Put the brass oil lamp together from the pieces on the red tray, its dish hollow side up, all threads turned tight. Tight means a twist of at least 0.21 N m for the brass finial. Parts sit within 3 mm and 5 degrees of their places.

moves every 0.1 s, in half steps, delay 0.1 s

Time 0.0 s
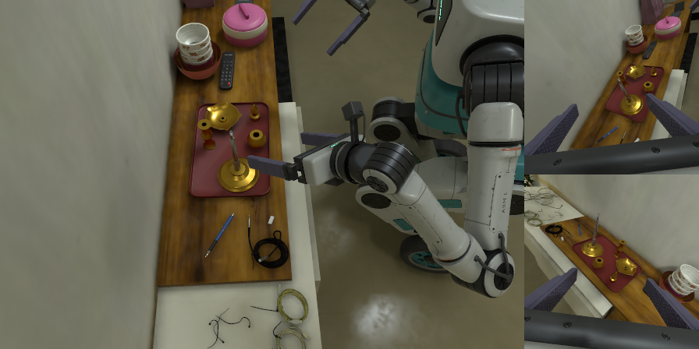C558 R528690469432557453436487576128e625704517 L504671366440558555578527557128e594684307

hold
B500500503
B500500513
B500500525
R499500498 B500500538
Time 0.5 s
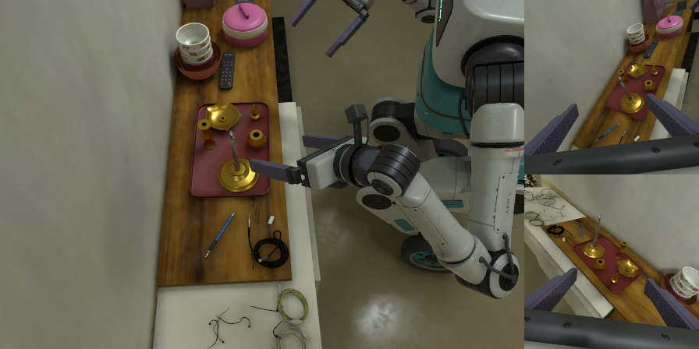C558 R527690466433557451434487574128e623704517 L505671363438558553576527559128e596684306

L501500497 B500500548
B500500557
B500500565
B500500571
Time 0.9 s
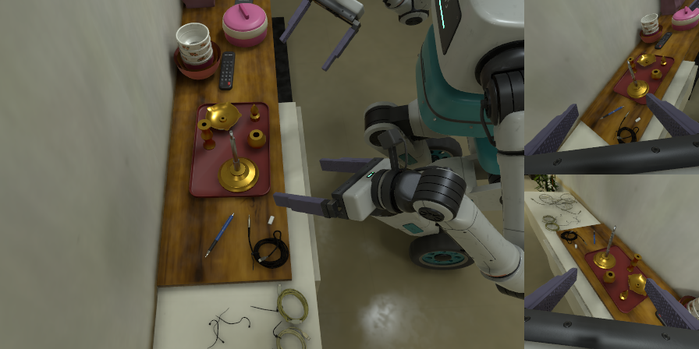C558 R521690450442557442424487563128e609704516 L516671344431558543566527570128e612684303

R499500498 B500500574
B500500575
B500500574
B500500571
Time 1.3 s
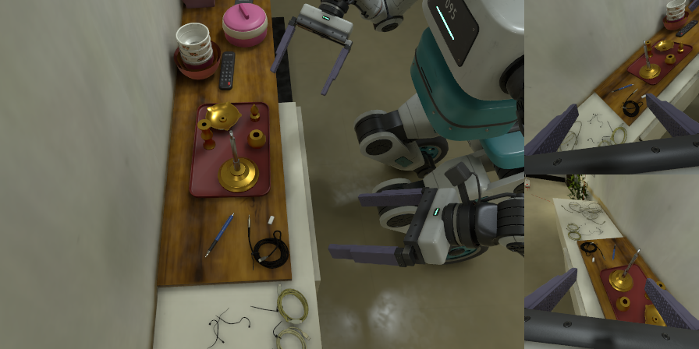C558 R517690425457557430411487544128e588704510 L537671321423558526548527584128e639684303

L500500500 B500500565
B500500558
R501500502 B500500549
B500500539
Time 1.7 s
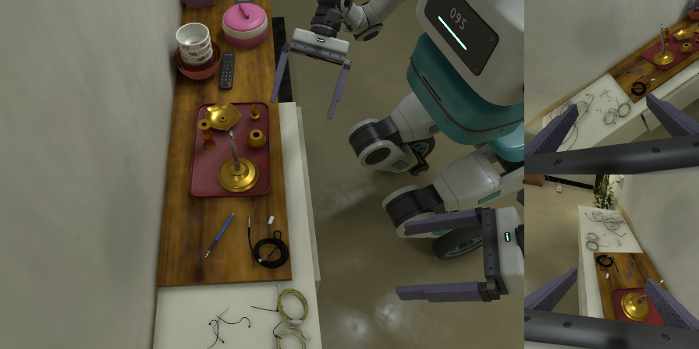C558 R519690404471557423404487526128e571704500 L558671306419558511531527591128e663684309

B500500528
L498500501 B500500515
R499500503 L496500501
hold
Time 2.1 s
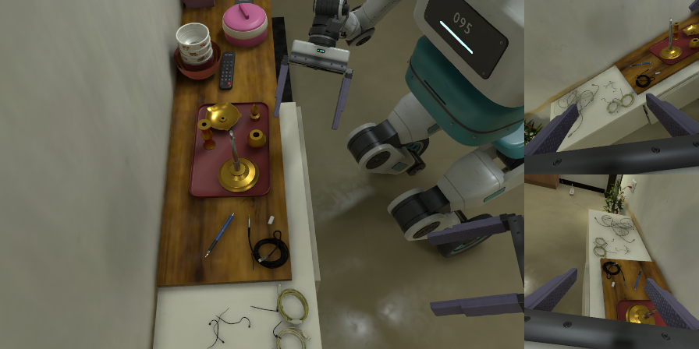C558 R520690397477557421403487519128e564704495 L566671301419558505524526593128e673684312

hold
hold
R501500502494494502500
R501502502487486505497
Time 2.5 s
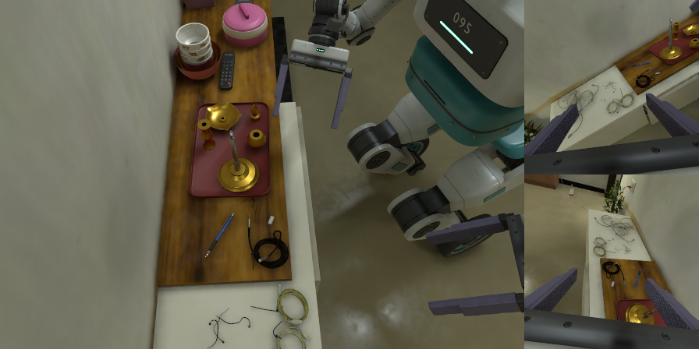C558 R520690397477556420403487519128e565704496 L566671302419558505524527593128e673684312

R499502504481482507500
R501500508475480507495
R503498509471480508500
R503498509469480509500
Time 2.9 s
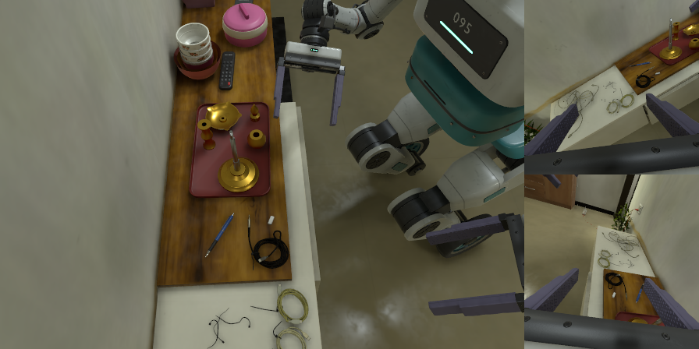C558 R520690399487542410402484507123e572704502 L566671302419558505524527593128e673684312

R504496511467484508500
R505496513464486507495e550512490
R507494514464490507500e549516478
R508494516464494507500e549516471
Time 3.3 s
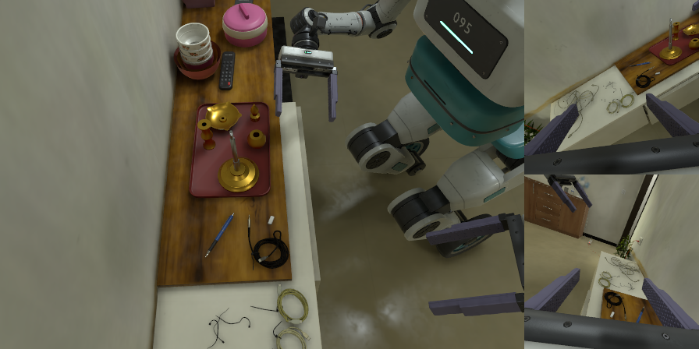C558 R521689401496516401402479500118e582705504 L566671301419558505524527593128e673684312

R507494519463496505500
R507492519463500503495
R507492519464504500500
R506494521465510498500
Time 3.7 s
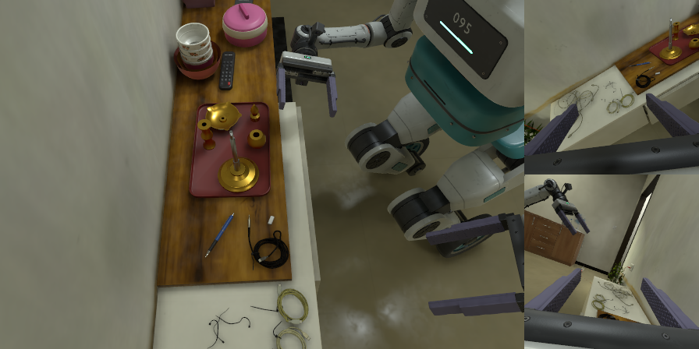C558 R523688406497488401403477505113e593709497 L566671302419558505524527593128e673684312

R506496521465514498500
R504498522468516495495
R503500525471520491500
R501502525475524490500
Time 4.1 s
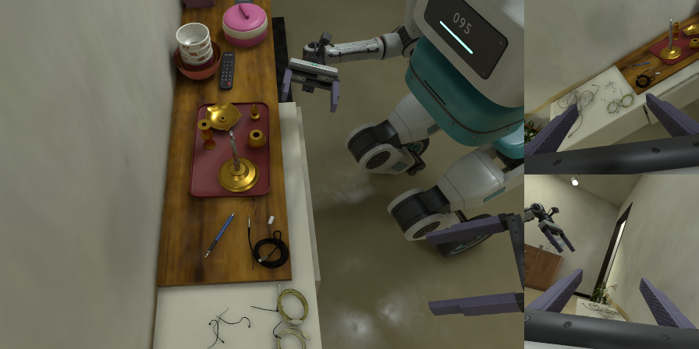C558 R524687411486464408404484521108e606710487 L566671301419558505524527593128e673684312

R498504524478526487500e562484471
R496506523482526485500e554480495
R498504513490516491500e530486517
R501500502497504497497e503494533
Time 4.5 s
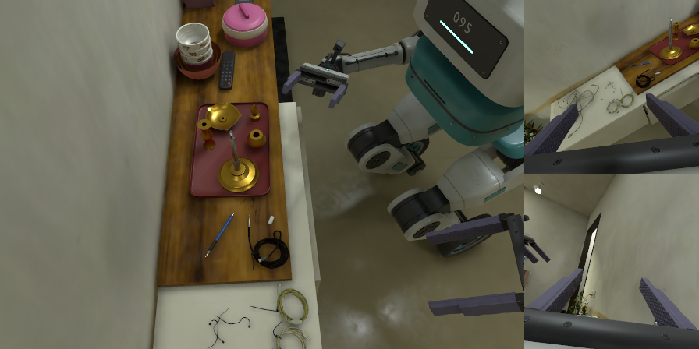C558 R523688416465453419409498541108e619707482 L566671301419558505524527593128e673684312

R500500500500502500495e494496536
R497506510498510494500e515490522
R494512517493522486500e545482490
R493516522492530479500e562476471
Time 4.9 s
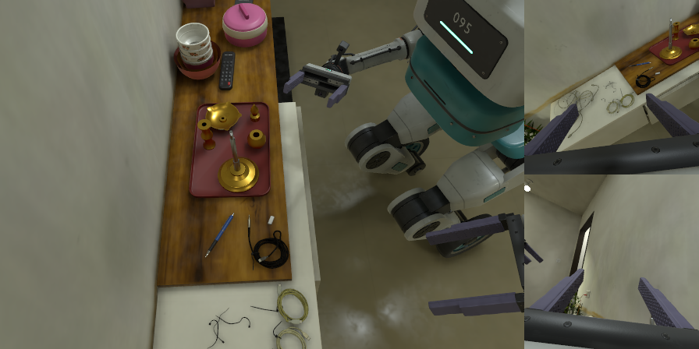C558 R523689417458453422412502547103e621705488 L566671302419558505524527593128e673684312

R490520521496530478496e560472483
R489522521502528476500e548470502
R488526519504528475500e542470510
R487530517508526476500e536472512
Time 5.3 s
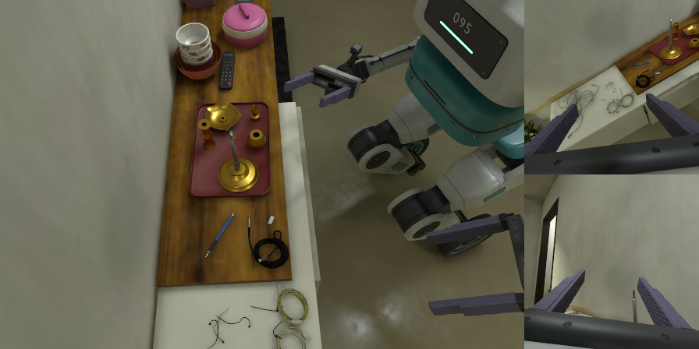C558 R520693422434462435426517565099e633699485 L566671302419558505524527593128e673684312

R485532516512524474496e532474505
R485534516514522474500e528476496
R484536514514522474500e524480491
R483538512516520473500e515488499
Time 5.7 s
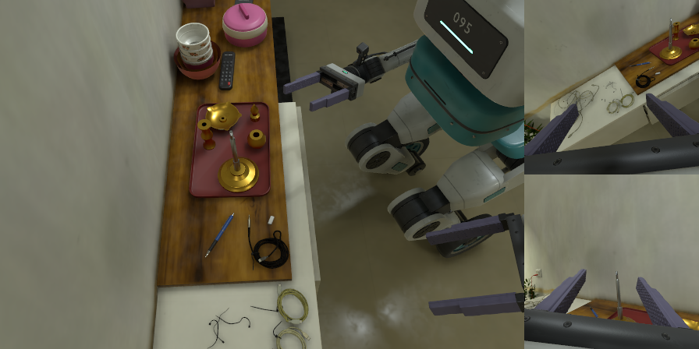C558 R517701425417482447444523579095e641693486 L566671301419558505524527593128e673684312

R481540513519516472496e504496511
R481544511519514472500
R478544510519512472500
R478546510521510471500e448522557
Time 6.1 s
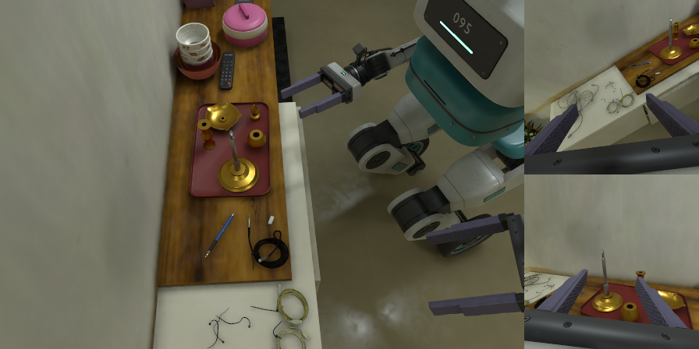C558 R513710428410507457459522589091e642692487 L566671301419558505524527593128e673684312

R478548510523510470496e437528555
R477550508523506470500e423532547
R475552507523504470500e415532535
R477554506525502470500e412532521
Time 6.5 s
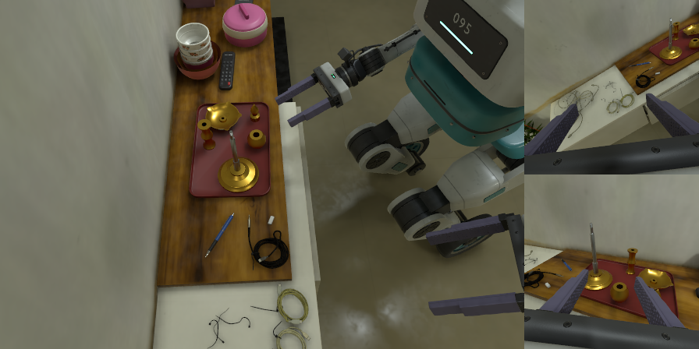C558 R508720430412534465468514594087e628698499 L566671302419558505524527593128e673684312

R477554506525500470500e414530508
R477548506519500472500
R480542503517500477497
R484536502515498482500
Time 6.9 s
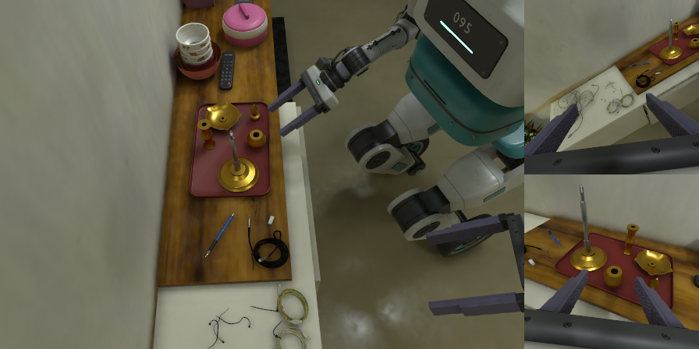C558 R502731431422556473470504595087e610704501 L566671301419558505524527593128e673684312

R486528503512498485500
R491516503507498489500
R496506501
hold
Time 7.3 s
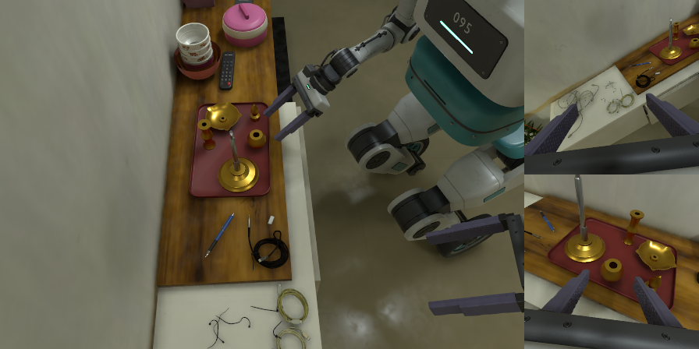C558 R500736431428565477469500595084e600707500 L566671302419558505524527593128e673684312

hold
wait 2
R488512496
R473526491
R466534489
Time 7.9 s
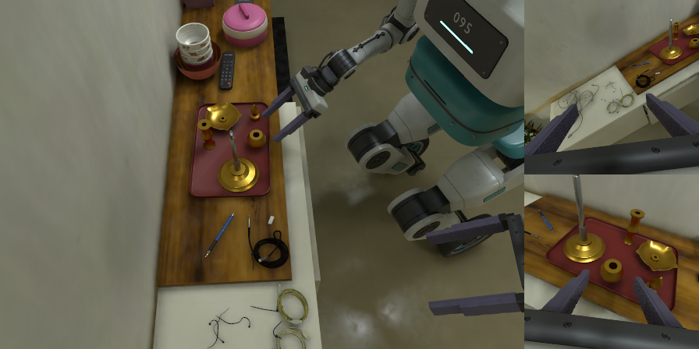C558 R498738431428565477469500595084e599707500 L566671302419558505524527593128e673684312

R464534490
R464532490e479508478
R466530489e481508477
R471526491e481506483
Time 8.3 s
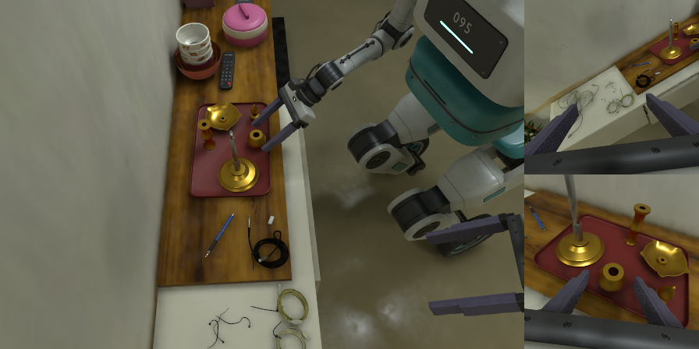C558 R490746428428565477469500595084e594709496 L566671301419558505524527593128e673684312

R480520492e484504491
R490510497
hold
hold
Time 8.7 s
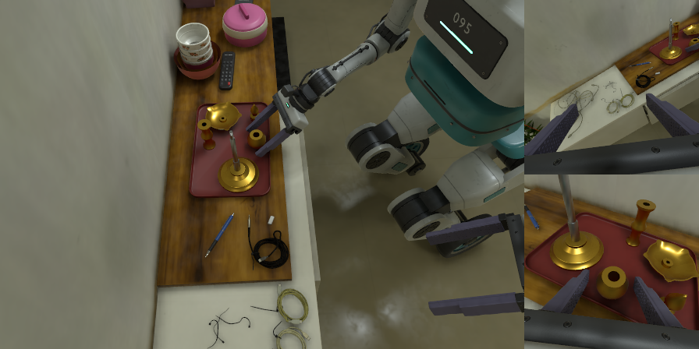C558 R486749427428565476469500595084e590710493 L566671302419558505524527593128e673684312

R500500500500500500460
R500500500500500500460
R500500500500500500460
R500500500500500500460
R500500500500500500460
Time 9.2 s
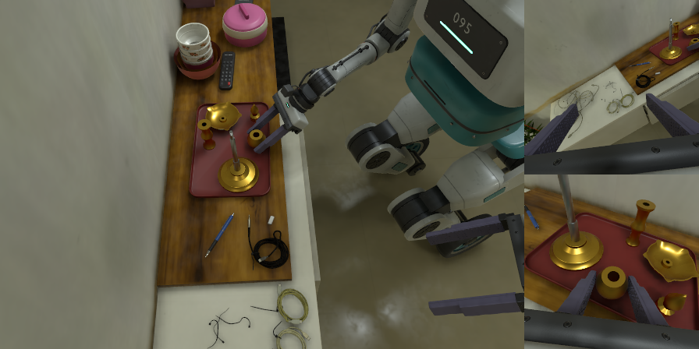C558 R486749427428565477469500595054e590710493 L566671301419558505524527593128e673684312

R500500500500500500490
R500500500500500500490
R500500500500500500490
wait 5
R499480498
R499458496
R495432487500496500500
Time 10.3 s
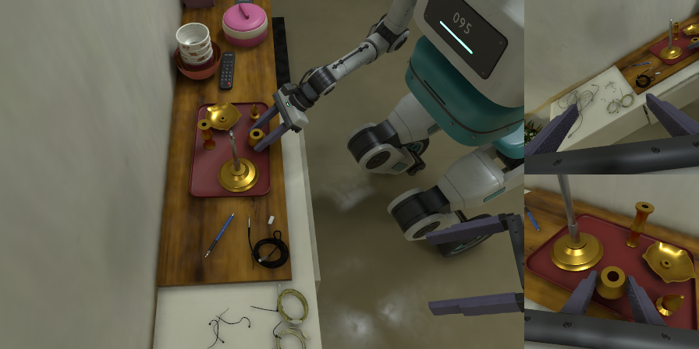C558 R486746427428565477469500595054e590710494 L566671302419558505524527593128e673684312

R494418479500490500500e446488522
R490410472501484502500e432484523
R488412468501482502500e422480520
R490412467498484501500e416476516
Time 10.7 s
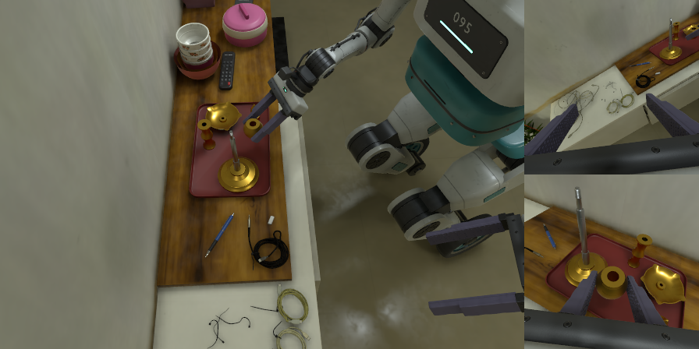C558 R485729422430565471461500592054e580708497 L566671302419558505524527593128e673684312

R488414468498484501500e423476505
R490424472500484500500e425470504
R493436475500488500500e436470504
R496452482500492500500
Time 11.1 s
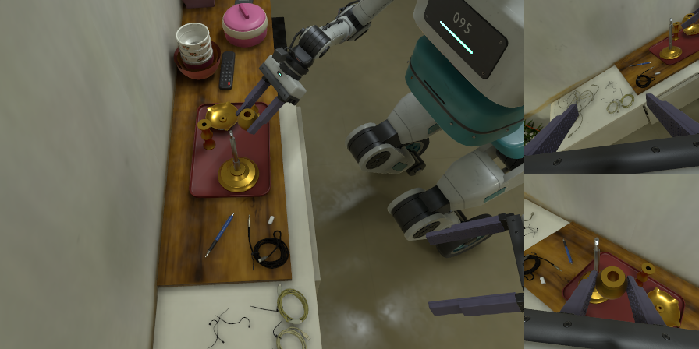C558 R483711415434565463451500587054e562702498 L566671301419558505524527593128e673684312

R496466489498494501500
R498484494498496501500
R497494499
hold
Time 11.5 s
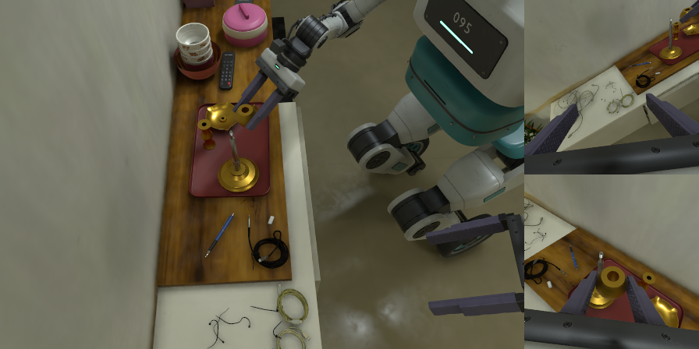C558 R482705413436565460447500585054e555699498 L566671302419558505524527593128e673684312

hold
R495476491
R489454481
R479442467
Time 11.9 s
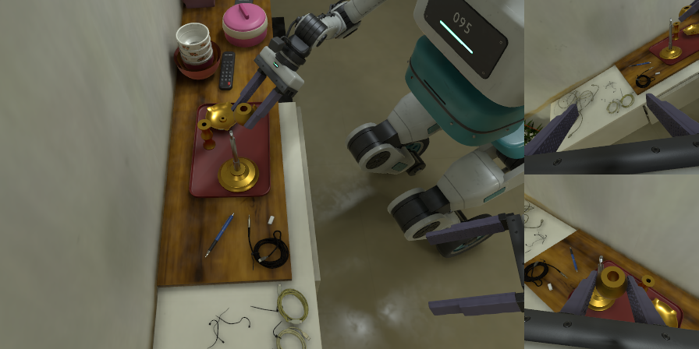C558 R481702412436565460447500585054e554698497 L566671302419558505524527593128e673684312

R471444455e448484434
R467468450
R471496455
R482520473
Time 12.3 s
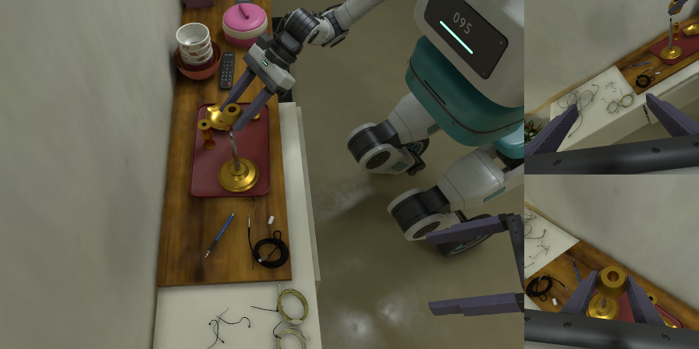C558 R475693402436566460447500585054e543695484 L566671301419558505524527593128e673684312

R494534489
R499544498
R500550500e526518512
R500560500e529520511
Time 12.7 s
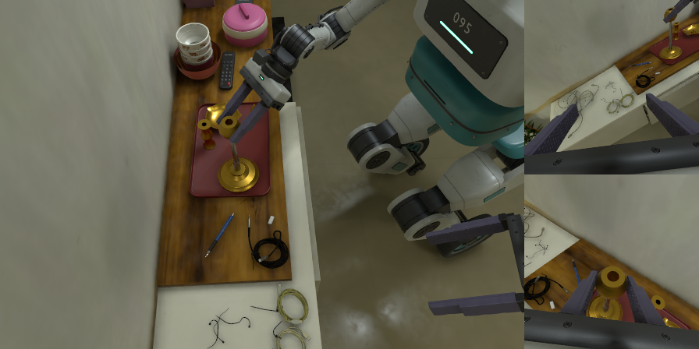C558 R473701400436565460447500585054e545696483 L566671302419558505524527593128e673684312

R500566500e530518512
R501568502e529514515
R503566501e528514511
R500564500e524512508
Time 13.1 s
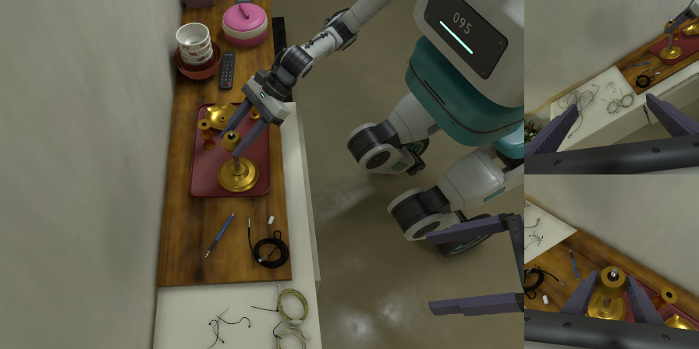C558 R473716400436565460447500585054e551700486 L566671301419558505524527593128e673684312

R500560500e521510505
R503548501e517508505
R503534501e513506502
R500528500
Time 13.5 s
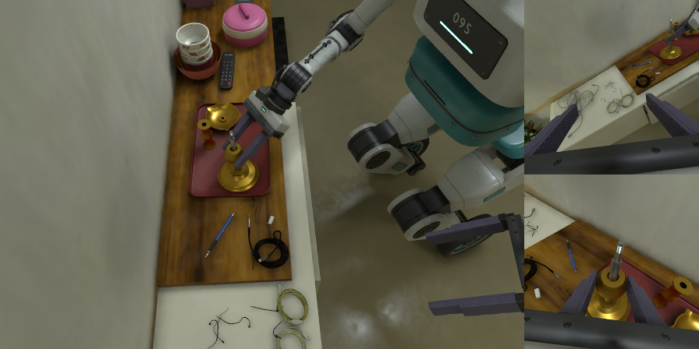C558 R473728400436565460447500585054e556703488 L566671301419558505524527593128e673684312

R500524500
R500514500
hold
hold
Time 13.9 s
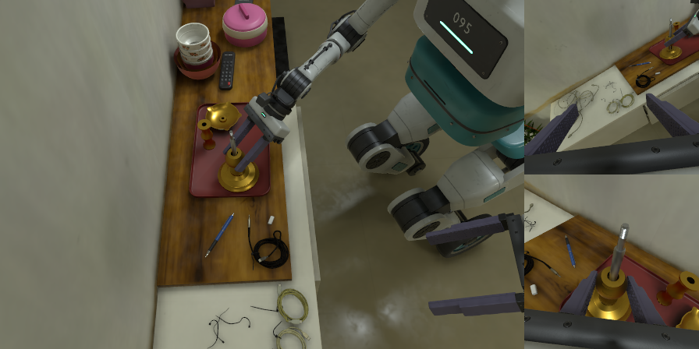C558 R473733399436565460447500585054e558703488 L566671302419558505524527593128e673684312

hold
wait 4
R500512500
R500526500
R500530500
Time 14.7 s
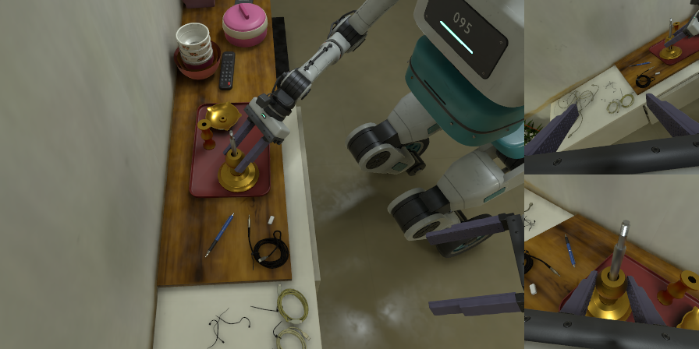C558 R473735399436565460447500585054e558703488 L566671302419558505524527593128e673684312

R500524500
R500520500
R498518501500500500530
hold
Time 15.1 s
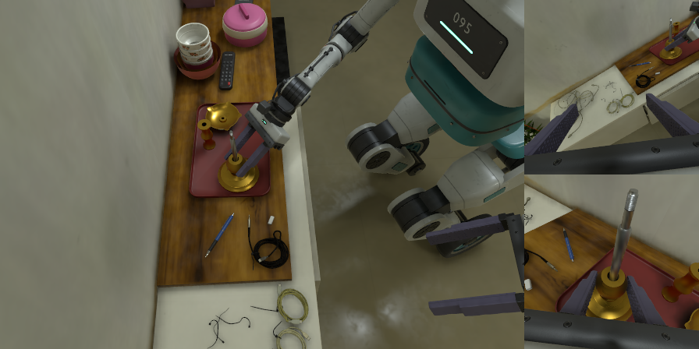C558 R473740400436565460447500585054e559704488 L566671302419558505524527593128e673684312

hold
hold
R500502500
hold
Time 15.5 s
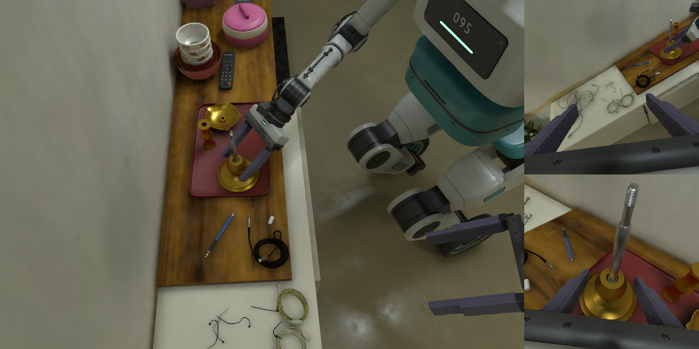C558 R473741400436565460447500585084e559704488 L566671301419558505524527593128e673684312

hold
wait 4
R502502499
hold
R500500500
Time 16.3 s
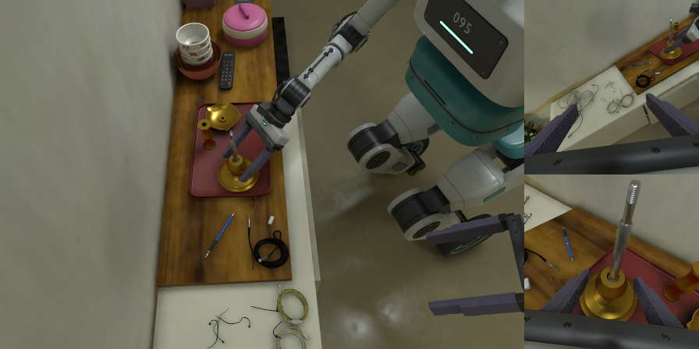C558 R473741399436565460447500585084e560704488 L566671302419558505524527593128e673684312

hold
R501498502
R514486510
R528472519e516502522
R543456529e522500532
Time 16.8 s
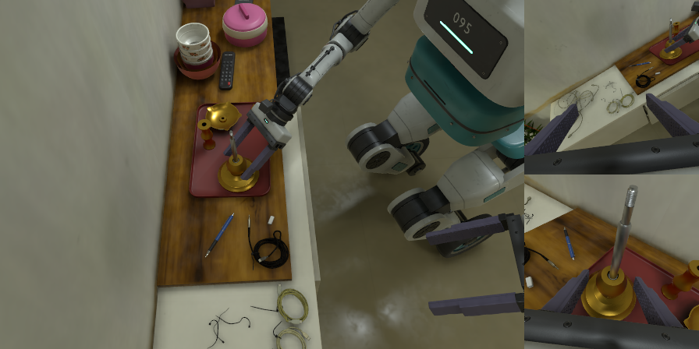C558 R475739401436565460447500585084e560704489 L566671301419558505524527593128e673684312

R548444538500502500495e521496541
R523446558501508502500e516492543
R487458571499514504489e511490541
R455474574498520505500e502488529
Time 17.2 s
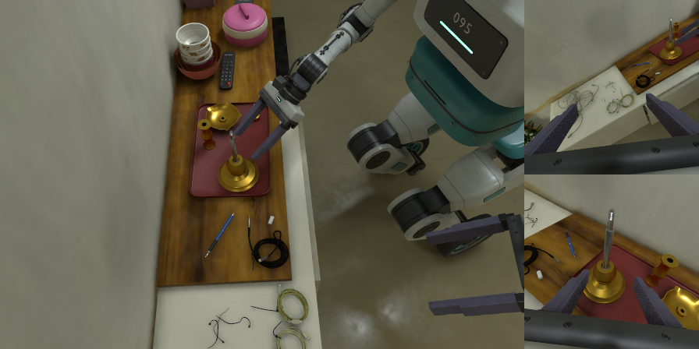C558 R482728411433564462451500587084e565703498 L566671302419558505524527593128e673684312

R435488573498522505491e495490517
R434494564498520505500e493492509
R443494553498516505500e493496505
R457496541499514504500
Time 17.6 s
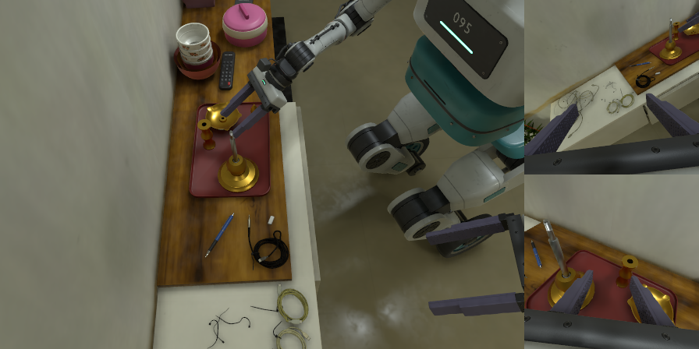C558 R469725426426561471464500593070e564701503 L566671301419558505524527593128e673684312

R472498527501510502500
R486498514
R495500504500502500497
R500500500501500502497
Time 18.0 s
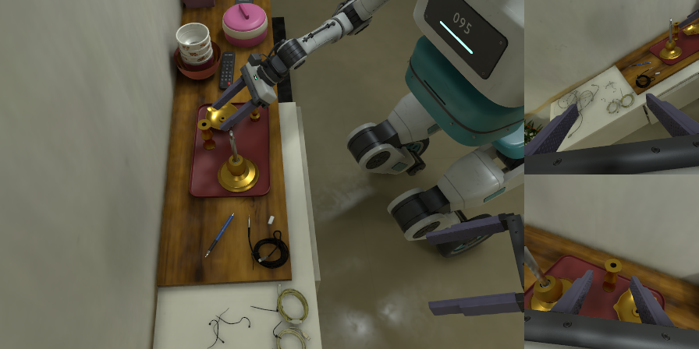C558 R463724431424560476470500595070e563701503 L566671302419558505524527593128e673684312

hold
hold
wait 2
R490522497
R478544493
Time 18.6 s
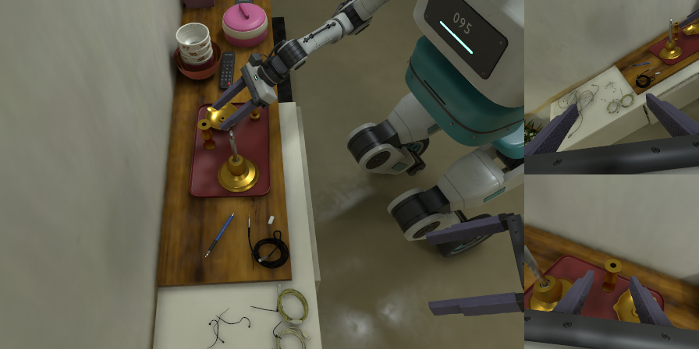C558 R463724431424560476469499595067e563701503 L566671301419558505524527593128e673684312

R471554491
R466554489
R462550488
R462538488e484504468
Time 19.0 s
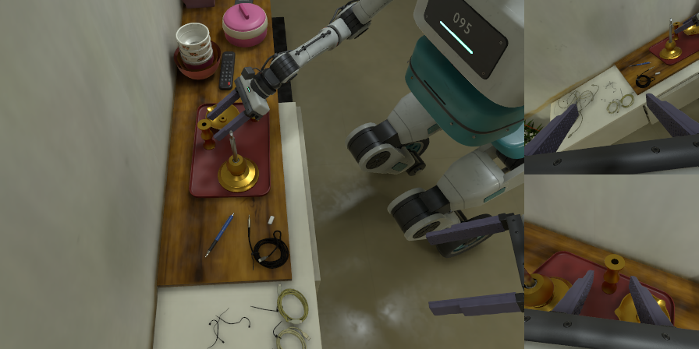C558 R457735429424560476469499595067e562702499 L566671302419558505524527593128e673684312

R466528489
R474522493
R486512497
R496504499
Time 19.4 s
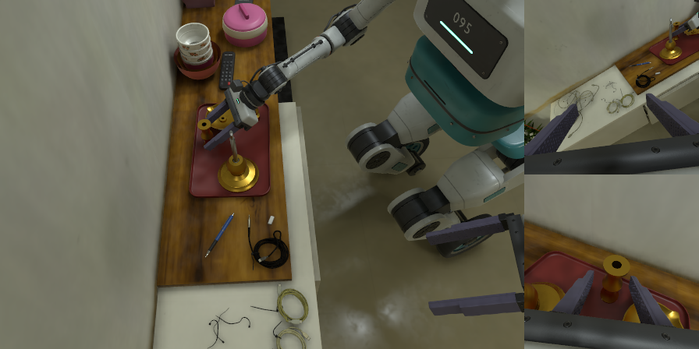C558 R450742427424560476469500595067e558702493 L566671301419558505524527593128e673684312

hold
R500500500500500500460
R500498500500500500460
R500500500500500500460
R500500500500500500460
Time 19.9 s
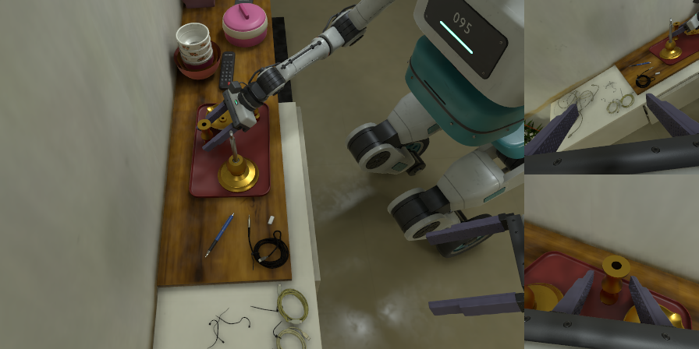C558 R449743427424560476469499595061e558702493 L566671302419558505524527593128e673684312

R500500500500500500460
hold
hold
hold
R502480499
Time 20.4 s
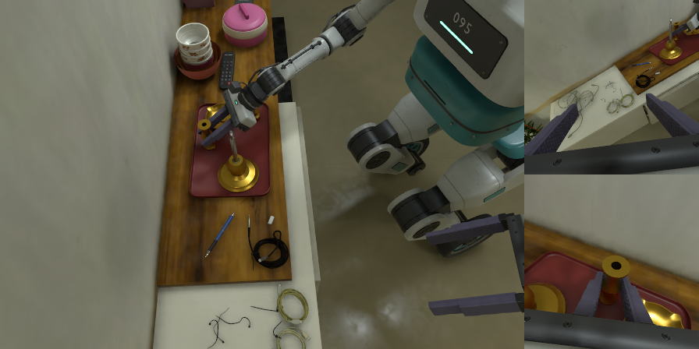C558 R449743427423560476469499595033e558702493 L566671302419558505524527593128e673684312

R503456497
R507430485498494501500
R516416475498488501500e481486513
R524412466500486500500e480486509
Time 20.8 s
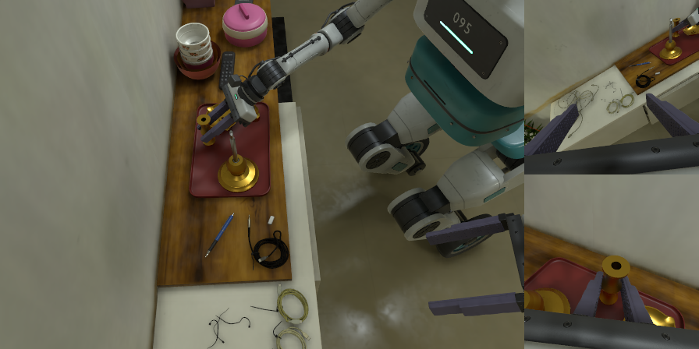C558 R450735426424560474468500595032e556700495 L566671301419558505524527593128e673684312

R525412463500484500500e475482507
R526412461500484500500
R527414463500484500500
R526426465500484500500
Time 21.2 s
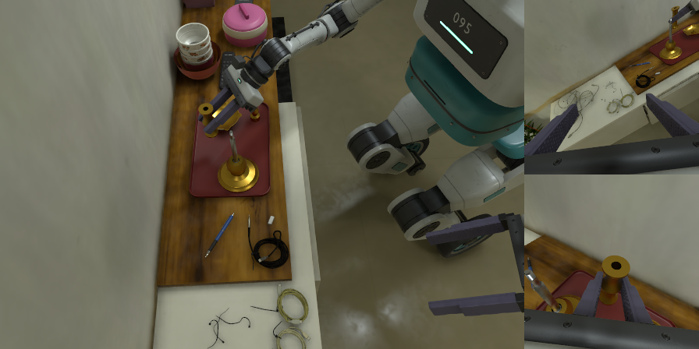C558 R456715418428560466457500590032e550697496 L566671302419558505524527593128e673684312

R519436472501488502500
R513452478501492502500e484492491
R509468484500494500500e490496491
R505484492
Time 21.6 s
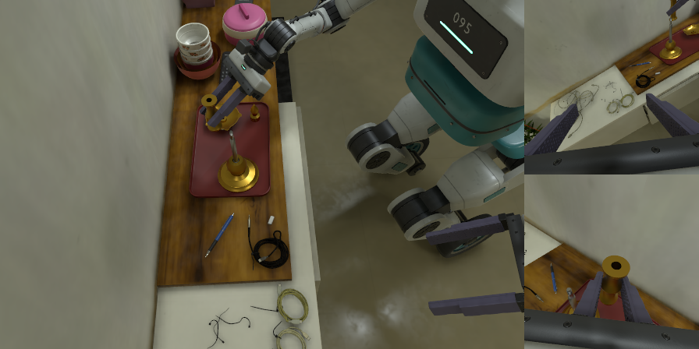C558 R460701411431560460449499586032e545693495 L566671301419558505524527593128e673684312

R502492499498498501500
hold
hold
R507480491
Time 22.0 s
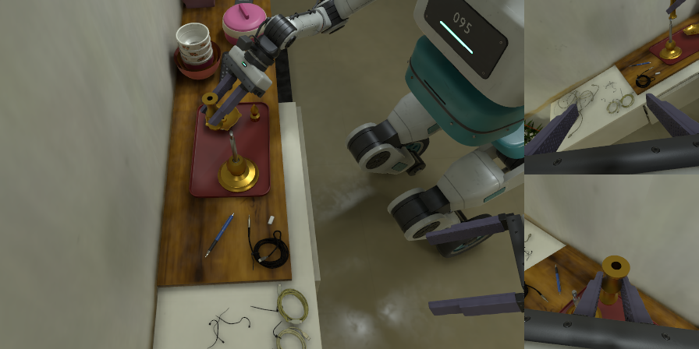C558 R461699411432560458447500585032e544692495 L566671302419558505524527593128e673684312

R517460481
R530444470
R538442463e475494456
R539464460e486502456
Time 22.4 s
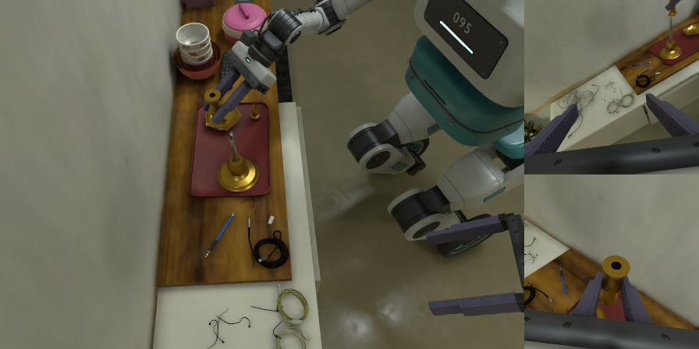C558 R465692407432560458447500585032e541691492 L566671302419558505524527593128e673684312

R536494464e499508468
R522516477e510510486
R509530490500500500500
R503534497
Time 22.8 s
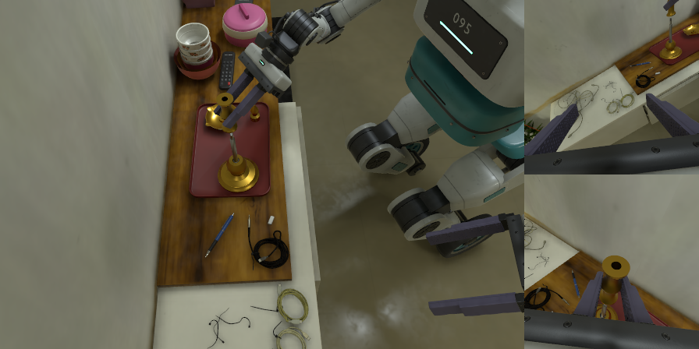C558 R472689400431560458448499585032e540693485 L566671301419558505524527593128e673684312

R500532500
R501530502
R501530502
R500526500
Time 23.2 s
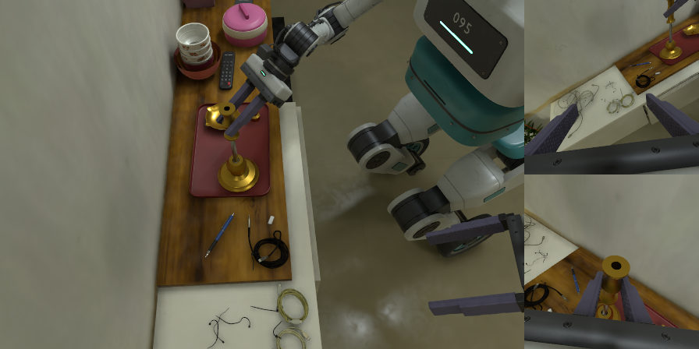C558 R472696399432560458447500585032e544695487 L566671301419558505524527593128e673684312

R500524500
hold
R501504502
hold
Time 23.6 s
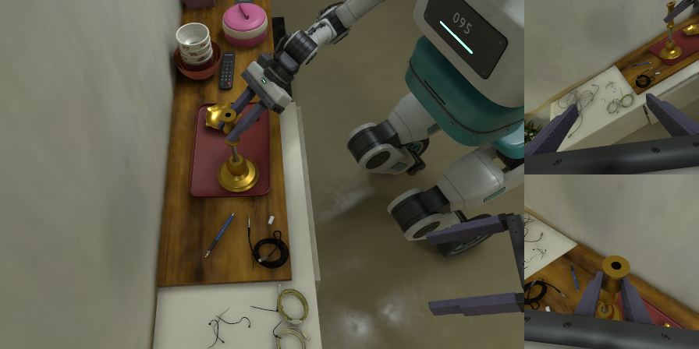C558 R472701399432560458447500585032e546696488 L566671302419558505524527593128e673684312

R500498500
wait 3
R500496500
hold
hold
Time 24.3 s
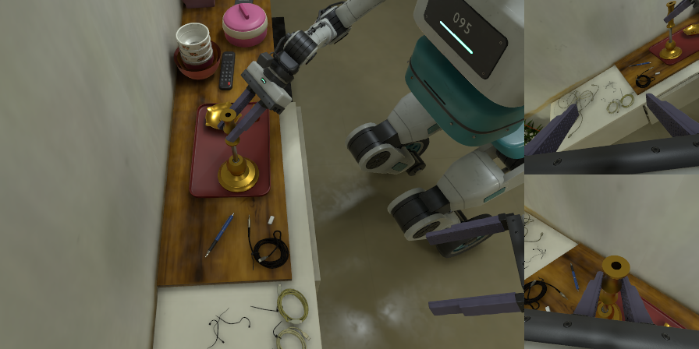C558 R472701399432560458447500585032e545696488 L566671301419558505524527593128e673684312

hold
R500518500
R500538500e520512503
R500550500e525516504
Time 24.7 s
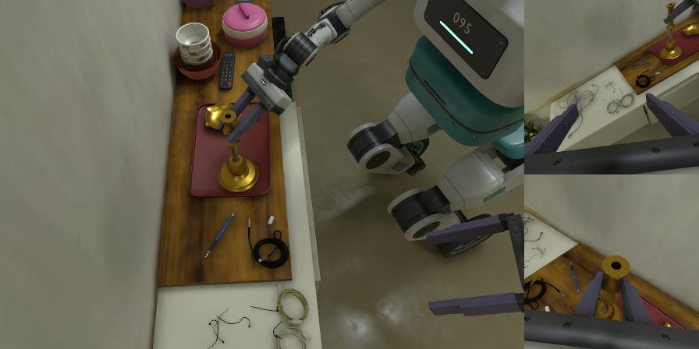C558 R472704399432560458447500585033e546696489 L566671301419558505524527593128e673684312

R500552500
R501554502
R503552501
R501542502
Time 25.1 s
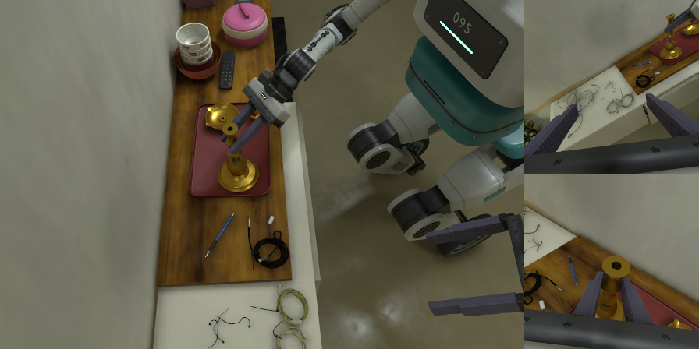C558 R472716399432560458447500585032e551699490 L566671301419558505524527593128e673684312

R500532500
R500524500
R500518500500500500535
R500508500
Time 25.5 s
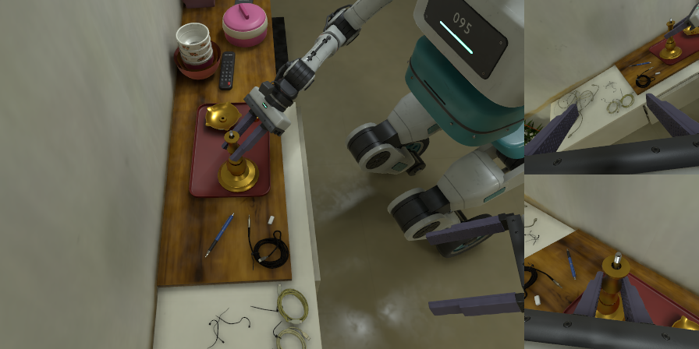C558 R472723399432560458447499585032e554700491 L566671301419558505524527593128e673684312

hold
hold
hold
hold
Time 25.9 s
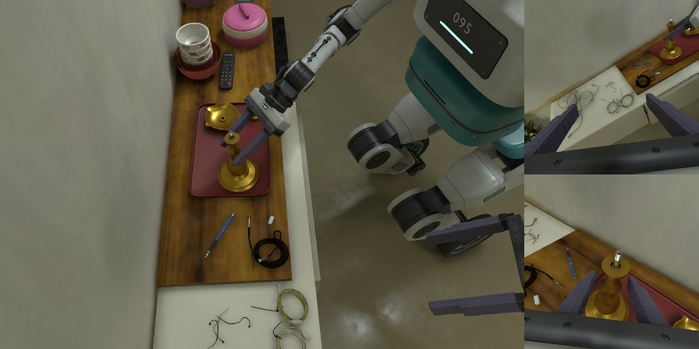C558 R472723399431559458447499585068e554701491 L566671302419558505524527593128e673684312

hold
hold
hold
R500502500
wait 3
R517486511e511504507
R536472523500500500503
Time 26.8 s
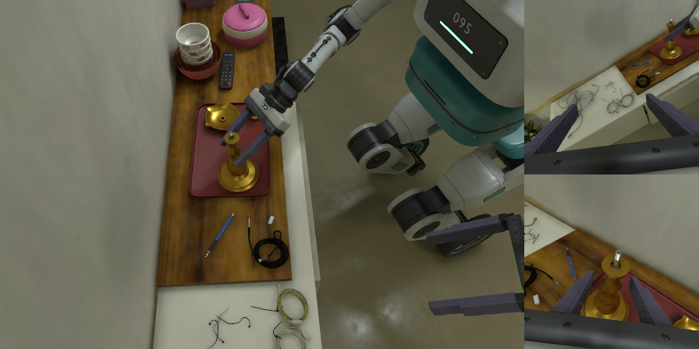C558 R472723399432560458447499585067e554701491 L566671301419558505524527593128e673684312

R547462542500502500500
R548464561502504499515
R527494580501508497500
R500526594499514498527e542484568
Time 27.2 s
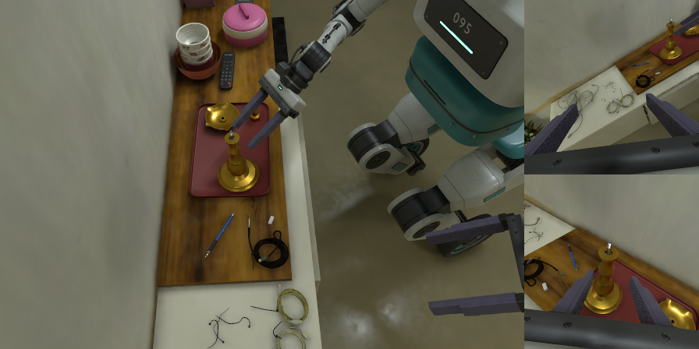C558 R482716410431560460449499586067e559700500 L566671302419558505524527593128e673684312

R486540601499516498500e545482565
R481544600501514497539e539476560
R479546599501514497500
R480544597502516499534
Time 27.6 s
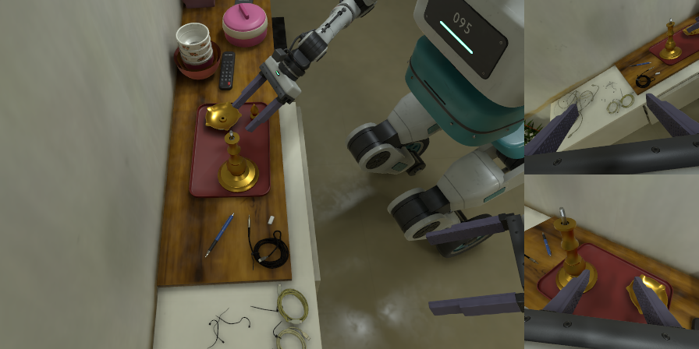C558 R479725432428561467459500591093e567695515 L566671301419558505524527593128e673684312

R484540589502514499500
R486534578502512499504e526482531
R487526558500510500500e521490518
R491518539500506500500e512494510
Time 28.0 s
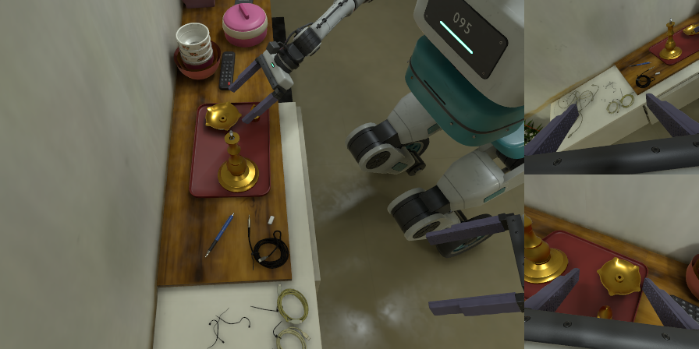C558 R475733451426562475468500595120e574689525 L566671302419558505524527593128e673684312

R497508520
hold
R500500500
hold
R497502499
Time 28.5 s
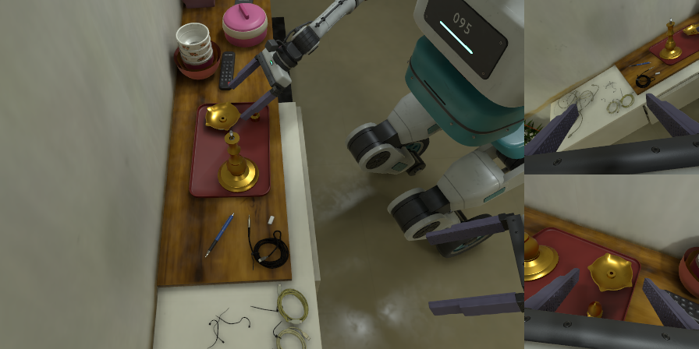C558 R475735455425562476469500595120e575688527 L566671302419558505524527593128e673684312

R486512497
R474522493
R466528489
R464530490
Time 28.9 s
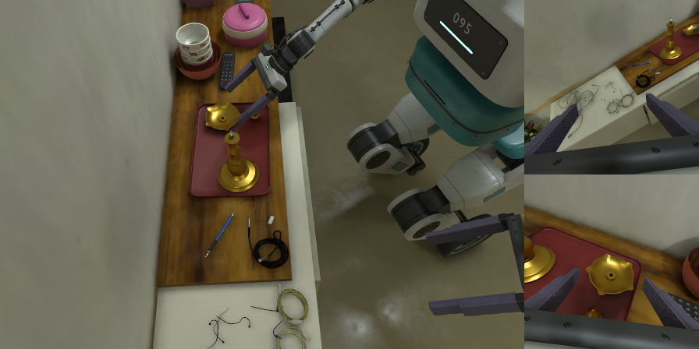C558 R471738453425562476469500595120e573690524 L566671302419558505524527593128e673684312

R464530490
R466528489
R471522491
R480518492
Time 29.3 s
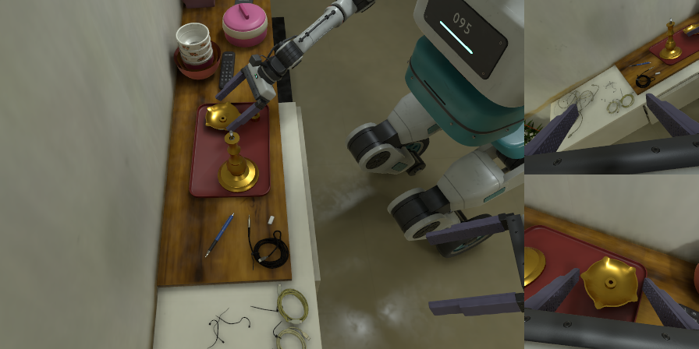C558 R463745451425562476469500595120e568693519 L566671301419558505524527593128e673684312

R490510495
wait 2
R500498500500500500460
R500500500500500500460
R500500500500500500460
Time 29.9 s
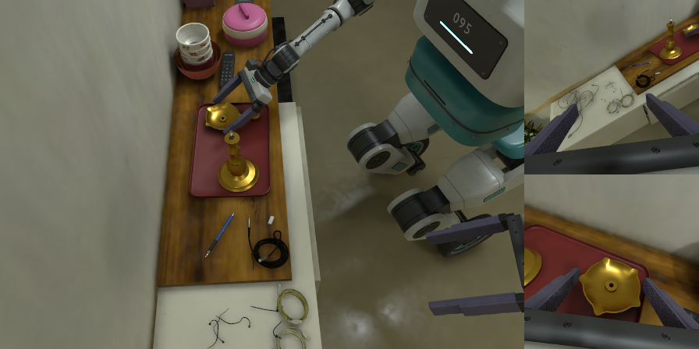C558 R461747450425562476469500595120e567694516 L566671301419558505524527593128e673684312

hold
R500500500500500500460
R500500500500500500490
R500500500500500500490
R500500500500500500490
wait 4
R500480500e499494504
R502456495500498500500e495488510
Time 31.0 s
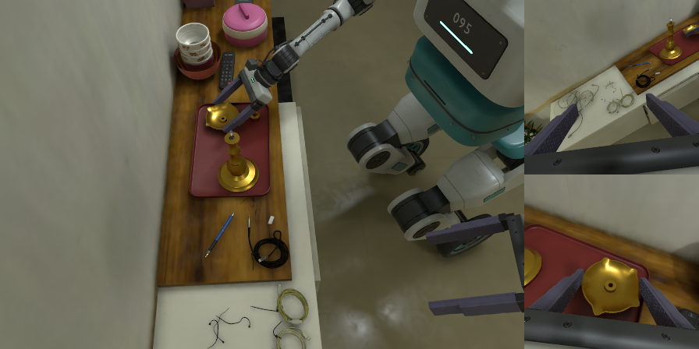C558 R461747450425562476469500595103e567694516 L566671301419558505524527593128e673684312

R508434480500494500500e486482514
R515422465500492500500e481482513
R521418452500490500500e477484506
R523422447500488500500e475486501
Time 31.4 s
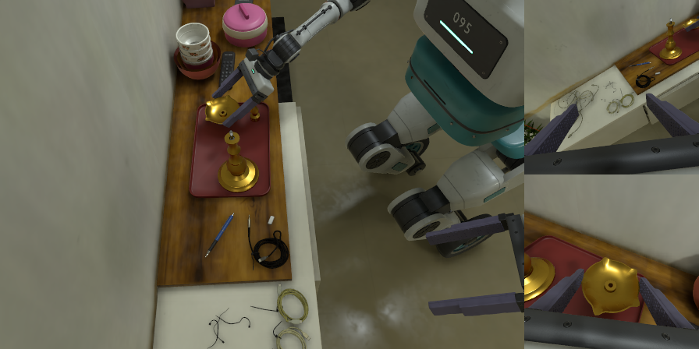C558 R463734446426562473466500594103e564691519 L566671302419558505524527593128e673684312

R524422444498486501500e473488495
R524422444498486501500
R524422444500488500500
R524424444501488502500
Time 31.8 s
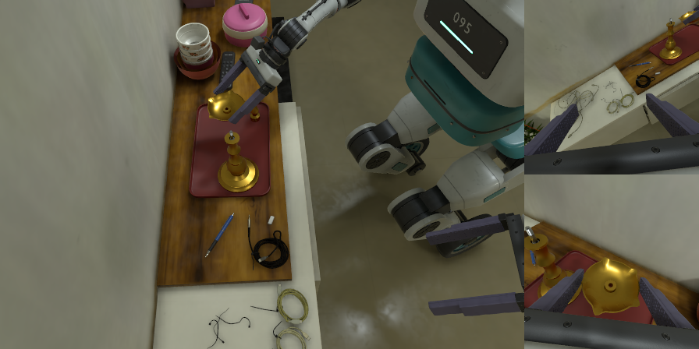C558 R468717434429562466457500590103e558688518 L566671302419558505524527593128e673684312

R523434451498488501500
R517444460498490501500e473498478
R512458470500492500500e479502478
R510470479
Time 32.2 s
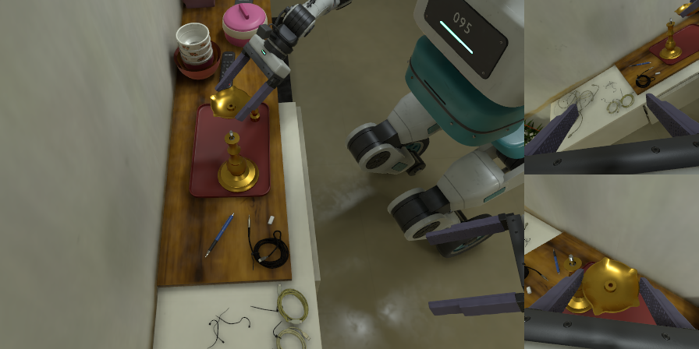C558 R473702424432562461450500586103e550687513 L566671302419558505524527593128e673684312

R505484490500498500500
hold
hold
hold
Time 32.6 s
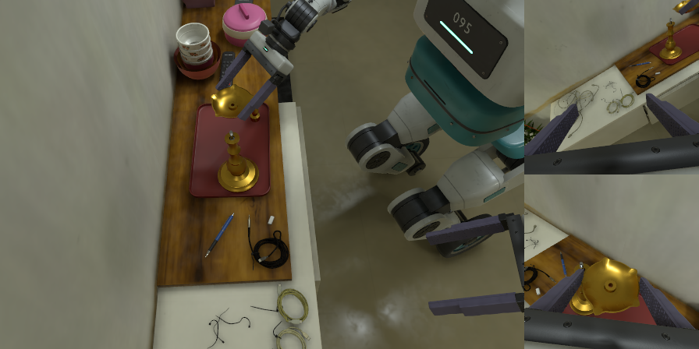C558 R475698421433562459448500585103e548687511 L566671302419558505524527593128e673684312

hold
R500482494499500503500
R500466483
R499462462
R498468443
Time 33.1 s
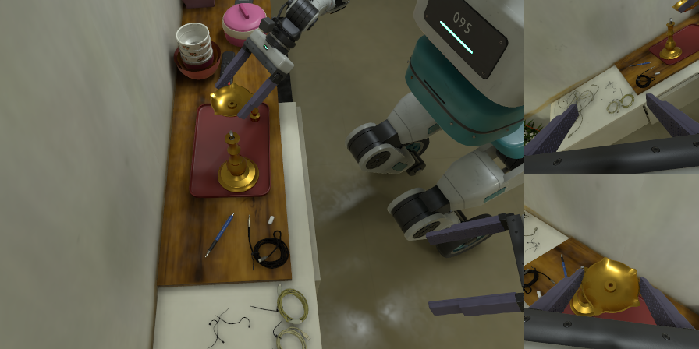C558 R474694419433562459448500585103e546686509 L566671302419558505524527593128e673684312

R498482437
R498496437
R500504447e490512448
R501508461e497512463
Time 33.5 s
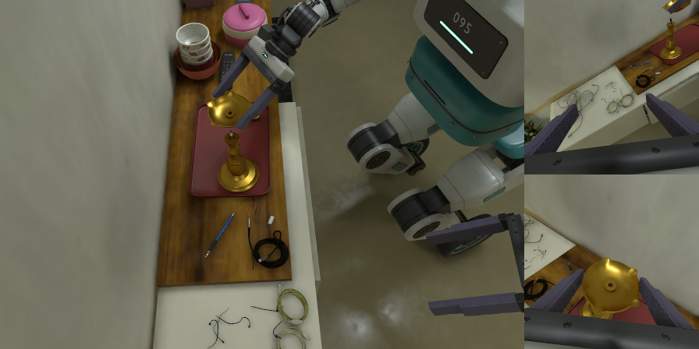C558 R474691406433562459448499585103e538687495 L566671302419558505524527593128e673684312

R501514478
R499518492
R502514499
R501504502
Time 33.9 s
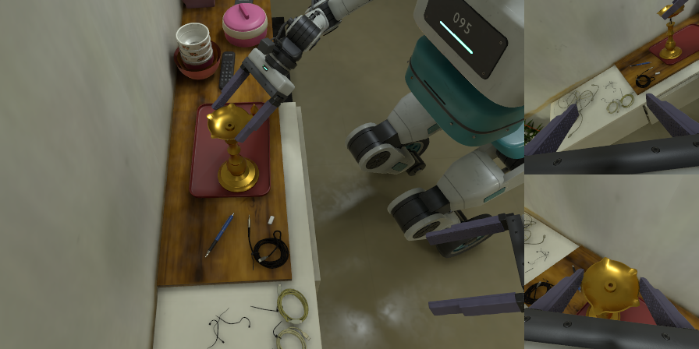C558 R474694400433562459448500585103e539690490 L566671302419558505524527593128e673684312

hold
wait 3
R500500500
R500502500
R500508500
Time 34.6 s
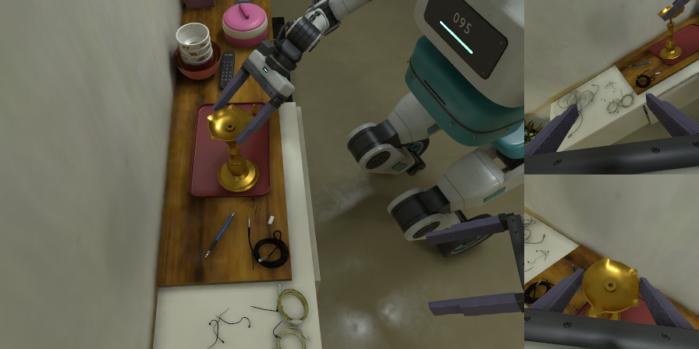C558 R474694400433562459448500585103e539690490 L566671301419558505524527593128e673684312

R500512500
R503516501
R503518501
R502516499
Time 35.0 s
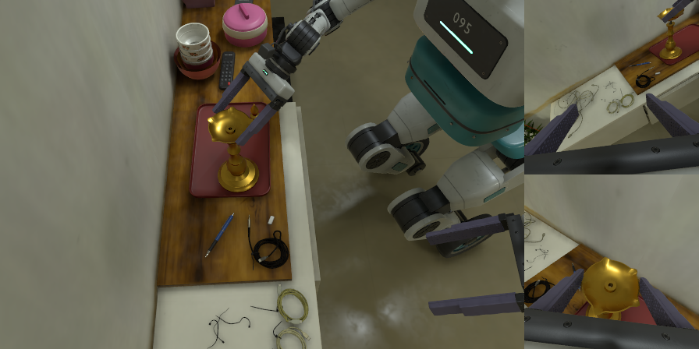C558 R474697400433562459448500585103e540690491 L566671301419558505524527593128e673684312

R500512500499500498500
hold
R500502500
hold
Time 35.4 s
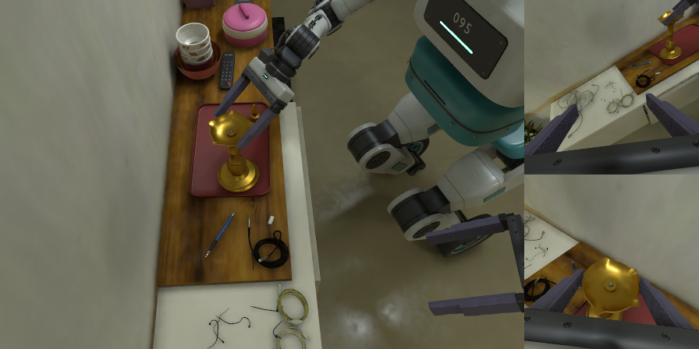C558 R474700400433562459448500585103e541691492 L566671301419558505524527593128e673684312

hold
R500502500
R500508500
R500510500
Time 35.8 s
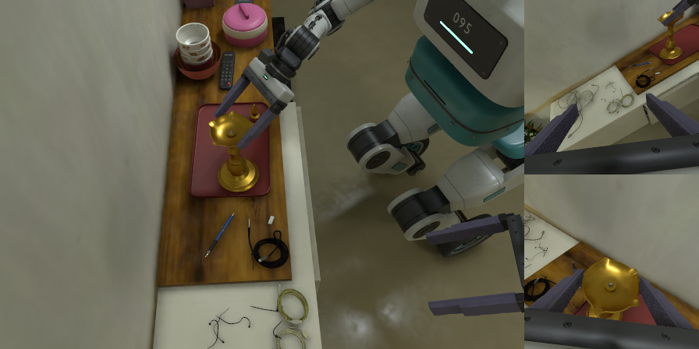C558 R474700400433562459448500585103e541691492 L566671301419558505524527593128e673684312

R500510500500500500524
hold
hold
R500500500
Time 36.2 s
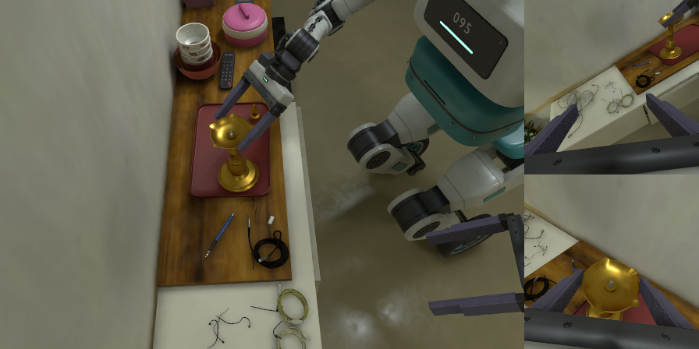C558 R474702400433562459448500585105e542692492 L566671301419558505524527593128e673684312

hold
hold
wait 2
R517484511
R534470522500500500496e505500515
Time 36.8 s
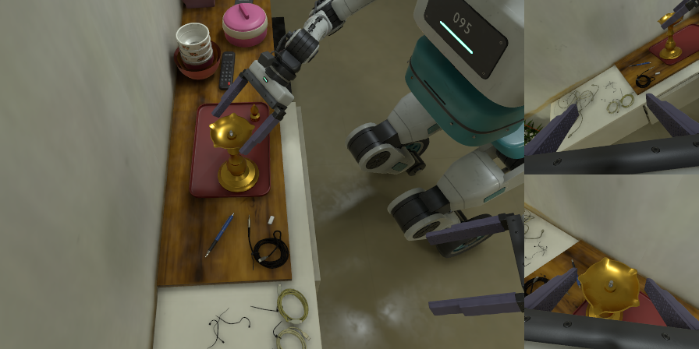C558 R475702400433562459448500585127e542692492 L566671301419558505524527593128e673684312

R541468536501506496500e507500514
R542474546500512489488
R536486551499520481500
R525500551499526475488
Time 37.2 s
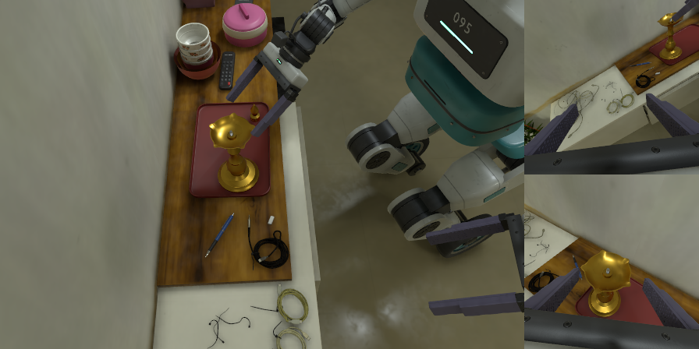C558 R483695409434565463453503588115e543691496 L566671302419558505524527593128e673684312

R519506551500528472500
R519510553501528474492
R519512553501528474500
R517518551501528474492
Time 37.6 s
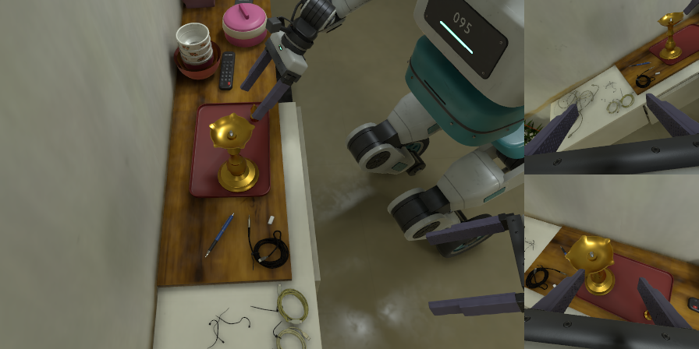C558 R488697421442578476474511596100e542691495 L566671302419558505524527593128e673684312

R511526553501528474500e491484516
R508534552501528474493e486470537
R504538547501528474500e487468539
R502540542501528474492e488470532
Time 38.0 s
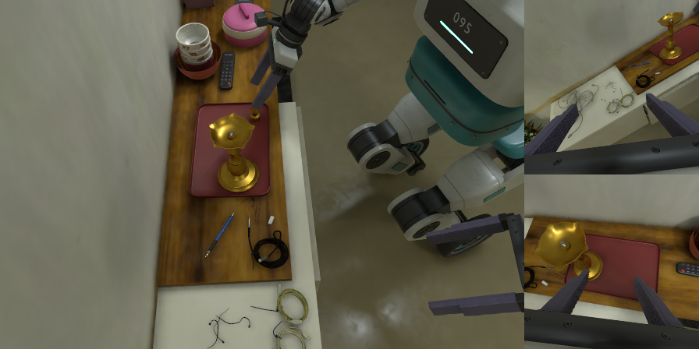C558 R490703432454588487498513599085e540688498 L566671302419558505524527593128e673684312

R499540539499528475500e488470530
R498540537499528475492e489470528
R498542535499528475500e490470525
R496546536499528475492e490468525
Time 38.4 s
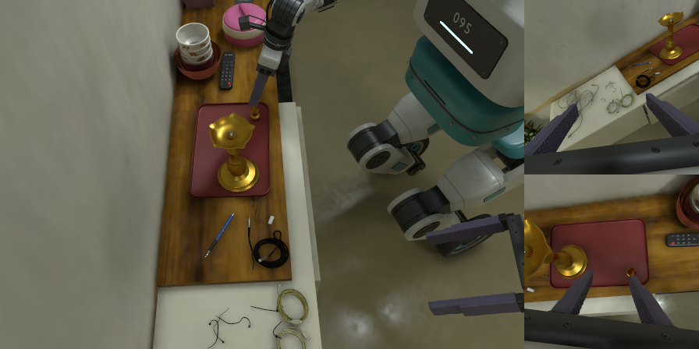C558 R490712441471596496522511597069e538681505 L566671302419558505524527593128e673684312

R493550534499526475500e491472522
R493552534499526475494e495484510
R492550531500524477500
R493546526499522479497
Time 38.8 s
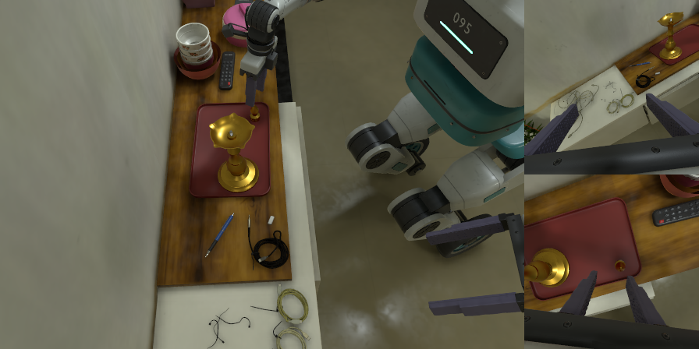C558 R489723448490599500543505590055e536676509 L566671301419558505524527593128e673684312

R494534519499516485500
R497522514501510491500
R498510507501506496500
hold
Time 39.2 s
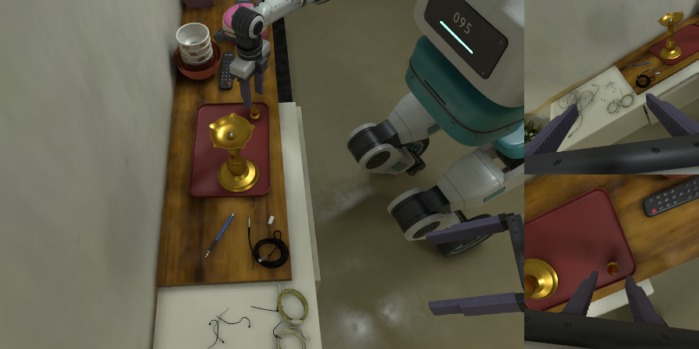C558 R488730452500600500553500585052e536677508 L566671301419558505524527593128e673684312

R500500500
hold
R500504500
R498520501
R499540503
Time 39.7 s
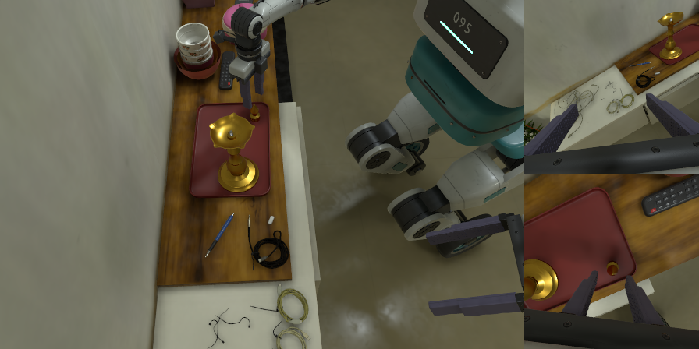C558 R488730452500600500553500585052e536677508 L566671301419558505524527593128e673684312

R499554503
R501558502
R500556500
R500552500
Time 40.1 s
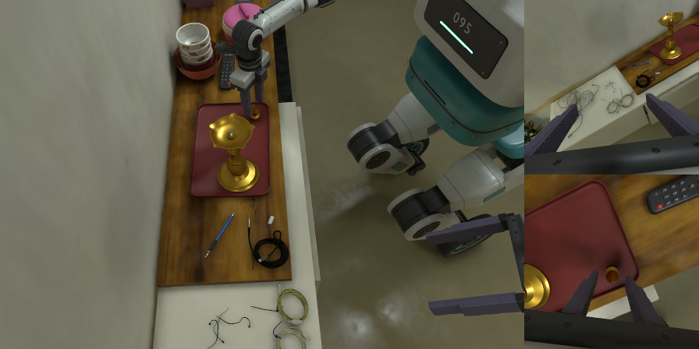C558 R487741453500600500553500585052e538680507 L566671301419558505524527593128e673684312

R500542500
R500532500
R500516500
R500504500
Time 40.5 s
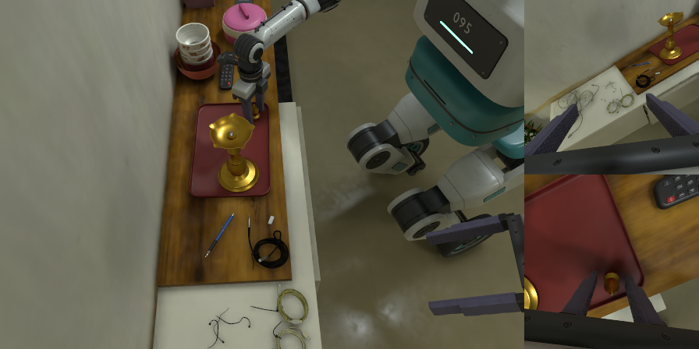C558 R488751453500600500553500585052e540683506 L566671302419558505524527593128e673684312

hold
R500500500500500500460
R500500500500500500460
R500500500500500500460
hold
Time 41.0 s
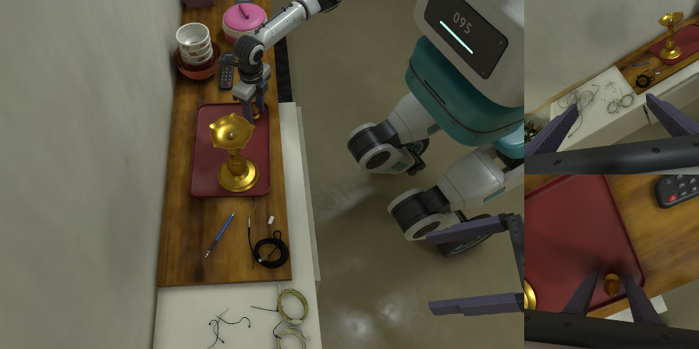C558 R488751453500600500553500585050e540683506 L566671302419558505524527593128e673684312

R500500500500500500460
hold
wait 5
R500476500
R499448498
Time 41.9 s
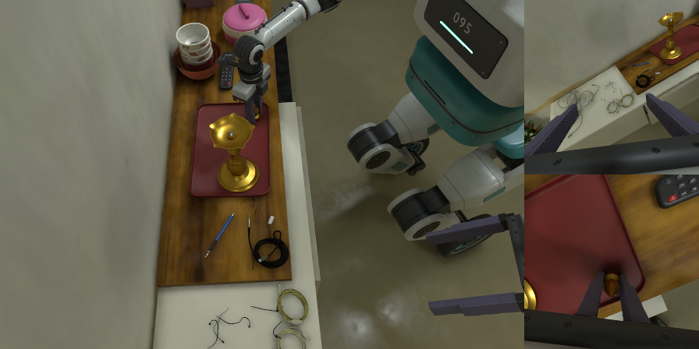C558 R488751453500600500553500585028e540683506 L566671301419558505524527593128e673684312

R497420491500498500500
R497406480500494500500
R494402466500490500500
R491406452500484500500e452460468
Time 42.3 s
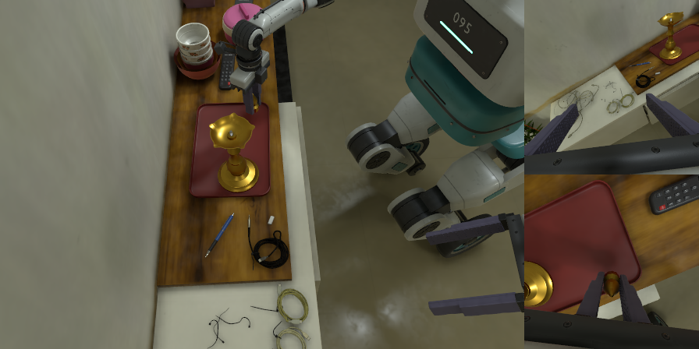C558 R487736451500600500552500586028e537679507 L566671302419558505524527593128e673684312

R489410447500482500500e444440469
R488412443499482498500e446430469
R488416438499482498500e450426461
R489418434500482500500e454424455
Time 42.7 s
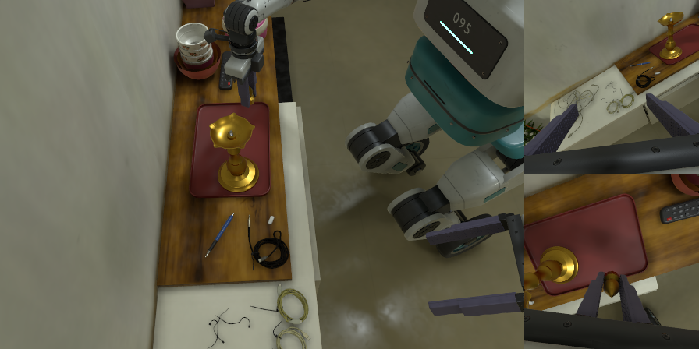C558 R485715439500600500540500592028e526667499 L566671302419558505524527593128e673684312

R487422428498482501500e459426447
R485428423498478501500e466424442
R483434419498474501500e471422432
R482440415500472500500e479434418
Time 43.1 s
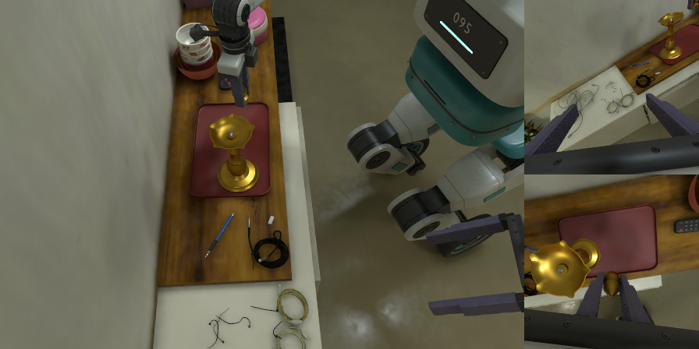C558 R482698424500600500526500597028e516650487 L566671302419558505524527593128e673684312

R483452419498472501500
R487462428499474503500
R489474447499482503500
R493484462500488500500
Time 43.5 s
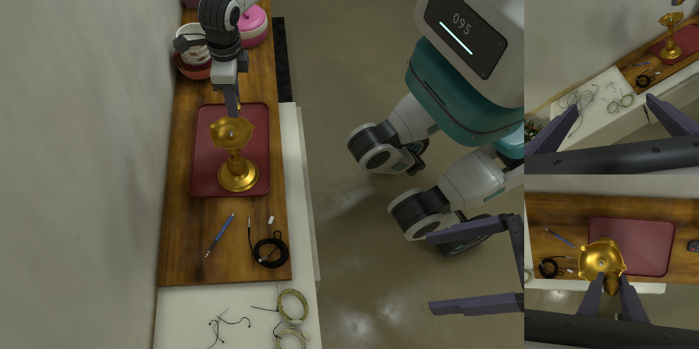C558 R479687406500600500505500600028e513639470 L566671302419558505524527593128e672684312

R495492481
hold
R500500500499500503500
hold
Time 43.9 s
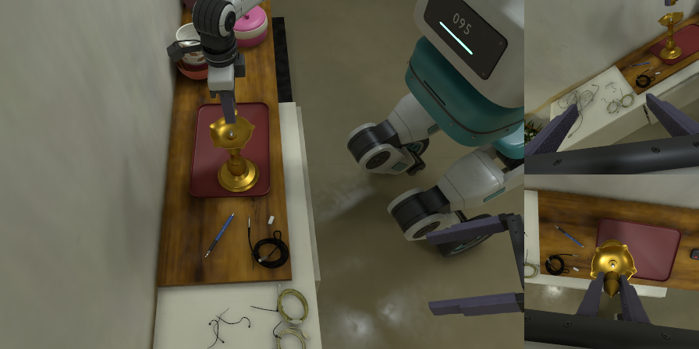C558 R478685401500600500500500600028e514637463 L566671301419558505524527593128e672684312

hold
R494516502
R489534504499500498500
R490544502
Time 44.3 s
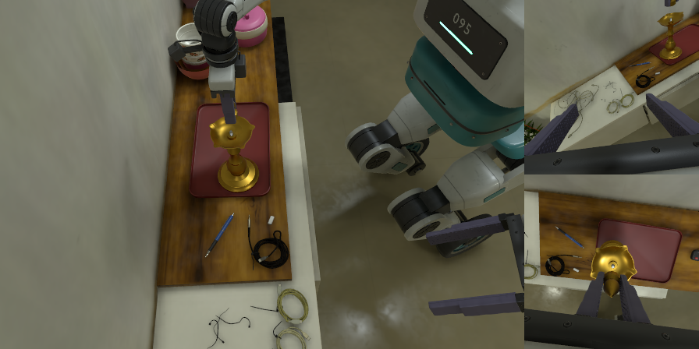C558 R477687401500600500500500600028e514638464 L566671301419558505524527593128e672684312

R494546500
R496542501
R498534501
R500524500
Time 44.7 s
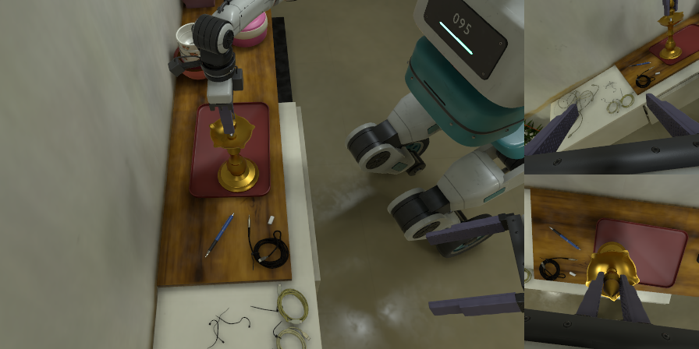C558 R475697402501600500500500600028e514643465 L566671301419558505524527593128e672684312

R500518500
R500514500
R500514500
hold
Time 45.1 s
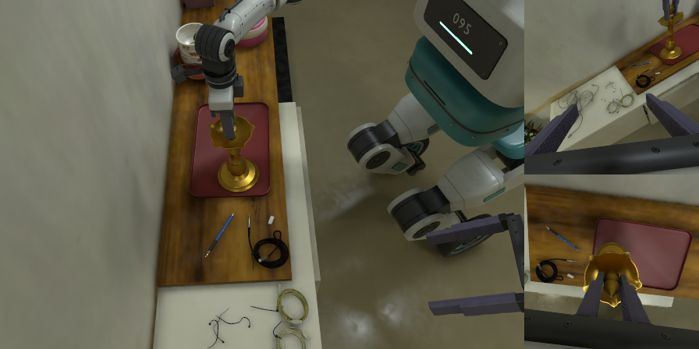C558 R475701401500600500500500600028e514645465 L566671302419558505524527593128e672684312

R500502500
hold
hold
R500502500500546500500
R500502500500590500500
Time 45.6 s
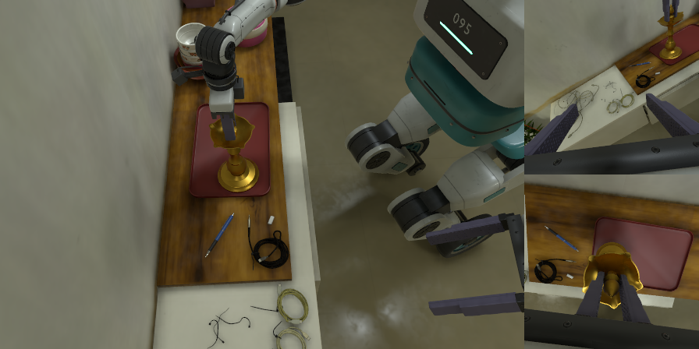C558 R476702401500600500500500600028e514645465 L566671302419558505524527593128e672684312

R500502500502604499500e501500497
R500502500502606499500
R500502500500608500500
R500502500500608500500
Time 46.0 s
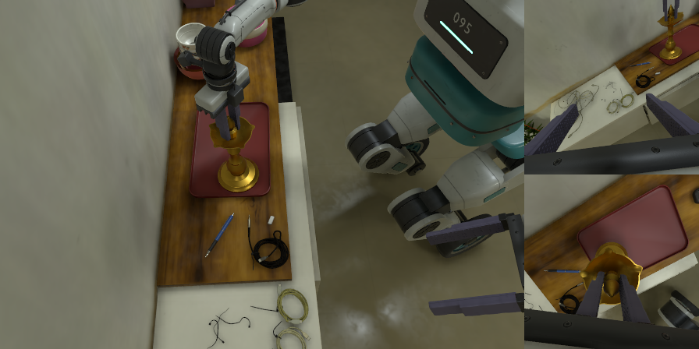C558 R476702402500600500567500574028e515646465 L566671301419558505524527593128e673684312

R499502498500606500500
R497502499502606499500
R497502499499606498500
R498502501500606500500e500502500
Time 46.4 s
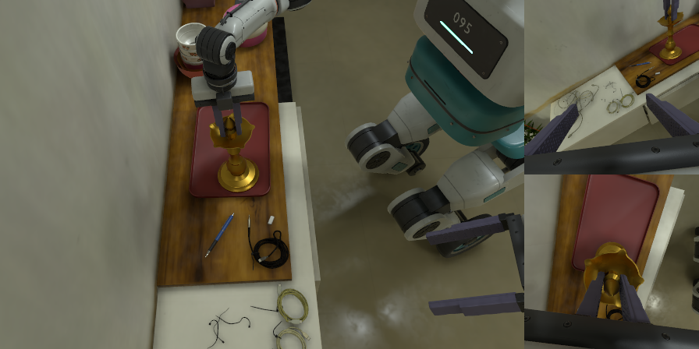C558 R476702401500600500600500502027e515649464 L566671302419558505524527593128e673684312

R498502501500608500500
R498502501499608498500
R498502501502606499500
R498502501501606497500
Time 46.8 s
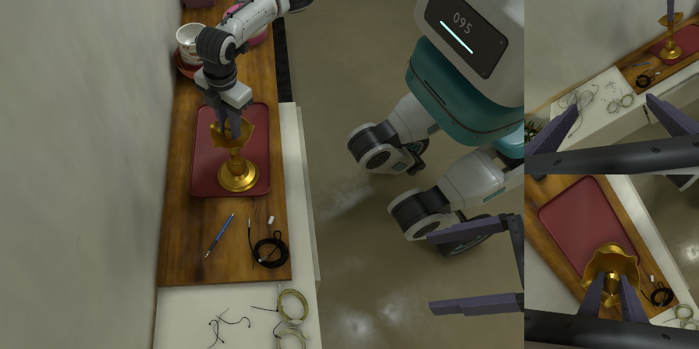C558 R476702401500600500570500428027e515650463 L566671302419558505524527593128e673684312

R498502501499608498500
R500502500500608500500
R498502501500606500500
R498502501500606500500e502506499
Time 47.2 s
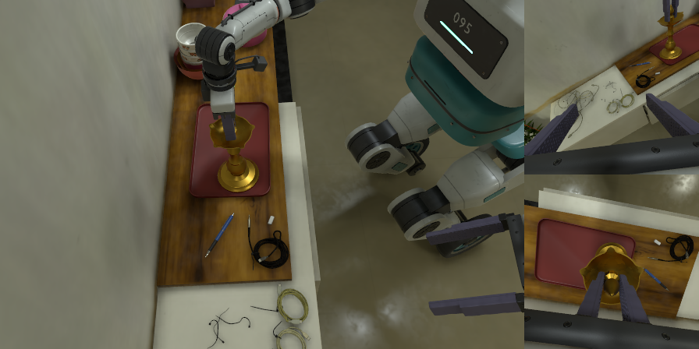C558 R476702401500600500496500400027e516653462 L566671302419558505524527593128e673684312

R498502501500606500500
R498502501502606499500
R498502501502608499500
R500502500500608500500
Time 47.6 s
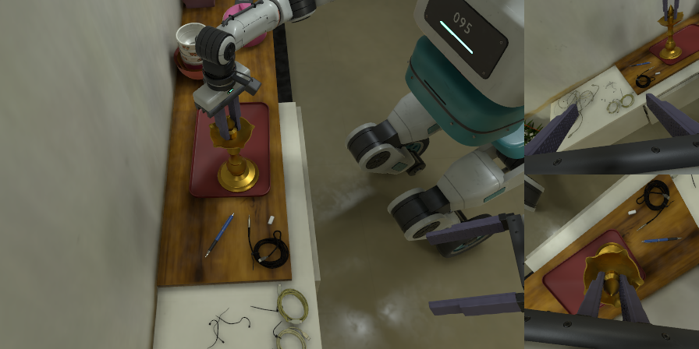C558 R475702402500600500425500434027e517655461 L566671302419558505524527593128e673684312

R500502500500606500500
R498502501501598497500
R498502501500562500500e501502496
R500502500500522500500
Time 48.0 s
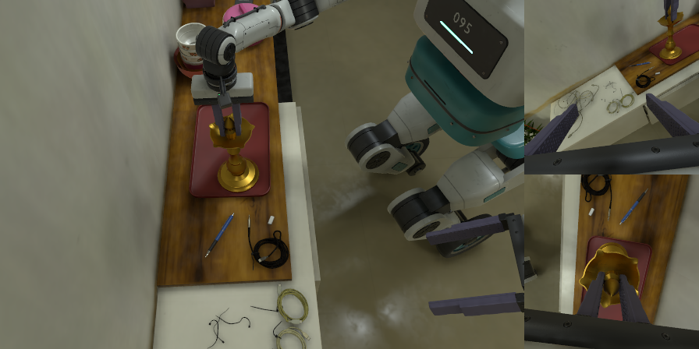C558 R476702402500600500400500507027e518658459 L566671302419558505524527593128e673684312

hold
hold
R498502501500498500514
hold
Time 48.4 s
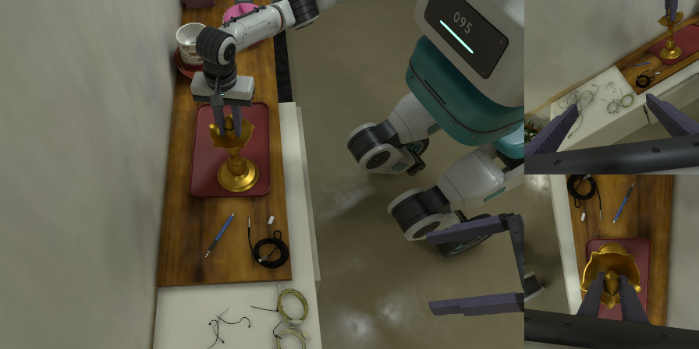C558 R476702402500600500401500517027e518658459 L566671302419558505524527593128e673684312

hold
hold
R502500499500476500500
R500500500500434500500
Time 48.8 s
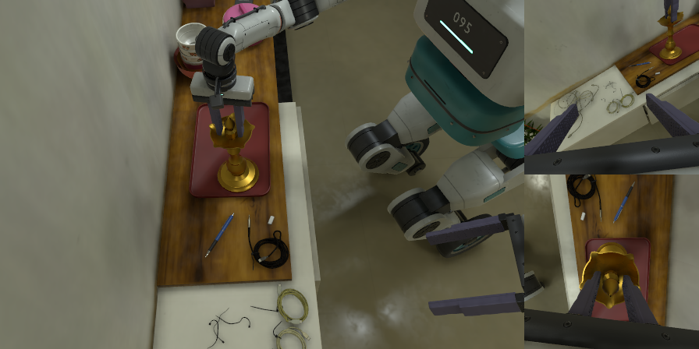C558 R475703402500600500401500514041e518658459 L566671302419558505524527593128e673684312

R499498498500406500500
R500500500500400500500
R500500500500398500500
R498500501500396500500
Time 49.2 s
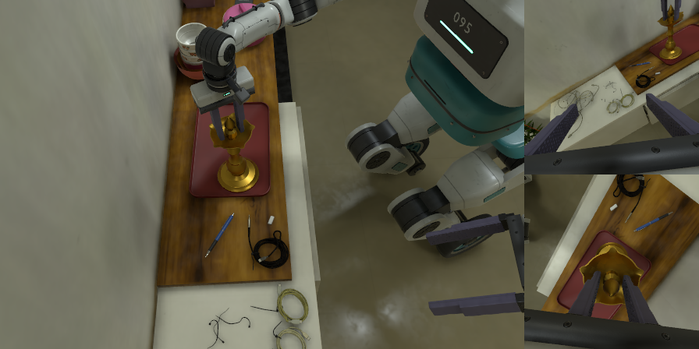C558 R475703402500600500415500448041e517656460 L566671301419558505524527593128e673684312

R500500500500398500500e495486508
R500500500499398498500
R500498500497398499500
R500500500498398501500
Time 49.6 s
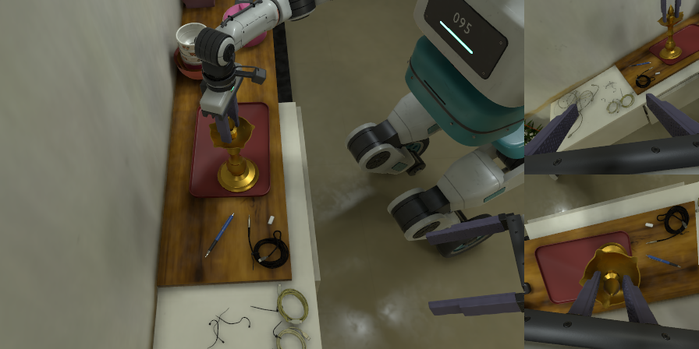C558 R475703402501600500477500403041e516654461 L566671301419558505524527593128e673684312

R502500499500396500500
R500500500500396500500e496482506
R499500498498398501500
R500500500498398501500
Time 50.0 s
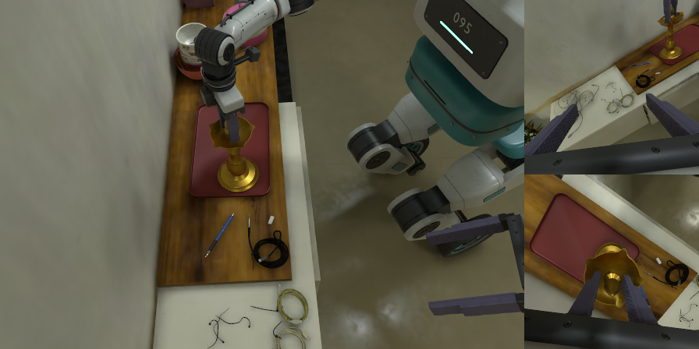C558 R475703402501600500552500415041e516651463 L566671301419558505524527593128e673684312

R500500500500398500500
R500500500501398502500
R500500500498398501500
R500500500500396500500
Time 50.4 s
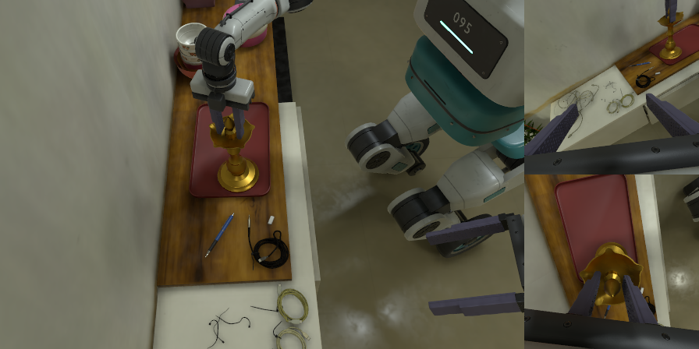C558 R475703401500600500597500477041e515649463 L566671301419558505524527593128e673684312

R500500500500396500500
R502500499498398501500e496486506
R501500502498398501500
R500498500500398500500
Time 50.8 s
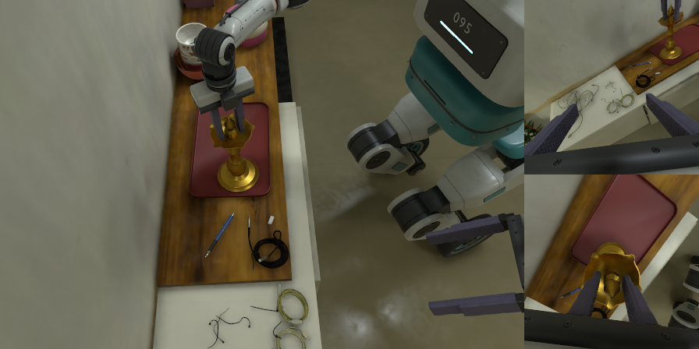C558 R475703402501600500585500552041e515647464 L566671302419558505524527593128e673684312

R500500500500398500500
R500500500498398501500
R500500500498396501500
R500500500498396501500
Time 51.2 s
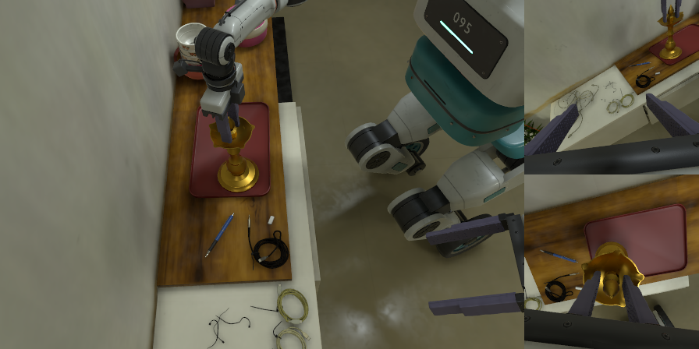C558 R476703402501600500523500597041e515646465 L566671302419558505524527593128e673684312

R500500500498398501500
R500500500500398500500e499486503
R500500500501420502500
R498500501500462500500
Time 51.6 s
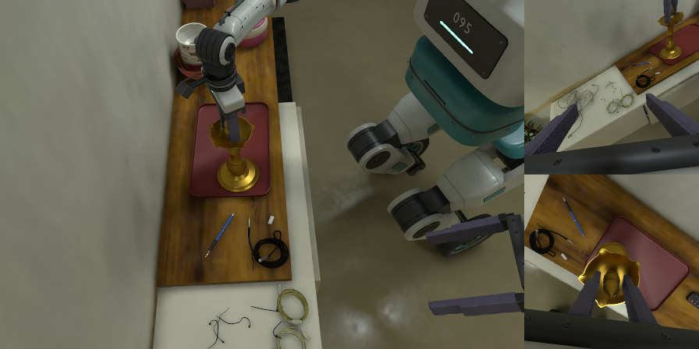C558 R476703402501600500450500586041e514644465 L566671301419558505524527593128e673684312

hold
hold
R502498499500502500460
hold
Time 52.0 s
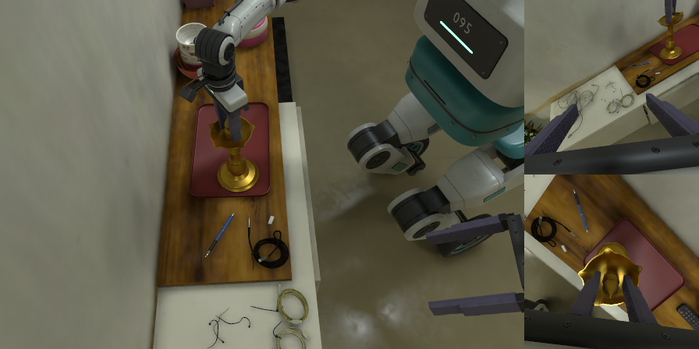C558 R475703402501600500442500581041e514644465 L566671301419558505524527593128e673684312

R500500500
hold
hold
hold
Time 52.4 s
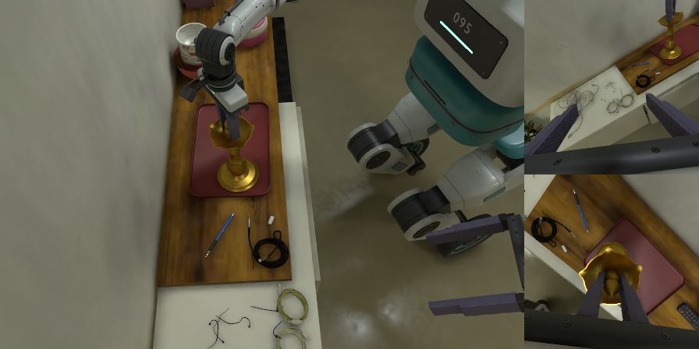C558 R476703402501600500442500582027e514644465 L566671301419558505524527593128e673684312

R498500501500524500500
R498500501500564500500
R500500500500592500500
R500500500500602500500
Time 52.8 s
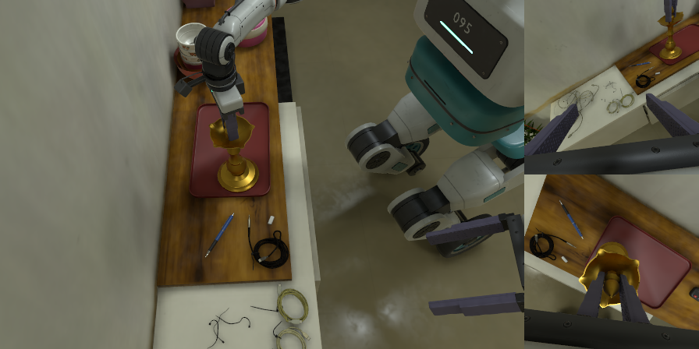C558 R476703402501600500470500596027e514644465 L566671301419558505524527593128e673684312

R498500501500604500500
R498500501502604499500
R500500500502604499500
R500502500502602499500e501502497
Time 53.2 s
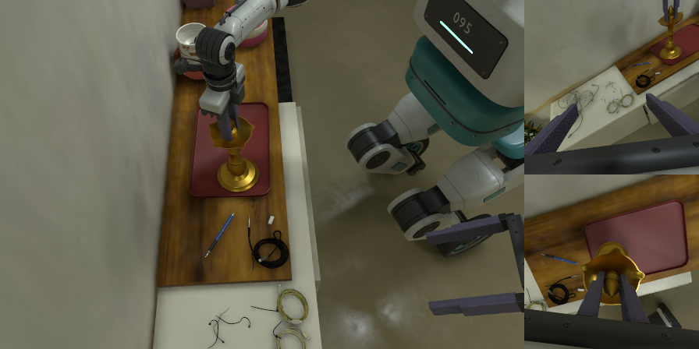C558 R476703401501600500547500588027e515646465 L566671302419558505524527593128e673684312

R498502501502602499500
R498502501502602499500
R500502500502604499500
R500502500502604499500
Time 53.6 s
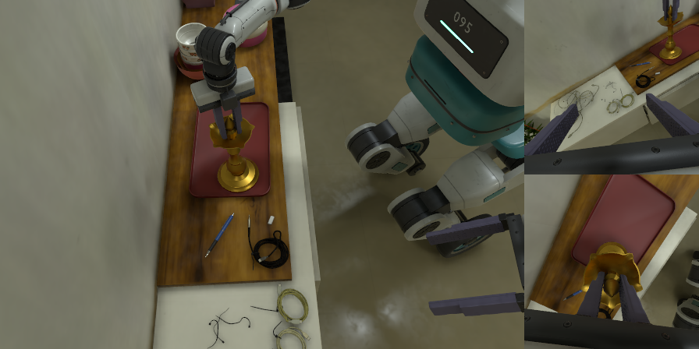C558 R476703401500600500596500529027e515648464 L566671301419558505524527593128e673684312

R500502500501602497500e500502494
R500502500501602497500
R500502500501602497500
R500502500501604497500
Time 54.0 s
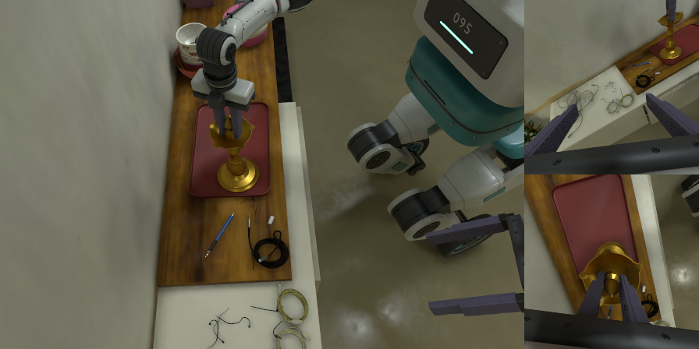C558 R475703401500600500588500453027e515649464 L566671302419558505524527593128e673684312

R500502500499604498500
R500502500499602498500
R498502501499602498500
R500502500500604500500e501506496
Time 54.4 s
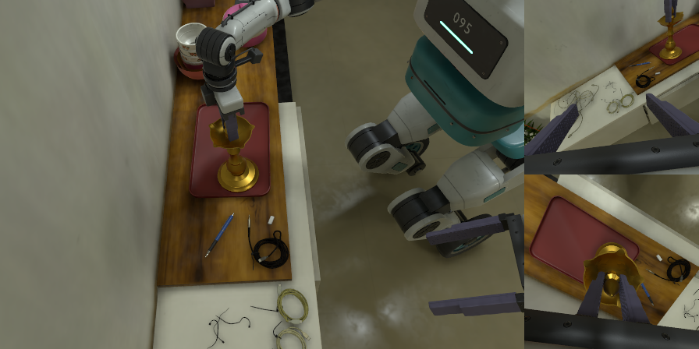C558 R475703401500600500529500404027e516652463 L566671301419558505524527593128e673684312

R500502500500604500500
R498502501499602498500
R498502501499602498500
R500502500500602500500
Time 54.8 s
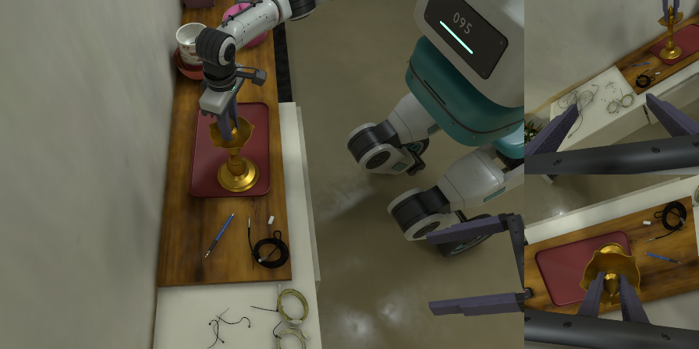C558 R475703402500600500453500412027e516654462 L566671302419558505524527593128e673684312

R500502500502604499500
R498502501502604499500e504506494
R500502500500602500500
R500502500500602500500
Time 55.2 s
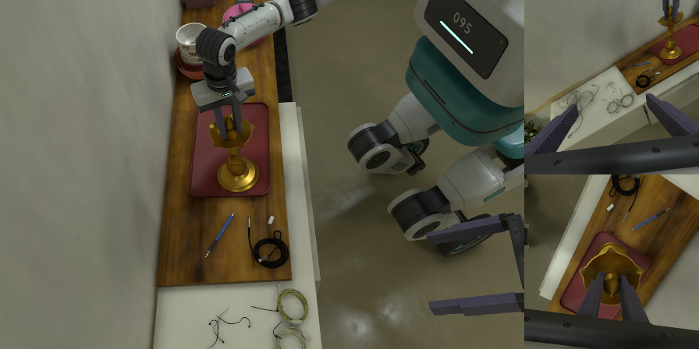C558 R475703402500600500404500471027e517656460 L566671301419558505524527593128e673684312

R500502500502580499500
R498502501500538500500
hold
hold
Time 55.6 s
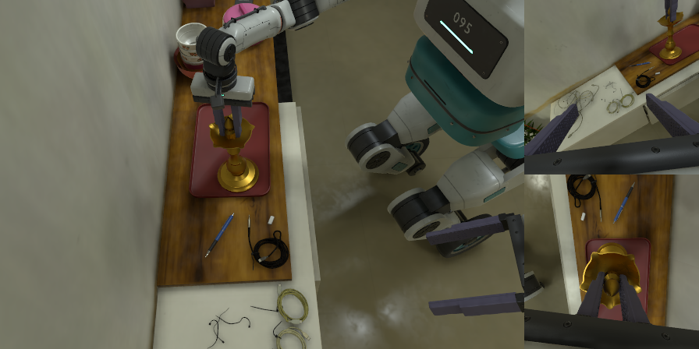C558 R476703402500600500401500517027e518659459 L566671302419558505524527593128e673684312

R500502500500500500514
hold
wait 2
R500500500
hold
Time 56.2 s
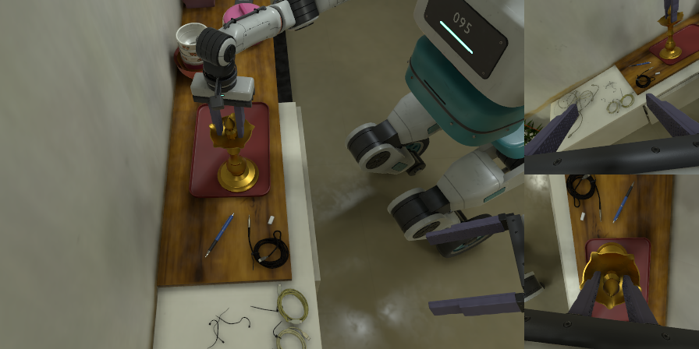C558 R475703402500600500401500517041e518659459 L566671302419558505524527593128e673684312

R500498500500492500500
R500500500500456500500
R500500500500418500500
R499500498500400500500
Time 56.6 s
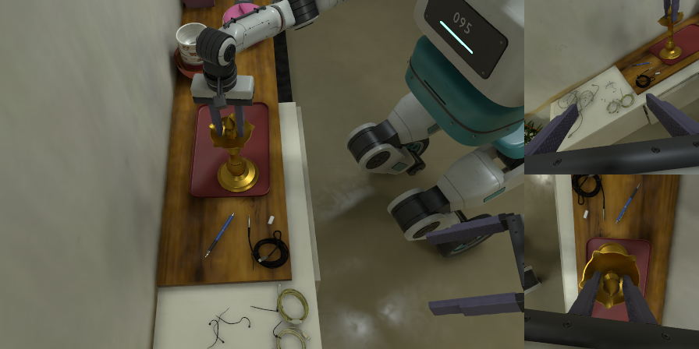C558 R476703402500600500400500503041e518658459 L566671301419558505524527593128e673684312

R500500500500396500500e493482509
R500500500500398500500
R498498501500398500500
R500500500499398498500
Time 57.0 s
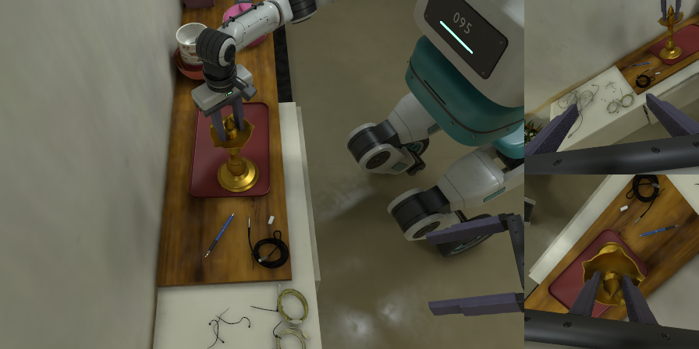C558 R475703402500600500426500432041e517655461 L566671302419558505524527593128e673684312

R500500500499398498500
R500500500498396501500
R500500500498396501500e495486510
R500500500500398500500
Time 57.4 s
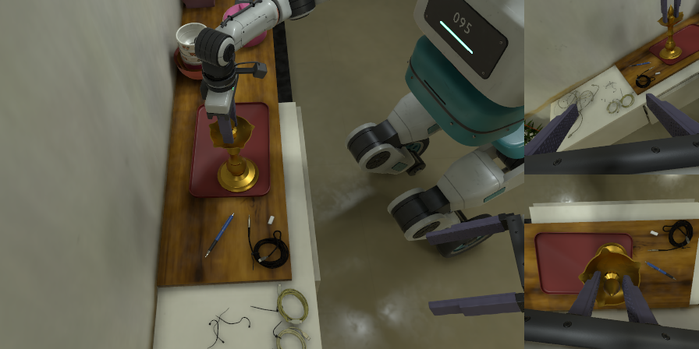C558 R475703401500600500496500400041e516653462 L566671301419558505524527593128e673684312

R499500498500398500500
R502500499500398500500
R500500500500398500500
R500500500498398501500
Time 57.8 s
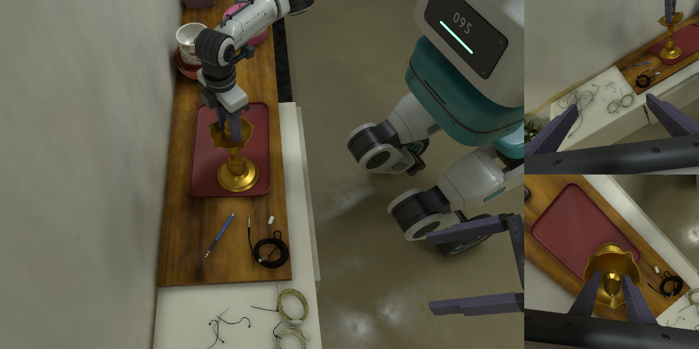C558 R475703401501600500568500427041e516650463 L566671301419558505524527593128e673684312

R500500500498396501500
R500500500498396501500e496486506
R500500500500398500500
R500500500501398502500
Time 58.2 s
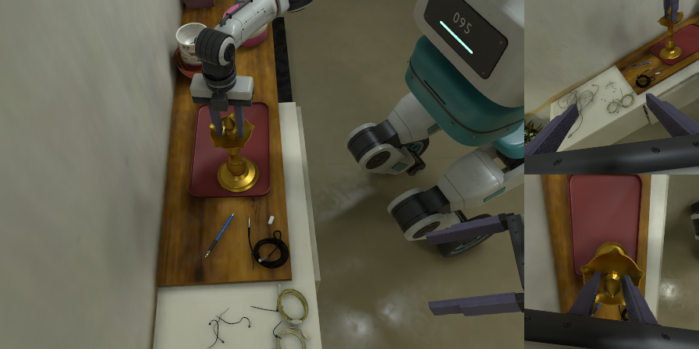C558 R475703401501600500600499497041e515648464 L566671302419558505524527593128e673684312

R502498499498398501500
R500500500500398500500
R498500501500398500500
R500500500498396501500
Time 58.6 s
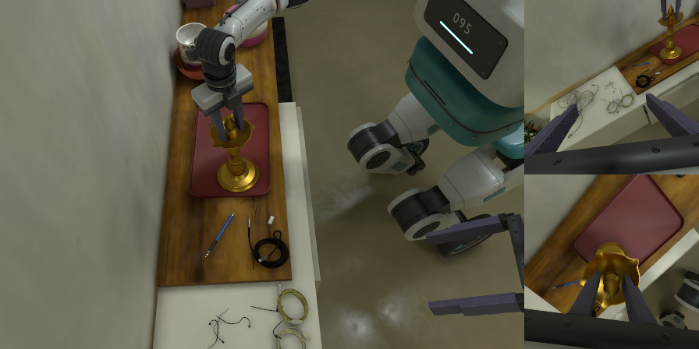C558 R475703402501600500574499568041e515647464 L566671302419558505524527593128e673684312

R500500500498396501500e498490507
R500500500500398500500
R500500500500398500500
R500502500498398501500
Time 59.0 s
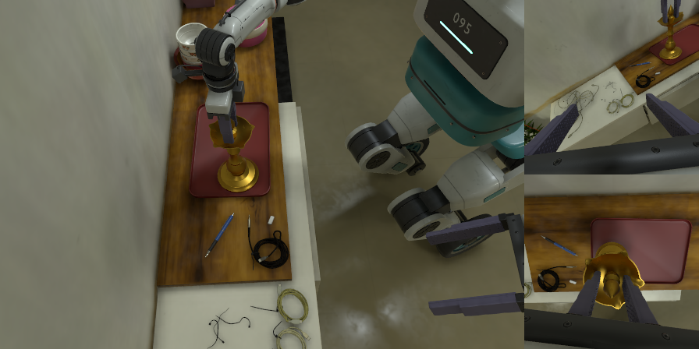C558 R475703401501600500504500600041e514645465 L566671301419558505524527593128e673684312

R500500500498404501500
R501498502500440500500
hold
R500500500500498500500
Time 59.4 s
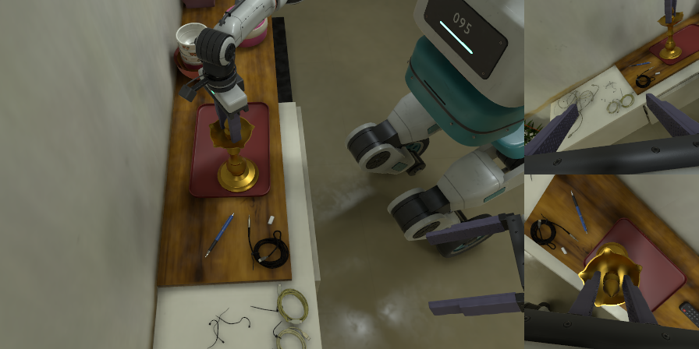C558 R476703402500600500443500582041e514645465 L566671301419558505524527593128e673684312

R500500500500500500460
hold
hold
hold
hold
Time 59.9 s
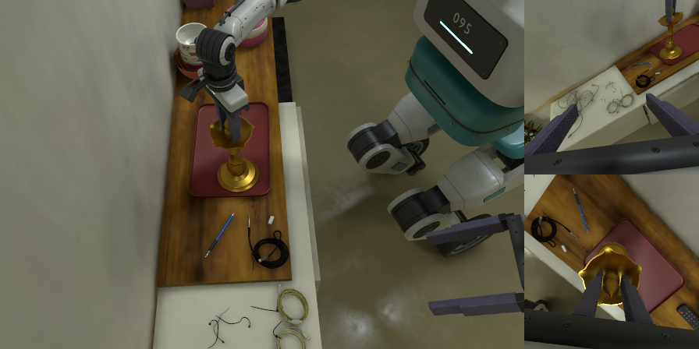C558 R476703402501600500442500581027e514645465 L566671302419558505524527593128e673684312

hold
R500502500500508500500
R500502500500544500500e499494503
R500502500500582500500
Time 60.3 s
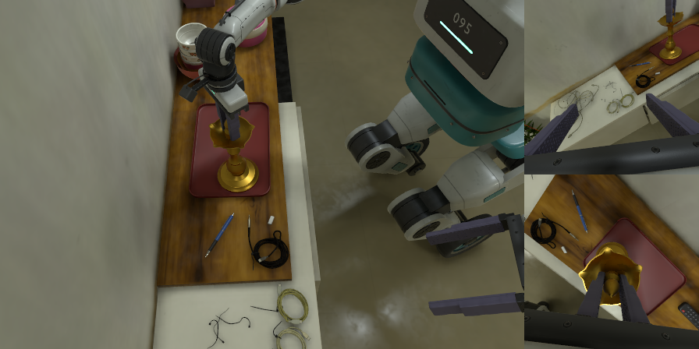C558 R476703402500600500447500585027e514645465 L566671302419558505524527593128e673684312

R500502500500600500500
R498502501500604500500
R498502501502602499500
R500502500502602499500
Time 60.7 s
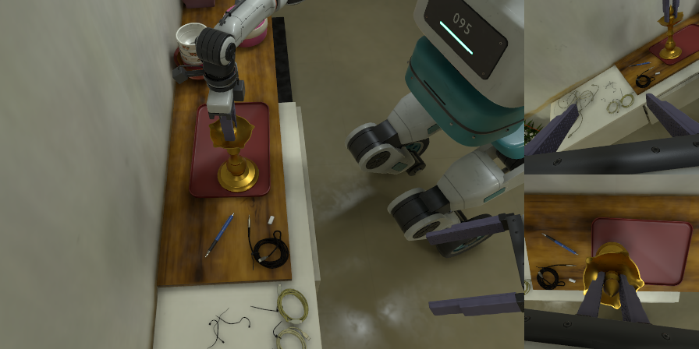C558 R476703401500600500520500598027e514645465 L566671302419558505524527593128e673684312

R500502500502604499500
R498502501502604499500
R498502501502602499500
R500502500502602499500e501500497
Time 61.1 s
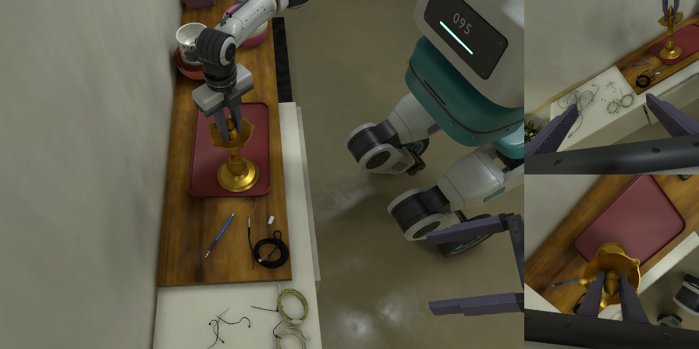C558 R476703401500600500583500555027e515647465 L566671302419558505524527593128e672684312

R500502500502604499500
R498502501501604497500
R500502500501602497500
R500502500502602499500
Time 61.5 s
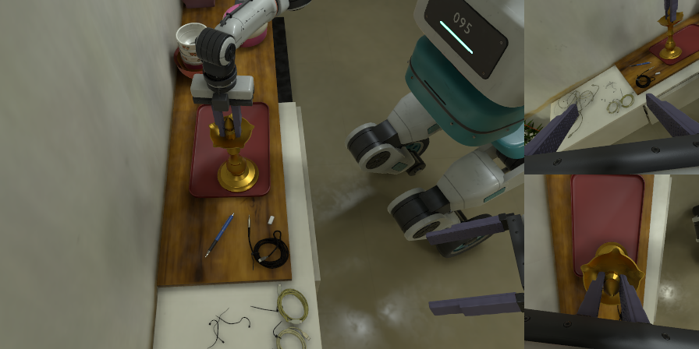C558 R475703401500600500598500480027e515648464 L566671301419558505524527593128e673684312

R500502500500602500500
R500502500499602498500
R500502500499604498500e501504496
R500502500499604498500
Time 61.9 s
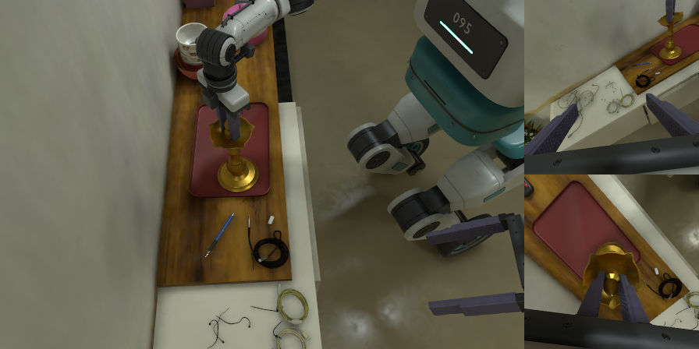C558 R475703401500600500556500417027e516651463 L566671301419558505524527593128e673684312

R500502500499602498500
R500502500499602498500
R500502500499604498500
R500502500499604498500
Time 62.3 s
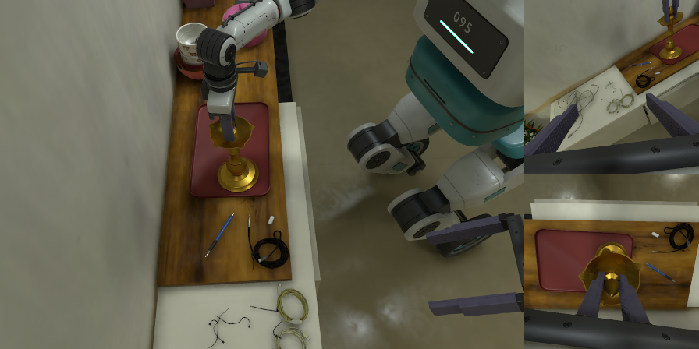C558 R475703401500600500481500402027e516653462 L566671302419558505524527593128e673684312

R500502500499602498500e502510495
R500502500499602498500
R500502500499602498500
R500502500499602498500
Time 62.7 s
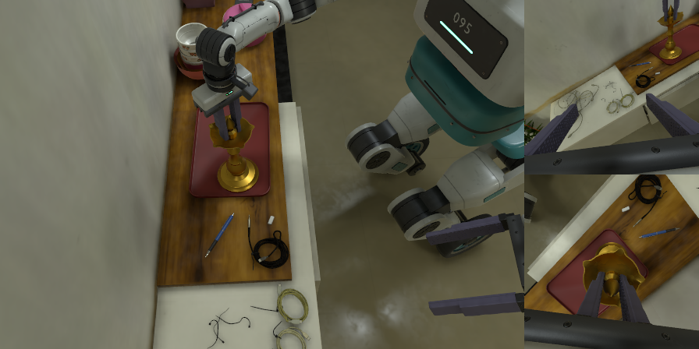C558 R475703402500600500417500444027e517655461 L566671302419558505524527593128e673684312

R500502500502604499500e504508494
R500502500502596499500
R500502500499560498500
hold
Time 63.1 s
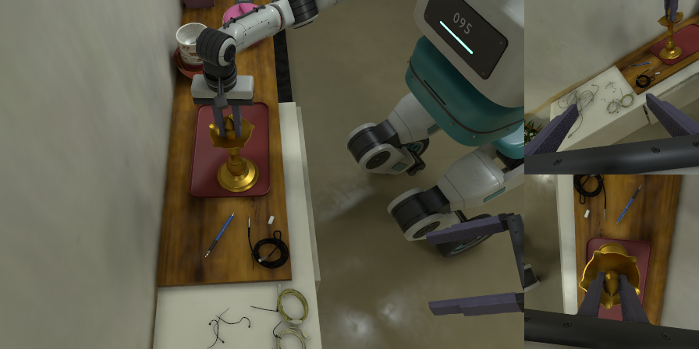C558 R475703402500600500401500513027e518658460 L566671302419558505524527593128e673684312

hold
hold
R500502500502500499514
hold
hold
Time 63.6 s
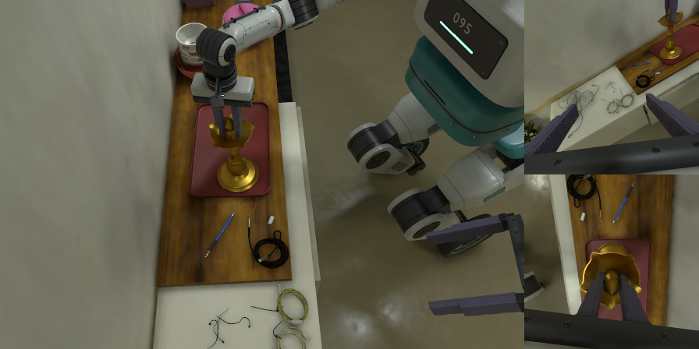C558 R476703402500600500401500517027e518658459 L566671302419558505524527593128e673684312

hold
hold
hold
R500498500500476500500
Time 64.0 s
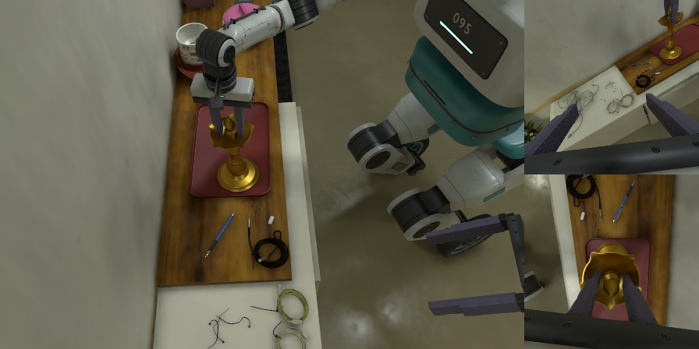C558 R475704402500600500401500517041e518658459 L566671302419558505524527593128e673684312

R500500500498434501500
R500500500498406501500
R500500500500398500500
R500500500500398500500
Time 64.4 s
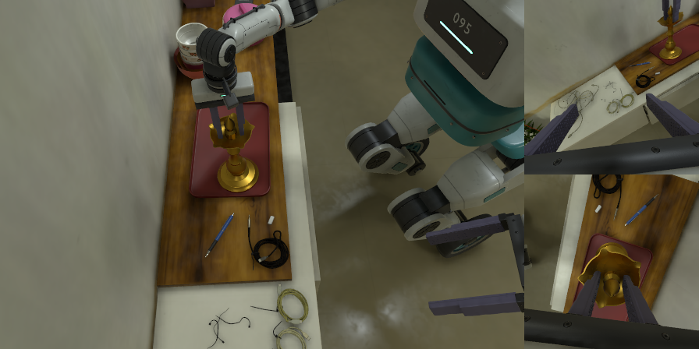C558 R476703402500600500403500475041e518657460 L566671302419558505524527593128e673684312

R500498500500398500500e495482508
R498498501500398500500
R498500501500398500500
R500502500500396500500
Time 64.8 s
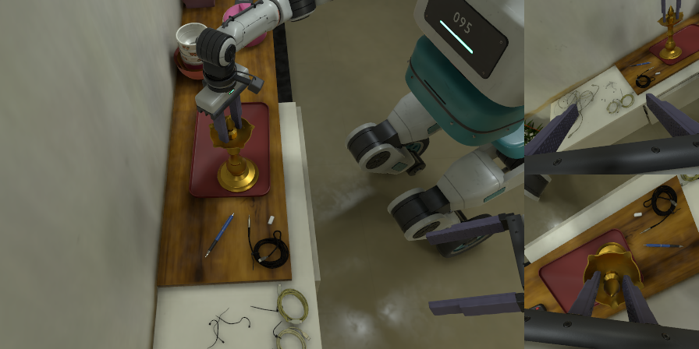C558 R475703402500600500449500414041e517654462 L566671301419558505524527593128e673684312

R500500500500396500500
R500500500500398500500
R499500498500398500500e496484506
R501500497499398498500
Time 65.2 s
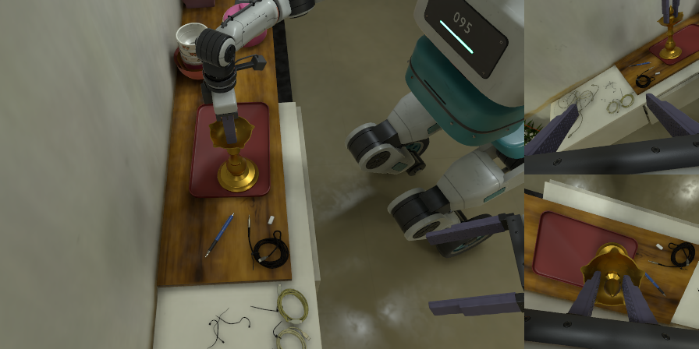C558 R475703402500600500525500403041e516652463 L566671302419558505524527593128e673684312

R500498500499398498500
R500500500498396501500
R500500500498398501500
R500500500500398500500
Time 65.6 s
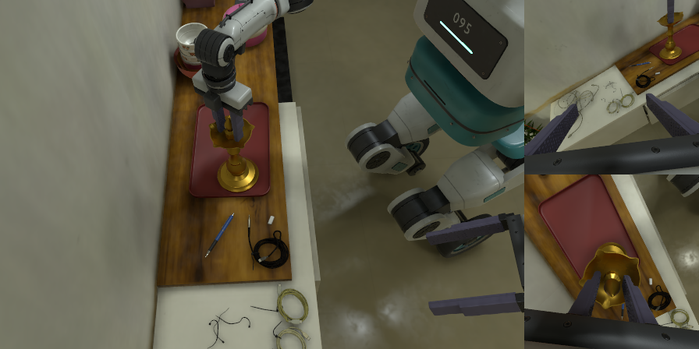C558 R475703401501600500586499450041e515650463 L566671301419558505524527593128e673684312

R500500500500398500500
R502500499498396501500e498490507
R500500500498396501500
R500500500498398501500
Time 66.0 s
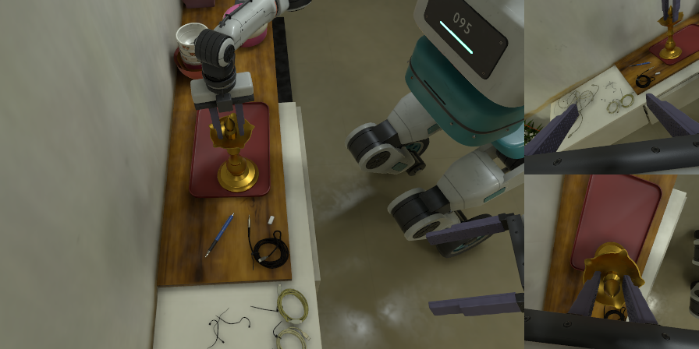C558 R475703401501600500597499525041e515648464 L566671301419558505524527593128e673684312

R500500500501398502500
R500500500501398502500
R500500500498398501500
R500500500498398501500e496486506
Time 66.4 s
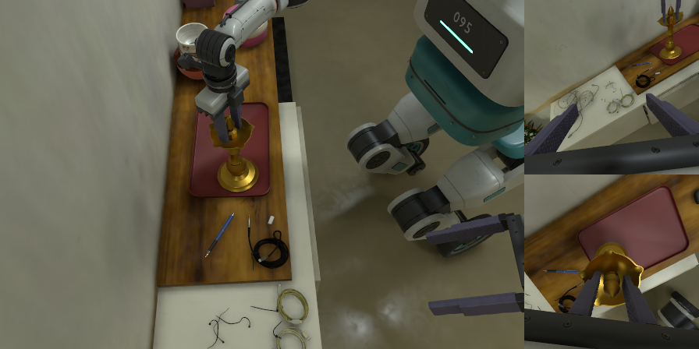C558 R475703401500600500551500586041e515647464 L566671302419558505524527593128e673684312

R500500500500396500500
R500498500500396500500
R501500502500398500500
R501500502500422500500
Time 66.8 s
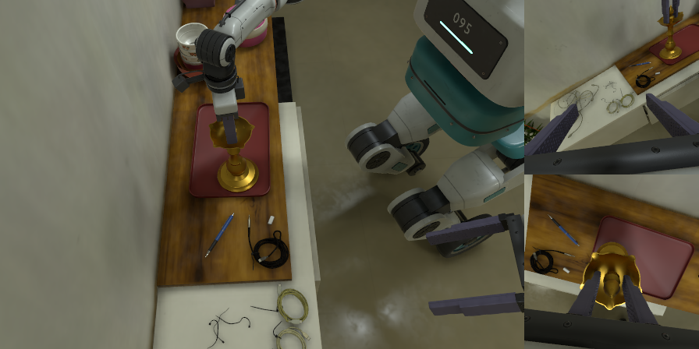C558 R476703401500600500474500597041e514644465 L566671301419558505524527593128e673684312

R500500500500462500500
hold
hold
R500500500500502500460
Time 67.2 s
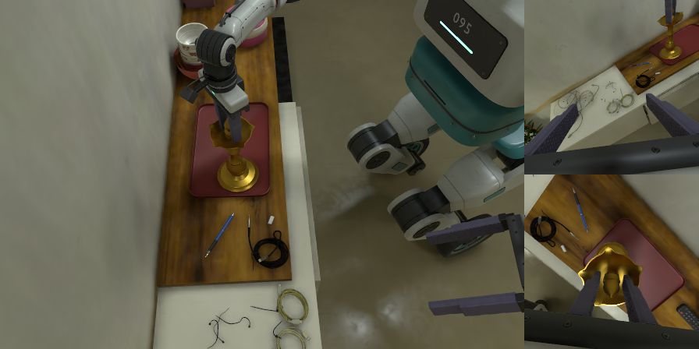C558 R476703402500600500441500581041e514644465 L566671301419558505524527593128e673684312

hold
hold
hold
hold
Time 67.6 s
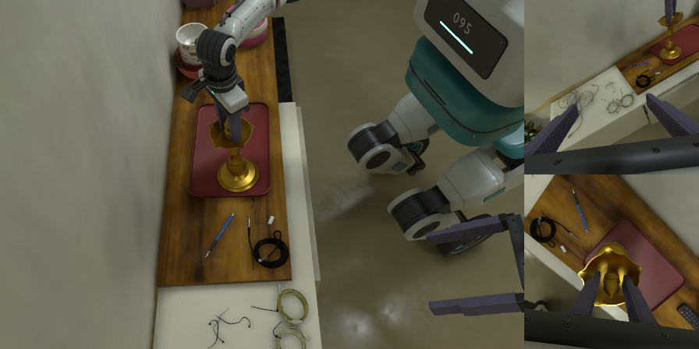C558 R476703402500600500442500582035e514644465 L566671301419558505524527593128e673684312

hold
R500500500500524500500
R500500500500564500500
R500500500500592500500
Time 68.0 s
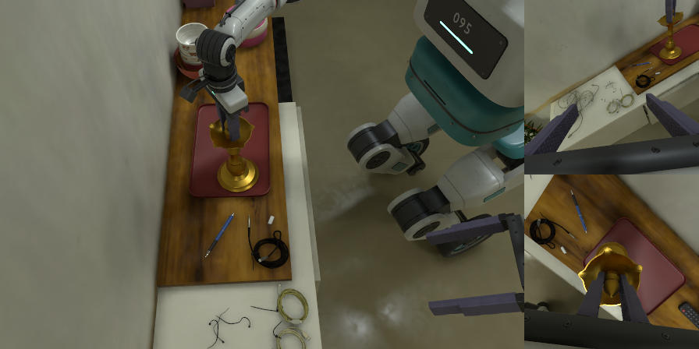C558 R476703402500600500448500586027e514644465 L566671301419558505524527593128e673684312

R500500500500602500500e500502500
R500500500500604500500
R498500501500602500500
R498500501500602500500
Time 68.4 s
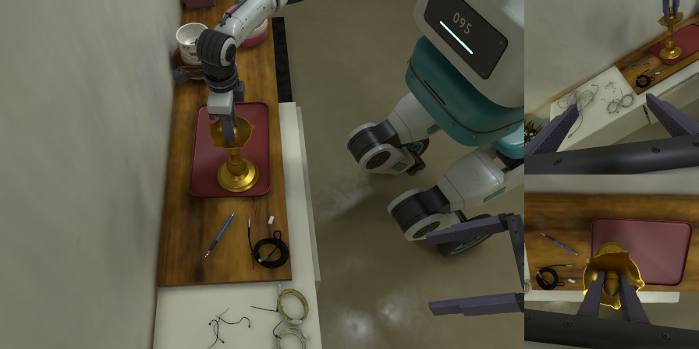C558 R476703401500600500520500598027e514645465 L566671301419558505524527593128e673684312

R500500500500604500500
R500500500500604500500
R500500500500602500500e499500498
R498500501501602497500
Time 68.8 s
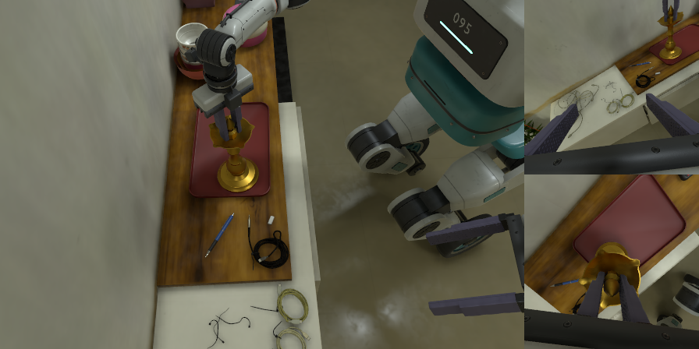C558 R476703401500600500583500555027e515648464 L566671301419558505524527593128e673684312

R498500501501604497500
R500500500502604499500
R501500502502602499500
R500500500501602497500
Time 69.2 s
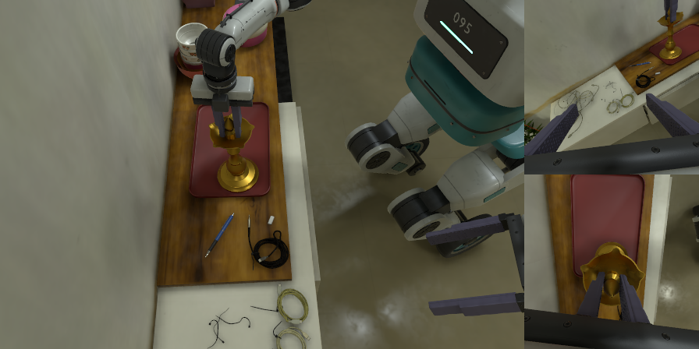C558 R475703401500600500598500480027e515649464 L566671302419558505524527593128e673684312

R500500500501602497500
R501500502499602498500e499504498
R500500500500604500500
R500500500500604500500
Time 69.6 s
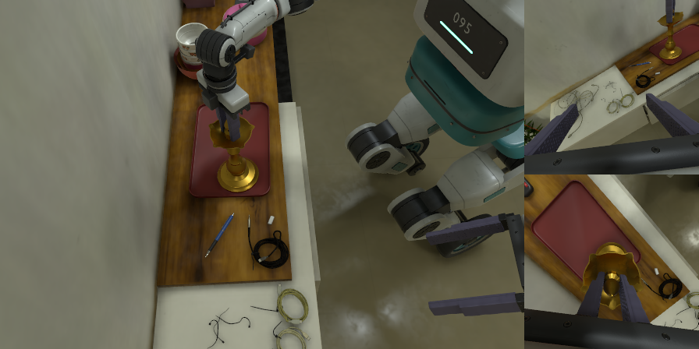C558 R475703401500600500556500417027e516651463 L566671301419558505524527593128e673684312

R500500500499602498500
R500500500499602498500
R500502500500604500500
R500502500500604500500e502506499
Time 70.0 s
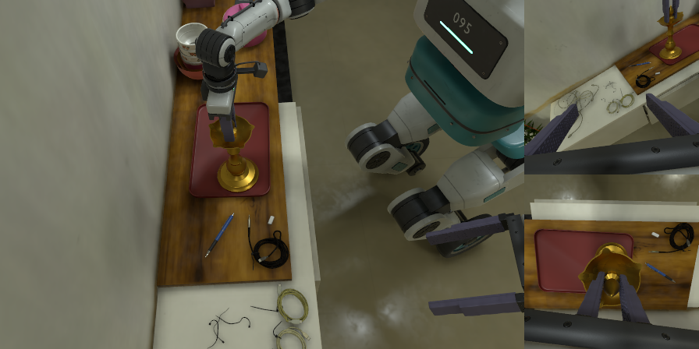C558 R475704401500600500481500402027e516653462 L566671301419558505524527593128e673684312

R500502500499602498500
R500502500499602498500
R500502500502602499500
R500502500502602499500
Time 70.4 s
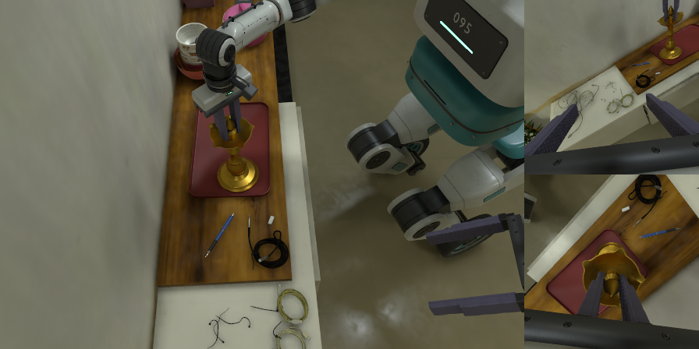C558 R475704402500600500417500444027e517655461 L566671302419558505524527593128e673684312

R500502500500604500500
R500502500499580498500
R500502500499538498500
hold
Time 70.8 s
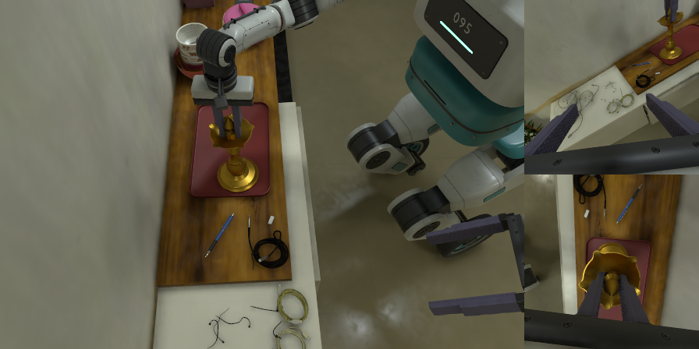C558 R475704402500600500401500513027e518659459 L566671302419558505524527593128e673684312

hold
R500502500502500499514
hold
hold
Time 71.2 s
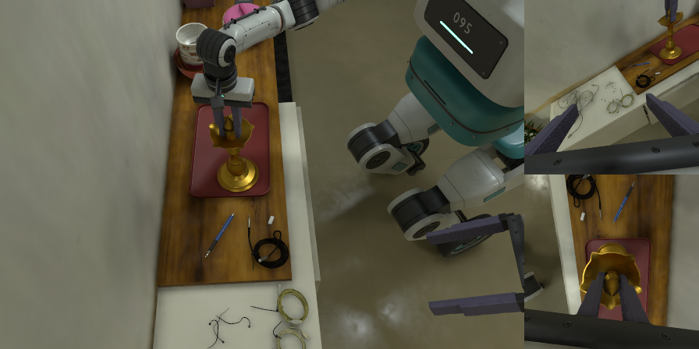C558 R475704402500600500401500517027e518659459 L566671302419558505524527593128e673684312

hold
R500500500499492498500
R500498500500456500500e495486508
R500498500498416501500
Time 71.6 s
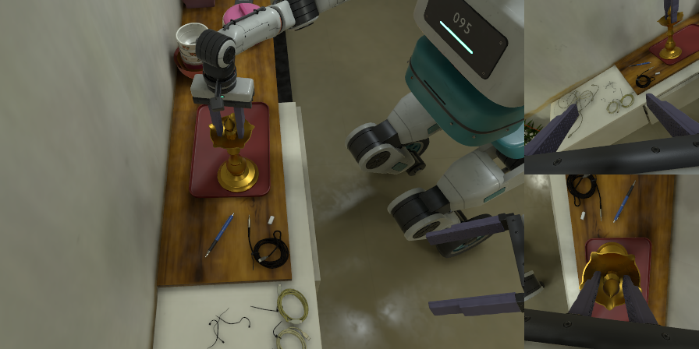C558 R475704402501600500401501515041e518659459 L566671301419558505524527593128e673684312

R500498500498400501500
R500500500500398500500
R500500500500398500500
R500500500500398500500
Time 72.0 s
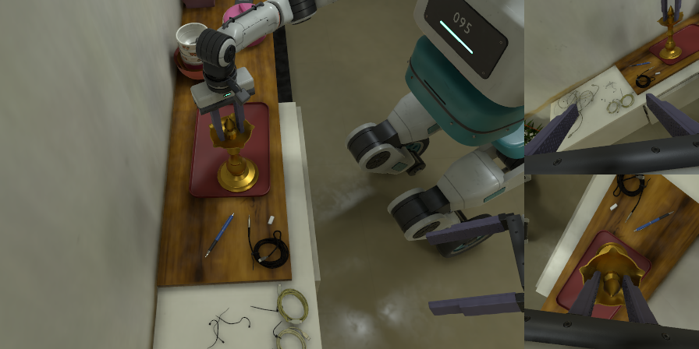C558 R475704402500600500415500448041e517656461 L566671302419558505524527593128e673684312

R500500500500398500500
R500500500500396500500
R498500501500396500500e496486508
R500500500500398500500
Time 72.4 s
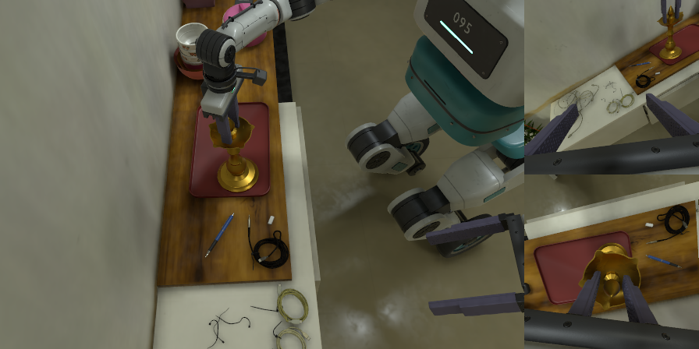C558 R475704402500600500477500403041e516654462 L566671301419558505524527593128e673684312

R499500498500398500500
R499500498498398501500
R502500499500398500500
R502500499500398500500e498488505
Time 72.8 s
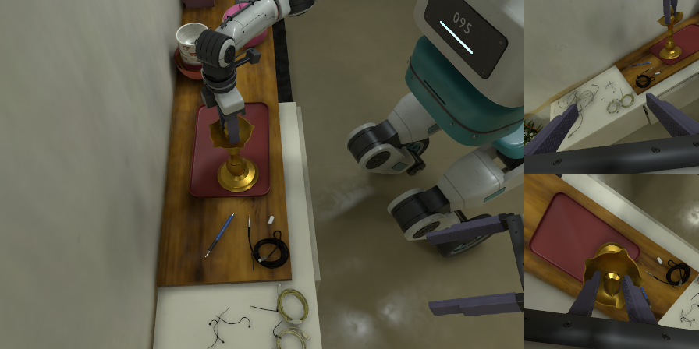C558 R475704401500600500552500415041e516651463 L566671301419558505524527593128e673684312

R500500500500398500500
R499500503500398500500
R500500500500396500500
R500500500498396501500
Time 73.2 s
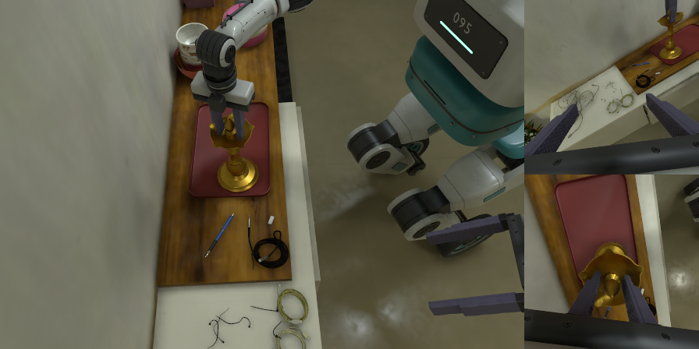C558 R475704402500600500597500476041e515649464 L566671301419558505524527593128e673684312

R500500500498398501500
R500500500500398500500e497484503
R502500499500398500500
R500498500500398500500
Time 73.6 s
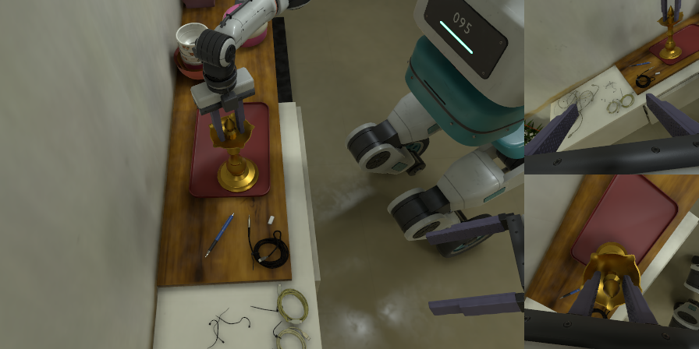C558 R476704401500600500585500552041e515647465 L566671302419558505524527593128e673684312

R500500500500396500500
R500500500498396501500
R500500500498398501500
R500500500500398500500
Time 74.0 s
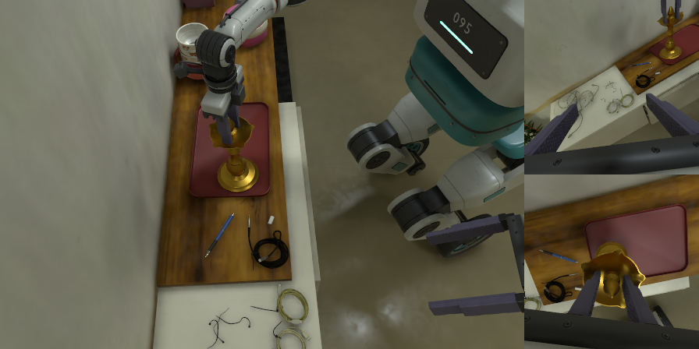C558 R476704401500600500523500597041e514646465 L566671301419558505524527593128e673684312

R500500500500398500500
R500500500498404501500e497488503
R498500501498440501500
R500500500500480500500
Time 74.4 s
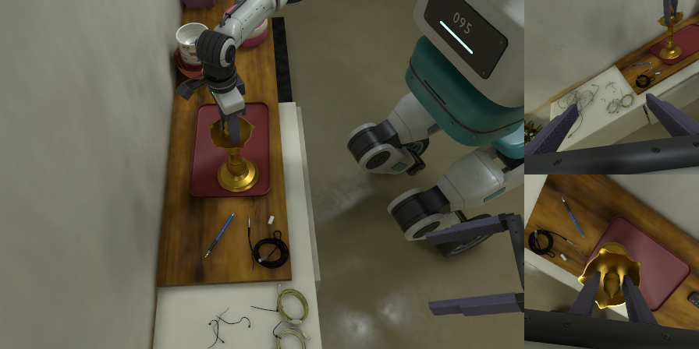C558 R476704401500600500449500586041e514644465 L566671301419558505524527593128e673684312

R500500500
R500500500500500500460
hold
hold
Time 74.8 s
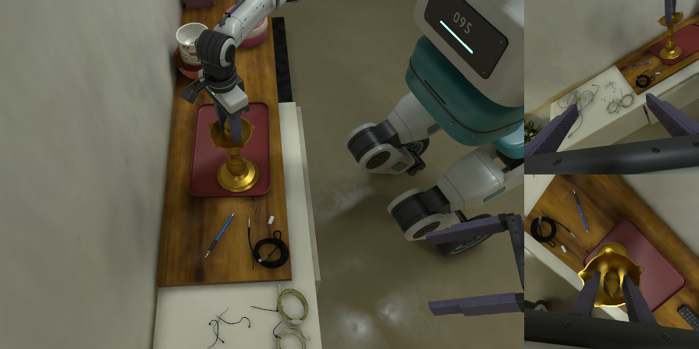C558 R476704402500600500441500581041e514644465 L566671302419558505524527593128e673684312

hold
hold
hold
R500500500500508500500
R500500500500544500500
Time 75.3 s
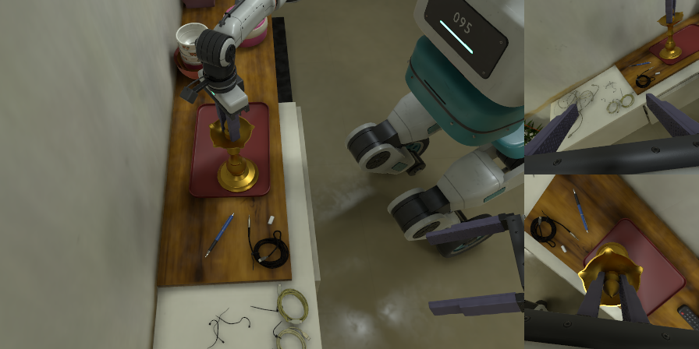C558 R476704402500600500442500581027e514644465 L566671301419558505524527593128e673684312

R500500500500580500500
R500500500502596499500
R500500500502600499500
R500500500502600499500
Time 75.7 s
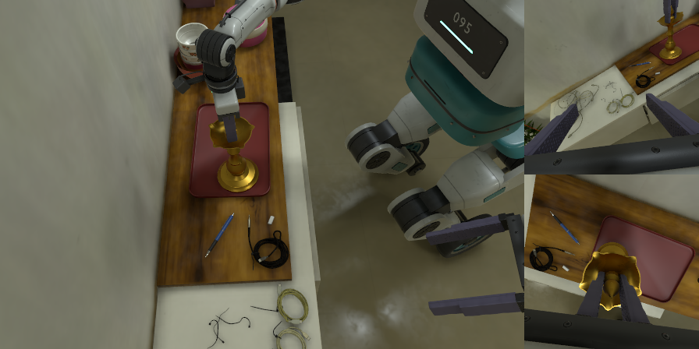C558 R476704401500600500489500599027e514645465 L566671302419558505524527593128e673684312

R500500500502600499500
R500500500502600499500e501502497
R500500500502600499500
R500500500502600499500
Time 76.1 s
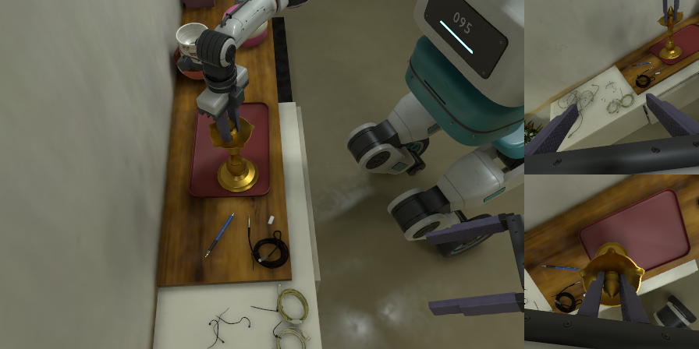C558 R475704401500600500561500580027e515647465 L566671302419558505524527593128e673684312

R500500500501600497500
R500500500501600497500
R500500500501600497500e501500497
R500500500501600497500
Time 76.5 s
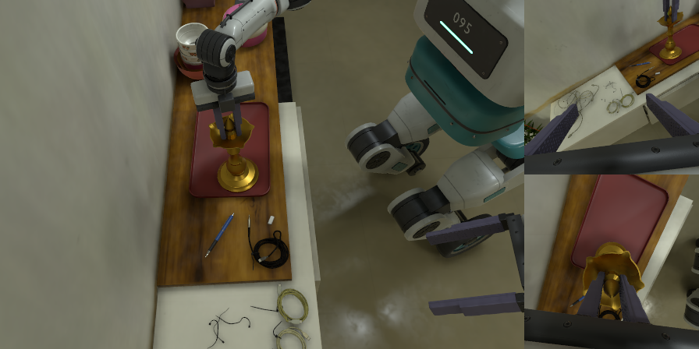C558 R475704401500600500599500515027e515649464 L566671302419558505524527593128e673684312

R500500500501600497500
R500500500501600497500
R500500500499602498500
R500500500500602500500
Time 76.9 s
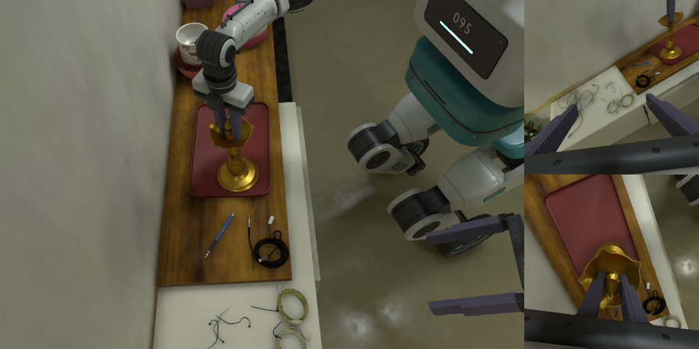C558 R475704401500600500582500443027e515650464 L566671302419558505524527593128e673684312

R500500500499600498500
R500500500499600498500e501504497
R500500500501600497500
R500500500499600498500
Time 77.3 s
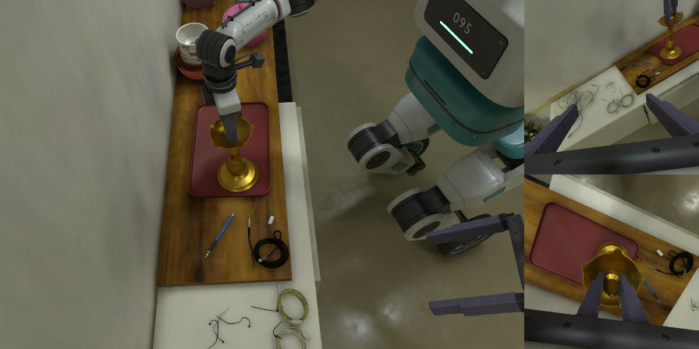C558 R475704401500600500519500402027e516652463 L566671301419558505524527593128e673684312

R500500500500598500500
R500500500500582500500
R500500500500562500500
R500500500500546500500
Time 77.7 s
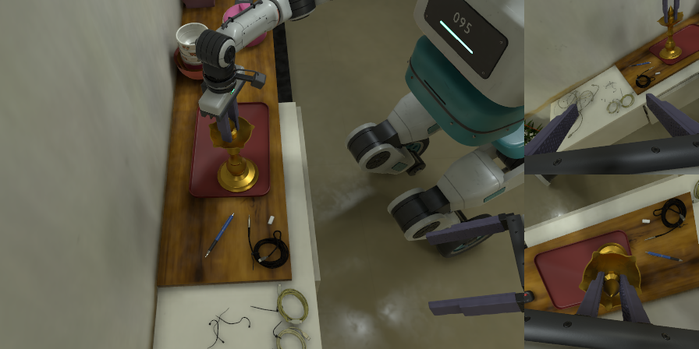C558 R475704401500600500453500412028e517654462 L566671302419558505524527593128e673684312

R500500500500534500500
R500500500500520500500
hold
hold
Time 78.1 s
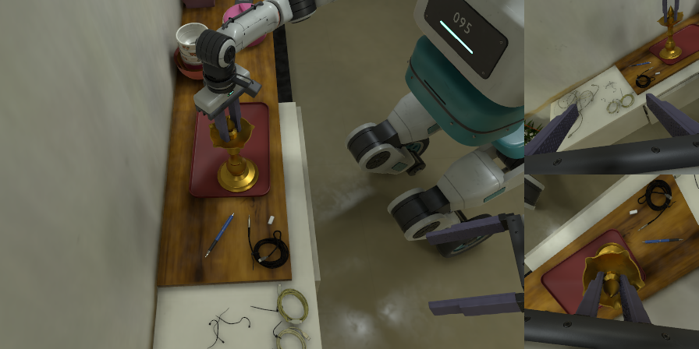C558 R475704401500600500433500426029e517655461 L566671301419558505524527593128e673684312

R500500500500522500500
R500500500500544500500e500500500
R500500500500542500500
R500500500500530500500
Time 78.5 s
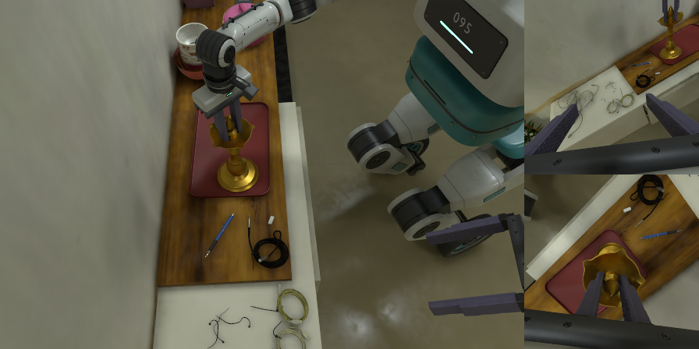C558 R475704401500600500421500438029e517655461 L566671301419558505524527593128e673684312

R500500500500516500500
hold
hold
R500500500500522500500
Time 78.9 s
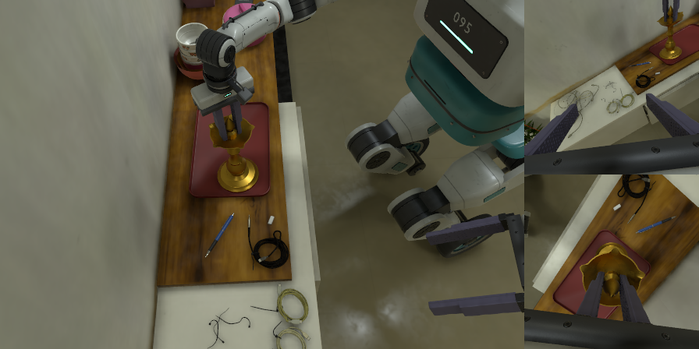C558 R475704402500600500413500450028e517656461 L566671302419558505524527593128e673684312

R500500500500542500500
R500500500500540500500
R500500500502532499500
R500500500500520500500
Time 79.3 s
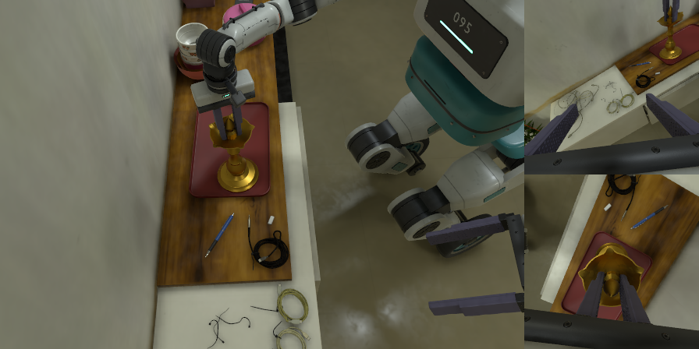C558 R475704402500600500405500469028e517657461 L566671301419558505524527593128e673684312

hold
hold
R500500500500502500531
hold
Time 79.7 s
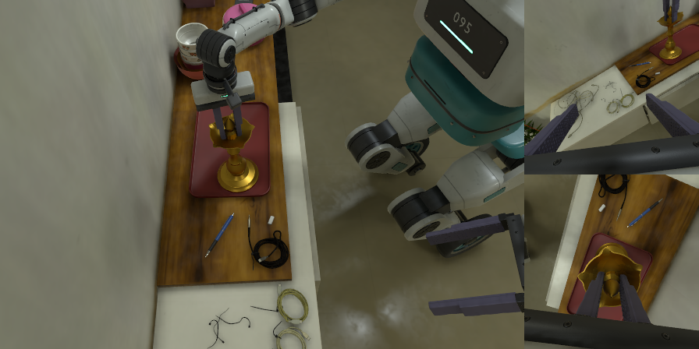C558 R475704401500600500403500477028e518657460 L566671301419558505524527593128e673684312

hold
hold
hold
hold
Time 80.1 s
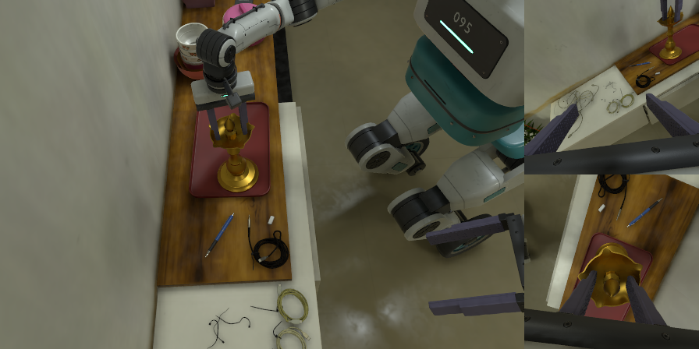C558 R475704402500600500403500477056e518657460 L566671302419558505524527593128e673684312

R500498500
R500480500
R500456500e489464504
R500426500e483436506
R499412504e484422510
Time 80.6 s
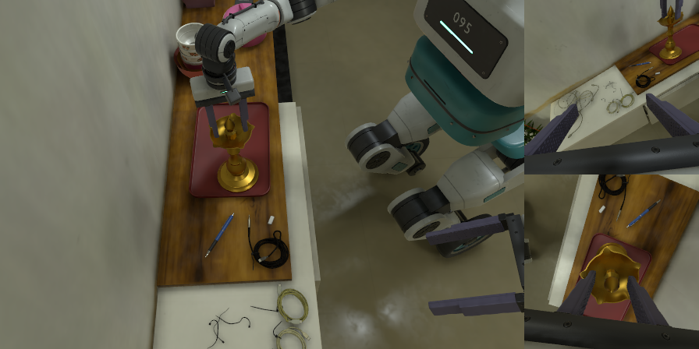C558 R476699401500600500403500477059e516653461 L566671302419558505524527593128e673684312

R503426514498494507500e488442530
R503452526497488514505e493472556
R506478534494482519500e496488576
R507496536494480524508e501498585
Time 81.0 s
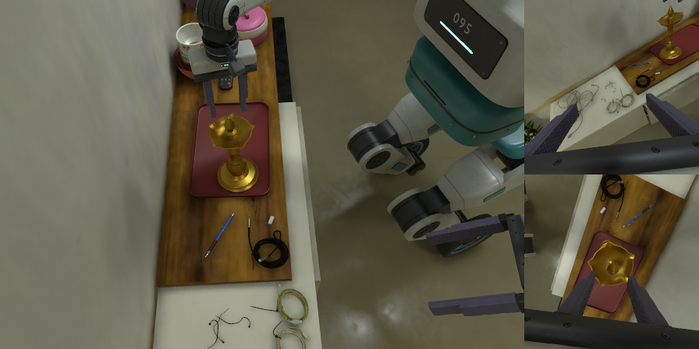C558 R476684405494600499404494473059e514642468 L566671302419558505524526593128e673684312

R508508540494478525500e508510586
R506510540494478525503e514516584
R508508540492478524500e520514589
R509508542492478524503
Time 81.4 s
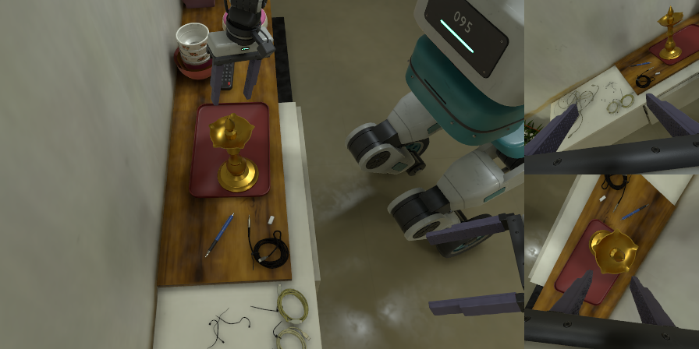C558 R477684413475597491413474459070e515643487 L566671302419558505525527593128e673684313

R509506542494478525500
R510506539494478525503
R510506539494478525500
R508506540494478525500
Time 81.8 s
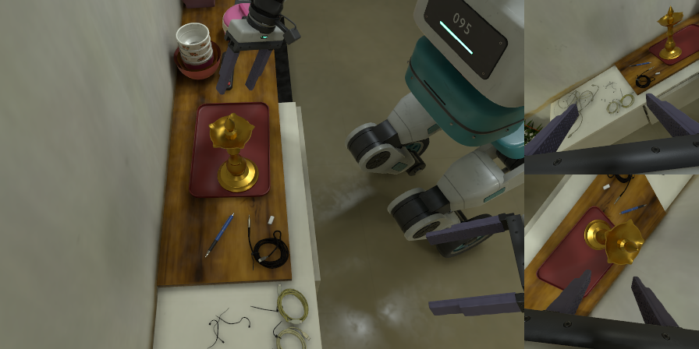C558 R479686422459589480428455447076e522646506 L566671301419558505524526593128e672684312

R509506535494480524500
R508504529494484519503
R506502521497488514500
R503502514499492509500
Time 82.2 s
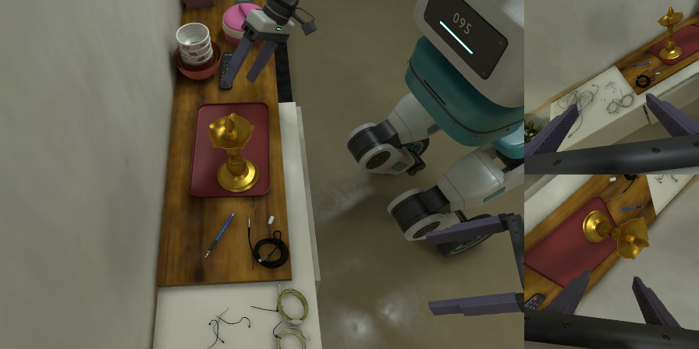C558 R481687430447579469446441440079e533646523 L566671302419558505524527593128e672684312

R503502508499496504500
hold
hold
R500500500499500498500
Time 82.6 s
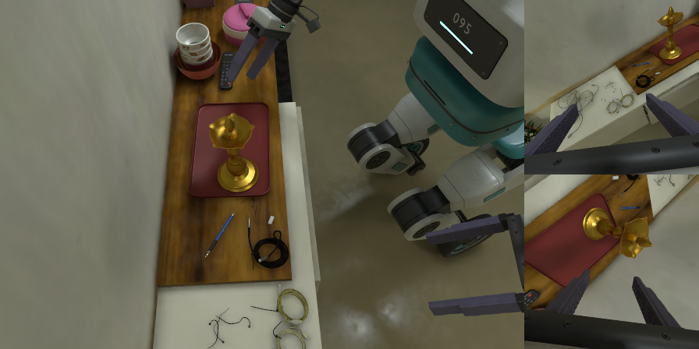C558 R482687432445577467451438438079e537645527 L566671302419558505524527593128e673684312

hold
R498500501
hold
hold
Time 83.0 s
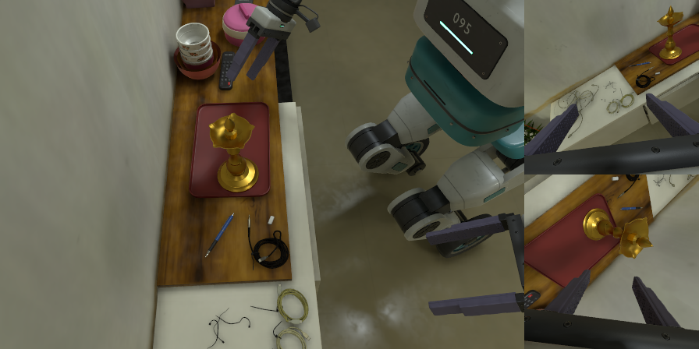C558 R482687432446577466451438438079e537645527 L566671302419558505524527593128e673684312

hold
hold
hold
hold
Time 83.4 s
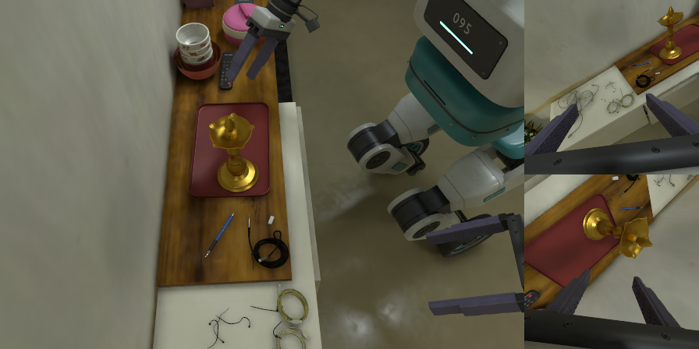C558 R482687432446577466451438438079e537645527 L566671302419558505524527593128e673684312

hold
hold
hold
hold
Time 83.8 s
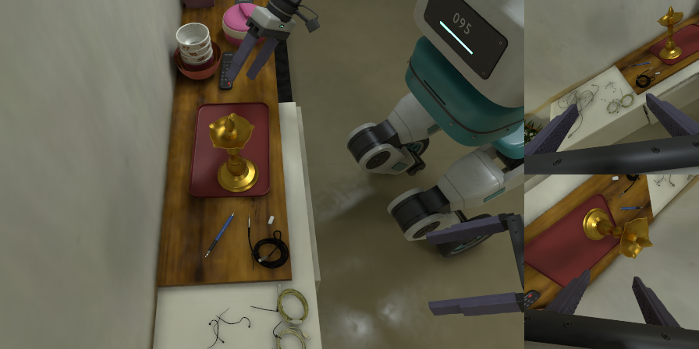C558 R482687432446577466451438438079e537645527 L566671301419558505524527593128e673684312

done
